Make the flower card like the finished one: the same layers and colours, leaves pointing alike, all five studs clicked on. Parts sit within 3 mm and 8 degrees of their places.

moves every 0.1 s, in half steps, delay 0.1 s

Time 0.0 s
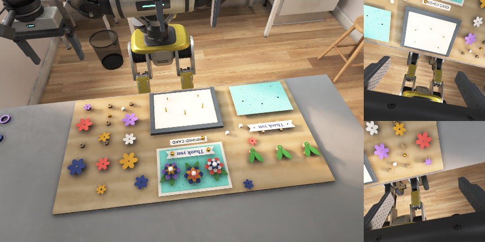C557 R413597364500600500401500490110e365549418 L500576365500600500401500490110e546536419

hold
B500500504
B501500513
B503500526
R503500499 B505500540
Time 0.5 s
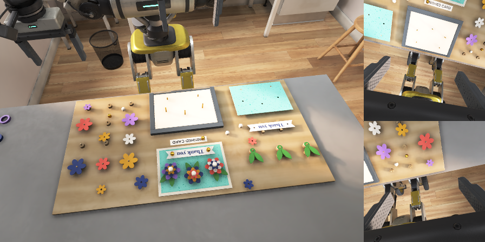C557 R415597362500600500401500487110e366549416 L503576366500600500401500487110e547536421

L503500499 B506500551
B507500560
L502500501 B508501568
B508501573
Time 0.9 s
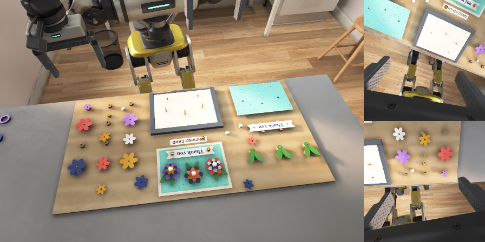C557 R432597352500600500404500471110e374549399 L518576370500600500404500471110e552536430

R503500499 B508501575
L499500502 B508500574
B508500571
B507501566
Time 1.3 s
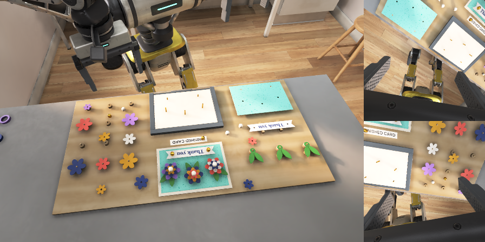C557 R456597344500600500412500453110e391549376 L536576379500600500412500453110e558536446

B506501559
R499500502 B506500550
B505500539
B503500526
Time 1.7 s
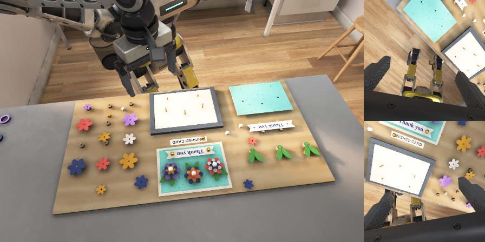C557 R480597341500600500423500437110e409549360 L552576391500600500423500436110e560536460

R498500499 B501500512
R496500501 L498500499 B500500498
R496500499 L497500497 B501500485
B503500472
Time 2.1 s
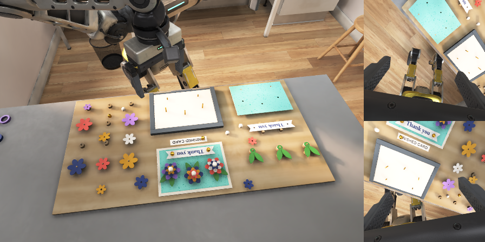C557 R482597341500600500424500435110e413549357 L554576392500600500424500434110e560536463

B504500459
R498500499 L499500497 B505500448
B506500439
B506499432
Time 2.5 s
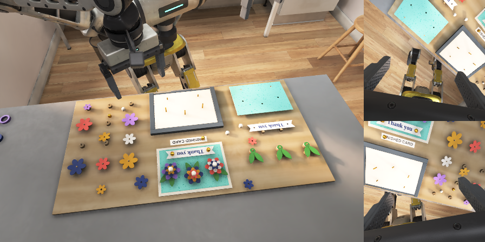C557 R468597339500600500416500445110e403549363 L546576380500600500416500445110e561536451

B507499427
R497500501 B507499425
B507500425
R500500500 L500500500 B506500428
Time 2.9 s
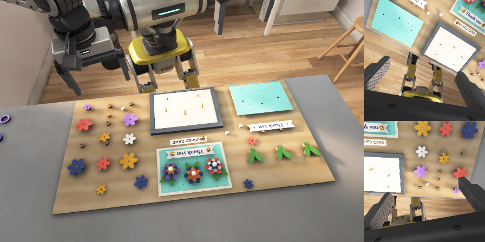C557 R448597339500600500407500463110e387549378 L532576365500600500407500462110e561536430

B506500433
B506500440
B505500449
L502500501 B503499461
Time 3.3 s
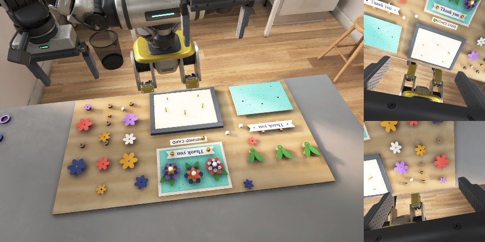C557 R425597345500600500401500484110e375549395 L513576351500600500401500484110e556536410

R502500501 B502499473
B501500486
R503500499 L504500501
L504500501
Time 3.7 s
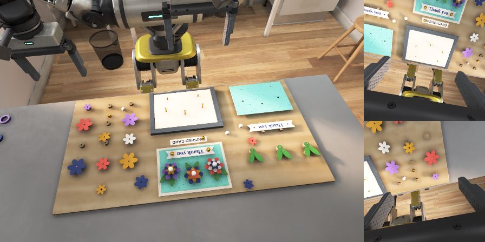C557 R418597348500600500400500491110e371549403 L506576348500600500400500491110e552536402

hold
hold
L510506503500500500460
L523514507500500500460
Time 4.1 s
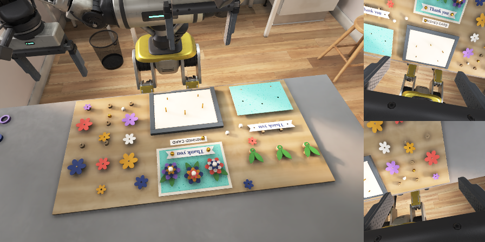C557 R418597348500600500400500491110e371549403 L506576349500600500400500491110e553536402

L543528512499500502460
L560540517501500504460e574526513
L575548522501500504460e586536519
L582552524499500502461e589546522
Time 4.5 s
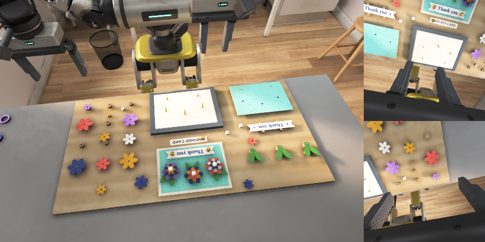C557 R418597348500600500400500491110e371549403 L517583352498600500400498491028e563539405

L582554524499500502500e589556524
L582554524e581556530
L584554525501500503500
L582554524501500504500e572568536
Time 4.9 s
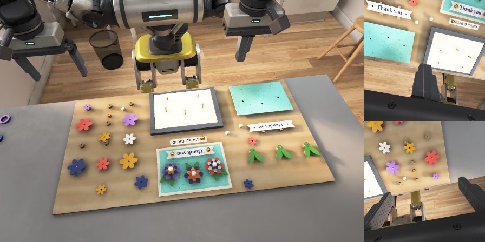C557 R418597348500600500400500491110e371549403 L535595357496600499401496491000e582550410

L582554524e567574538
L584554525499498502500e557572546
L582554524499498502500e547570549
L582554524501500503500e542578545
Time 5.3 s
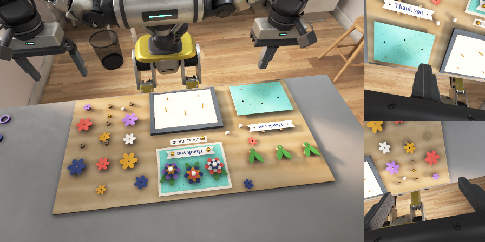C557 R418597348500600500400500491110e371549403 L554607362493600499401493490000e597565419

L582554524501500503500e537584543
L584554525499500502500e528580549
L584554525499500502500
L582554524499500502500
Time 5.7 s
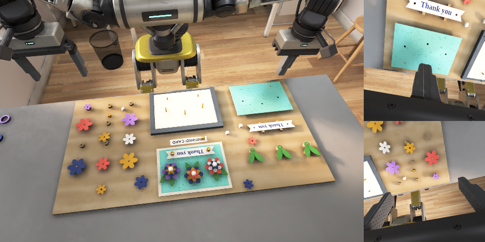C557 R418597348500600500400500491110e371549403 L572619367491600499401490490000e605583430

L581556522501500503500
L577558523501500503500
L558564516
L535568509500500500500
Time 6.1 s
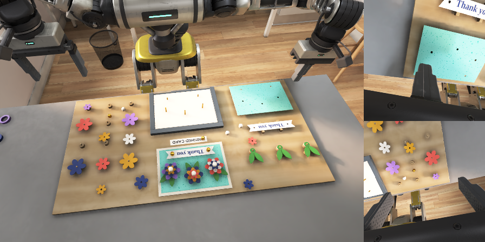C557 R418597348500600500400500491110e371549403 L587630372488599499401488490000e607597440

L515554505
L504536501
L500516500
hold
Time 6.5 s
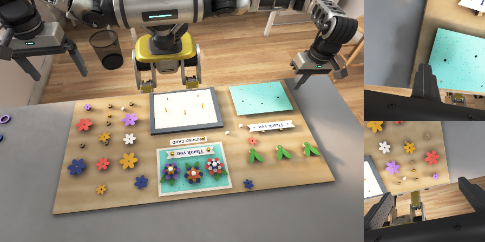C557 R418597348500600500400500491110e371549403 L592642373488599499401488490000e606602444

hold
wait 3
R496500501500502500500
R491498501498504499500
R485496501499506497500
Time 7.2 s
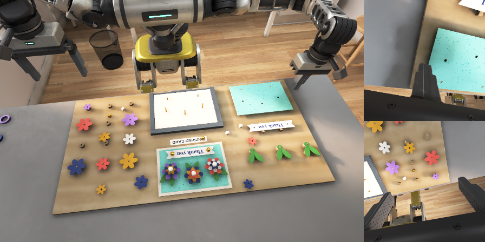C557 R418597348500600500400500492110e371549403 L592642373488599499401488490000e606602444

R479496501497508497500e488504517
R472496502497512497500e486504525
R467496504497514495500e481508527
R463498505496516492500e478514531
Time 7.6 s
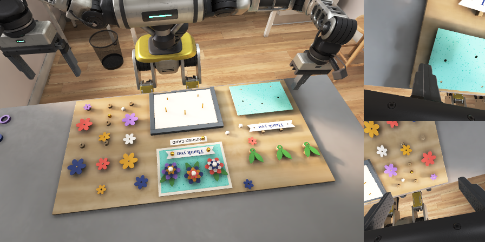C557 R414596349502600498400502498110e369550406 L592642373488599499401488490000e606602444

R458500507496518492500e474518534
R457502509497518491500e472522535
R457504509497520491500e471526537
R456508511495520488500e471534537
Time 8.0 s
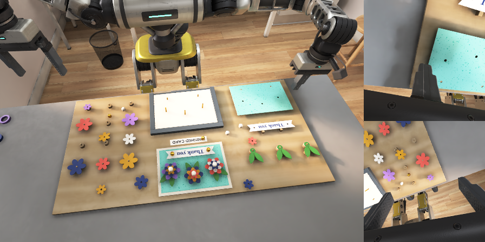C557 R406596350507600495401507509110e363554414 L592642373488599499401488490000e606602444

R460512512497520484500e469540536
R464518514499518483500e469544532
R469522511499516483500e470548528
R476526509500516481500e474554523 L500502500
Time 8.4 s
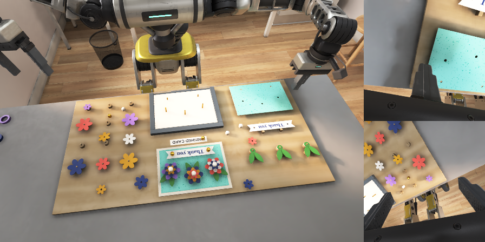C557 R396598353518598490405520525110e356563421 L592642373488599499401488490000e606602444

R485530508500514479500e476560517
R494532506502510480500e476564509
R506534502502506480500
R517536499503502478500e484564491
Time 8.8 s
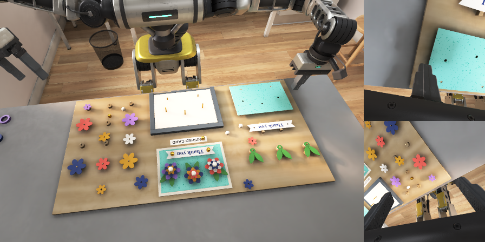C557 R393604355530595488412533534110e350576425 L592642373488599499401488490000e606602444

R528534497504500480500e487566483
R538530493504496482500e492560472
R549528493504492482500e495554463
R557524493505488485500
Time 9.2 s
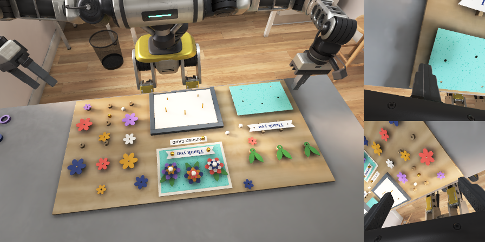C557 R398612354546588490419546535110e348590422 L592642373488599499401488490000e606602444

R564518491504486489500e506544447
R568516492502484492500
R569510495501482496500
R570506497500482500500e521526433
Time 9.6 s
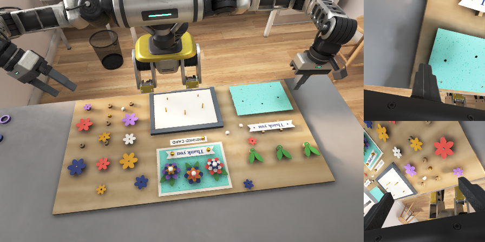C557 R412616352554584498420553528110e349601410 L592642373488599499401488490000e606601444

R570504499499482504500e517484447
R568500505498480506500e515464452
R563500508499480508500e522466450 Le502500501
R556500508498482512500e525472449 Le502500501
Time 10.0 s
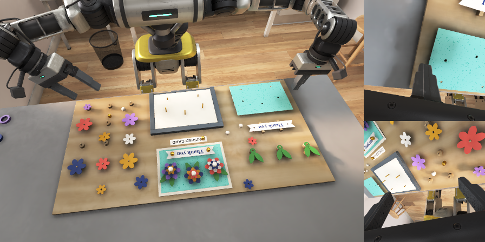C557 R427618352552585505415551516110e353601397 L592642373488599499401488490000e606602444

R549500510495484515500e528472452
R543500510494486517500e529466457
R537500510494486517500e526460464
R531502508493488517500e526458471
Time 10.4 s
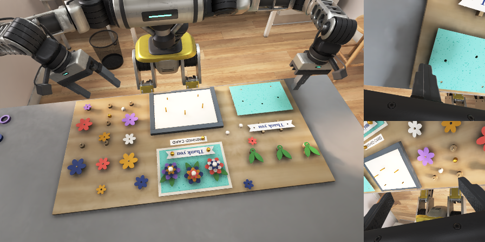C557 R438618354542591509409541504110e359594386 L592642373488599499401488490000e606602444

R525502508493490517500e527458475
R519502506494492517500e524464478
R515502507494494517500e524462483
R509502505493496517500e521464488
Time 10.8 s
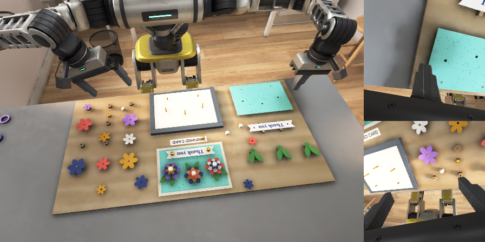C557 R444618356528596507404529495110e365585380 L592642373488599499401488490000e606602444

R506502502493496515500e517466493
R504502501494498513500
R504500501494498511500e514474496
R502500501495498509500
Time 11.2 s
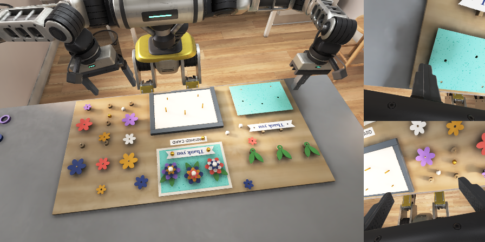C557 R446619356517598503402517491110e369578378 L592642373488599499401488490000e606602444

hold
R500502500499500504500
hold
hold
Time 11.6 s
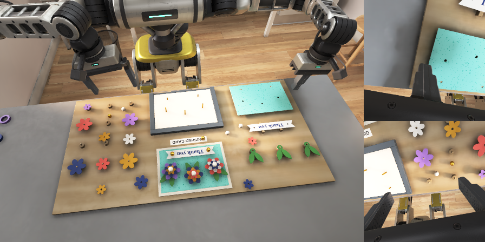C557 R446619356512599501401512490110e371575377 L592642373488599499401488490000e606602444

hold
R510502503500500500460
R523508507500500500460e514492490
R544516512500500500460e530486478
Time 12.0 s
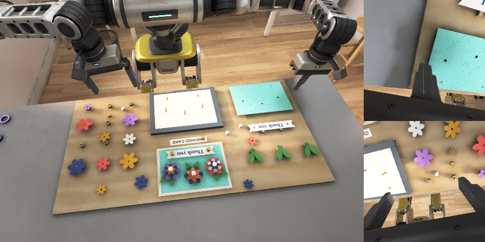C557 R447619357512599501401512490101e372575377 L592642373488599499401488490000e606602444

R564522516500500500460e546484467
R580528519501500498460e563486459
R588530522501500498467e575488457
R591530523e583490457
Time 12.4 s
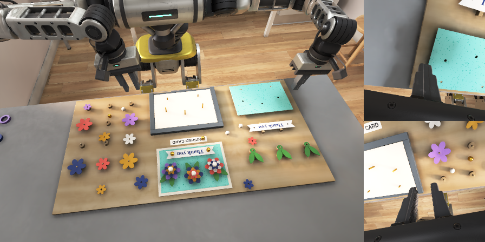C557 R460623360512599501401512490023e382572370 L592642373488599499401488490000e606602444

R589530522e588494461
R581530522e583496470
R570528518
R544526512
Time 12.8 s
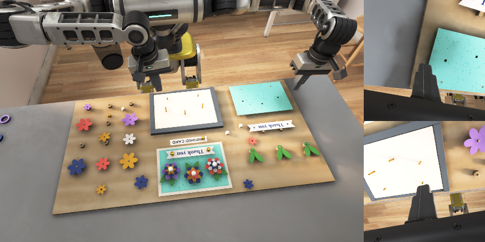C557 R479630365512599501401512490000e400570362 L592642373488599499401488490000e606602444

R521522507
R506512502
hold
hold
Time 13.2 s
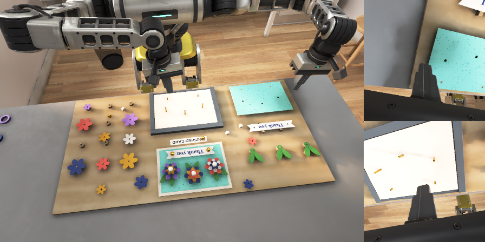C557 R485635366512599501401512490000e407571359 L592642373488599499401488490000e606602444

R511500499
R527500500
R552500502
R571500502
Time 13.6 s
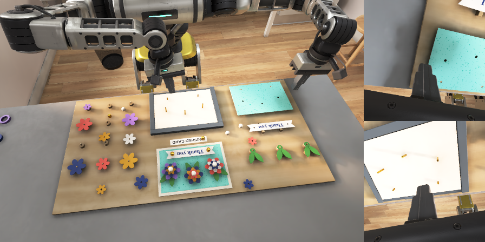C557 R487635366513599501401513490000e410571359 L592642373488599499401488490000e606602444

R588500501
R598500502e597498504
R602500503
R602500503500500500500
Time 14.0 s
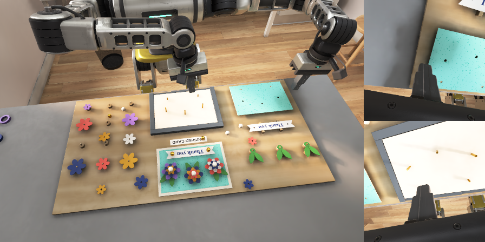C557 R506635366512599501401512490000e428571358 L592642373488599499401488490000e606602444

R602500503
R598504502
R584518502
R561532501
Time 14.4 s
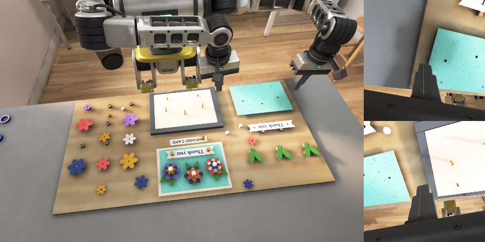C557 R528635367512599502401512490000e450574362 L592642373488599499401488490000e606602444

R532534500
R511528499
R502516501
R500506500
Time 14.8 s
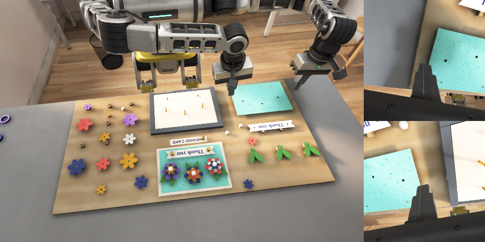C557 R536641367512599502401512490000e458579365 L592642373488599499401488490000e606602444

hold
hold
R498510499 L500510500
R499522497 L500522500
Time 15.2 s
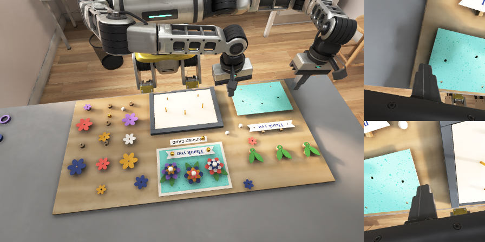C557 R536642367512599501401512490000e458580365 L592642373488599499401488490000e606602444

R501534498 L500534500
R502538501 L500540500
R502534501 L500534500
R502526501 L498524499
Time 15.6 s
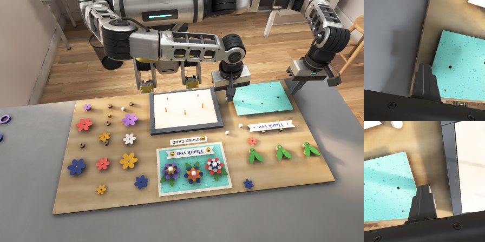C557 R536650367512599502401512490000e458583364 L592650373488599499401488490000e606603445

R506514500 L494512498
R508504501 L492504499
R510500501 L490500499497498501500
R508500501 L492500499
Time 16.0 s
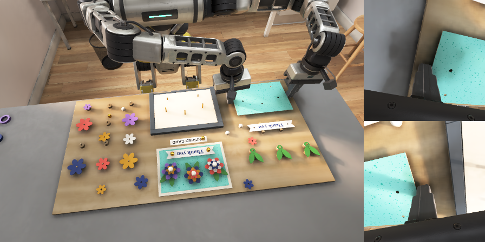C557 R538652367512599501401512490000e460585364 L591652373488599499401488490000e606603445

R506500502 L494500500500500500500
hold
hold
R506488502 L496488501
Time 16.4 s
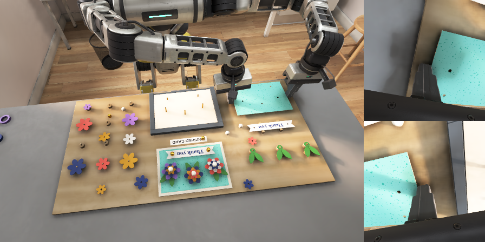C557 R538652367511599501401511490000e461585365 L590652373489599499401489489000e606603445

R504472501 L494472500
R494448498 L484450497
R478436497e468456494 L468436494
R447450494 L436450490
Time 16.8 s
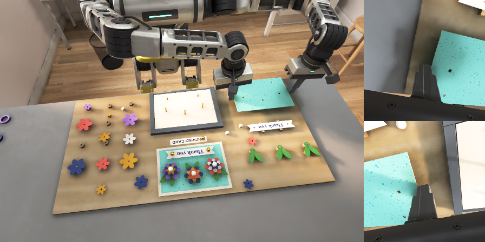C557 R536645367511599501401511490000e460582365 L589645373489599499401489489000e606602444

R418474488 L408474487
R404490484 L394492485
R400496485 L390498483
R399498487 L389498485
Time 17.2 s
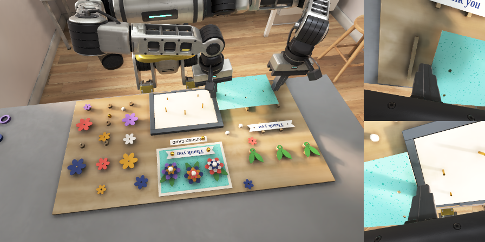C557 R518640364512599501401512490000e443575360 L570640370489599499401489489000e607596437

R399498487 L389498485
R400498485 L390500483
R400498485e398494503 L392500484
R400498485e398496511 L389500485
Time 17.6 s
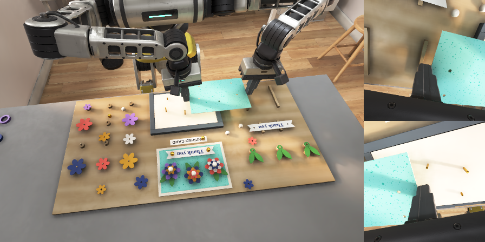C557 R496640361512599501401512490000e421574357 L548640366489599499401489489000e604586422

R402500485e398502518 L391500486e455452412
R408502487 L399502487e450458419
R421504489 L412504486e451468430
R452514493 L442514492
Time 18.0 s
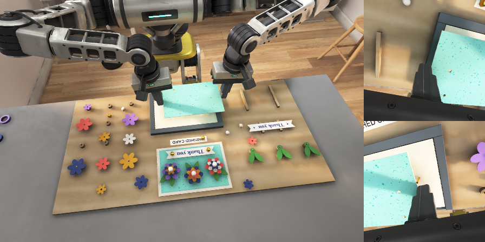C557 R474640358512599501401512490000e399575360 L527640364489599499401489490000e595576404

R482520496 L472520495
R500514500 L490514499
hold
L494500500
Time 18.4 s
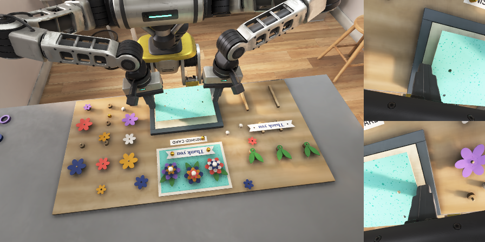C557 R470644357511599501401511490000e393577362 L522643363489599499401489489000e590575397

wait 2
R506500500 L498500499
R508502501 L498502499
R508506501 L498508499
R506510500 L498510499
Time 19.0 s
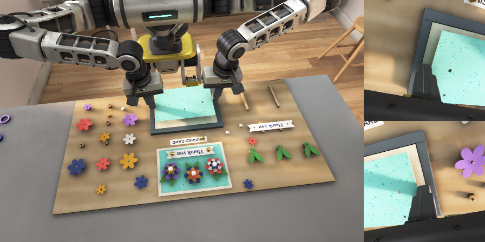C557 R470644357511599501401511490000e393577362 L522644363489599499401489489000e591575397

R506510502 L496510501
R506510502 L496510501
L496506499
L496502499
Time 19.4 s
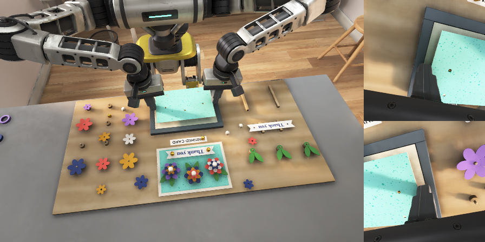C557 R470646357511599502401511490000e393578361 L522646363489599499401489490000e591576397

hold
hold
R506506500501498498500 L496506499
R506512500 L496512499499498502500
R506514502 L496514499
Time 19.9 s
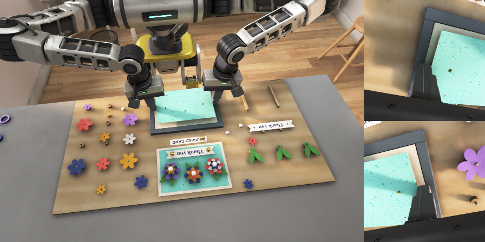C557 R470647357511599502401511490000e393579361 L522647363489599499401489490000e591577397

R506514502 L496514501
hold
hold
hold
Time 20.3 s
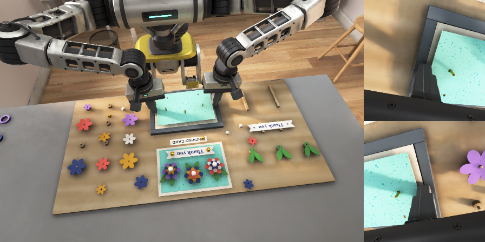C557 R470650357511599502401511489000e394580360 L523650363489599499401489489000e591578396

R502498501 L499500497
R498498499 L503500499
R496500501 L504500499
R494500500 L506498500
hold
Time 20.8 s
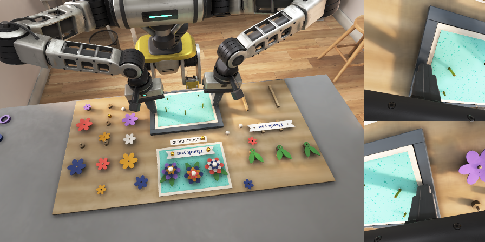C557 R470650357512599502401512489000e393580361 L523650363488599499401488489000e592578397

L502500501
hold
hold
R500490500 L500486500
R500474500 L503470499500500500536
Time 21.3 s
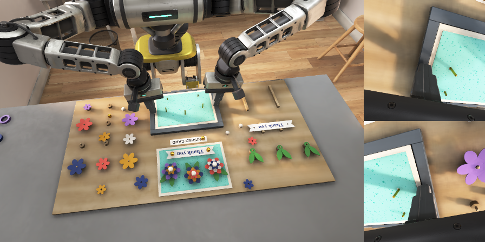C557 R469650357512599502401512489000e392580361 L524650363488599499401488489000e592578397

R500452500 L507448498500496500500e501478515
R496436499500498500540 L513436494500490500500e503472522
R481428494499494502540 L531452483501468498500
R459434491499488502540 L550480474501446496500
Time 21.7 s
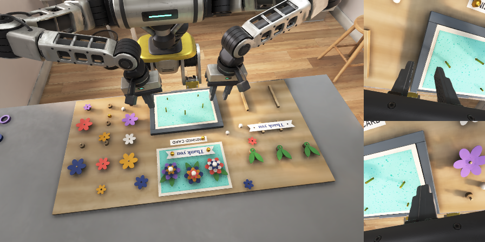C557 R469642357512599502401512489000e391576363 L525641363488599498402488487036e593574401

R438458484499480504522e452490531 L560496469502436494500
R420482481498472508500 L563500468502436494500
R411494478499468508500 L563500468504436495500
R407498476499468508500 L564500466503436497500
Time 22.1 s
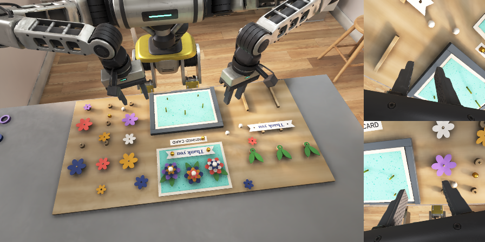C557 R456630354509600502404509474059e381574369 L537637356493600495417491445036e596575406

R405500476498468508500 L563500468503436497500e503498509
R406502478496470507500 L563502468503436497500
R414502479496472507500 L563500468505436497500
R428502481496474507500e466512535 L563502468505436497500
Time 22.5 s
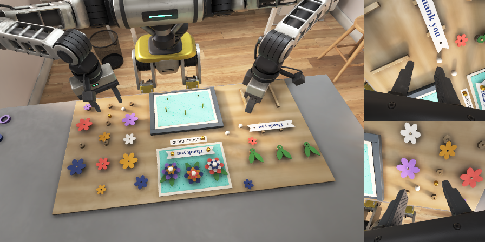C557 R436630349504600502412504453059e369580378 L551637349497600495453495412036e597575408

R454508487498484506500e477506524 L556508470505436497500
R477514495499494502500 L548518475505438497500
R492510498500498500500 L540538479503456499500e503524490
L533554483500476500500
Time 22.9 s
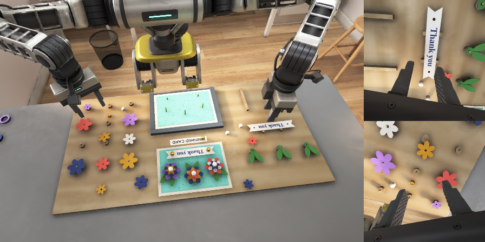C557 R425632346500600500419501442059e363582384 L563639343500600499499499400036e596576406

L520552492500490500500
L505536497
L498518499
hold
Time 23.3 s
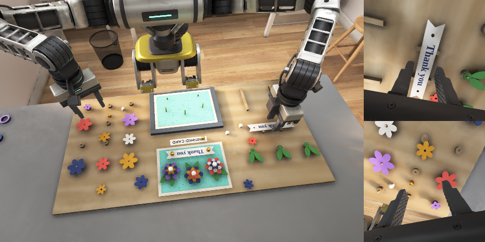C557 R425632346500600500419501441059e363582384 L568649340500600500511500401036e597581405

L500500500
hold
L500500500
L500506500
L501512498
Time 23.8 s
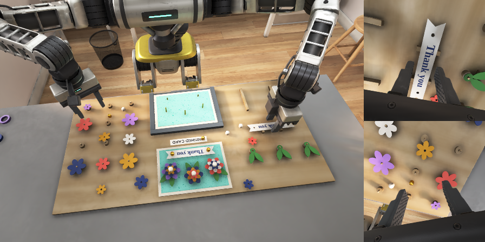C557 R425632346500600500419501442059e363582384 L567650340500600500510500401036e597582405

L501512498
L500508500
hold
L500502500
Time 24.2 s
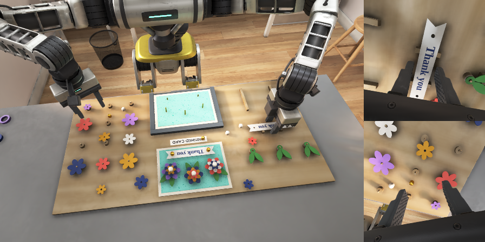C557 R425632346500600500419501442059e363582384 L567652340500600500510500401036e597582404

L500500500500500500497
L500500500
L500500500500500500497
hold
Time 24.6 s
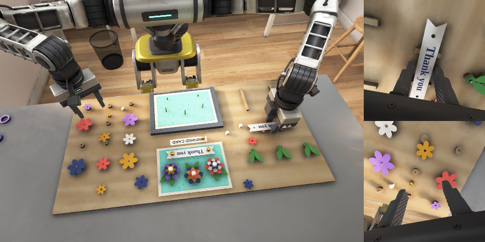C557 R425632346500600500419501442059e363582384 L567652340500600500510500401030e597582404

L500500500500500500497
hold
L500500500500500500497
hold
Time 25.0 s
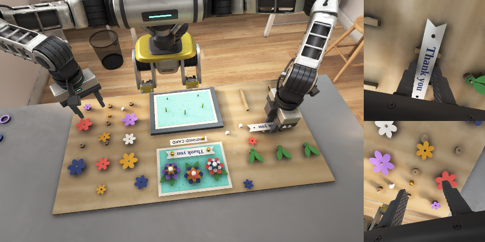C557 R425632346500600500419501442059e363582384 L568652340500600500510500401027e597582404

L500500500500500500497
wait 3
L500486500
L498468499
L491442503
L480428510
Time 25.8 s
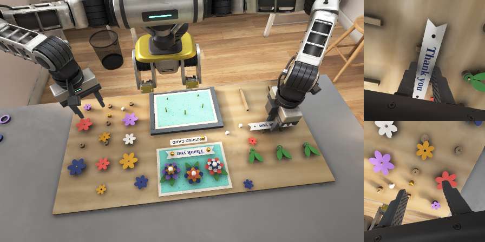C557 R425632346500600500419501442059e363582384 L567649340500600500510500401025e597582405

L451440522
L419462535e489474494
L403484540e483472486
L400496543e480474479
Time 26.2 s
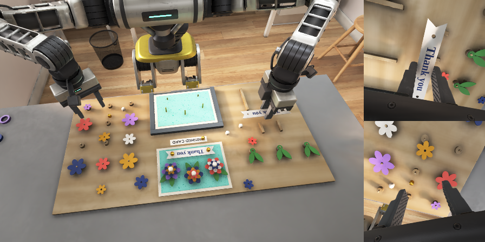C557 R425632346500600500419501442059e363582384 L557637345500600500510500401025e596577405

L400500543e475476473
L400500543e469474467
L400500543
L400500543
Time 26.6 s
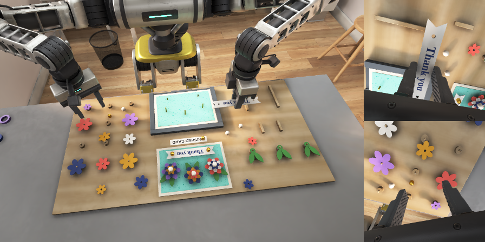C557 R425632346500600500419501442059e363582384 L535636354500600500510500401025e590571400

L398502543
L398500543e436468452
L400500543e429466454
L405504541e424472457
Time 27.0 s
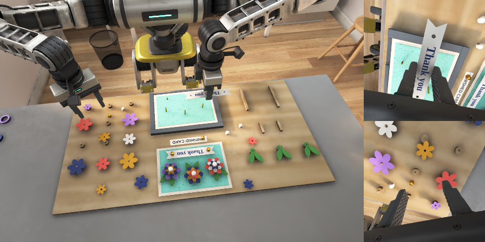C557 R425632346500600500419500442059e363582384 L516636363501600500510500401025e578564390

L422526534
L446546523
L474546510
L491534501
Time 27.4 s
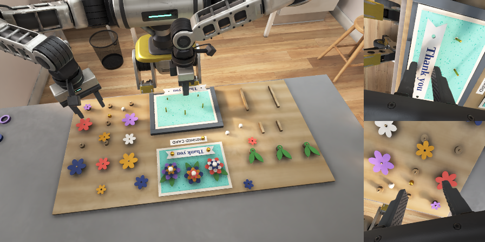C557 R425632346500600500419501442059e363582384 L497640371501600500510500401025e563562380

L500518500
L500506500
hold
hold
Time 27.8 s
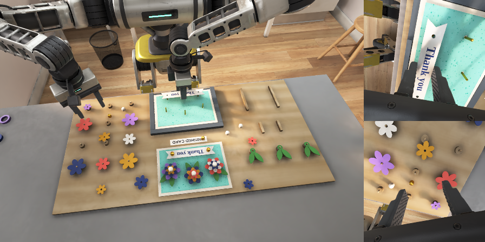C557 R425632346500600500419501441059e363582384 L495646372500600500510500401025e562563378

L501504498
L501510498
L500514500
L500514500
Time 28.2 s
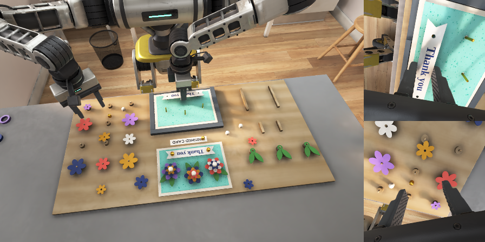C557 R425632346500600500419501442059e363582384 L495647372500600500510500401025e562564378

L500512500
L500510500
hold
L500502500
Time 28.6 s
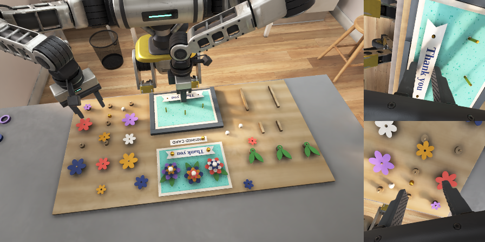C557 R425632346500600500419501442059e363582384 L495650372500600500511500401025e561565377

hold
hold
L500500500500500500507
hold
hold
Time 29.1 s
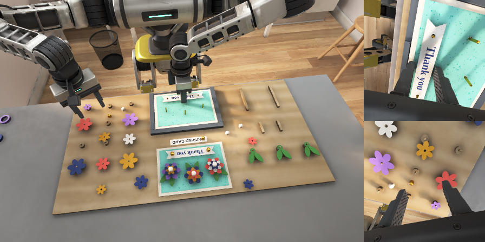C557 R425632346500600500419501442059e363582384 L495650372500600500510500401032e561565377

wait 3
L500486500
L502470501500498500489
L506448496
L513434487500492500500e522470530
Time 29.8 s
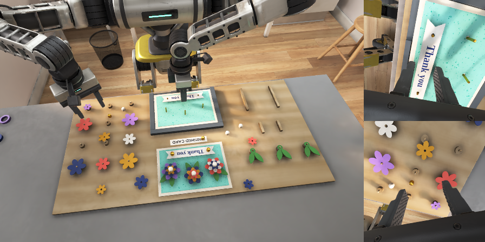C557 R425632346500600500419501442059e363582384 L495647372500600500511500401027e562564378

L537450464500468500500
L561478440500446500500
L574496427500436500500
L576500426500436500500
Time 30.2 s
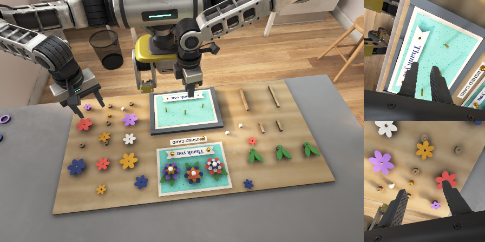C557 R425632346500600500419501442059e363582384 L503637364500600500533500405021e569561384

L576500426500436500500
L577502424500436500500e521508513
L577502424499436497500
L575500423499436497500
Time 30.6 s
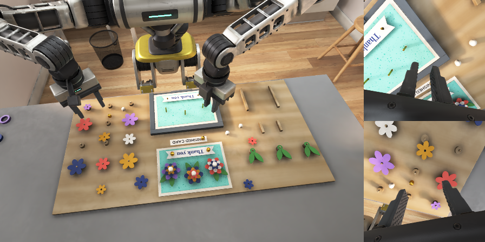C557 R425632346500600500419501442059e363582384 L520637348499600500573501432021e577564388

L574500425500436500500
L576500426500436500500
L573504429499436497500e502526486
L566512433499440497500
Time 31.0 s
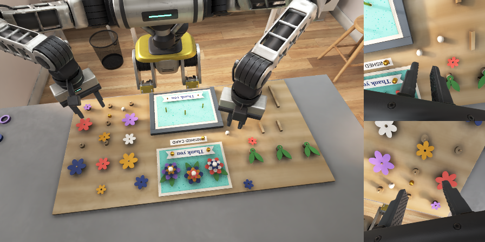C557 R425632346500600500419501442059e363582384 L536637331499600501597501474021e578567388

L553534448498454499500
L534552465498472499500
L516550482
L504536493500498500500
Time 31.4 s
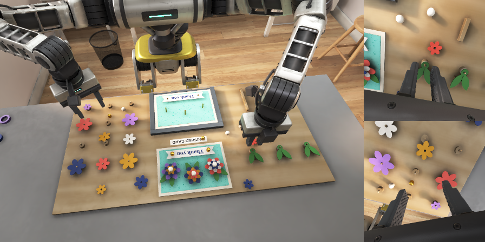C557 R425632346500600500419501442059e363582384 L548644320500600500600500509021e578573384

L500518500
hold
hold
hold
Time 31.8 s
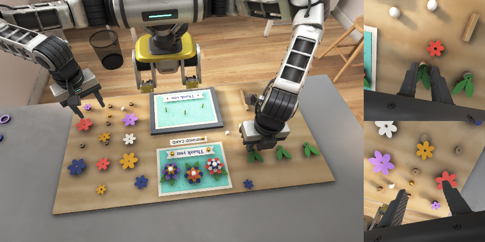C557 R425632346500600500419501442059e363582384 L548649319500600500599500511021e577576382

L500506500
L500512500
L500514500e506516500
L500508500e508518501
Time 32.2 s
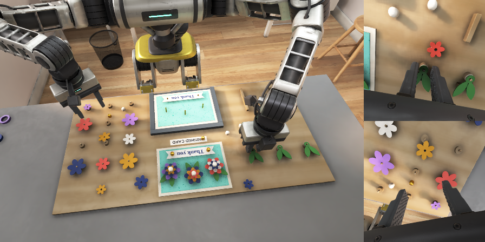C557 R425632346500600500419501442059e363582384 L548650319500600500599500510021e577576382

hold
L498500499
hold
L500500500500500500497
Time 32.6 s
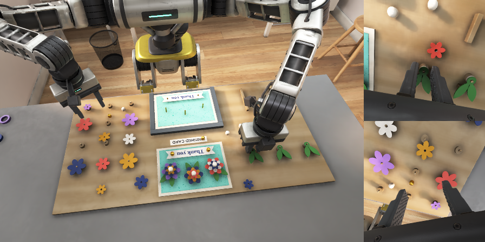C557 R425632346500600500419501442059e363582384 L548651319500600500599500510021e578579382

L500500500500500500496
hold
L500500500500500500497
hold
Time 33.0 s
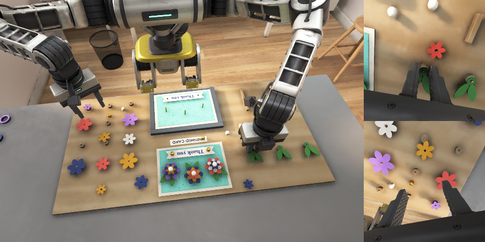C557 R425632346500600500419501442059e363582384 L548651319500600500599500510016e578579382

hold
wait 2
L500488500
L499474502
L496448505
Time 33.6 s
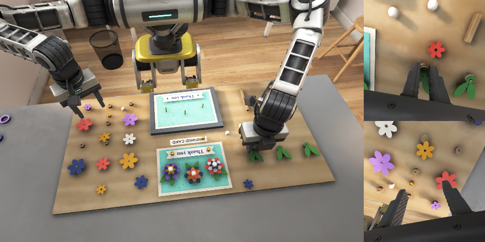C557 R425632346500600500419501442059e363582384 L548649319500600500599500510015e578578382

L490432511500498500500
L470438534500490500500
L450458557500482500500
L438480570500478500500
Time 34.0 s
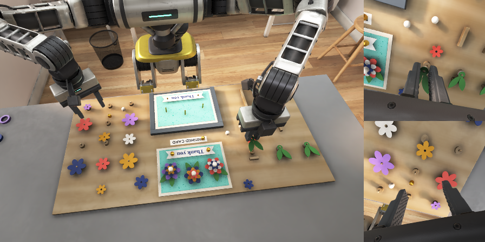C557 R425632346500600500419501442059e363582384 L544637324500600500599500515015e579573385

L434494575500476500500
L433500577500476500500e497472516
L433502577502476501500
L431502577502476501500
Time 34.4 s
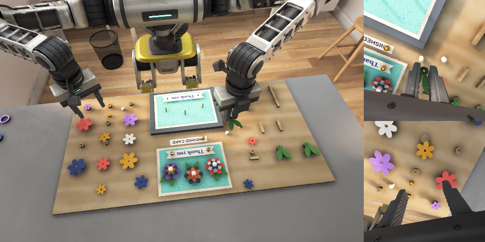C557 R425632346500600500419501442059e363582384 L530635341500600499595500532015e580567390

L432500575500476500500
L438500570500478500500
L447500561502482501500
L464508541502488501500
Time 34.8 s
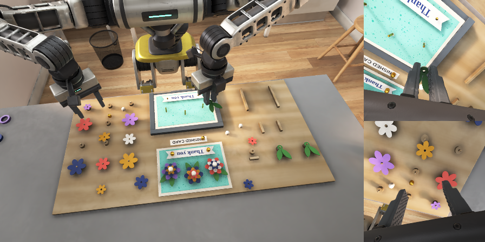C557 R425632346500600500419501442059e363582384 L516635357501600499588500548015e577561391

L481514521499492502500
hold
L499504502502500501500
hold
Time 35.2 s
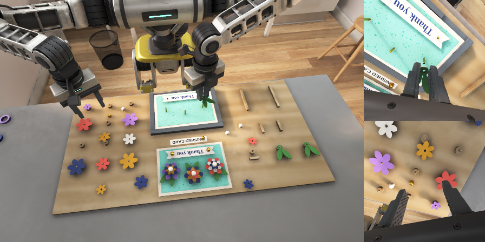C557 R425632346500600500419501441059e363582384 L512637361500600499585500552015e574560390

hold
L500512500e496498499
L501526498500498500500
R500500500 L501528498
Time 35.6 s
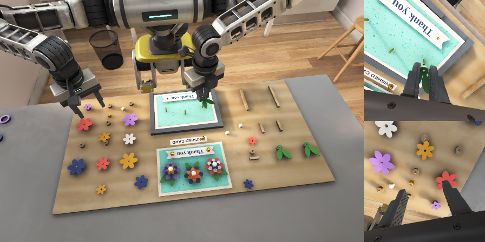C557 R425632346500600500419501441059e363582384 L512639361500600500586500552015e574560389

L500522500
L500518500
L500518500
L500520500
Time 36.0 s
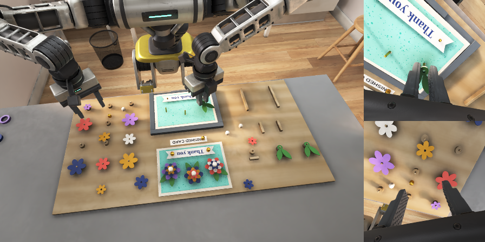C557 R425632346500600500419501442059e363582384 L512644361500600500585500552015e573561387

L500520500
L500520500
L500520500
L500512500
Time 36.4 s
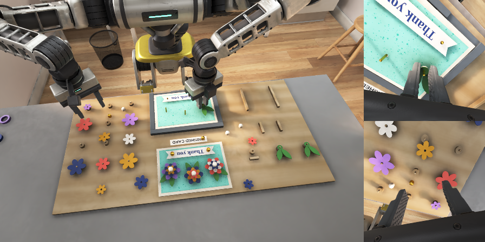C557 R425632346500600500419501442059e363582384 L512648361500600500585500552015e573563386

L500504500
hold
hold
L500500500500500500507
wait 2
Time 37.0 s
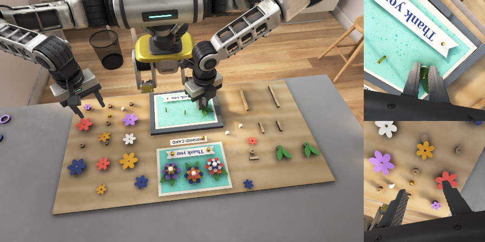C557 R425632346500600500419501442059e363582384 L512649361500600500585500552020e572564385

hold
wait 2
L500488500
L500474500
L503452497
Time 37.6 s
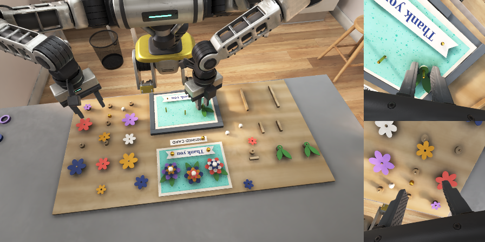C557 R425632346500600500419501442059e363582384 L512649361500600500585500552022e573563385

L511438491500502500500
L540452475500508500500
L567476456500516500500
L581494444500518500500e539520523
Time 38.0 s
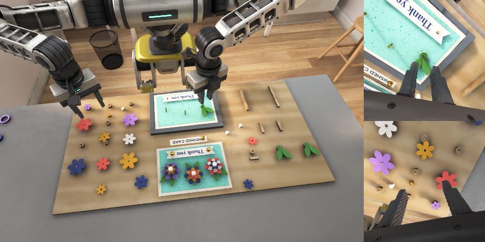C557 R425632347501600500419501442059e363582384 L516638358500600500587500550022e577561390

L584500443500518500500
L583500445500520500500
L583500445500520500500
L583500445501518498500
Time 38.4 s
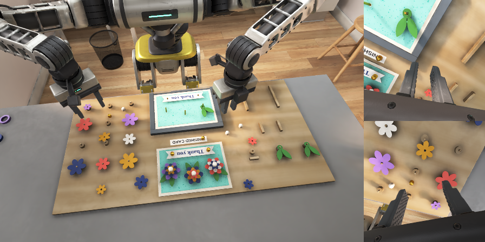C557 R425632346500600500419501442059e363582384 L533637346499600500593501537022e585567395

L583500445499518497500
L581500444498520499500
L581500444500520500500
L581506444500520500500
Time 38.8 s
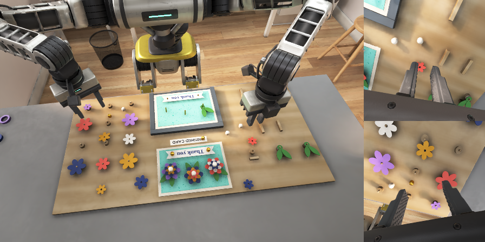C557 R425632346500600500419501442059e363582384 L551637334500600500597500524022e588572395

L576514447498518499500e492514480
L560536458499514497500
L538552474499508497500
L516550488
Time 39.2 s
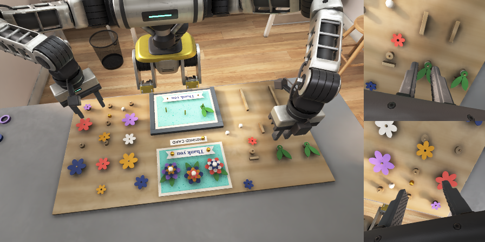C557 R425632346500600500419501442059e363582384 L567641323500600500599500512022e587576391

L504534495
L501516498
L500504500
hold
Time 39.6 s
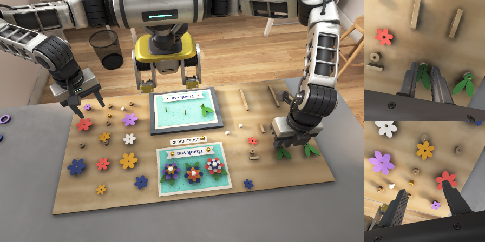C557 R425632346500600500419501442059e363582384 L570649321500600500599500510022e586579390

hold
L500506500500500500497
L498512499500500500496
L499512502
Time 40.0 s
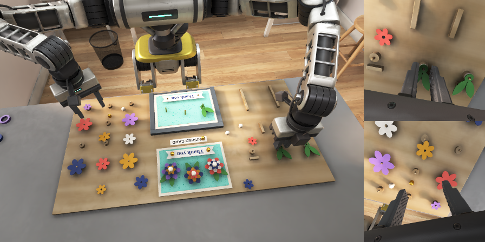C557 R425632346500600500419501442059e363582384 L570649321500600500599500510018e587579390

L499508502500500500503
L500504500
hold
hold
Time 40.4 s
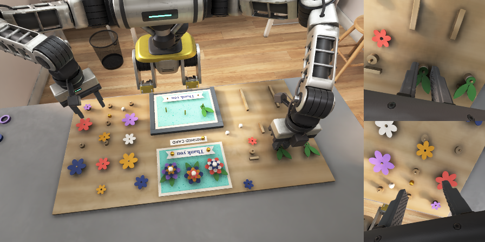C557 R425632346500600500419501442059e363582384 L570651321500600500599500510021e587580390

L500500500499500502497
L500500500500500500496
L500500500500500500500
L500500500500500500497
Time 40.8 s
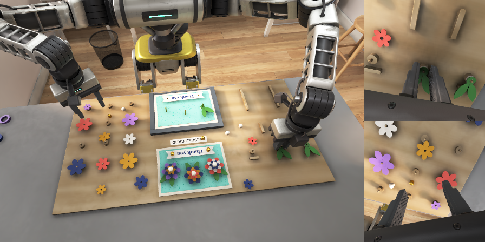C557 R425632346500600500419501442059e363582384 L569651321500600500599500510017e587580390

hold
hold
hold
hold
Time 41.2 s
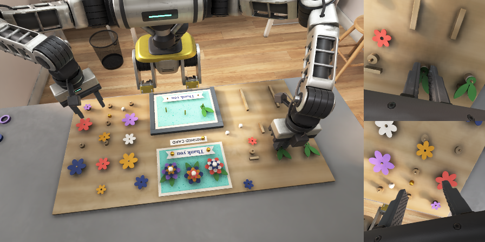C557 R425632346500600500419501442059e363582384 L569651321500600500599500510015e587580390

L500488500
L497470501
L491444503
L480428508500502500500
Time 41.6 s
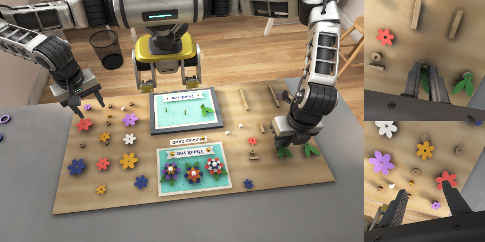C557 R425632346500600500419501442059e363582384 L569646321500600500599500511015e587579390

L452440520500508500500
L421462531500512500500
L406484539502514501500e487474500
L401496540502514501500
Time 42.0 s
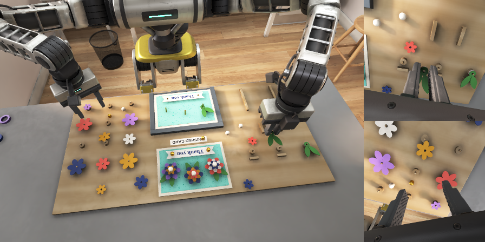C557 R425632346500600500419501442059e363582384 L556635326500600499600500504015e586574392

L399500539500514500500
L399500541500514500500
L401500542500514500500
L401500540500514500500
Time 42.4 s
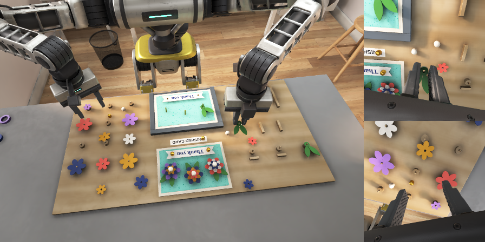C557 R425632346500600500419501442059e363582384 L537635334500600500600500495015e582569390

L401500540502514501500e458478474
L401500540501514503500e450478471
L399500541499514502500e446480472
L399500541500514500500
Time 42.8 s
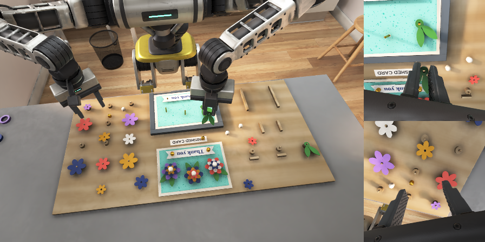C557 R425632346500600500419500442059e363582384 L513635344500600500599500483015e573565385

L401500540500514500500
L403500540501514503500
L408500538501512503500
L418502533500512500500
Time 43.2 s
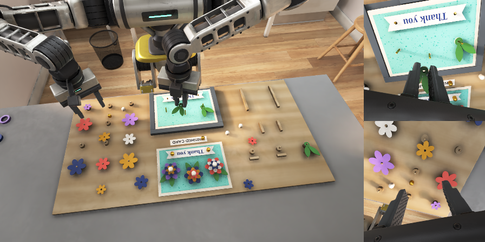C557 R425632346500600500419500442059e363582384 L492635354500600500596500472015e559562378

L443508521500508500500
L471514512
L491510503499502502500
L497504501
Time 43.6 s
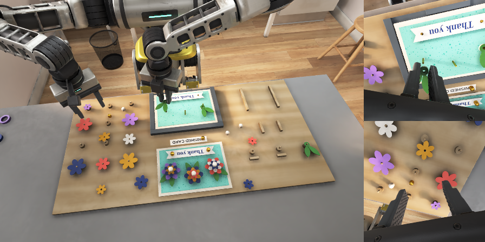C557 R425632346500600500419500441059e363582384 L481637358500600500595500468015e548561375

hold
hold
L501514498
L501526498
L500528500
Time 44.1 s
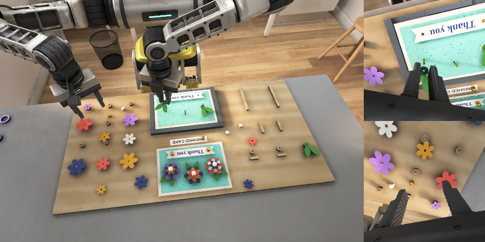C557 R425632346500600500419501442059e363582384 L481637358500600500595500468015e548562374

L500522500
L500518500500498500500e494500498
L500518500
L500518500
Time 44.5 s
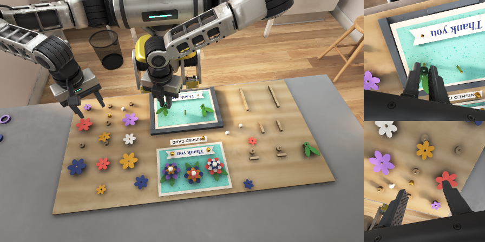C557 R425632346500600500419501442059e363582384 L481643358500600500595500468015e547564373

L500520500
L501522498
L500520500
L500512500
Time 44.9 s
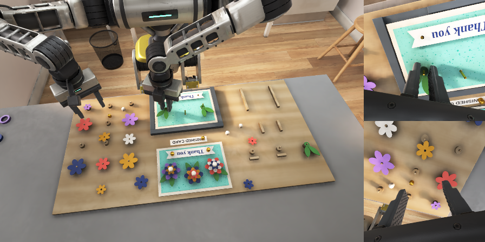C557 R425632346500600500419501442059e363582384 L481648358500600500595500468015e546565372

hold
hold
hold
L500500500500500500507
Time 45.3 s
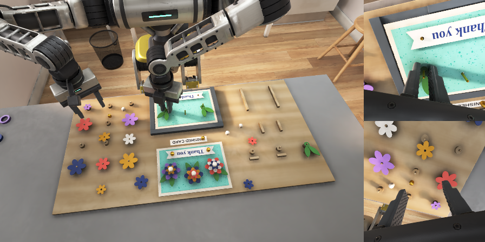C557 R425632346500600500419501442059e363582384 L481649358500600500595500468015e546566372

hold
hold
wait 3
L500486500
L503470499
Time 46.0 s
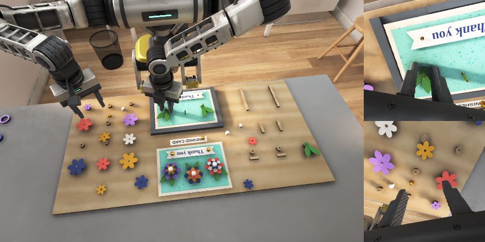C557 R425632346500600500419501442059e363582384 L481650358500600500595500468022e546566372

L509446497
L523434493500498500500
L556454482500492500500
L589482472500488500500
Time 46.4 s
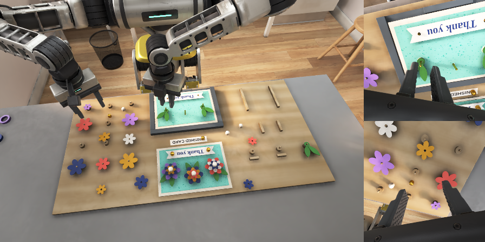C557 R425632346500600500419501442059e363582384 L483639357500600500595500469022e550562375

L603498468500488500500
L605500469501488498500
L604500470501486498500e568510537
L605500469500486500500e563510539
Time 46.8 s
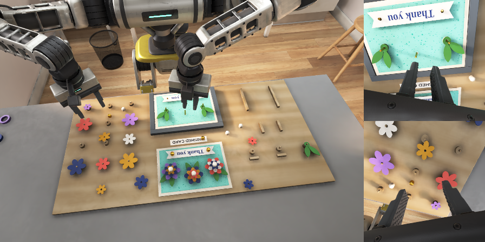C557 R425632346500600500419501441059e363582384 L504637350500600500597500478022e567564381

L603500468500488500500
L603500468500488500500
L603502468501486498500
L605502469501486498500
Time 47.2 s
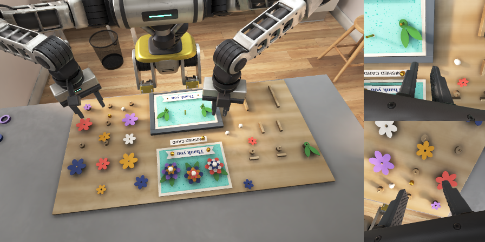C557 R425632346500600500419501442059e363582384 L526637343499600500599501487022e580567390

L605500469500486500500
L602500470500486500500e529514528
L602500470501488498500e520512521
L603498468499488497500e516512516
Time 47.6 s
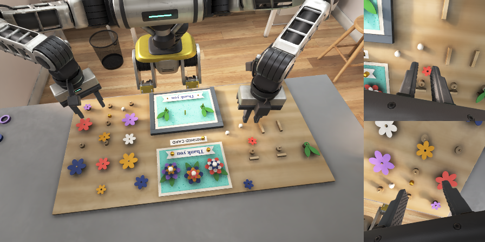C557 R425632346500600500419501442059e363582384 L546637337499600500600501497022e588571396

L603500468498486499500e514518509
L603500468500486500500e512526502
L603504468500488500500e508530494
L600510469501488498500
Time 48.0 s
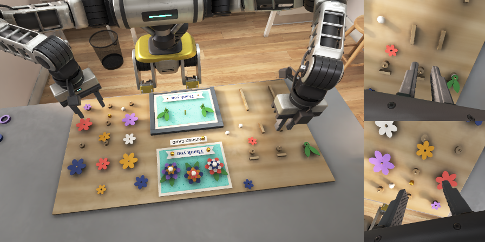C557 R425632346500600500419501442059e363582384 L572637329499600500600501508022e592576398

L581532476501490498500
L554554482498492499500
L528554490
L509536497
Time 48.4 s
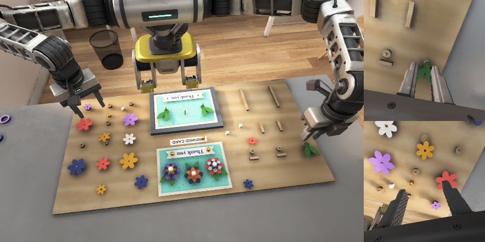C557 R425632346500600500419501442059e363582384 L589644324499600500599501516022e592582395

L500516500
L498506499
hold
hold
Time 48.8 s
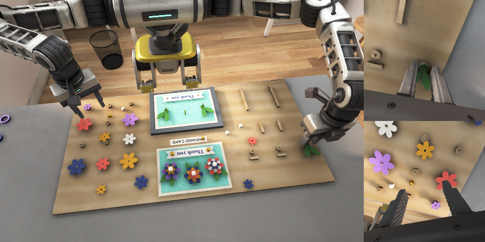C557 R425632346500600500419501442059e363582384 L591648323500600500599500516022e592584395

L498506499500502500497
L500512500500506500496
L500512500
L500506500500502500503
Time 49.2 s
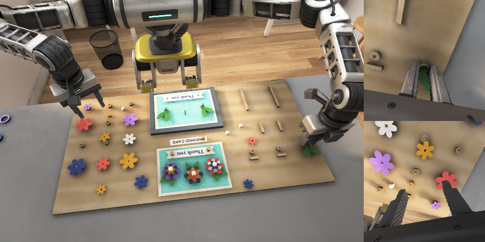C557 R425632346500600500419501442059e363582384 L590650323500600500599500514018e592584395

L500502500
hold
L500500500500498500497
hold
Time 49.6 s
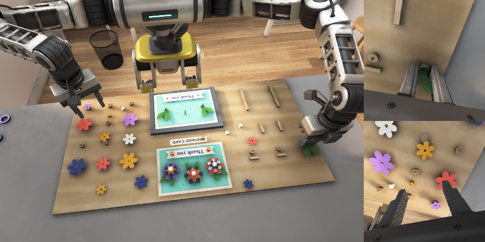C557 R425632346500600500419501442059e363582384 L590651323500600500599500513021e592585395

L500500500500500500497
hold
hold
hold
L500488500
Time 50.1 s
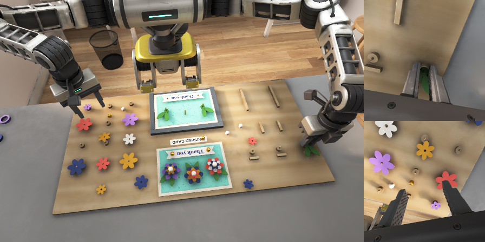C557 R425632346500600500419501442059e363582384 L590651323500600500599500514016e592585395

L498470499
L491444501
L483428507500504500500
L469440511500526500500
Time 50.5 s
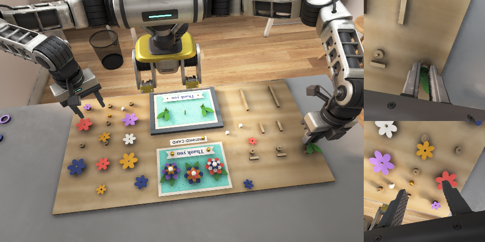C557 R425632346500600500419501442059e363582384 L590646323500600500599500514015e592582395

L458464514500550500500e499478508
L447484514501562498500
L439494518500564500500
L434500521502564501500
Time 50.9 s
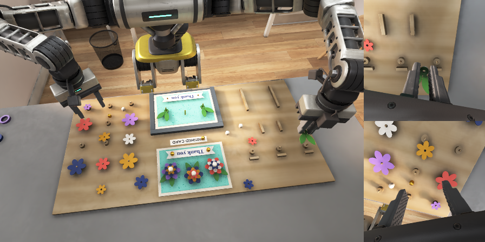C557 R425632346500600500419501442059e363582384 L583635326500600499599500489015e592578398

L435500519502564501500
L433500518500566500500
L433502520500566500500
L434500521500564500500
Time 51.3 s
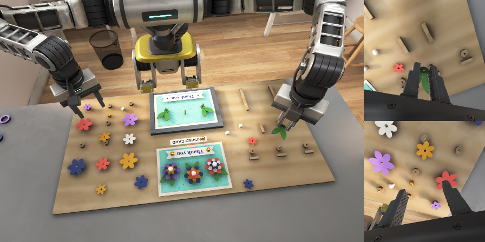C557 R425632346500600500419501442059e363582384 L567635331500600500578499438015e592577398

L435500519502564501500e490490491
L435500519502564501500
L433500520501564503500
L433500520499564502500
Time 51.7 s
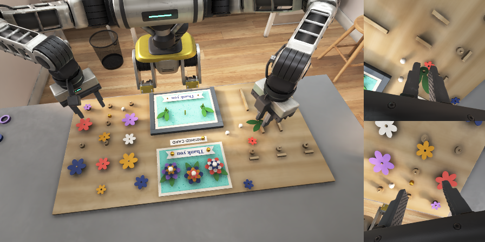C557 R425632346500600500419501442059e363582384 L552635335501600500540500408015e590576396

L435500519500564500500
L435500519500564500500
L434500521502564501500e478490478
L433500520502564501500
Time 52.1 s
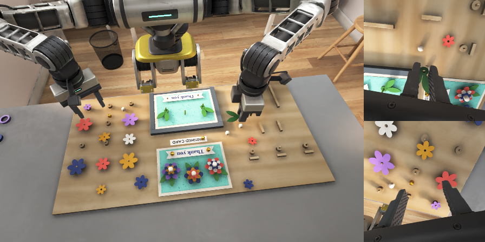C557 R425632346500600500419501442059e363582384 L538635340500600500492500400015e587576392

L433500518500564500500
L435500519499564502500
L434500521499564502500
L434502521500564500500
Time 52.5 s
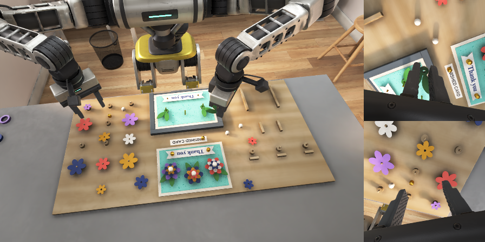C557 R425632346500600500419501442059e363582384 L523635344500600500446500416015e581574387

L435500519500564500500e461492471
L435500519502564501500
L434500521500564500500
L438502518500560500500
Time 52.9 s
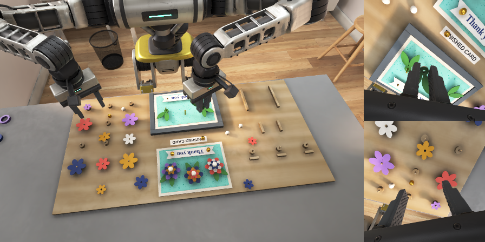C557 R425632346500600500419500442059e363582384 L509635349500600500413500451015e574573380

L446502516500552500500
L465508510502534501500
L482512505500518500500
L493508502499506502500
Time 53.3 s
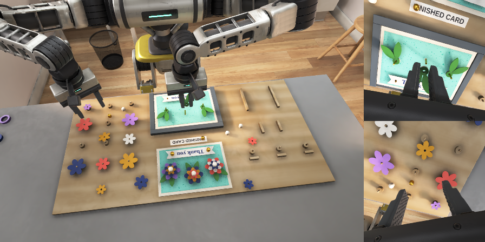C557 R425632346500600500419501442059e363582384 L498636352501600500401501487015e566574375

L497504501
hold
L500500500500500500500
L500502500
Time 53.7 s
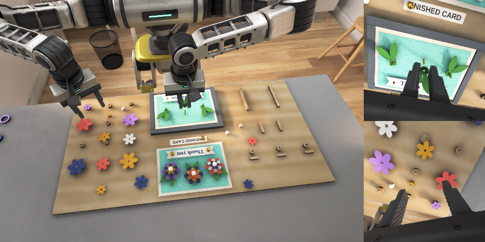C557 R425632346500600500419501441059e363582384 L497637352500600500401500490015e565575375

L502514501
L502526501
L500526500
L500522500e496500499
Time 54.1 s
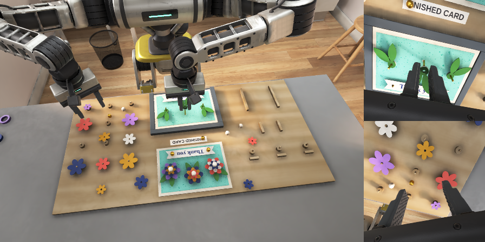C557 R425632346500600500419501442059e363582384 L497641352500600500401500490015e566577374

L499520502e496500499
L500516500e499506497
L500518500
L500520500
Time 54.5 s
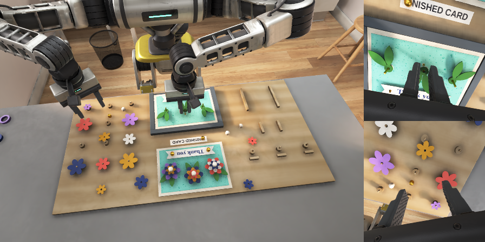C557 R425632346500600500419501442059e363582384 L497645352500600500401500490016e565577374

L500522500
L500520500
L500512500
hold
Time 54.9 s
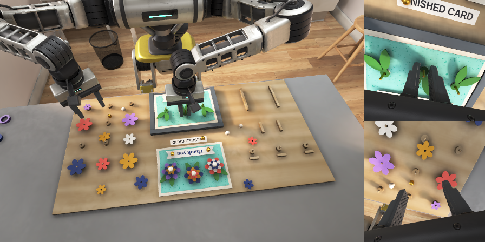C557 R425632346500600500419501442059e363582384 L497649352500600500401500490015e565580373

hold
L500500500500500500506
hold
hold
hold
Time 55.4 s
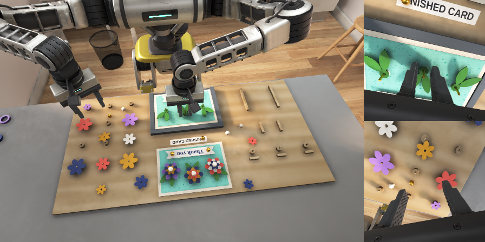C557 R425632346500600500419501442059e363582384 L497649352500600500401500490021e565580373

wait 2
L500488500
R502500501 L500472500
R510504501 L503446499
R522508503 L509426497500500500514
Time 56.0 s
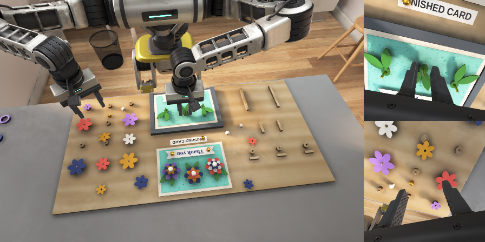C557 R425632346500600500419501442059e363582384 L497647352500600500401500490021e565579373

R542516505 L535426490
R561524507 L565440481
R577532508 L588466474e556494541
R583536510 L597490472
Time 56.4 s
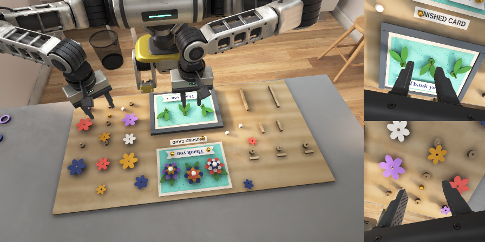C557 R433636347500600500419500442059e368582378 L504632350500600500401500490035e571574379

R571542508 L600500469
R553546506e545504466 L602500470
R528540505 L602500472
R508528501 L602500470
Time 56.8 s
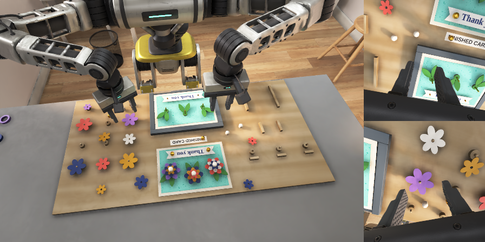C557 R448645349500600501419500442059e379582368 L526630344499600500401499490035e584577388

R500514500 L600500469
L600500469e524508529
L600502471e519504525
L600500471
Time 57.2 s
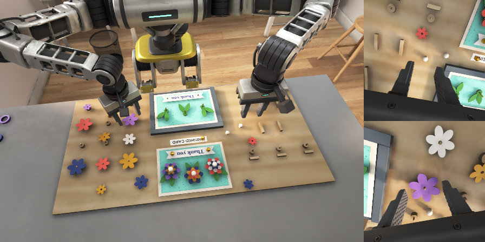C557 R450648349500600500419500442059e380583367 L545630338499600500401499490035e591580395

L595500472
L583502476
L554508484
L528512490
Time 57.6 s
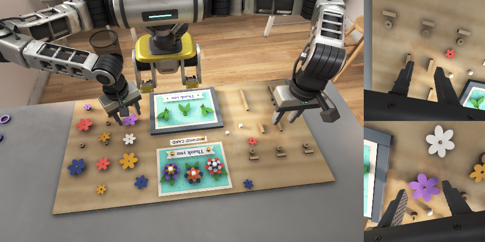C557 R450648349500600500419500442059e380583367 L569631331499600500401499490035e594582398

L510510495
L503504499
hold
hold
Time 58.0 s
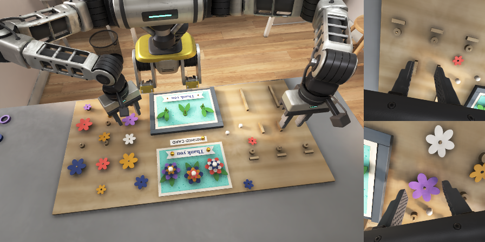C557 R450648349500600500419501442059e380583367 L572632330500600500401500490035e594583398

R500508500
R500516500
R500516500
R500510500
hold
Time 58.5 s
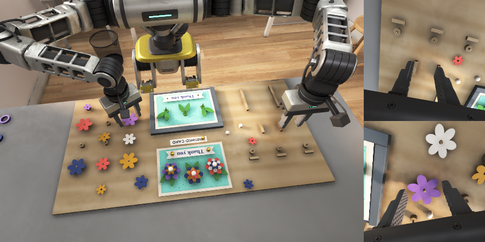C557 R450651349500600500419501442059e380584367 L572632330500600500401500490035e594583398

hold
R500500500500500500496
hold
R500500500499500502496
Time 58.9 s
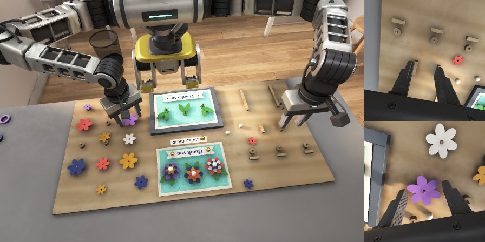C557 R450651349500600500419500441055e380585367 L572632330500600500401500490035e594583398

hold
R500500500500500500496
hold
R500500500500500500496
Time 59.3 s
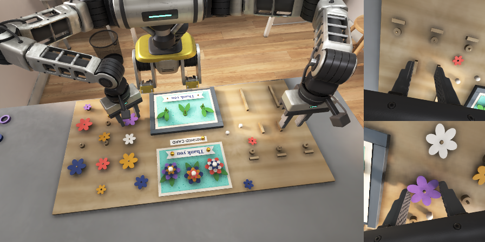C557 R450651349500600500419500441049e381584366 L572632330500600500401500490035e594583398

hold
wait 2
R500488500
R502472501
R506450502
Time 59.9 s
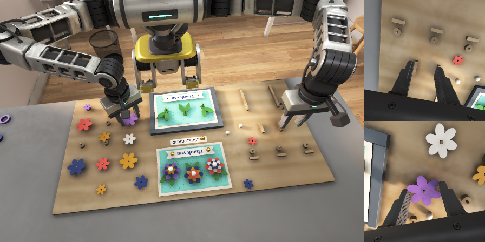C557 R450651349500600500419500441049e381584366 L572632330500600500401500490035e594583398

R514434502500504500500
R527442507500522500500
R539462510500544500500
R551482512500556500500e543472484
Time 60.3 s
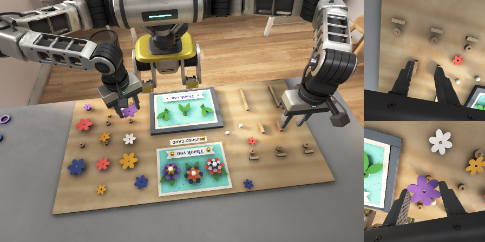C557 R453639350500600500415500447049e383579366 L572632330500600500401500490035e594583398

R558492515500560500500e554472482
R562498516500562500500e559478481
R562500516501562498500e557478485
R563500514501562498500e559482485
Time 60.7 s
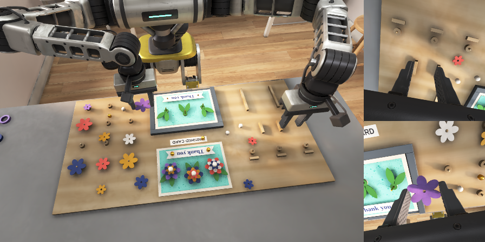C557 R465636353499600500401499489049e394573363 L572632330500600500401500490035e594583398

R562502516500560500500e561486488
R552514515500550500500e554492490
R539524510498538499500
R522528505499522497500
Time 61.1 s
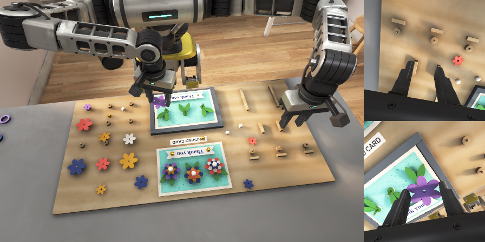C557 R478637356499600500405499531049e407570360 L572632330500600500401500490035e594583398

R508528501501508498500
R500518500
hold
hold
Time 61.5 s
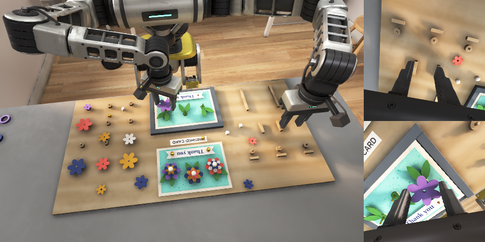C557 R481643357500600500408500540049e410572358 L572632330500600500401500490035e594583398

R500504500
R500508500
R500514500
R500516500
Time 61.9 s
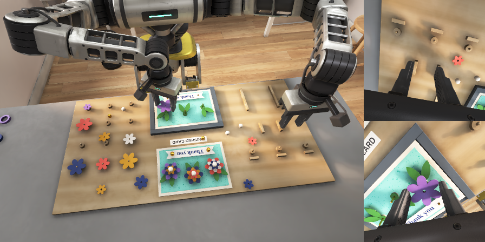C557 R481644357500600500408500540049e410572358 L572632330500600500401500490035e594583398

R500516500
R500516500
R500516500
R500514500
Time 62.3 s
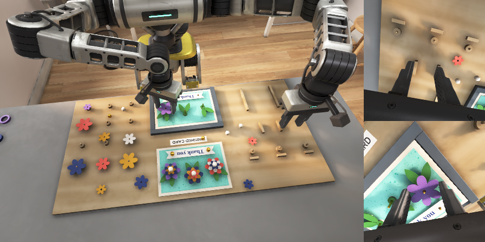C557 R481647357500600500408500540049e411574357 L572632330500600500401500490035e594583398

R500510500
hold
hold
hold
R500498500500500500510
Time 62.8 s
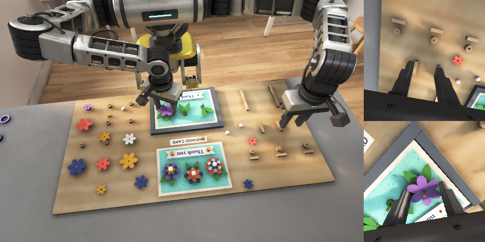C557 R481649357500600500408500540049e411575357 L572632330500600500401500490035e594583398

R500500500500500500506
R500500500
hold
hold
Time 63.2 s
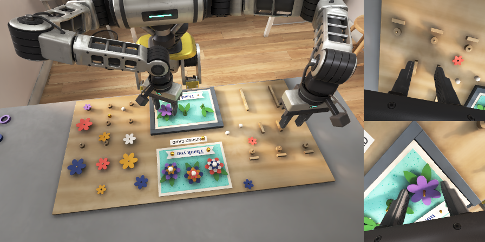C557 R481649357500600500408500540055e411575357 L572632330500600500401500490035e594583398

hold
R500488500
R498474499500500500504
R494452498
R484438497
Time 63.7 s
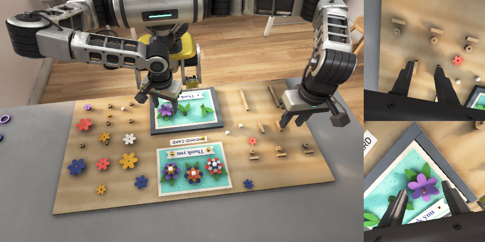C557 R480645357500600500408500540059e410574358 L572632330500600500401500490035e594583398

R452454491e449476521
R418480486
R402494483500502500500
R401498483
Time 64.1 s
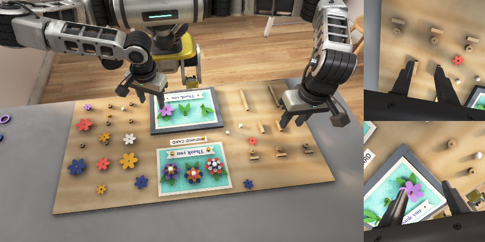C557 R468637355501600500408501540059e399570362 L572632330500600500401500490035e594583398

R401500483
R401502483e416516546
R401500483e423516551
R402500483e428522553
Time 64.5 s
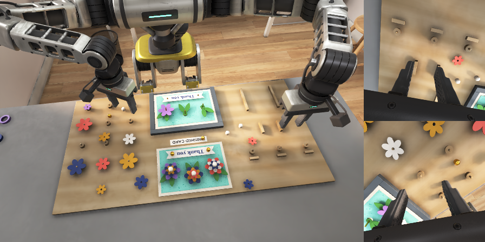C557 R446637351501600500409501541059e379574371 L572632330500600500401500490035e594583398

R402500483e436524555
R403502481
R403504481
R406514485
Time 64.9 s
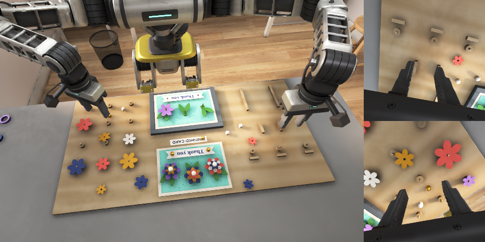C557 R425637347501600500409501541059e364579383 L572632330500600500401500490035e594583398

R428536487
R454554492
R478550495
R494532498
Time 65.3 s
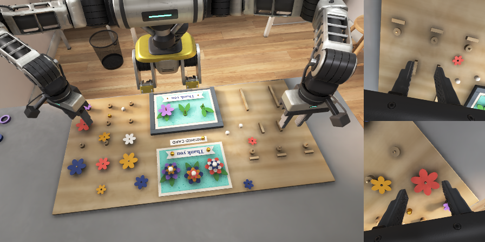C557 R411644345501600500409500541059e357587392 L572632330500600500401500490035e594583398

R500514500
hold
hold
hold
R502508501
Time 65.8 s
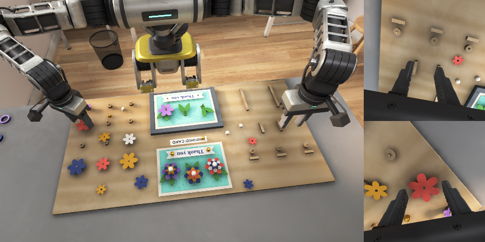C557 R411648345500600500409500541059e356588392 L572632330500600500401500490035e594583398

R502516501
R500516500
R500510500
hold
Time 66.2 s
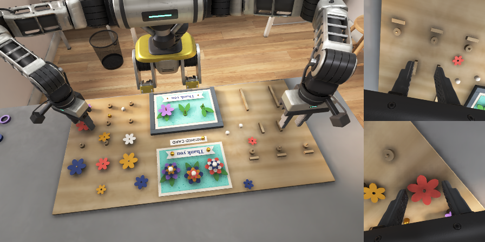C557 R411651345500600500409500541059e356589392 L572632330500600500401500490035e594583398

hold
R500500500500500500496
hold
R500500500500500500496
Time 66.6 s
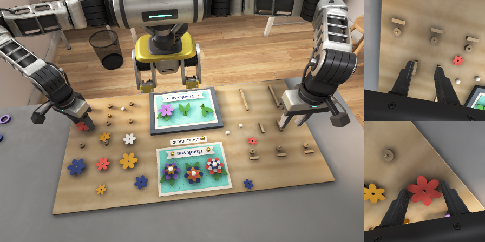C557 R411651345500600500409500541055e356589392 L572632330500600500401500490035e594583398

hold
R500500500500500500496
hold
R500500500500500500496
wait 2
R500488500
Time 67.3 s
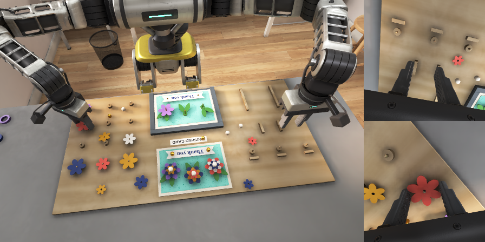C557 R411651345500600500409500541049e356589392 L572632330500600500401500490035e594583398

R502470501
R508446501e504478499
R520430502500498500500e511470491
R550440508500486500500e523466474
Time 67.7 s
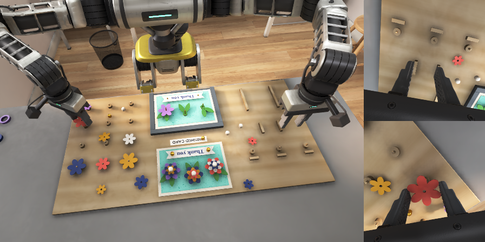C557 R412643345500600500409500541049e357587392 L572632330500600500401500490035e594583398

R578464512500474500500e537464455
R598484515502468501500
R604496517500468500500
R606502517500468500500
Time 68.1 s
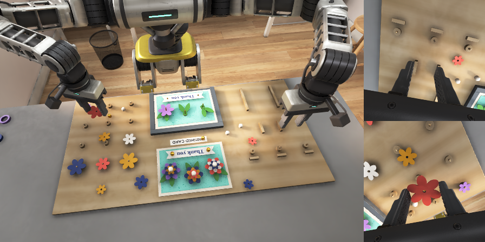C557 R430636348499600500403499523049e364579383 L572632330500600500401500490035e594583398

R606500517501468498500e576474440
R606500515501468498500e583476445
R606500515501468498500e588482448
R606500517501468498500e593488452
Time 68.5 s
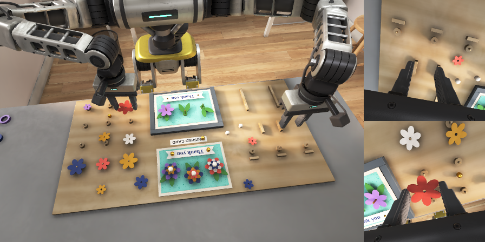C557 R453636351499600500400499498049e381573370 L572632330500600500401500490035e594583398

R605500515498470499500e595490459
R606500515498470499500e599494467
R606500517501468498500e601498474
R606500517501468498500
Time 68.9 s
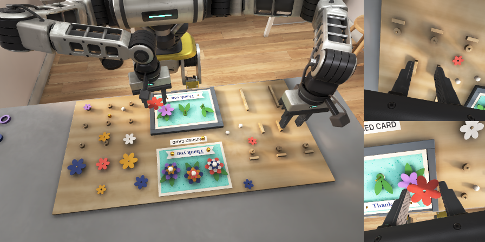C557 R476636355499600500403499475049e402571360 L572632330500600500401500490035e594583398

R605500515501468498500
R606500515500468500500
R604502517500470500500
R592512515499472497500
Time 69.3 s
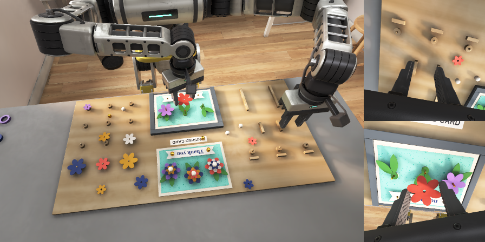C557 R499636358499600501412500453049e425573357 L572632330500600500401500490035e594583398

R572522511499478497500
R542528505498488499500
R515528500e516508503
R500518500
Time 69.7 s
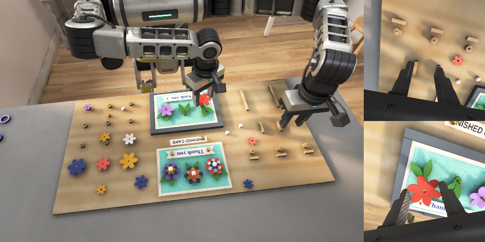C557 R513641360500600500419500441049e441577358 L572632330500600500401500490035e594583398

R498504499501500498500
hold
R500500500
hold
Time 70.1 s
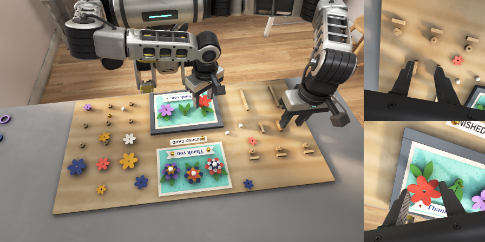C557 R512642360500600500419500441049e441577358 L572632330500600500401500490035e594583398

R500506500
R500510500
R500514500
R500516500
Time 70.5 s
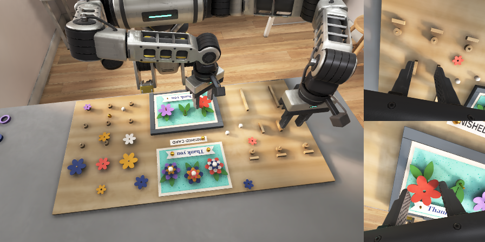C557 R512644360500600500419500441049e441578358 L572632330500600500401500490035e594583398

R500516500
R500516500
R500516500
R500514500
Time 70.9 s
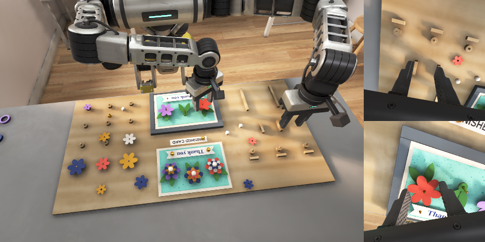C557 R512647360500600500419500441049e441580358 L572632330500600500401500490035e594583398

R500510500
hold
hold
hold
R500500500500500500510
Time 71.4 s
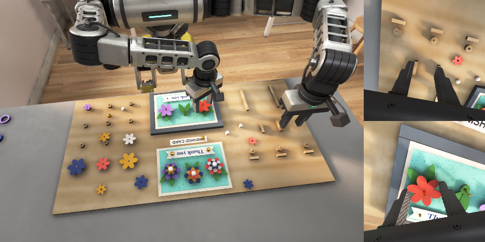C557 R512649360500600500419500441049e441581357 L572632330500600500401500490035e594583398

R500500500500500500506
hold
hold
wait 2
R500486500
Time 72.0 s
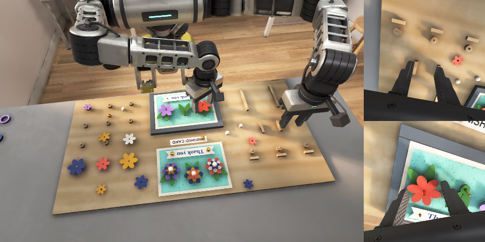C557 R512649360500600500419500441055e441581357 L572632330500600500401500490035e594583398

R498470499500500500504
R491450495500502500500
R479438487500506500500
R450456471500514500500
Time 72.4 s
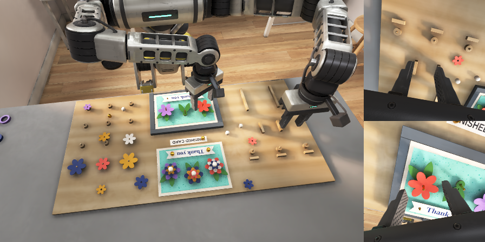C557 R512645360500600500419500441059e440578358 L572632330500600500401500490035e594583398

R421482458500524500500
R407498449501530503500e414490493
R407500449501530503500e412490499
R409500450500528500500
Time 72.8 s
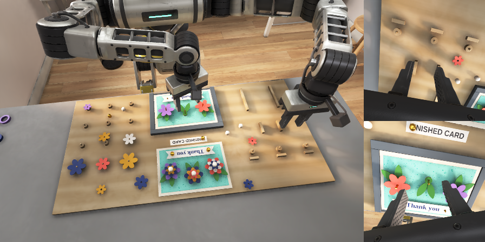C557 R497637352500600500411500455059e425574357 L572632330500600500401500490035e594583398

R407500449500528500500
R407500449499530502500
R407500449499530502500
R407500449500528500500
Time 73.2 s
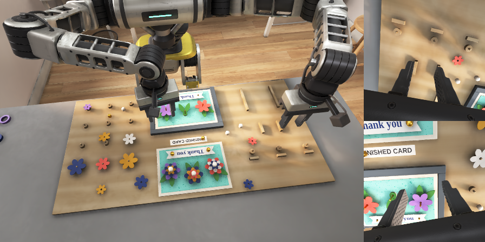C557 R479637342500600500404501473059e407574358 L572632330500600500401500490035e594583398

R408500447500528500500e434504521
R408500447500528500500e443502521
R409500450499528502500
R407500449499530502500
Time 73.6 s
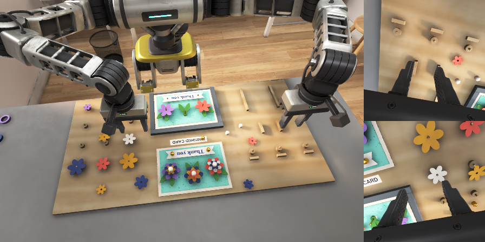C557 R456637330501600500400501497059e392576362 L572632330500600500401500490035e594583398

R407500449500530500500
R408500447500528500500
R407500449499528502500
R409504450499530502500e477508514
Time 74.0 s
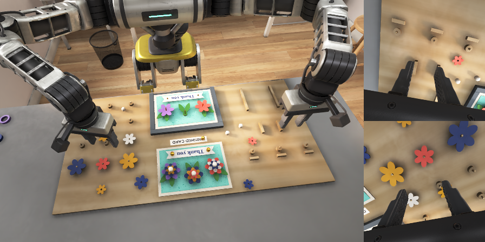C557 R436637319501600500402500519059e382579367 L572632330500600500401500490035e594583398

R413512451500528500500e485508508
R431534461500522500500
R455554475500514500500
R478550489
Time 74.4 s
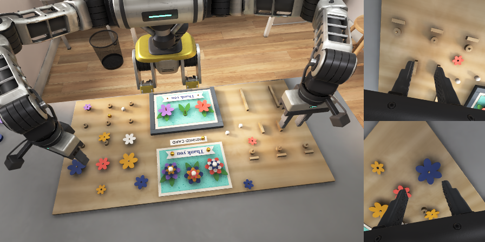C557 R417640309500600501408500539059e378581369 L572632330500600500401500490035e594583398

R493534496
R500518500
hold
hold
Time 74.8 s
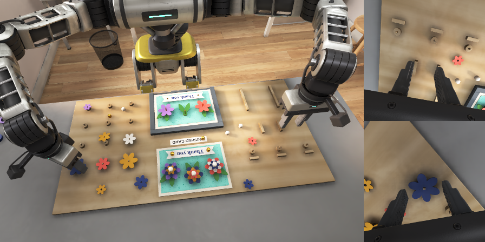C557 R415649307500600501409500541059e378585368 L572632330500600500401500490035e594583398

hold
hold
R500506500
R500512500
R500512500
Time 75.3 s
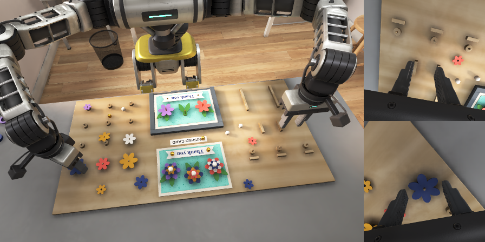C557 R415649307500600500409500541059e378585368 L572632330500600500401500490035e594583398

R502508501
hold
hold
R500500500500500500496
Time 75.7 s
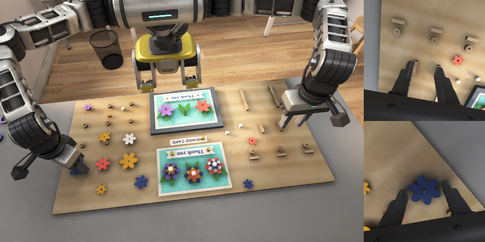C557 R415651307500600500409500541059e378586368 L572632330500600500401500490035e594583398

hold
R500500500500500500496
hold
R500500500500500500496
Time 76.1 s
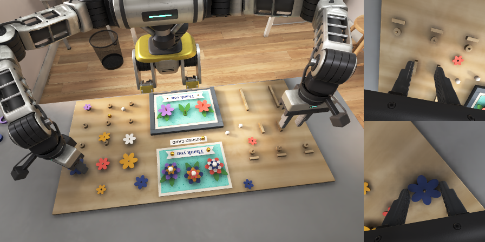C557 R415651307500600500409500541051e378586368 L572632330500600500401500490035e594583398

hold
R500500500500500500496
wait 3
R500486500
R502470501
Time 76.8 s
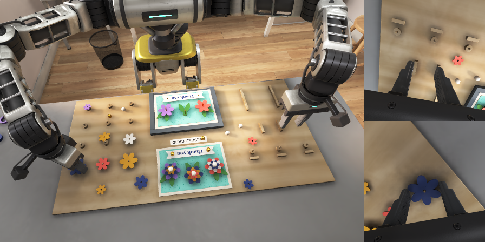C557 R415651307500600501409500541049e378586368 L572632330500600500401500490035e594583398

R509446505
R522430511
R550442529
R576468543e515472499
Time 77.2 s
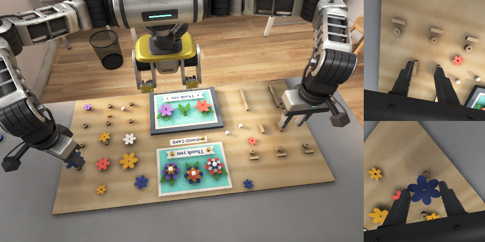C557 R418639309500600500409500541049e378582369 L572632330500600500401500490035e594583398

R590488552e521476492
R594496553500500500500e527482488
R594500553e533488483
R594500553e540486481
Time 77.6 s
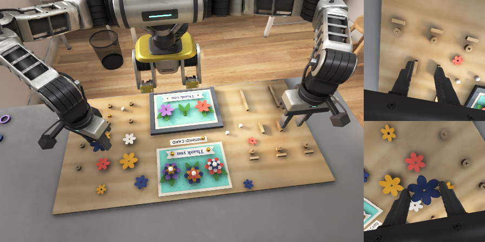C557 R438636320500600500409500541049e382577367 L572632330500600500401500490035e594583398

R594500553e546484481
R594500553
R594500553
R594500553
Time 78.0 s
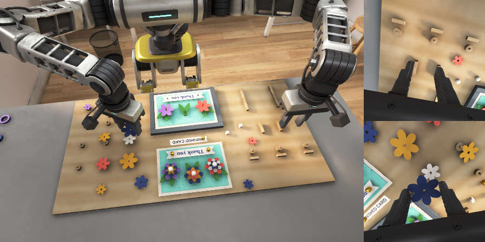C557 R456636330500600500409500541049e392574363 L572632330500600500401500490035e594583398

R594502553
R594500553
R594500553e578484492
R592502553
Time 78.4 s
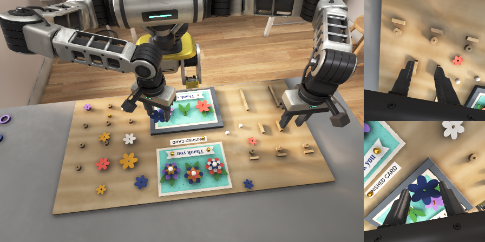C557 R477636342500600500409500541049e407572359 L572632330500600500401500490035e594583398

R583508548
R571518542
R543526524
R516526509
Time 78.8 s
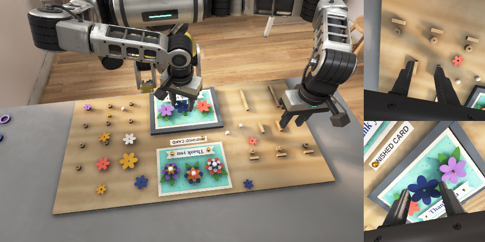C557 R496639353500600500409500541049e424571358 L572632330500600500401500490035e594583398

R502518501
hold
hold
hold
R501504498
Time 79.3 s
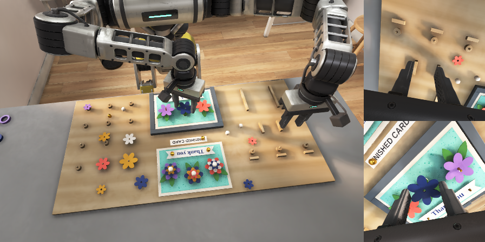C557 R497642353500600500409500541049e426573357 L572632330500600500401500490035e594583398

R501508498
R498514499
R498516499
R500516500
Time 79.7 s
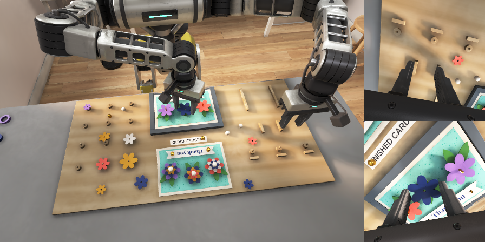C557 R497644353500600500409500541049e427573357 L572632330500600500401500490035e594583398

R500516500
R500516500
R500514500
R500508500
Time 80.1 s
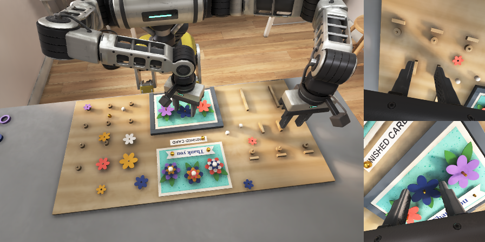C557 R497647353500600500409500541049e427575357 L572632330500600500401500490035e594583398

hold
hold
R500500500500500500510
R500500500500500500506
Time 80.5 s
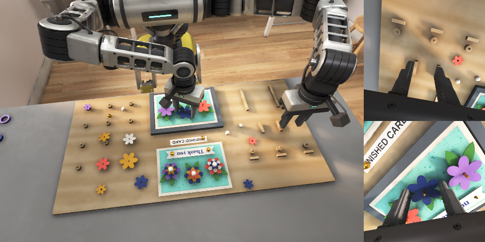C557 R497648353500600500409500541049e427576356 L572632330500600500401500490035e594583398

hold
hold
hold
hold
R500488500
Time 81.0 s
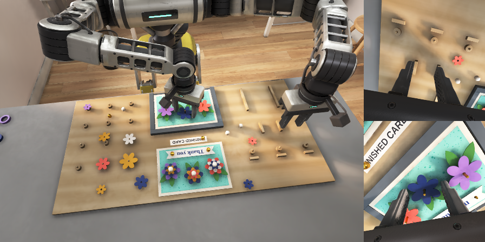C557 R497648353500600500409500541055e427576356 L572632330500600500401500490035e594583398

R498474499500500500492
R491454495
R478442489e475466511
R451458476
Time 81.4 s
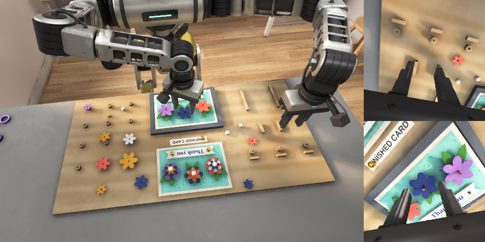C557 R496641352500600500409500541047e426573357 L572632330500600500401500490035e594583398

R424484461
R410498452
R408500454
R410500454
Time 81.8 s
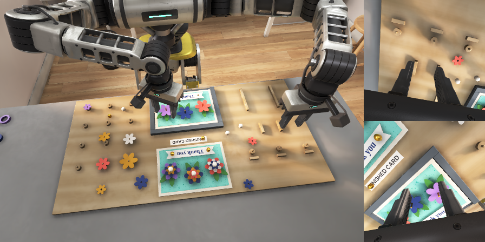C557 R479637344500600500409500541047e412571359 L572632330500600500401500490035e594583398

R410502452
R410506452e436512517
R415512456e441510519
R433534466
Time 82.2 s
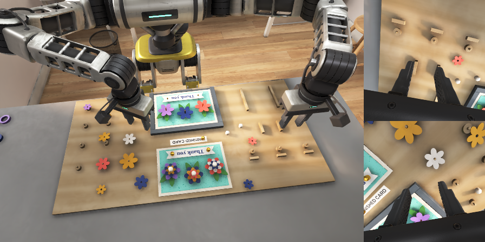C557 R460638334500600500409500541047e395574362 L572632330500600500401500490035e594583398

R457554478
R478550489
R495532496
R500516500
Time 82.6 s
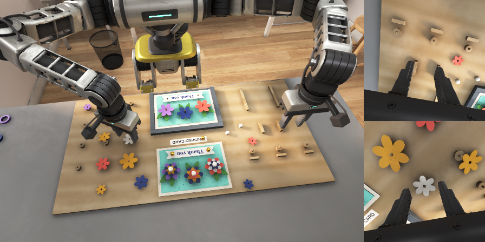C557 R451647330500600500409500541047e389579363 L572632330500600500401500490035e594583398

R502506501
hold
hold
R500506500
R500512500
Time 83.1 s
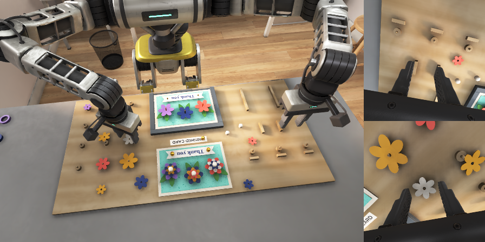C557 R451649330500600500409500541047e389580363 L572632330500600500401500490035e594583398

R500512500
R502508501
hold
hold
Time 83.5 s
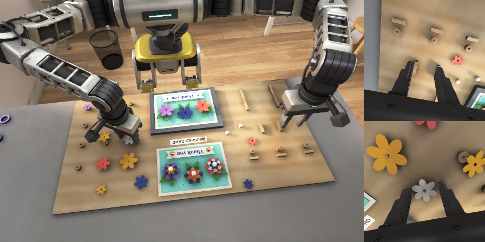C557 R452651330500600500409500541047e389581362 L572632330500600500401500490035e594583398

R500500500500500500496
hold
R500500500500500500496
hold
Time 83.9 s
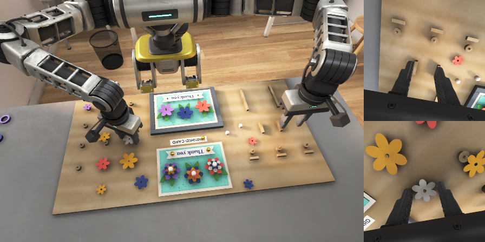C557 R452651330500600500409500541043e389581362 L572632330500600500401500490035e594583398

R500500500500500500496
hold
R500500500500500500496
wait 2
R500488500
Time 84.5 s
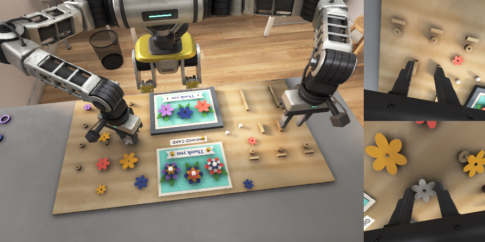C557 R452651330500600500409500541037e389581362 L572632330500600500401500490035e594583398

R500472500
R507446504
R518432510500502500500
R547442524500512500500e532464498
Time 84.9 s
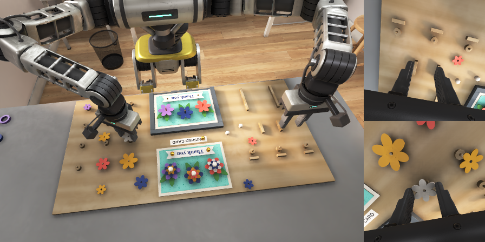C557 R452645331500600500409500541037e389578363 L572632330500600500401500490035e594583398

R574466537500520500500e556466489
R591486544500524500500e568474484
R594496547500524500500
R594500547500524500500
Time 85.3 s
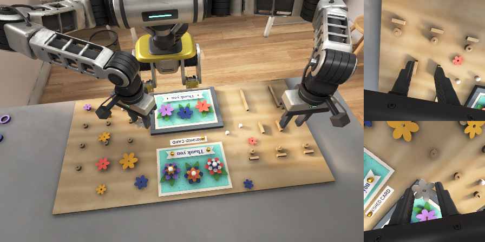C557 R466636337500600500415500552037e399571361 L572632330500600500401500490035e594583398

R594500547501524498500
R594500547501522498500
R594500547500522500500e588488501
R594500547500524500500e592486508
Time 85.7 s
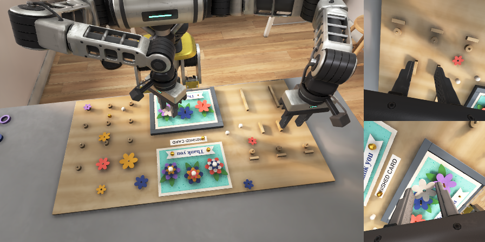C557 R487636348500600500425500566037e417569359 L572632330500600500401500490035e594583398

R592502546501524498500
R583512541501520498500
R569520535500516500500
R542526520500510500500
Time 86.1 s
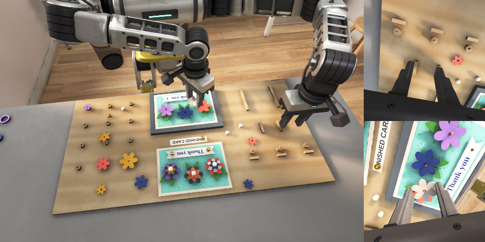C557 R505636356500600500436500577037e436568361 L572632330500600500401500490035e594583398

R515526507
R502516501
hold
hold
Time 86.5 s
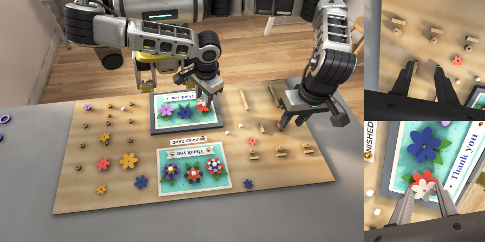C557 R512642360500600500441500581037e442570361 L572632330500600500401500490035e594583398

hold
R498506499
R500510500500498500500
R500514500
R500516500
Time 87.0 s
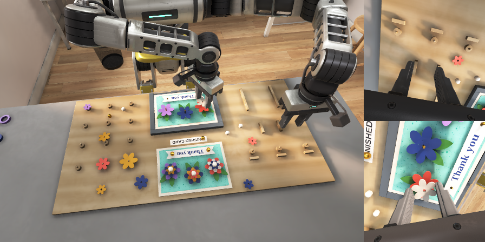C557 R512643360500600500441500581037e442571361 L572632330500600500401500490035e594583398

R500518500
R500518500
R500512500
hold
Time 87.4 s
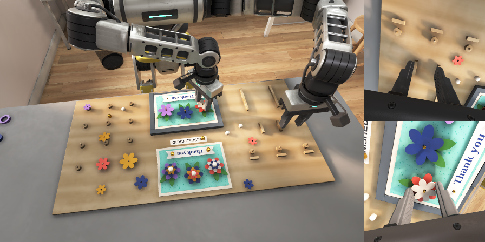C557 R512647360500600500440500580037e443573360 L572632330500600500401500490035e594583398

hold
hold
R500500500500500500510
R500500500500500500506
hold
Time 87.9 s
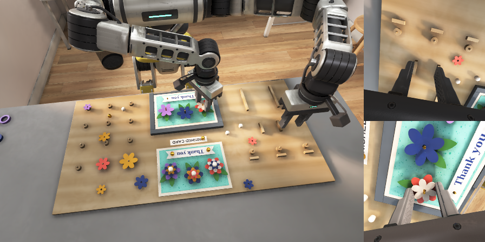C557 R512647360500600500440500580039e443573360 L572632330500600500401500490035e594583398

hold
hold
hold
R500486500
R499470497500500500504
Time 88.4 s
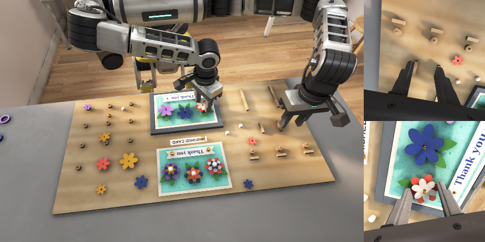C557 R512647360500600500440500580043e443573360 L572632330500600500401500490035e594583398

R488454484500502500500
R476448465500504500500
R458466442500508500500
R443488423500510500500
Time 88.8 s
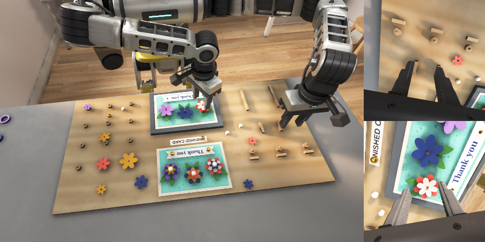C557 R511640358500600500441500581047e439569361 L572632330500600500401500490035e594583398

R436500412500510500500e447504489
R434502412500510500500
R436500412500510500500
R436500412500512500500
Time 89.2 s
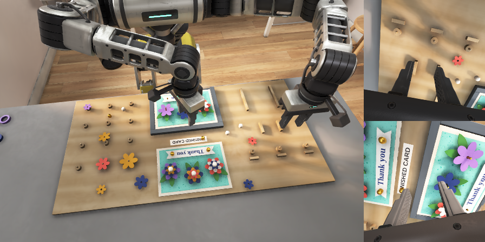C557 R496637339500600500448500585047e428570358 L572632330500600500401500490035e594583398

R436500412498512499500
R436500412497510501500
R436500412499510502500
R438502413500510500500
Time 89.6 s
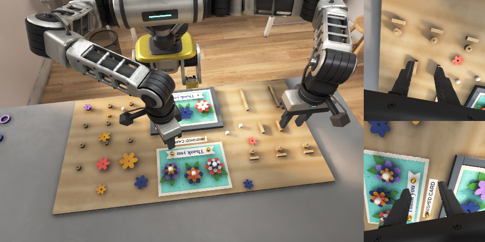C557 R482637319500600500455500589047e421574357 L572632330500600500401500490035e594583398

R438510413500512500500
R440520418500512500500
R455544437497508501500
R470564461497504501500
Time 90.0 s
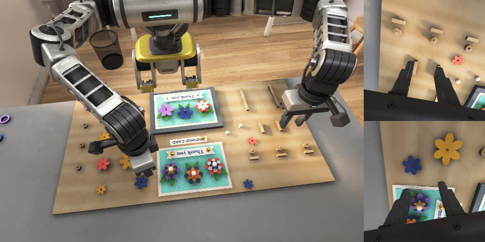C557 R468639301500600501463499593047e421580355 L572632330500600500401500490035e594583398

R487558481
R496538492
R501518498
hold
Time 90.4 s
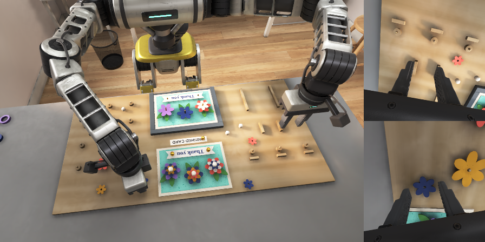C557 R464650295500600500464500593047e422588353 L572632330500600500401500490035e594583398

hold
hold
R499506502
R501512503
R501512503
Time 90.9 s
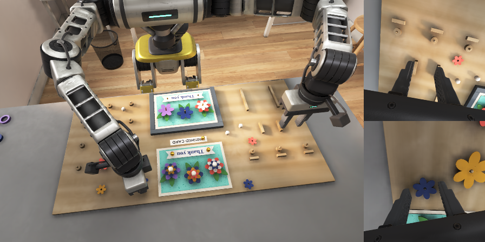C557 R464651295500600500464500593047e422588353 L572632330500600500401500490035e594583398

R502506501
R500502500
hold
R500502500500500500496
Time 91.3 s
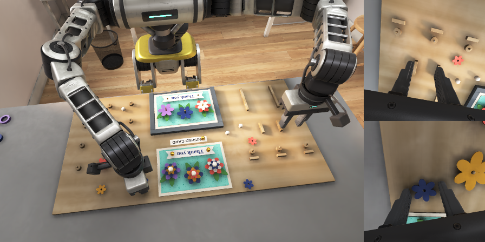C557 R464653296500600500464500593047e422589353 L572632330500600500401500490035e594583398

hold
hold
R500498500500500500496
hold
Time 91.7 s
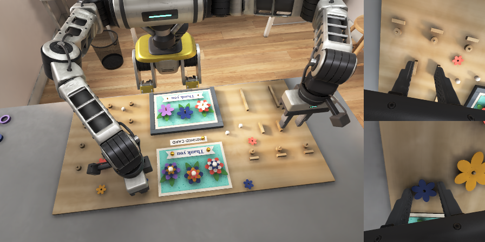C557 R464653296500600500464500593039e422589353 L572632330500600500401500490035e594583398

R500500500500500500496
hold
R500500500500500500496
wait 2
R500488500
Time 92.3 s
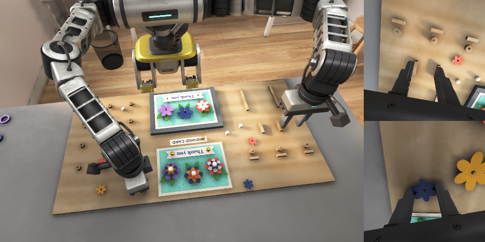C557 R464653296500600500464500593037e422589353 L572632330500600500401500490035e594583398

R500474500
R501450504
R504432514e493456508
R510432541500496500500
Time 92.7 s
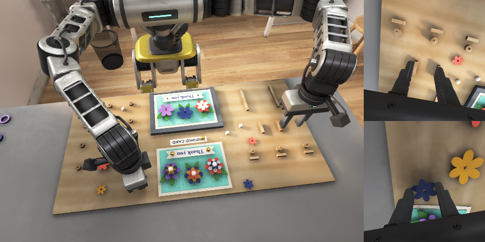C557 R464645296500600500464500593037e421586354 L572632330500600500401500490035e594583398

R518448569502490501500
R522472587502488501500
R524490596502488501500
R524498600501488498500
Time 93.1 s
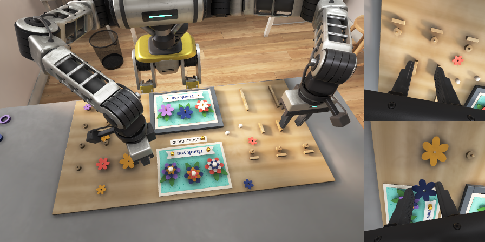C557 R468636309499600500459500591037e414575357 L572632330500600500401500490035e594583398

R527500599501488498500e477474514
R527502599502488501500e487474513
R527502599502488501500e494478511
R525500598503488499500e497480510
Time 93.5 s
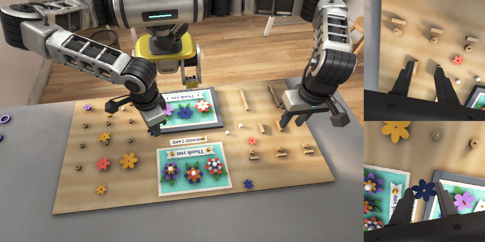C557 R474636333500600499450500586037e409570360 L572632330500600500401500490035e594583398

R523502598503488499500
R522510587500488500500
R520520569500490500500
R512526542
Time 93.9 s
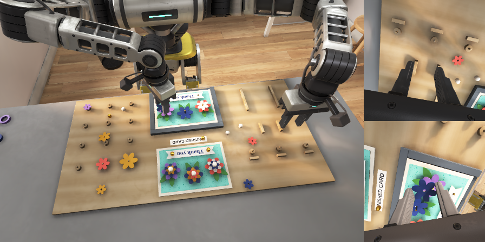C557 R479638353500600499442500582037e409566361 L572632330500600500401500490035e594583398

R503526516
R499516502
hold
hold
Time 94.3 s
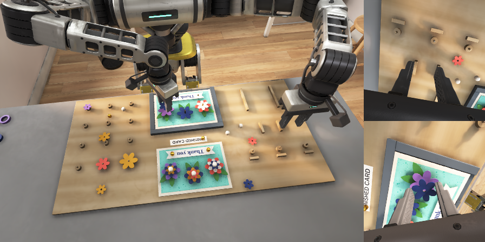C557 R480642357500600500441500581037e411567360 L572632330500600500401500490035e594583398

R500504500
R500510500
R500514500
R501516498
R500518500
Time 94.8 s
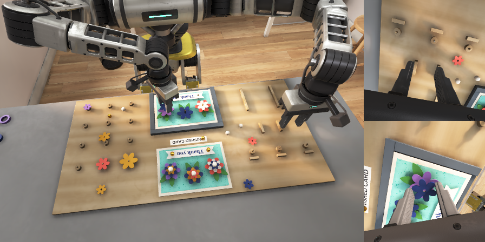C557 R480644357500600500441500581037e411568360 L572632330500600500401500490035e594583398

R500518500
R500512500
hold
hold
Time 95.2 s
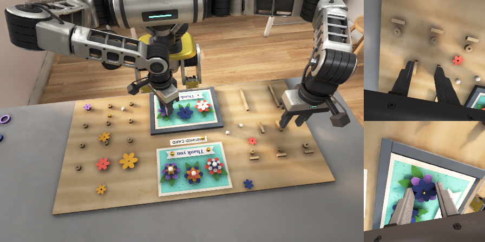C557 R480647357500600500441500581037e412570359 L572632330500600500401500490035e594583398

R500500500500500500510
R500500500500500500506
hold
hold
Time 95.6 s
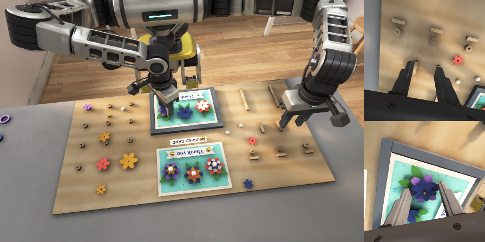C557 R480647357500600500441500581043e412570359 L572632330500600500401500490035e594583398

hold
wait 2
R500488500
R498476499500498500500
R493458496500494500500
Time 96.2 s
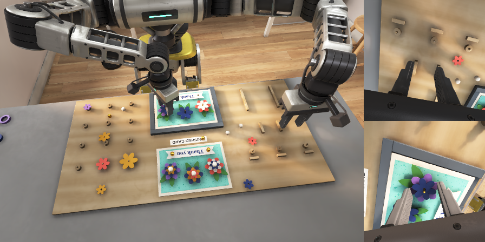C557 R480646357500600500441500581043e412569359 L572632330500600500401500490035e594583398

R480448491499488502500e476474515
R452462478495470503500
R427486466492450504500
R412498459492442504500
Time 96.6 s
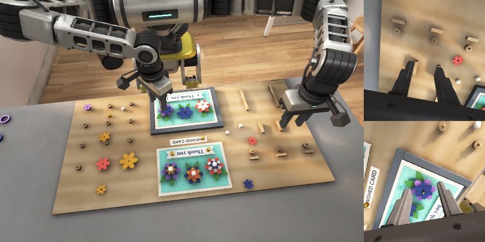C557 R473637353499600497428501570043e406565362 L572632330500600500401500490035e594583398

R410500459492440504500
R410500460493440502500
R410500459493440502500e414524538
R410500459491440501500e421524544
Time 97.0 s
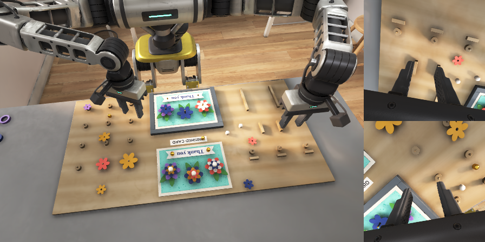C557 R456637346500600492407503537043e387571367 L572632330500600500401500490035e594583398

R414502460492440499500e424530547
R421512464492440499500e433536544
R432526470492444499500e445536539
R452546478494464498500
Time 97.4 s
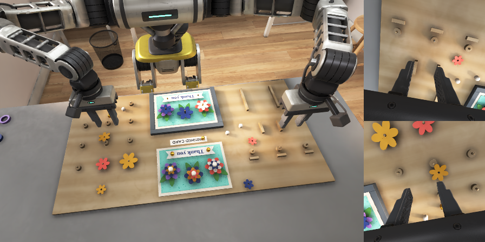C557 R435639336506599487401504488043e370577377 L572632330500600500401500490035e594583398

R469558486498486499500
R485550493
R497532497
R500516500
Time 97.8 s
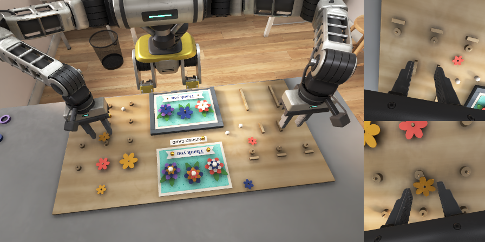C557 R429649334508599486403505477043e365584380 L572632330500600500401500490035e594583398

hold
hold
hold
R503506499501500503500
R503512499503500503500
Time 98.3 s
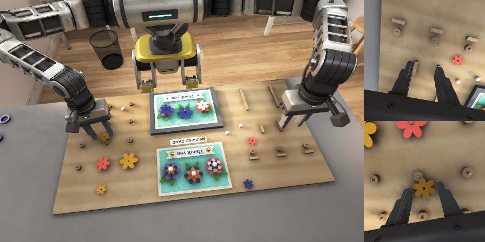C557 R429651334508599486403504477043e365585380 L572632330500600500401500490035e594583398

R501512498
R501506498
hold
R500502500
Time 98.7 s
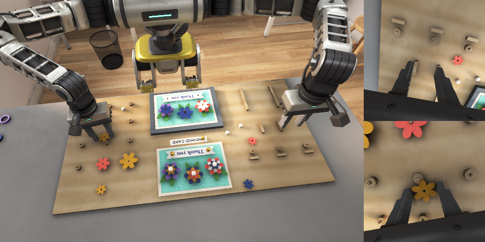C557 R430653333506599487403503477043e366585379 L572632330500600500401500490035e594583398

R500502500500500500496
R500500500
hold
R500498500500500500496
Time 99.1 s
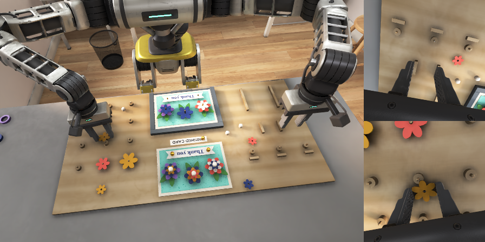C557 R430653333506599487403503477039e367585379 L572632330500600500401500490035e594583398

R500500500
R500500500500500500496
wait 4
R500486500
R502470501
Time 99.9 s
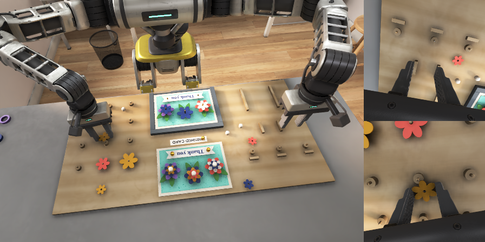C557 R430653333506599487403503477037e367585379 L572632330500600500401500490035e594583398

R508444502
R519428506e510462501
R550436516504502501500e534458479
R581458524509506505500e560462456
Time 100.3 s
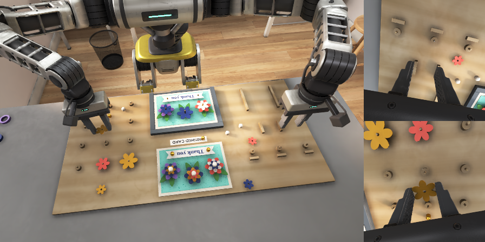C557 R433640334507599487403503477037e367581379 L572632330500600500401500490035e594583398

R598480527509506505500e576468447
R603494531510506503500e582474449
R605500532510506501500e589480451
R605500532508506501500e593482459
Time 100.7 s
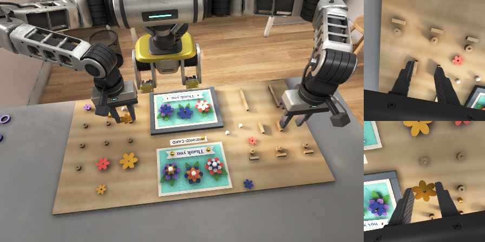C557 R454636341503600494402502482037e383573369 L572632330500600500401500490035e594583398

R603500531508504502500
R603502531510504503500
R603502531510506501500
R602502531508506501500
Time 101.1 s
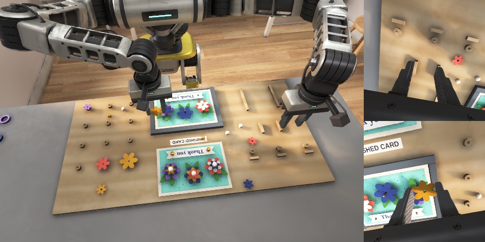C557 R477636347500600501401500486037e404571360 L572632330500600500401500490035e594583398

R594508528508506502500e595504491
R581518524508504502500e581508497
R548526515
R517526506
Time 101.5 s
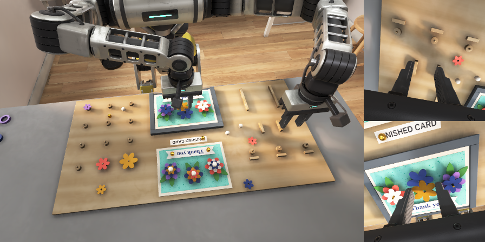C557 R496639353499600507401499489037e425572358 L572632330500600500401500490035e594583398

R503516499
hold
hold
hold
R498504499
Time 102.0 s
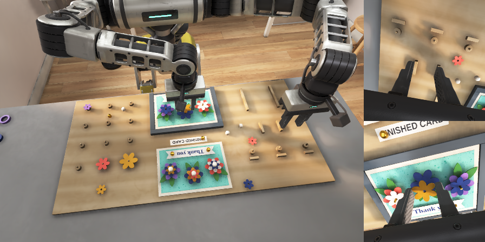C557 R497642353499600507401500489037e427574357 L572632330500600500401500490035e594583398

R500510500500502500500
R500514500
R500516500
R500518500
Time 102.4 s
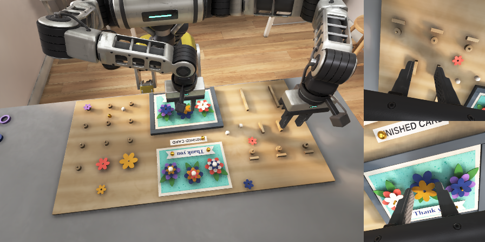C557 R497643353499600507400500490037e427575357 L572632330500600500401500490035e594583398

R499520502
hold
R500504500
hold
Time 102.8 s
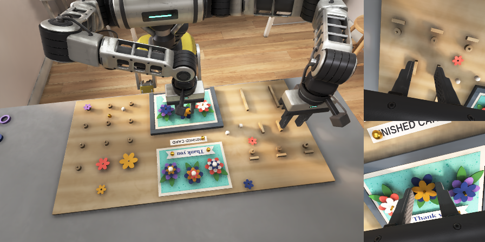C557 R497647353499600507400500490037e427576356 L572632330500600500401500490035e594583398

hold
R500500500500500500510
R500500500500500500506
hold
hold
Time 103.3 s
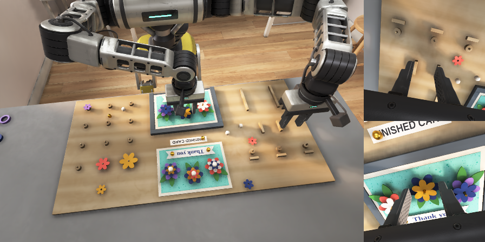C557 R497647353499600507400500490044e428576356 L572632330500600500401500490035e594583398

hold
hold
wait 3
R500488500
R499474497500500500493
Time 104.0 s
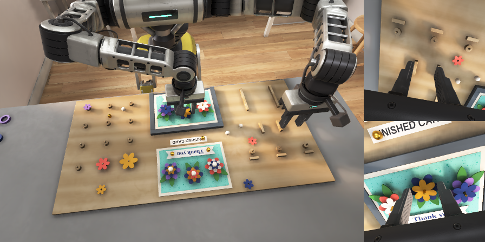C557 R497647353499600507400500490043e428576356 L572632330500600500401500490035e594583398

R489456488500502500500
R474446475498508499500
R453462451498514499500
R435488433498520499500
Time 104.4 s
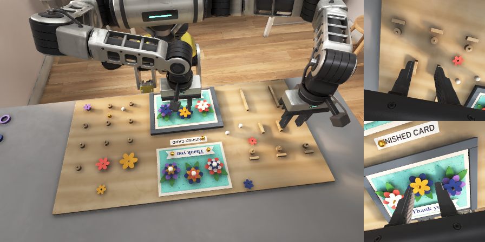C557 R493637349500600506400500494036e424573357 L572632330500600500401500490035e594583398

R428502424498522499500e445500501
R428502424497522501500
R428498424497522501500
R427500426497522501500
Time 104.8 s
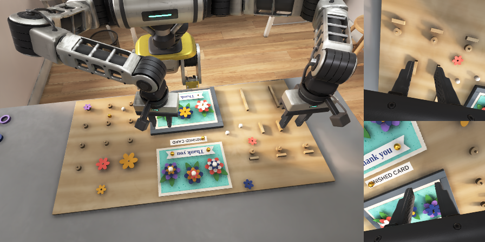C557 R478637333501600505401500510036e412573358 L572632330500600500401500490035e594583398

R426502424497522501500
R428500424497522501500
R428500424497522501500
R427500426497522501500
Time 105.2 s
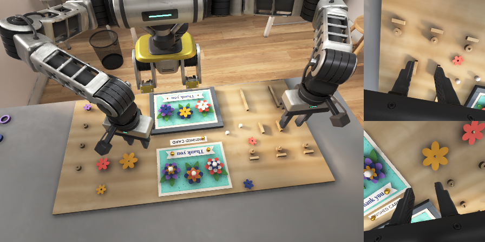C557 R461637317501600503404500527036e404575358 L572632330500600500401500490035e594583398

R427500426496522501500
R430502425496522501500
R430512425497524501500
R434524431497524501500
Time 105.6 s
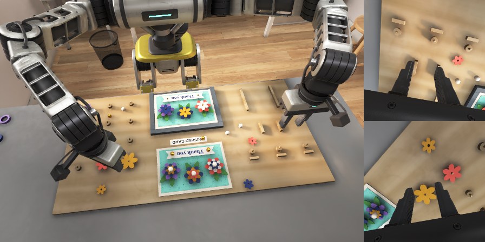C557 R447637303501600501409500541036e402579358 L572632330500600500401500490035e594583398

R451546449497516501500
R471564467
R486556485499502502500
R496536494e505512497
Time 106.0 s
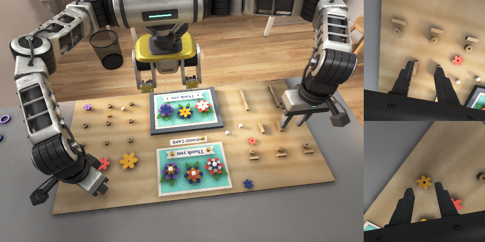C557 R436648291500600501414500552036e404586356 L572632330500600500401500490035e594583398

R502516501e502500501
hold
hold
hold
R500506500
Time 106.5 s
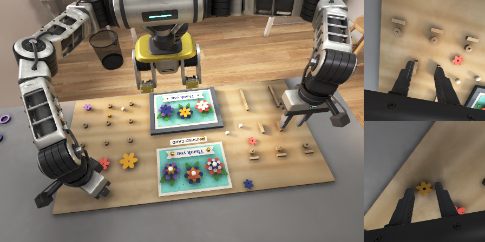C557 R436651291500600500414500552036e405588355 L572632330500600500401500490035e594583398

R500510500
R500510500
R500506500
R500504500
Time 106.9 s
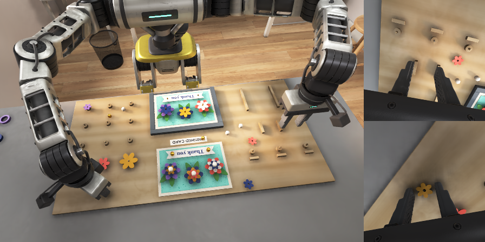C557 R436653291500600500414500552036e405588355 L572632330500600500401500490035e594583398

hold
R500500500500500500496
hold
R502500501500500500496
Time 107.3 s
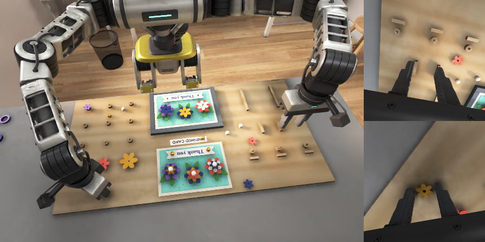C557 R436653291500600500414500552032e405589355 L572632330500600500401500490035e594583398

hold
R500500500500500500496
hold
R500500500500500500496
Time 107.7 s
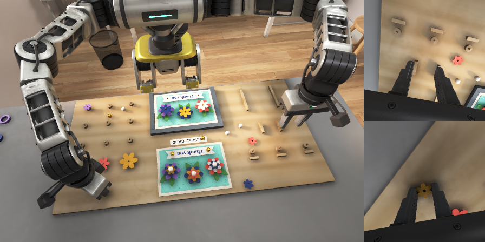C557 R436653291500600500414500552025e405589355 L572632330500600500401500490035e594583398

hold
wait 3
R500488500
R499470502
R503444505
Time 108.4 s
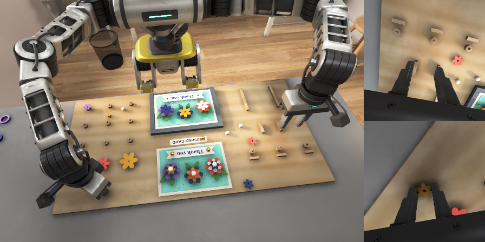C557 R436651291500600500414500552025e405588355 L572632330500600500401500490035e594583398

R510428516
R527434540500498500500
R544452567500496500500
R553476582500496500500
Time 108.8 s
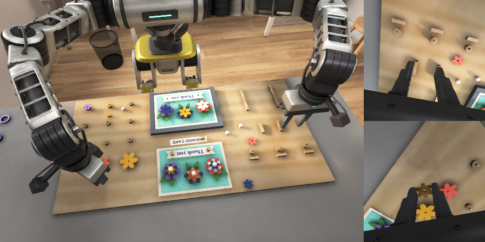C557 R440638297500600500414500551025e402581357 L572632330500600500401500490035e594583398

R558492588500496500500
R560500589503494499500e487474513
R560500589503494499500
R560502589
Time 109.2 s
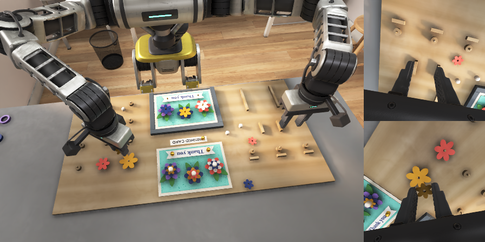C557 R453636316500600500412500547025e397574361 L572632330500600500401500490035e594583398

R560502589500496500500
R560500589500494500500
R560498589503494499500
R560500589503494499500e534478500
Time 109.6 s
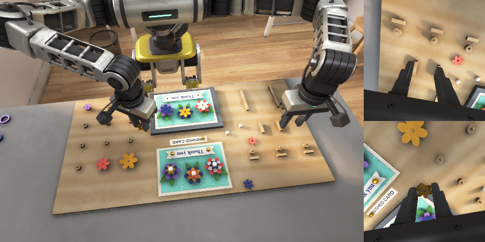C557 R466636335499600499410500544025e399570362 L572632330500600500401500490035e594583398

R560502589
R552510580500496500500
R544520567500496500500
R527526540
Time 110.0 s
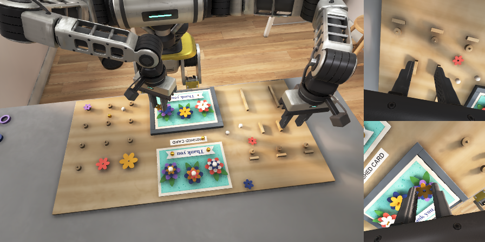C557 R477637351500600500409500542025e407566361 L572632330500600500401500490035e594583398

R512526514
R502516501
R498506499
hold
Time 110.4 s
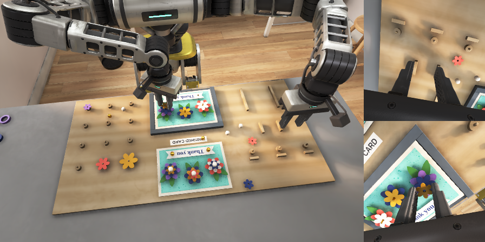C557 R481642356500600500409500541025e411567360 L572632330500600500401500490035e594583398

R500500500
hold
R500504500500498500500
R500510500
R500514500
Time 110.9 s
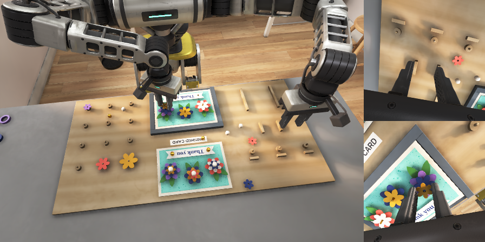C557 R480642357500600500408500540025e411568360 L572632330500600500401500490035e594583398

R500516500
R500514500
R500512500
hold
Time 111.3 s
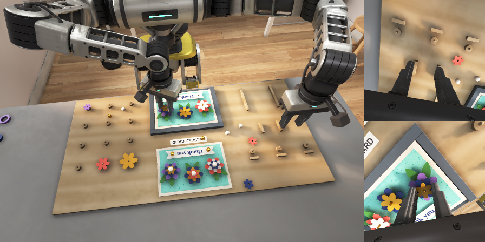C557 R480646356500600500408500540025e412569359 L572632330500600500401500490035e594583398

R500502500
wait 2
R500500500500500500510
R500500500500500500506
hold
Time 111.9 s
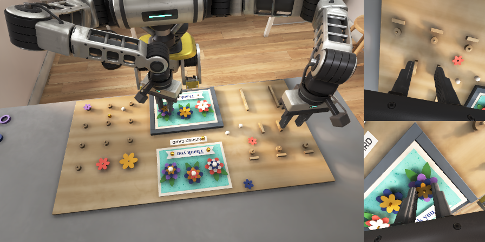C557 R480646356500600500408500540034e412570359 L572632330500600500401500490035e594583398

hold
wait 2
R500488500 L490504499500502500500
R500472500 L478510497500506500500
R494448498 L459518495500512500500
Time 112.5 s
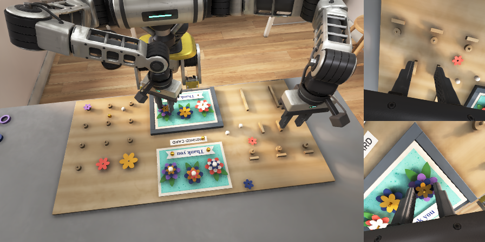C557 R480645357500600500408500540031e412569359 L572633330500600500400500490035e594583398

R482434498500500500492e477468520 L441526494500518500500
R451440495e445472527 L427534491500524500500
R422458494e419488529 L423544492500524500500
R404478490e406504531 L439554493500518500500
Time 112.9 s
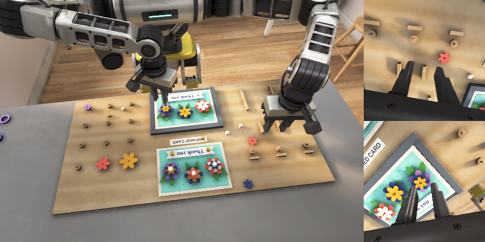C557 R475633356500600499408500540023e405564363 L560638328500600500400500503035e591585393

R398494490e405514535 L463558497500510500500
R398500490e405520541 L484548499500504500500
R398500490e409524547 L494530500
R396500490e414528552 L500514500
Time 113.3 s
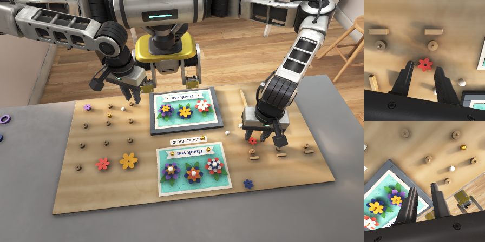C557 R457630354500600500408500540023e384566371 L551648328500600500401500512035e588588389

R398500490502502501500e422532555
R406500491e432534554 L500500500
R418502493e446530550
R445508495499500502500
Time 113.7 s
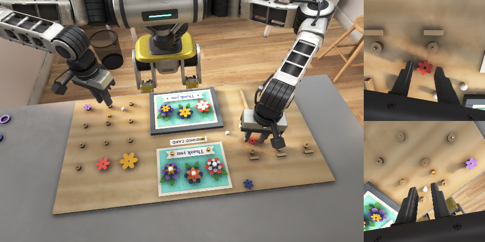C557 R432630352501600500409501541023e367573383 L550651328500600500401500512035e588589389

R472514497
hold
R498504499
hold
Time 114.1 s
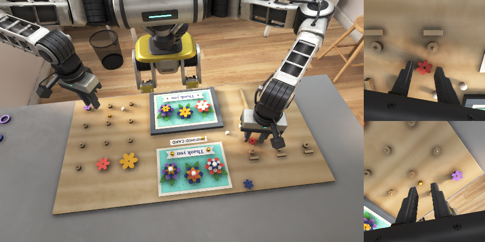C557 R424632352500600500409500541023e362577388 L550651328500600500401500512035e588589389

hold
L500506500
L500510500
L500510500
L500506500
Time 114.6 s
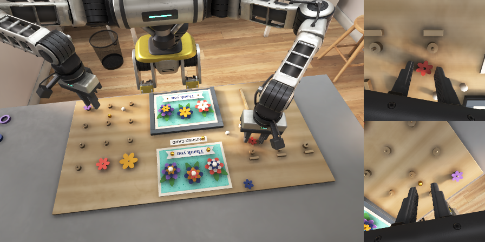C557 R424632352500600500409500541023e362577388 L550652327500600500401500512035e588589389

L500504500
hold
L500500500500500500496
hold
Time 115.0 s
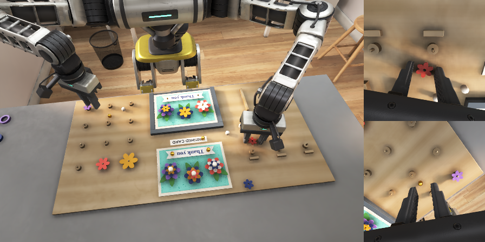C557 R424632352500600500409500541023e362577388 L550653327500600500401500512035e588590388

L500500500500500500496
hold
L500500500500500500496
hold
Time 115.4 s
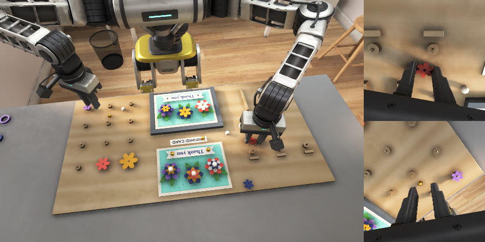C557 R424632352500600500409500541023e362577388 L550653327500600500401500512027e588590388

L499500502500500500496
hold
L500500500
hold
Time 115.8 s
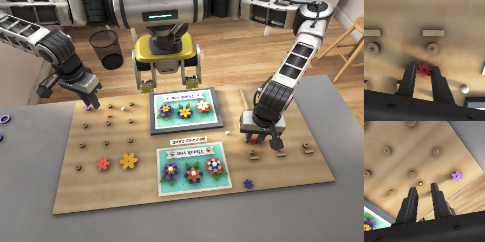C557 R424632352500600500409500541023e362577388 L550653328500600500401500512025e588590389

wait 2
L500488500
L500474500
L497452501
L490436505e497470503
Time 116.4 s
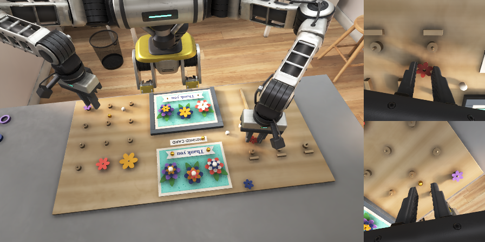C557 R424632352500600500409500541023e362577388 L550651328500600500401500512025e588589389

L465434516500506500500e492464499
L441446527500510500500
L425468537500512500500
L416488540500514500500
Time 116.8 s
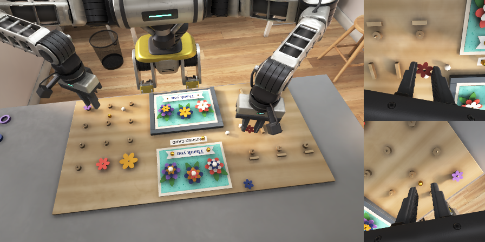C557 R424632352500600500409500541023e362577388 L543638331500600500401500516025e587582389

L411500541502514501500
L411502541502514501500
L411500543500514500500e466484474
L411500543499514502500e460482473
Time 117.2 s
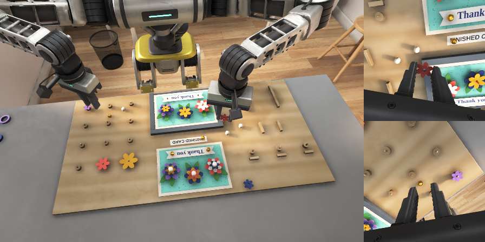C557 R424632352500600500409500541023e362577388 L527636339500600500403500525025e581580384

L411500541502514501500
L414502540502514501500
L425512537500512500500
L440522529499510502500
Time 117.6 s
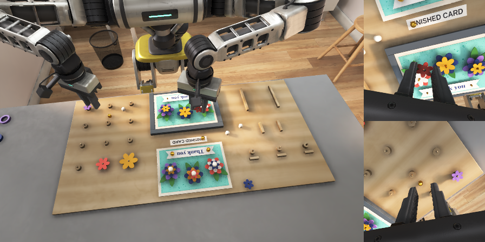C557 R424632352500600500409500541023e362577388 L505636349501600500407500536025e571577377

L465526516
L488524505
L499516502
hold
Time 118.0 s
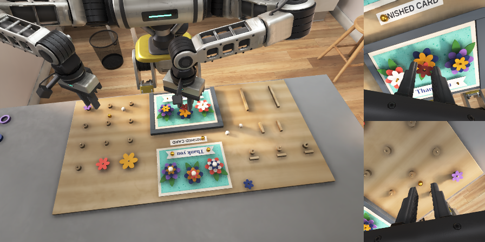C557 R424632352500600500409500541023e362577388 L497641353500600500409500540025e566579374

hold
hold
L501504498
L499508497
L499514497
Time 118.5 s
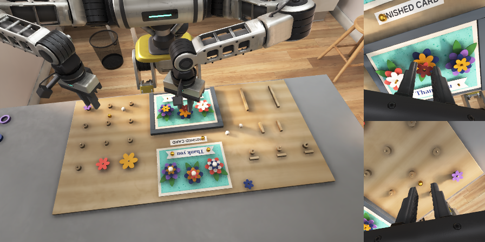C557 R424632352500600500409500541023e362577388 L497642353500600500409500540025e566579374

L500516500
L500514500
L500510500
L500506500
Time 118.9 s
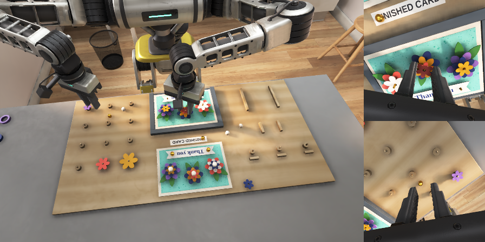C557 R424632352500600500409500541023e362577388 L497645353500600500409500540025e566581373

hold
hold
L500500500500500500510
L500500500500500500506
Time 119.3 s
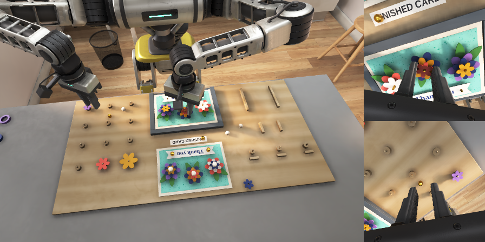C557 R424632352500600500409500541023e362577388 L497646353500600500409500540025e566581373

hold
hold
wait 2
L500488500
L503474499500500500505
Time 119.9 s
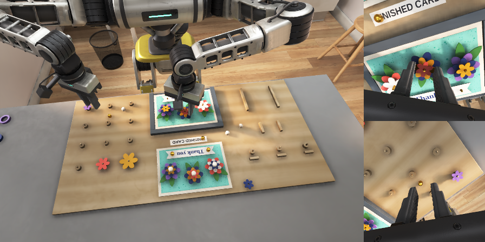C557 R424632352500600500409500541023e362577388 L497646353500600500409500540031e566581373

L511460485500496500500e505476510
L523454467498490499500
L541468446498486499500
L555488427497480501500
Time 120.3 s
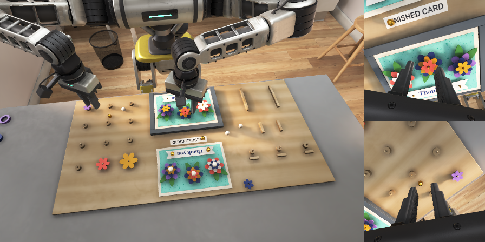C557 R424632352500600500409500541023e362577388 L499638350500600499407500537036e567577375

L562500419497478501500
L562502417497478501500
L560500418496478499500
L562500417496478499500
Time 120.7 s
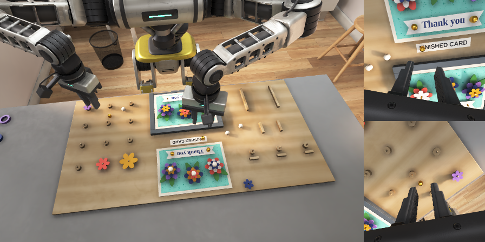C557 R424632352500600500409500541023e362577388 L512637333499600498403499522036e571580376

L562502419496478501500e492504493
L562502419496478501500
L560498416496478499500
L560502418496478499500
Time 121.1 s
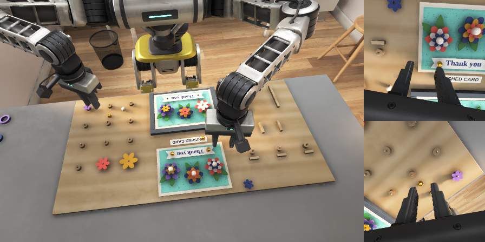C557 R424632352500600500409500541023e362577388 L524637317499600496400500508036e569581375

L559512420496476499500
L555524425496476499500
L539546443496484499500
L524562466
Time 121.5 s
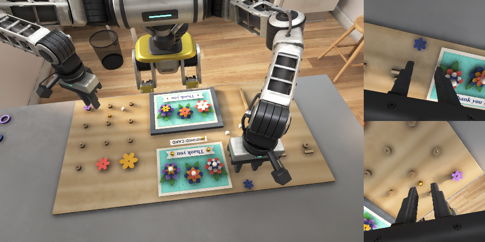C557 R424632352500600500409500541023e362577388 L538639298501600494401500488036e561586370

L509556484
L502536494
L499516497
L500506500500500500500
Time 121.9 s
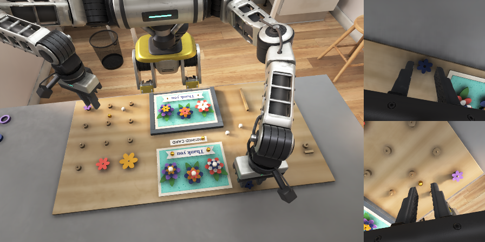C557 R424632352500600500409500541023e362577388 L541650293501600493401500485036e557592367

hold
hold
L498504499
L498510499
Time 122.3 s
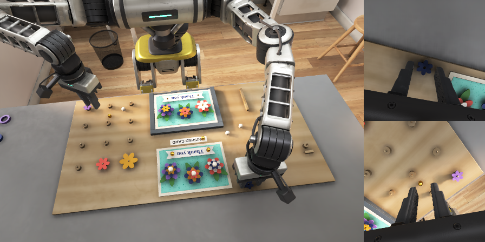C557 R424632352500600500409500541023e362577388 L541651293501600493401500486036e557593367

L500510500
L500506500500498500500
hold
hold
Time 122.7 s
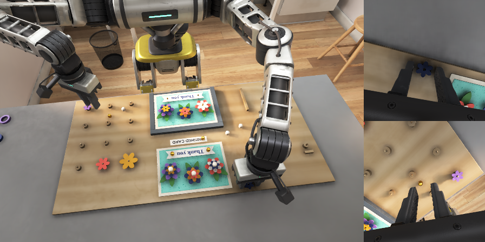C557 R424632352500600500409500541023e362577388 L541653293501600493401500485036e557593367

L500500500500500500496
hold
L500500500500500500496
hold
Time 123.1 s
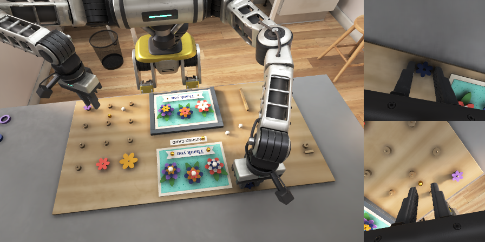C557 R424632352500600500409500541023e362577388 L541653293501600493401500485028e557594367

L500500500500500500496
hold
L500500500500500500496
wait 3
L500488500
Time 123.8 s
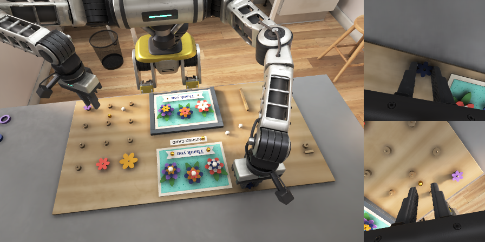C557 R424632352500600500409500541023e362577388 L541653293501600493401500485025e557594367

L499474502
L499450504
L496434511
L484434537500494500500
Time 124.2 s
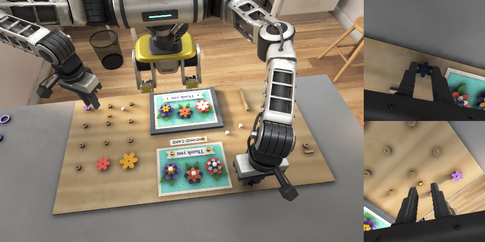C557 R424632352500600500409500541023e362577388 L541645294501600493401500485025e557591367

L471448564500486500500
L465470581500482500500e561462539
L461490588502480501500e553472538
L459502594502480501500e544480533
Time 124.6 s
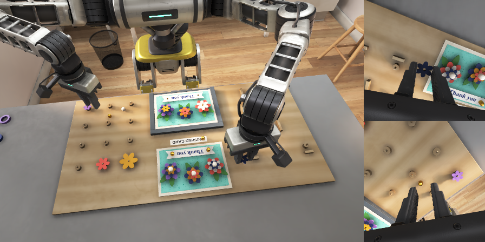C557 R424632352500600500409500541023e362577388 L535636308503600492403500475025e568582374

L459504594502480501500
L459502594501480503500
L457502593501480503500
L457500593502480501500
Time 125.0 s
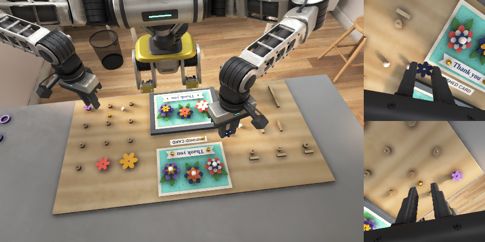C557 R424632352500600500409500541023e362577388 L527636326503600493407500462025e577578381

L460500592502482501500
L460502592502482501500e505482512
L459504590500480500500e499478508
L464512581500482500500e495486503
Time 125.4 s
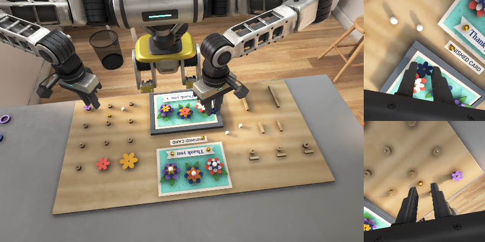C557 R424632352500600500409500541023e362577388 L518636348504600493414500448025e579575384

L470520566502486501500
L483526539502492501500
L493526515
L499516504
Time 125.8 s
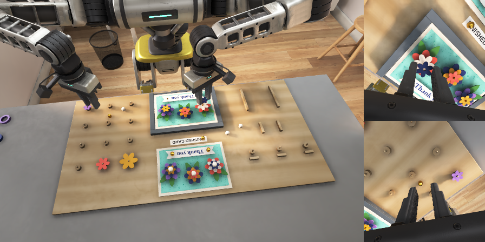C557 R424632352500600500409500541023e362577388 L513640360505600494419500441025e578574384

hold
hold
L501506498
L501510498
L500514500
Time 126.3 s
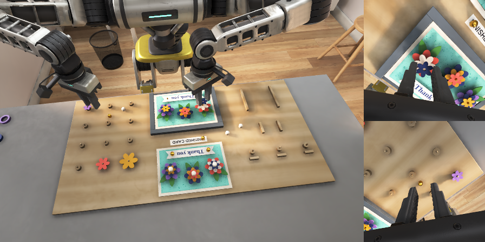C557 R424632352500600500409500541023e362577388 L512642360504600494419500441025e578575384

L498514499
L498514499
L500512500
hold
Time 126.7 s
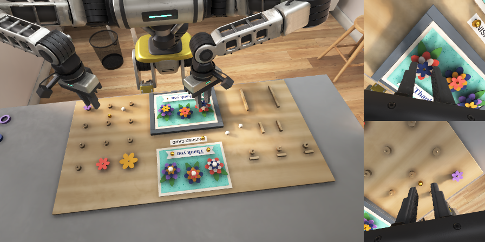C557 R424632352500600500409500541023e362577388 L512645360504600494419500441025e578576383

L500502500
hold
hold
L500500500500500500510
L500500500500500500506
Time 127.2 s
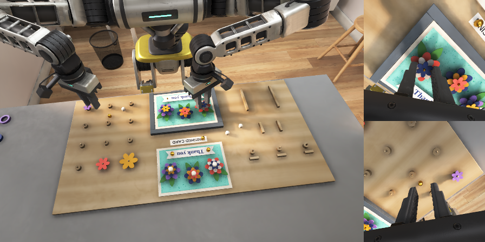C557 R424632352500600500409500541023e362577388 L512646360504600494419500441025e578577383

hold
hold
hold
hold
L500488500
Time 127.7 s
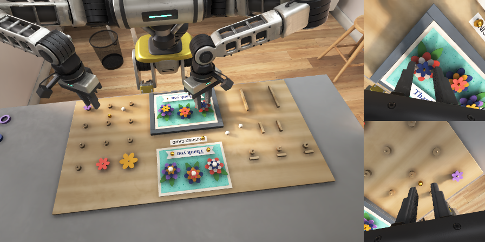C557 R424632352500600500409500541023e362577388 L512646360504600494419500441031e578577383

L503474497500500500492
L513460485502500501500
L525454468
L542470446503500503500
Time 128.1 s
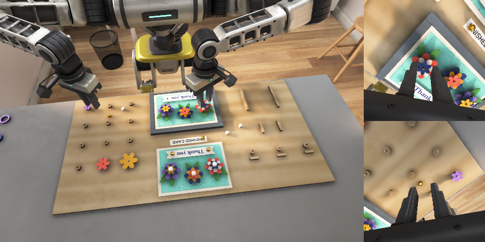C557 R424632352500600500409500541023e362577388 L514640358504600495419500441023e579575384

L557492428505500504500e519510512
L564508420507500504500e515516507
L560518425505500504500
L546540443503502503500
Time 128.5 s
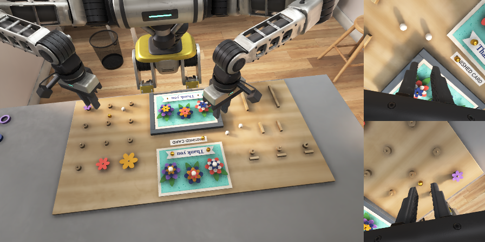C557 R424632352500600500409500541023e362577388 L526638342501600499419500441023e583577387

L529558463
L514554482
L502536494
L498516499
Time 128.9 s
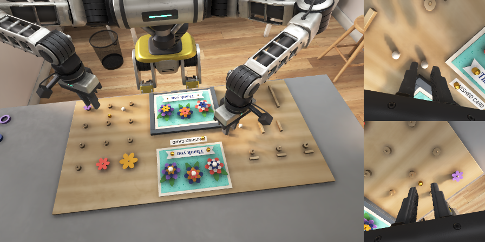C557 R424632352500600500409500541023e362577388 L532648335500600500419500442023e583583385

hold
hold
L500508500
L500516500
L499516502
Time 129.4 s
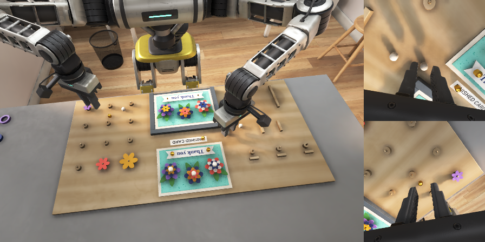C557 R424632352500600500409500541023e362577388 L531650335500600500419500442023e583584385

L499510502
L500506500
hold
hold
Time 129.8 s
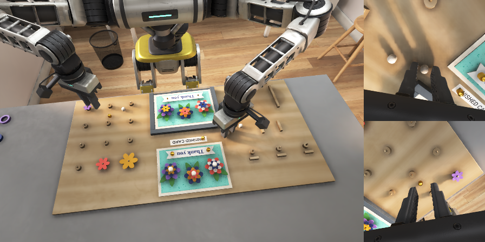C557 R424632352500600500409500541023e362577388 L531653335500600500419500442023e583585384

L500498500500500500477
hold
hold
hold
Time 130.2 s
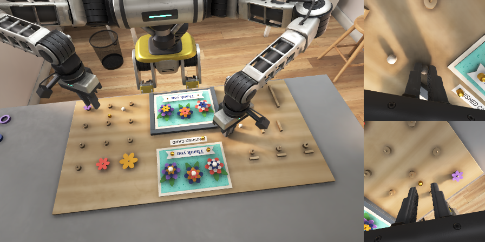C557 R424632352500600500409500541023e362577388 L531653335500600500419500442012e583585384

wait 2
L500490500
L499474502
L497450503
L493434510e496464507
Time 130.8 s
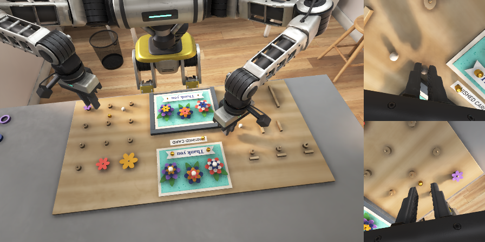C557 R424632352500600500409500541023e362577388 L531649336500600500419500442012e583584385

L476432528
L458442552
L446466569
L443488574
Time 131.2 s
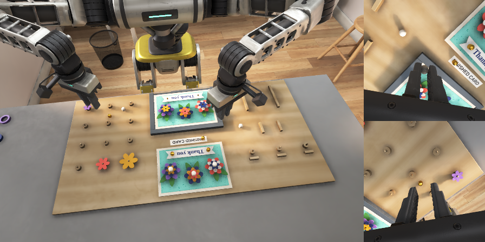C557 R424632352500600500409500541023e362577388 L526636342500600499419500442012e583577387

L443500572502498501500
L451502562
L468508542
L484514522
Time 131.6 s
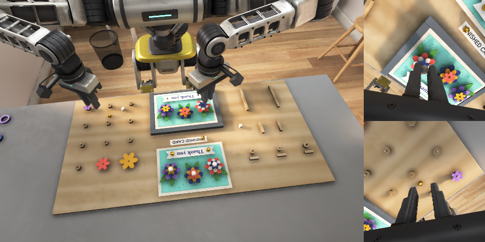C557 R424632352500600500409500541023e362577388 L515635357500600500419500441012e581574386

L493510508
L497504501
hold
hold
L501514498e498498499
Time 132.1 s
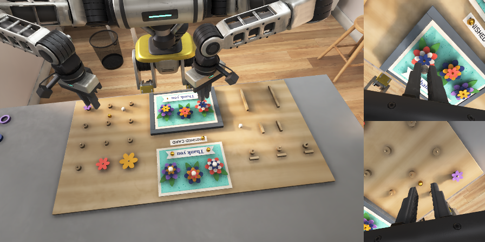C557 R424632352500600500409500541023e362577388 L512637360500600500419500441012e580575385

L500526500
L499526502
L499522502
L500518500
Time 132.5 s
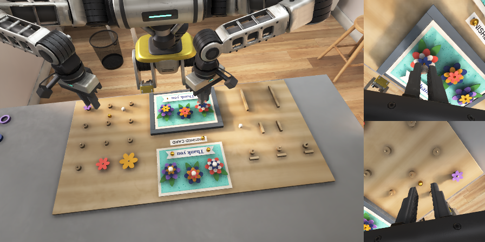C557 R424632352500600500409500541023e362577388 L512641360500600500419500441012e580576384

L500516500
L500514500
L500514500
L500516500
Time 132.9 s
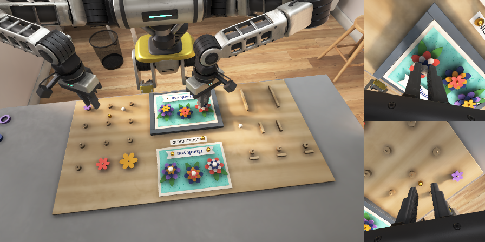C557 R424632352500600500409500541023e362577388 L512644360500600500419500441012e580577384

L500522500
hold
L500522500
hold
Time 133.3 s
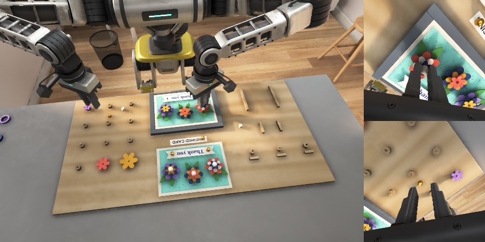C557 R424632352500600500409500541023e362577388 L512645360500600499419500441012e580578383

hold
L500510500
L500500500
L500498500
L500496500
hold
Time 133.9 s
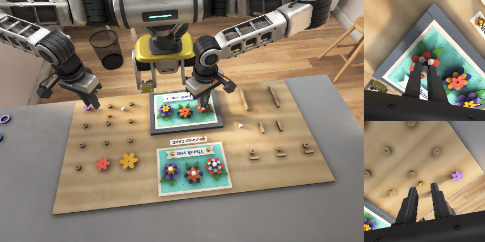C557 R424632352500600500409500541023e362577388 L512645360500600500419500441012e579578383

hold
L501498498
hold
hold
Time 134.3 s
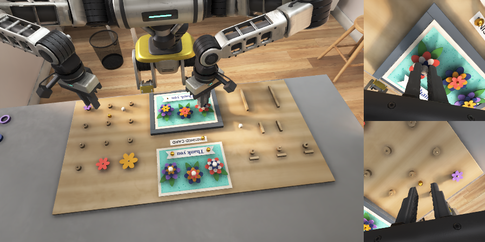C557 R424632352500600500409500541023e362577388 L512644360500600500419500441012e580578384

hold
L500502500
L500504500500500500510
L500504500500500500509
hold
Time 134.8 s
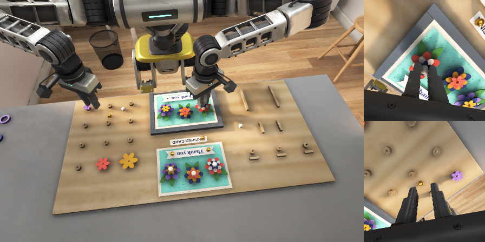C557 R424632352500600500409500541023e362577388 L512645360500600500419500441022e580578384

hold
hold
hold
L500488500
L499476497
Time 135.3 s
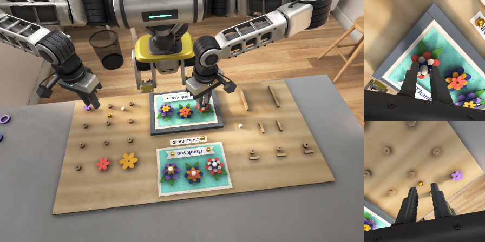C557 R424632352500600500409500541023e362577388 L512645360500600500419500441021e580578383

L500460481498506499500
L500456462500510500500
L496470434500518500500e476490484
L495492410500524500500e467500473
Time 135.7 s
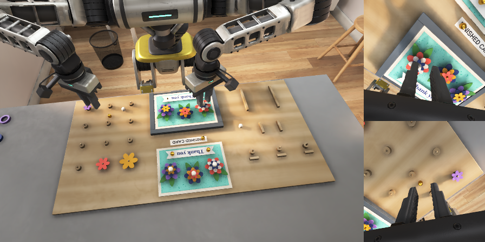C557 R424632352500600500409500541023e362577388 L512637354500600500416500445021e579575384

L498510403500528500500
L498526409500528500500
L498546434498518499500
L498562460498508499500
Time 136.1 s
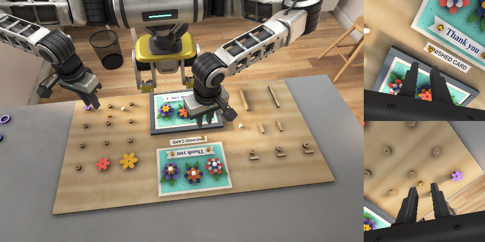C557 R424632352500600500409500541023e362577388 L511640334500600500407500463021e571578377

L500554481
L500536494
L500516500
hold
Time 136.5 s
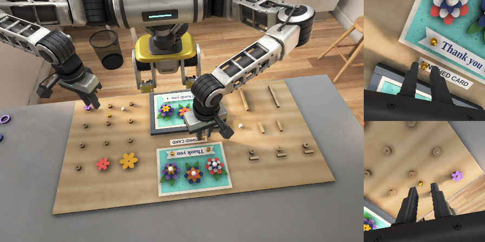C557 R424632352500600500409500541023e362577388 L511649331500600500406500465021e568584374

hold
hold
L500508500
L499516502
L499516502
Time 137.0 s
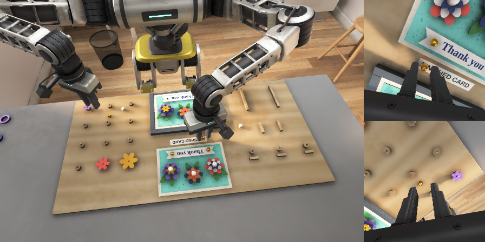C557 R424632352500600500409500541023e362577388 L511651331500600500407500464021e568584374

L500510500
L501506498
hold
L500500500
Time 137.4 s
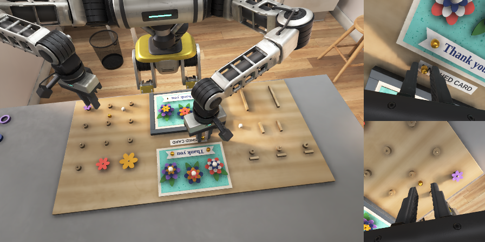C557 R424632352500600500409500541023e362577388 L511653331500600500407500464021e568585373

L500500500500500500479
hold
L500500500
hold
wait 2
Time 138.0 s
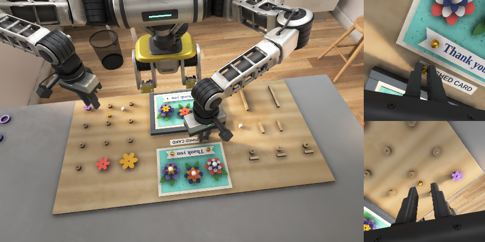C557 R424632352500600500409500541023e362577388 L511653331500600500407500464011e568585373

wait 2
L500488500
L499472502
L498448506
L500432515
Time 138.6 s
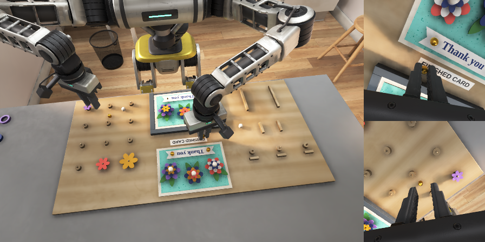C557 R424632352500600500409500541023e362577388 L511649331500600500406500465011e568584374

L499436542e514458521
L496452572
L494474591
L493492599
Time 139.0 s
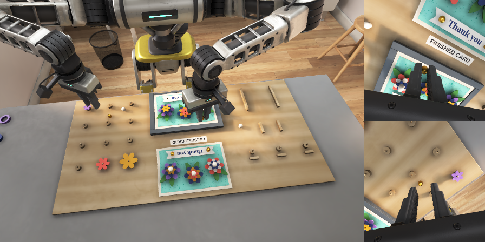C557 R424632352500600500409500541023e362577388 L510636342500600499406500465011e572577378

L495500601
L495502601
L495506593e517486520
L496514577e508490513
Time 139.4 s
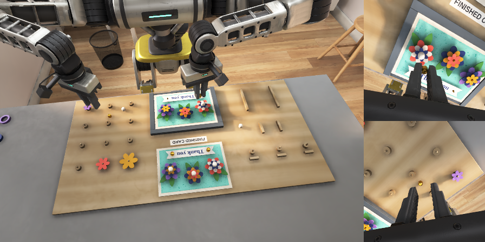C557 R424632352500600500409500541023e362577388 L509636364500600499406500465011e578575384

L497520547
L498522520
L498516506
hold
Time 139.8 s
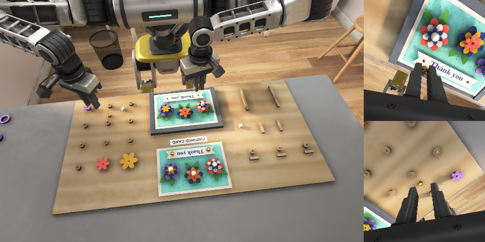C557 R424632352500600500409500541023e362577388 L509640373500600500407500464011e579574385

hold
hold
L500514500
L500526500
L502528501
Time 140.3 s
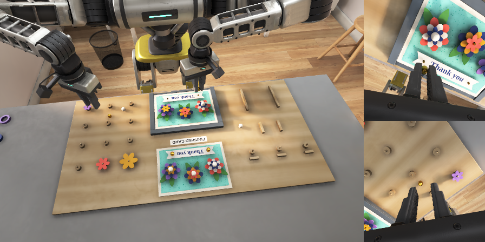C557 R424632352500600500409500541023e362577388 L509642373500600500407500464011e579575384

L502522501
L500518500
L500514500
L500512500
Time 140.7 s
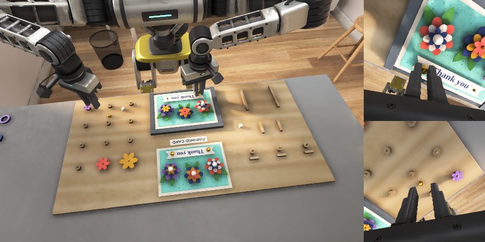C557 R424632352500600500409500541023e362577388 L509647373500600500407500464011e579578383

L500514500
L500516500
L500522500
L500522500
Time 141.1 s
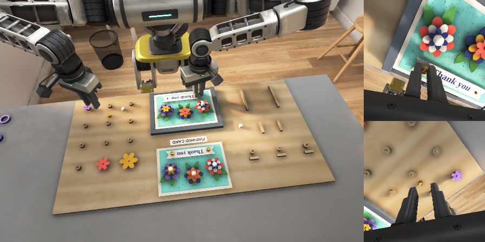C557 R424632352500600500409500541023e362577388 L509648373500600500407500464011e579578383

hold
hold
hold
L500508500
L500500500
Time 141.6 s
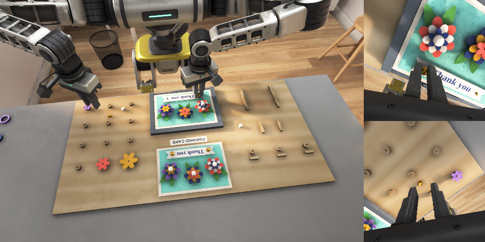C557 R424632352500600500409500541023e362577388 L509649373500600499406500465011e579579383

L500498500
L501496498
hold
hold
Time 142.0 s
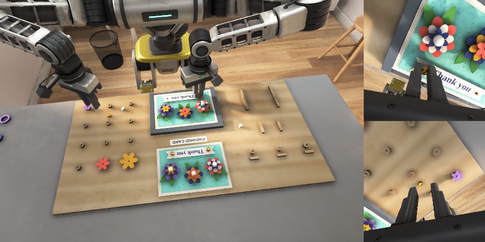C557 R424632352500600500409500541023e362577388 L509649373500600500407500465011e579579383

L500498500
hold
L500500500
L500502500
L500504500500498500510
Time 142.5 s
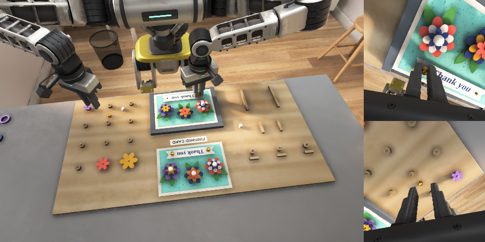C557 R424632352500600500409500541023e362577388 L509648373500600500407500464011e579579383

hold
L500502500500500500500
hold
hold
L500500500
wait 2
L500488500
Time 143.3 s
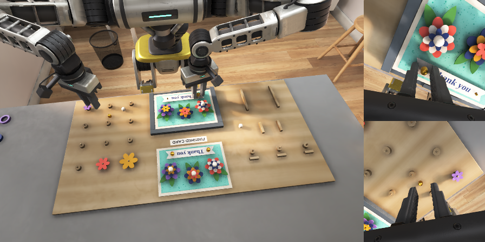C557 R424632352500600500409500541023e362577388 L509649373500600500407500464021e579579383

L500474500
L503452497e504474514
L509438490500500500503e508468521
L533452469
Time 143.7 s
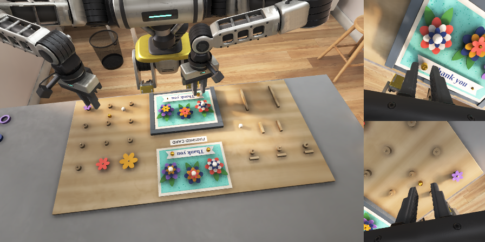C557 R424632352500600500409500541023e362577388 L509643373500600500407500464021e580576384

L559476447
L573492437
L574498433
L574500433
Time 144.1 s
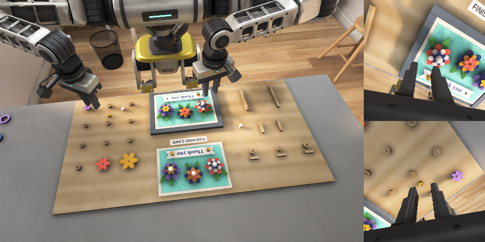C557 R424632352500600500409500541023e362577388 L518636365500600500407500464024e587576391

L574502433
L573512435e513512513
L567526442e508512507
L548546456
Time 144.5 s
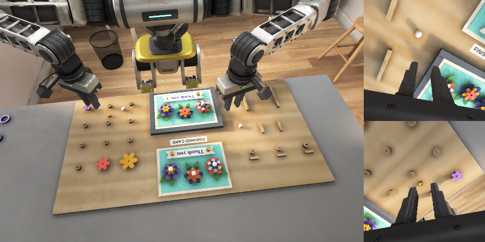C557 R424632352500600500409500541023e362577388 L536637348500600500407500464024e591580395

L529560474
L514552490
L503532497
L498514499
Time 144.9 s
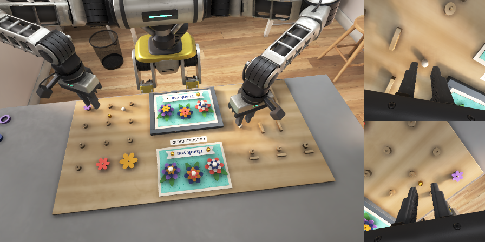C557 R424632352500600500409500541023e362577388 L544648342500600500407500464024e592585395

hold
hold
hold
L500508500
L498516499
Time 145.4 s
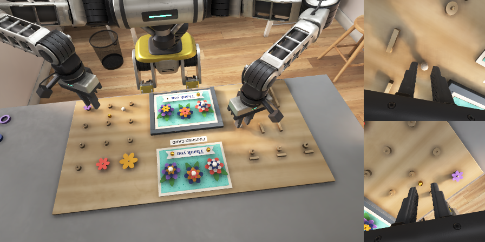C557 R424632352500600500409500541023e362577388 L543650342500600500407500464024e592586395

L497516501
L500510500
L500506500
hold
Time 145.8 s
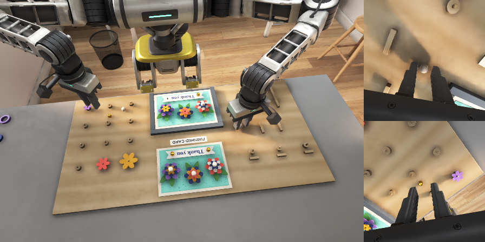C557 R424632352500600500409500541023e362577388 L543652342500600500407500464024e592587394

hold
L500500500500500500476
hold
hold
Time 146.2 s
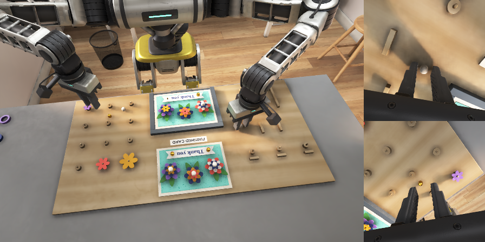C557 R424632352500600500409500541023e362577388 L543653342500600500407500464024e592587394

hold
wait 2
L500486500
L500470500
L493444502
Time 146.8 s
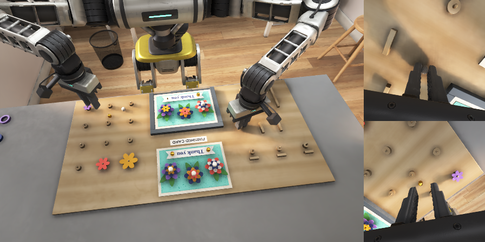C557 R424632352500600500409500541023e362577388 L543652342500600500407500464012e592587394

L482426505
L452430512e480464485
L423450517e466462470
L405474522e458470461
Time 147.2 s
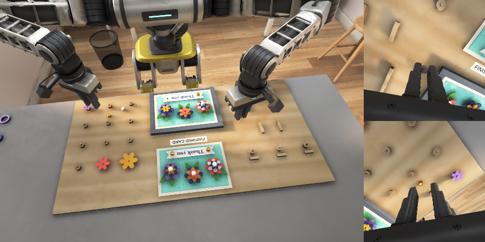C557 R424632352500600500409500541023e362577388 L538638343500600499407500464012e590581393

L398492524e450478454
L395500525
L396500523
L400502523
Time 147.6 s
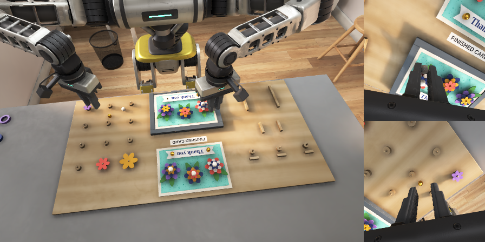C557 R424632352500600500409500541023e362577388 L517635348500600500407500464012e579576384

L412502520
L441508515
L470514507
L489510501e490496497
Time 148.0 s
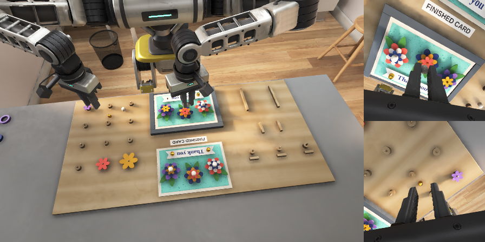C557 R424632352500600500409500541023e362577388 L498636353500600500407500464012e566574376

L498504499
hold
hold
L499514502
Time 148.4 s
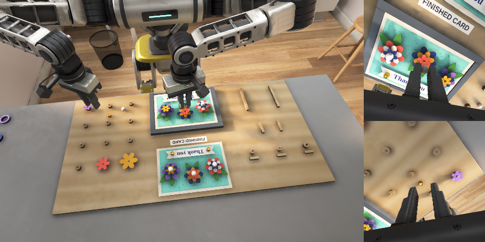C557 R424632352500600500409500541023e362577388 L497637353500600500407500464012e565573375

L499526502
L499528502
L500522500
L500518500
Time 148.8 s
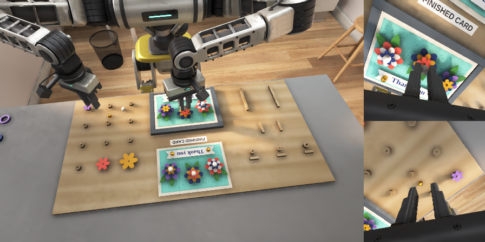C557 R424632352500600500409500541023e362577388 L497641353500600500407500464012e565575374

L500516500
L500514500
L500514500
L500518500
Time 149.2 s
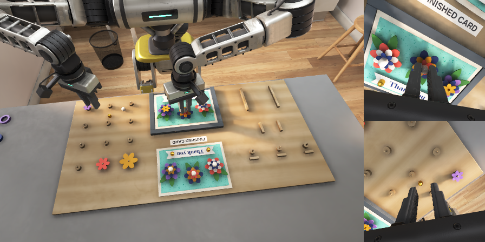C557 R424632352500600500409500541023e362577388 L497644353500600500407500464012e565577374

L500522500
L500524500
hold
hold
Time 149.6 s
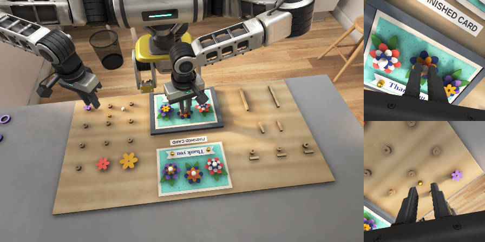C557 R424632352500600500409500541023e362577388 L497645353500600499407500464012e565577374

L500510500
L500500500
L500498500
L500496500
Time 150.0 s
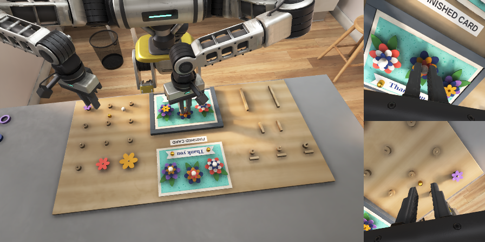C557 R424633352500600500409500541023e362577388 L497645353500600500407500464012e565577374

hold
hold
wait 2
L500500500
L500502500500500500510
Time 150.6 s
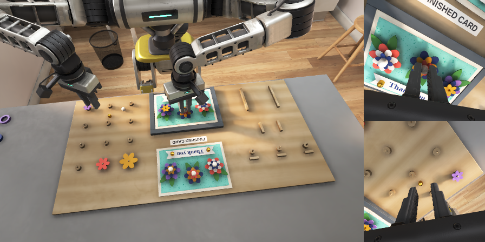C557 R424632352500600500409500541023e362577388 L497644353500600500407500464012e565577374

L500504500500500500509
hold
hold
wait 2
R507504504 L500488500
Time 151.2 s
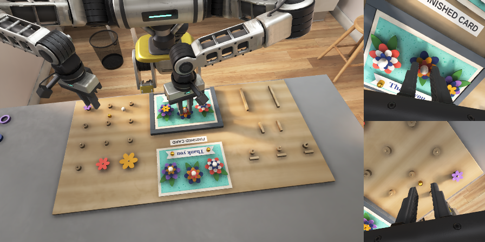C557 R424632352500600500409500541023e362577388 L497645353500600500407500464021e565578374

R516510509 L500474500
R532518519 L504450499
R546526527 L512432502500500500540
R558534535 L532426504500500500540e526466529
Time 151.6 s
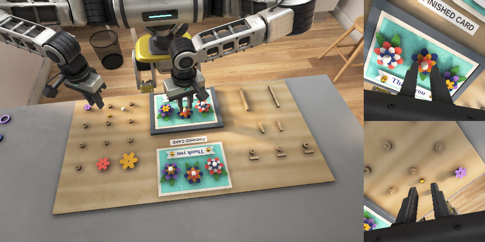C557 R428635354500600500409500541023e363576386 L497639353500600500407500464021e566575375

R561540539 L555432505500500500540e543470541
R549548530 L578452506502500501540
R530550518 L592476508503500499540
R514542509 L598492508
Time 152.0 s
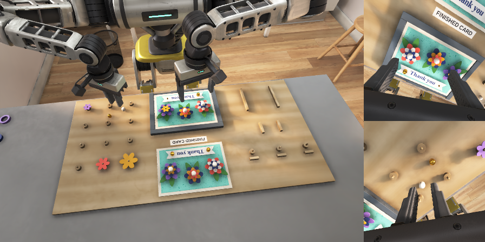C557 R440643361500600500409500541023e371575378 L508625354499600500407499464098e575570383

R503528503 L598498508
R500512500 L598500508
L598500508500500500500e554522566
R500500500 L600500509e549522568
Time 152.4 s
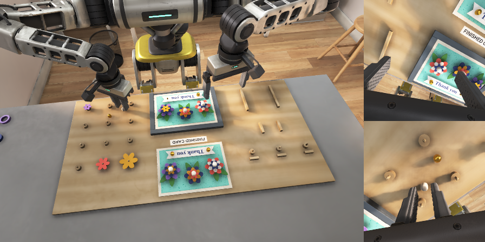C557 R441650362500600500409500541023e373577375 L530624356500600500407500464109e590575396

L599500511e544528567
L598500510e537530562
L596500508e530530558
L590500508e523522554
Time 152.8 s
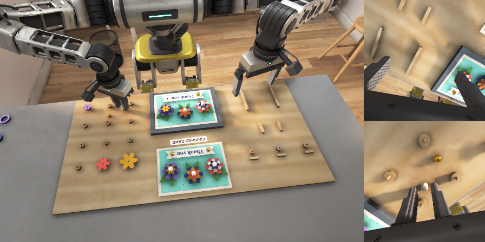C557 R442650362500600500409500541023e373577375 L552624358499600500407499464109e600581411

L578502506
L551508504
L527514502
L508510501
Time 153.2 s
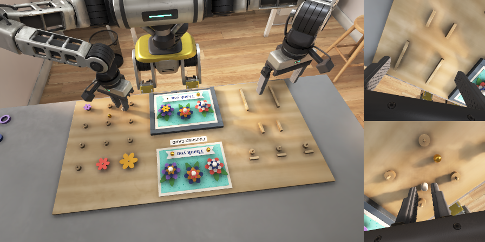C557 R442650362500600500409500541023e373577375 L568625359499600500407499464109e604586420

L502504501
hold
hold
R500508500
R500516500e503500497
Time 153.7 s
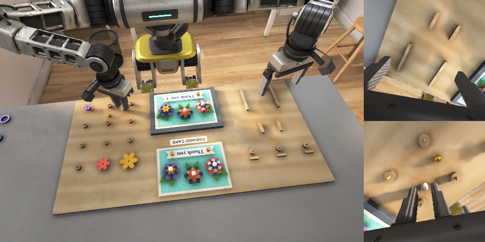C557 R441650362500600500409500541023e373577375 L569626359500600500407500464109e604587421

R500516500
R500510500
R500506500
hold
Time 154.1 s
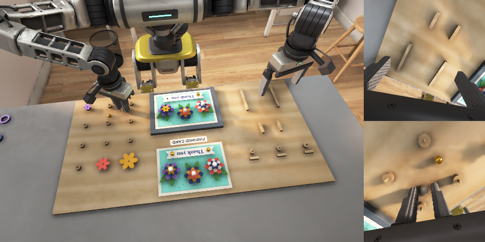C557 R441653362500600500409500541023e373578374 L569626359500600500407500464109e604587421

hold
R500500500500500500477
hold
hold
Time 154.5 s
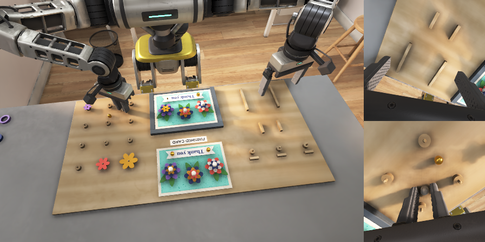C557 R441653362500600500409500541012e373578374 L569626359500600500407500464109e604587421

hold
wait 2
R500488500
R500474500
R503454499
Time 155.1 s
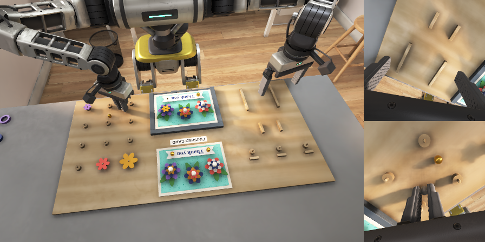C557 R441651362500600500409500541012e373578374 L569626359500600500407500464109e604587421

R511436499
R533432496
R559442492e554456475
R581464488e577460462
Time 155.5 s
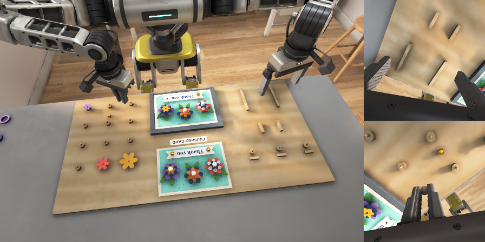C557 R446638361500600500409500541012e375572375 L569626359500600500407500464109e604587421

R592486488e589474457
R597498487e593484459
R595502486e593490465
R588502488
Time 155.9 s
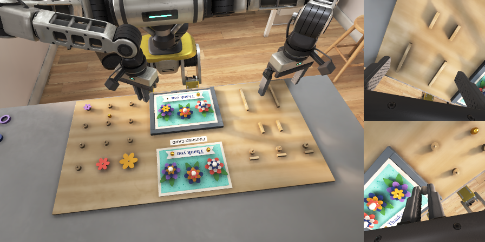C557 R466635358499600500409499541012e394566366 L569626359500600500407500464109e604587421

R575502488
R549508493
R524514497
R507510498
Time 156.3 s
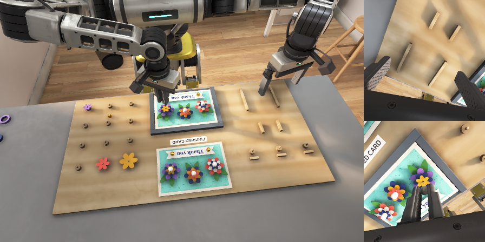C557 R480636356500600500409499541012e409566361 L569626359500600500407500464109e604587421

hold
hold
hold
R500514500
R501526503
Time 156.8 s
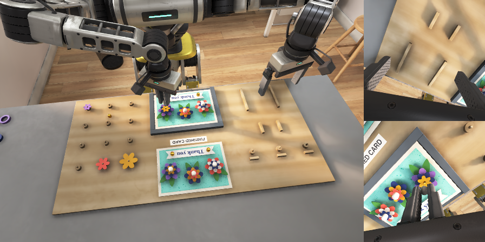C557 R480637356500600500409500541012e410566361 L569626359500600500407500464109e604587421

R499528502
R500522500
R500518500
R500516500
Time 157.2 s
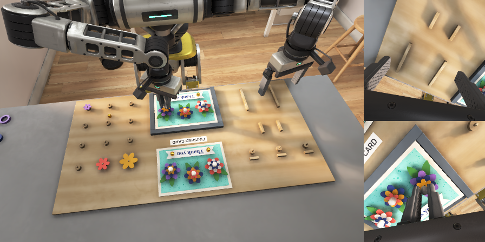C557 R481642356500600500409500541012e411569360 L569626359500600500407500464109e604587421

R500514500
R500514500
R500516500
R500522500
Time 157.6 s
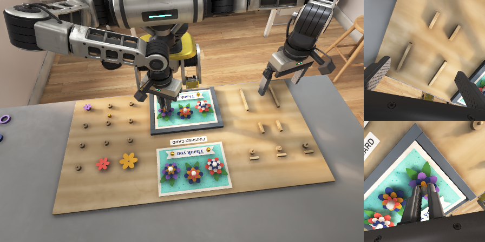C557 R481645356500600500409500541012e411570359 L569626359500600500407500464109e604587421

R500522500
hold
hold
R500510500
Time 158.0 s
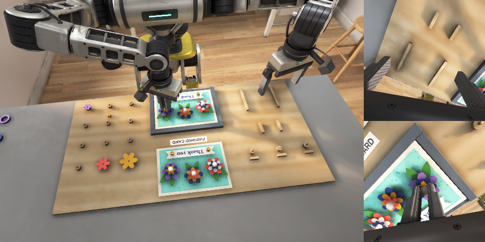C557 R481645356500600499409500541012e411570359 L569626360500600500407500464109e604587421

R500500500
R500496500
R500494500
hold
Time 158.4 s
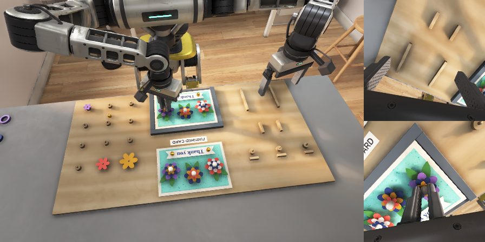C557 R481645356500600500409500541012e411570359 L569626359500600500407500464109e604587421

hold
hold
R500502500
R500504500500500500510
R500504500500500500509e502496501
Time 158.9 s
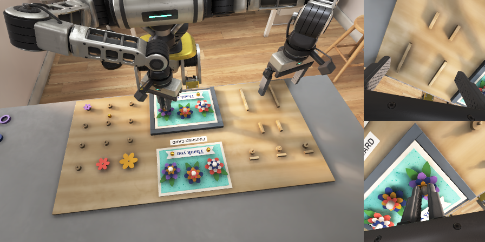C557 R481645356500600500409500541012e411570359 L569626359500600500407500464109e604587421

Re501494503
R500500500
hold
hold
R500488500
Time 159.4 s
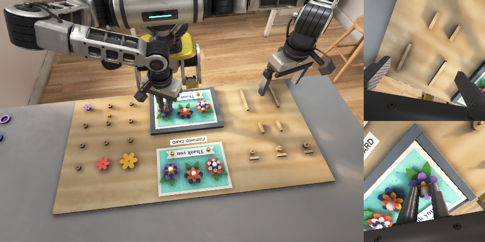C557 R481645356500600500409500541021e411569359 L569626359500600500407500464109e604587421

R497476501
R482462498
R461456498
R434470498
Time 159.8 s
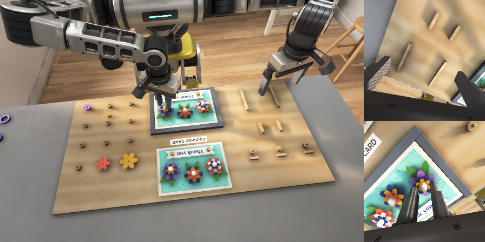C557 R479640356500600500409500541021e409567361 L569626359500600500407500464109e604587421

R411490497
R401500495e405506535
R400502497e407510541
R400500497e409518547
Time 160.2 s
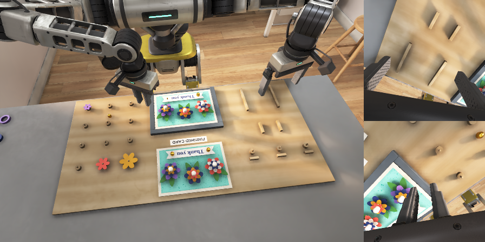C557 R461636356500600500409500541021e391567367 L569626359500600500407500464109e604587421

R401502495e412524552
R403512496e420530554
R411524497
R434544498
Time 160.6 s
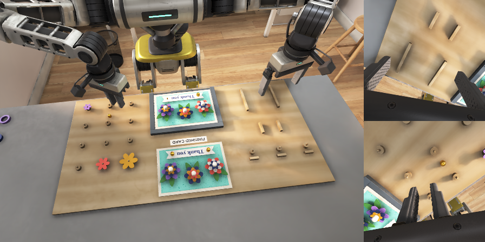C557 R440637355501600500409501541021e372573378 L569626359500600500407500464109e604587421

R461560498
R484552499
R496534501
R500516500
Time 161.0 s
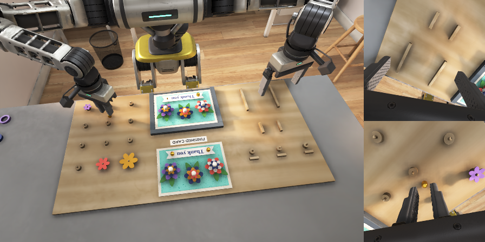C557 R430647355500600500409500541021e364580383 L569626359500600500407500464109e604587421

hold
hold
hold
R502508501
R502516501
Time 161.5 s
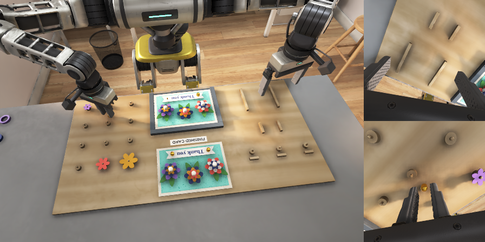C557 R430650355500600500409500541021e365581382 L569626359500600500407500464109e604587421

R500516500
R500510500
hold
hold
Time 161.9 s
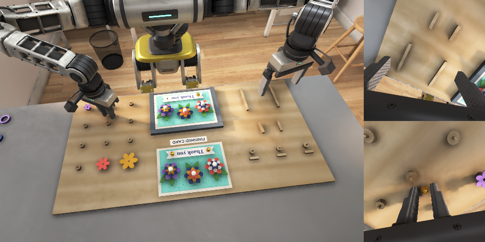C557 R430653355500600500409500541021e365582382 L569626359500600500407500464109e604587421

R500500500500500500479
hold
hold
hold
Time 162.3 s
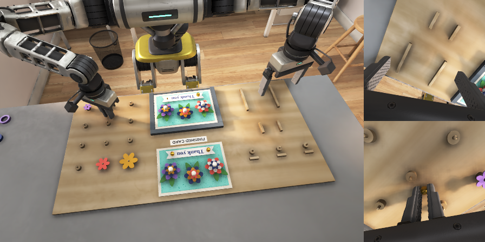C557 R430653355500600500409500541011e365582382 L569626359500600500407500464109e604587421

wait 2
R500488500
R500472500
R506450502e502474507
R513434504
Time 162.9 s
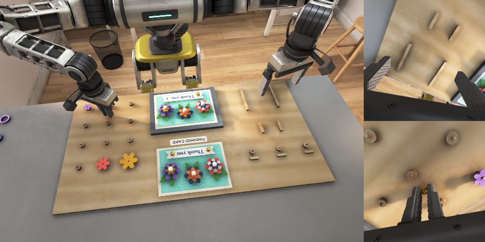C557 R430650355500600500409500541011e365581382 L569626359500600500407500464109e604587421

R541436511
R569450520
R588474526e570456453
R596492529e581460450
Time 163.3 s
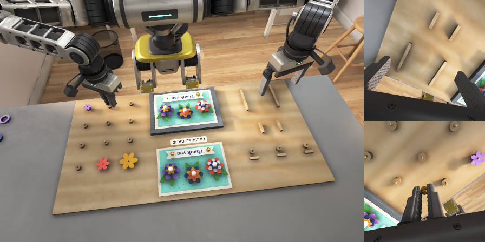C557 R438637357500600500409500541011e370573379 L569626359500600500407500464109e604587421

R598500529e587468450
R598502529e592474454
R598502529e596478462
R596502527e598484469
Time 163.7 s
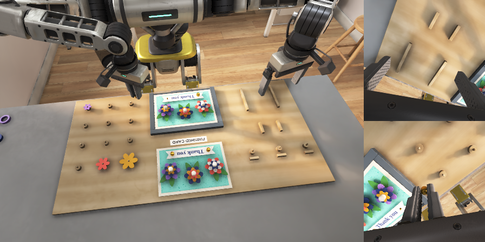C557 R460636364499600500409499541011e390565368 L569626359500600500407500464109e604586421

R588504526e591490477
R574512524e579496483
R546520515
R520522504
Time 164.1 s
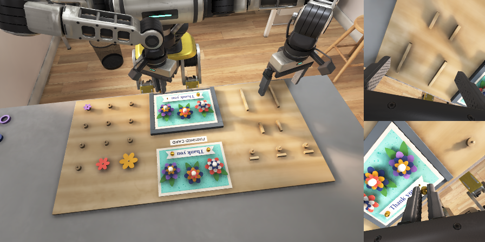C557 R479637369499600500409499541011e410563363 L569626359500600500407500464109e604587421

R504514499
hold
hold
R499514502
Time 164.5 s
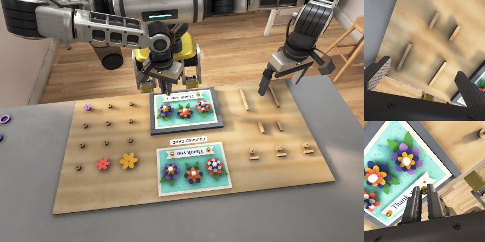C557 R481640370500600500409500541011e413564361 L569626359500600500407500464109e604587421

R499526502
R499528502
R498522499
R500518500
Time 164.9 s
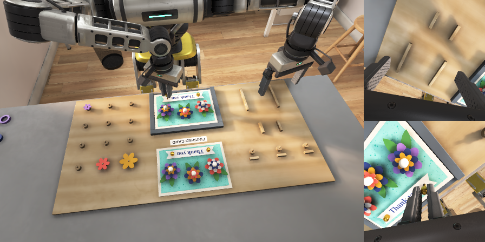C557 R481644370500600500409500541011e414566360 L569626359500600500407500464109e604587421

R500516500
R500514500
R500514500
R500518500
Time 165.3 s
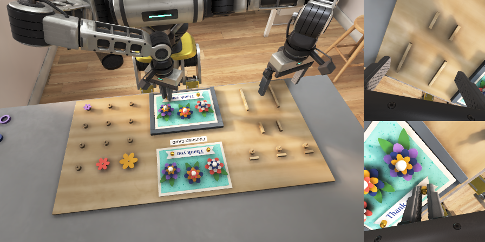C557 R481648370500600500409500541011e414568360 L569626359500600500407500464109e604587421

R500522500
R500522500
hold
hold
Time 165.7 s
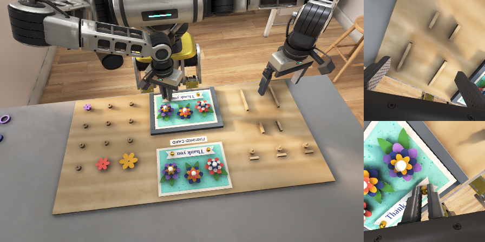C557 R481648370500600500409500541011e415568359 L569626360500600500407500464109e604587421

hold
R500508500
R500500500
R500496500
hold
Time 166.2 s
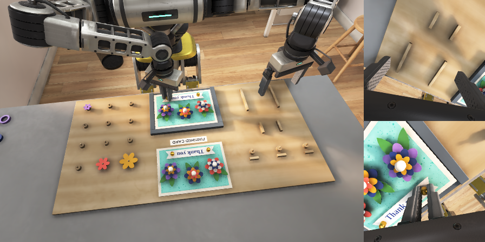C557 R481649370500600500409500541011e415568359 L569626359500600500407500464109e604587421

R500496500
hold
hold
hold
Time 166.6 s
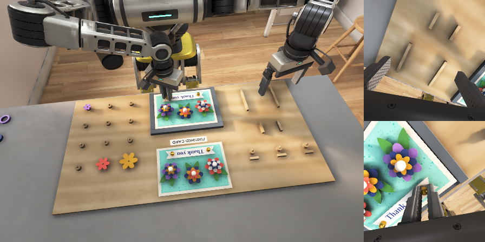C557 R481648370500600500409500541011e415568359 L569626359500600500407500464109e604587421

R500502500
R500504500500500500510
R500504500500500500509
hold
hold
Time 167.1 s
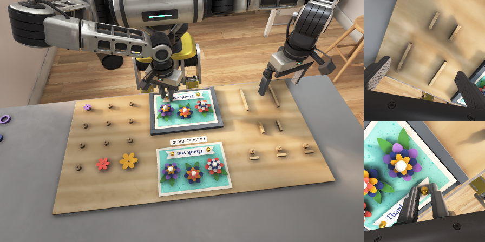C557 R481649370500600500409500541020e415568359 L569626359500600500407500464109e604587421

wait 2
R500486500
R500470500
R497442497e484470516
R493420496500500500540e476462524
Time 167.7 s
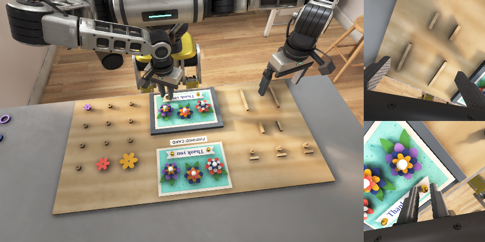C557 R481647370500600500409500541020e414567360 L569626359500600500407500464109e604587421

R475414486500500500540e456468526
R452420474500500500540
R428444462500500500540
R413472455500500500538
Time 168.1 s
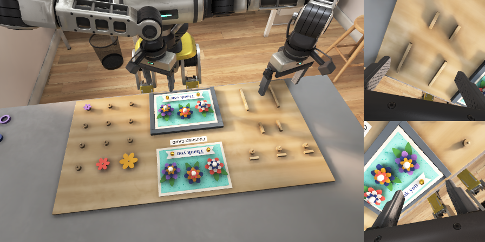C557 R475628367500600500409500541072e404560365 L569626359500600500407500464109e604587421

R406490451
R403498450e416524532
R403502448e423524536
R405500449
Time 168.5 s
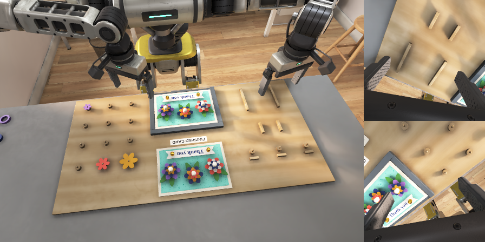C557 R456624357501600500409501541110e385565372 L569626359500600500407500464109e604587421

R410500452
R421502458
R446508472499500502500
R473514485
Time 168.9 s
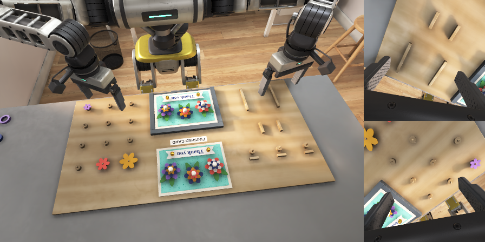C557 R436624347501600500409501541110e371572379 L569626359500600500407500464109e604587421

R491512495
R498504499
R500500500
hold
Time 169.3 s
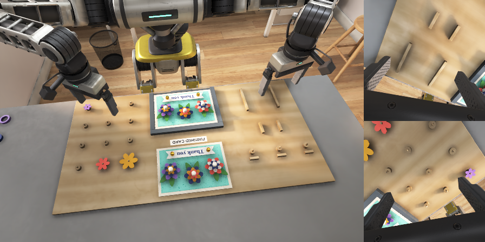C557 R432626345500600500409500541110e369574380 L569626359500600500407500464109e604587421

hold
hold
hold
hold
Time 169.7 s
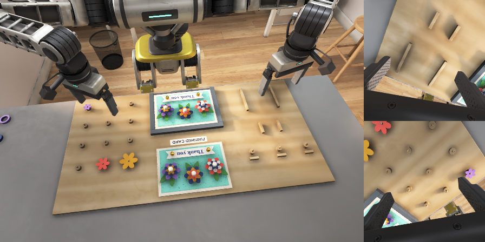C557 R432626345500600500409500541110e369574380 L569626359500600500407500464109e604587421

hold
hold
hold
hold
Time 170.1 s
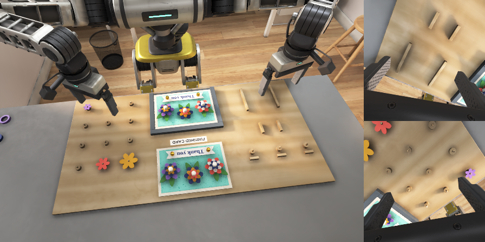C557 R432626345500600500409500541110e369574380 L569626359500600500407500464109e604587421

done
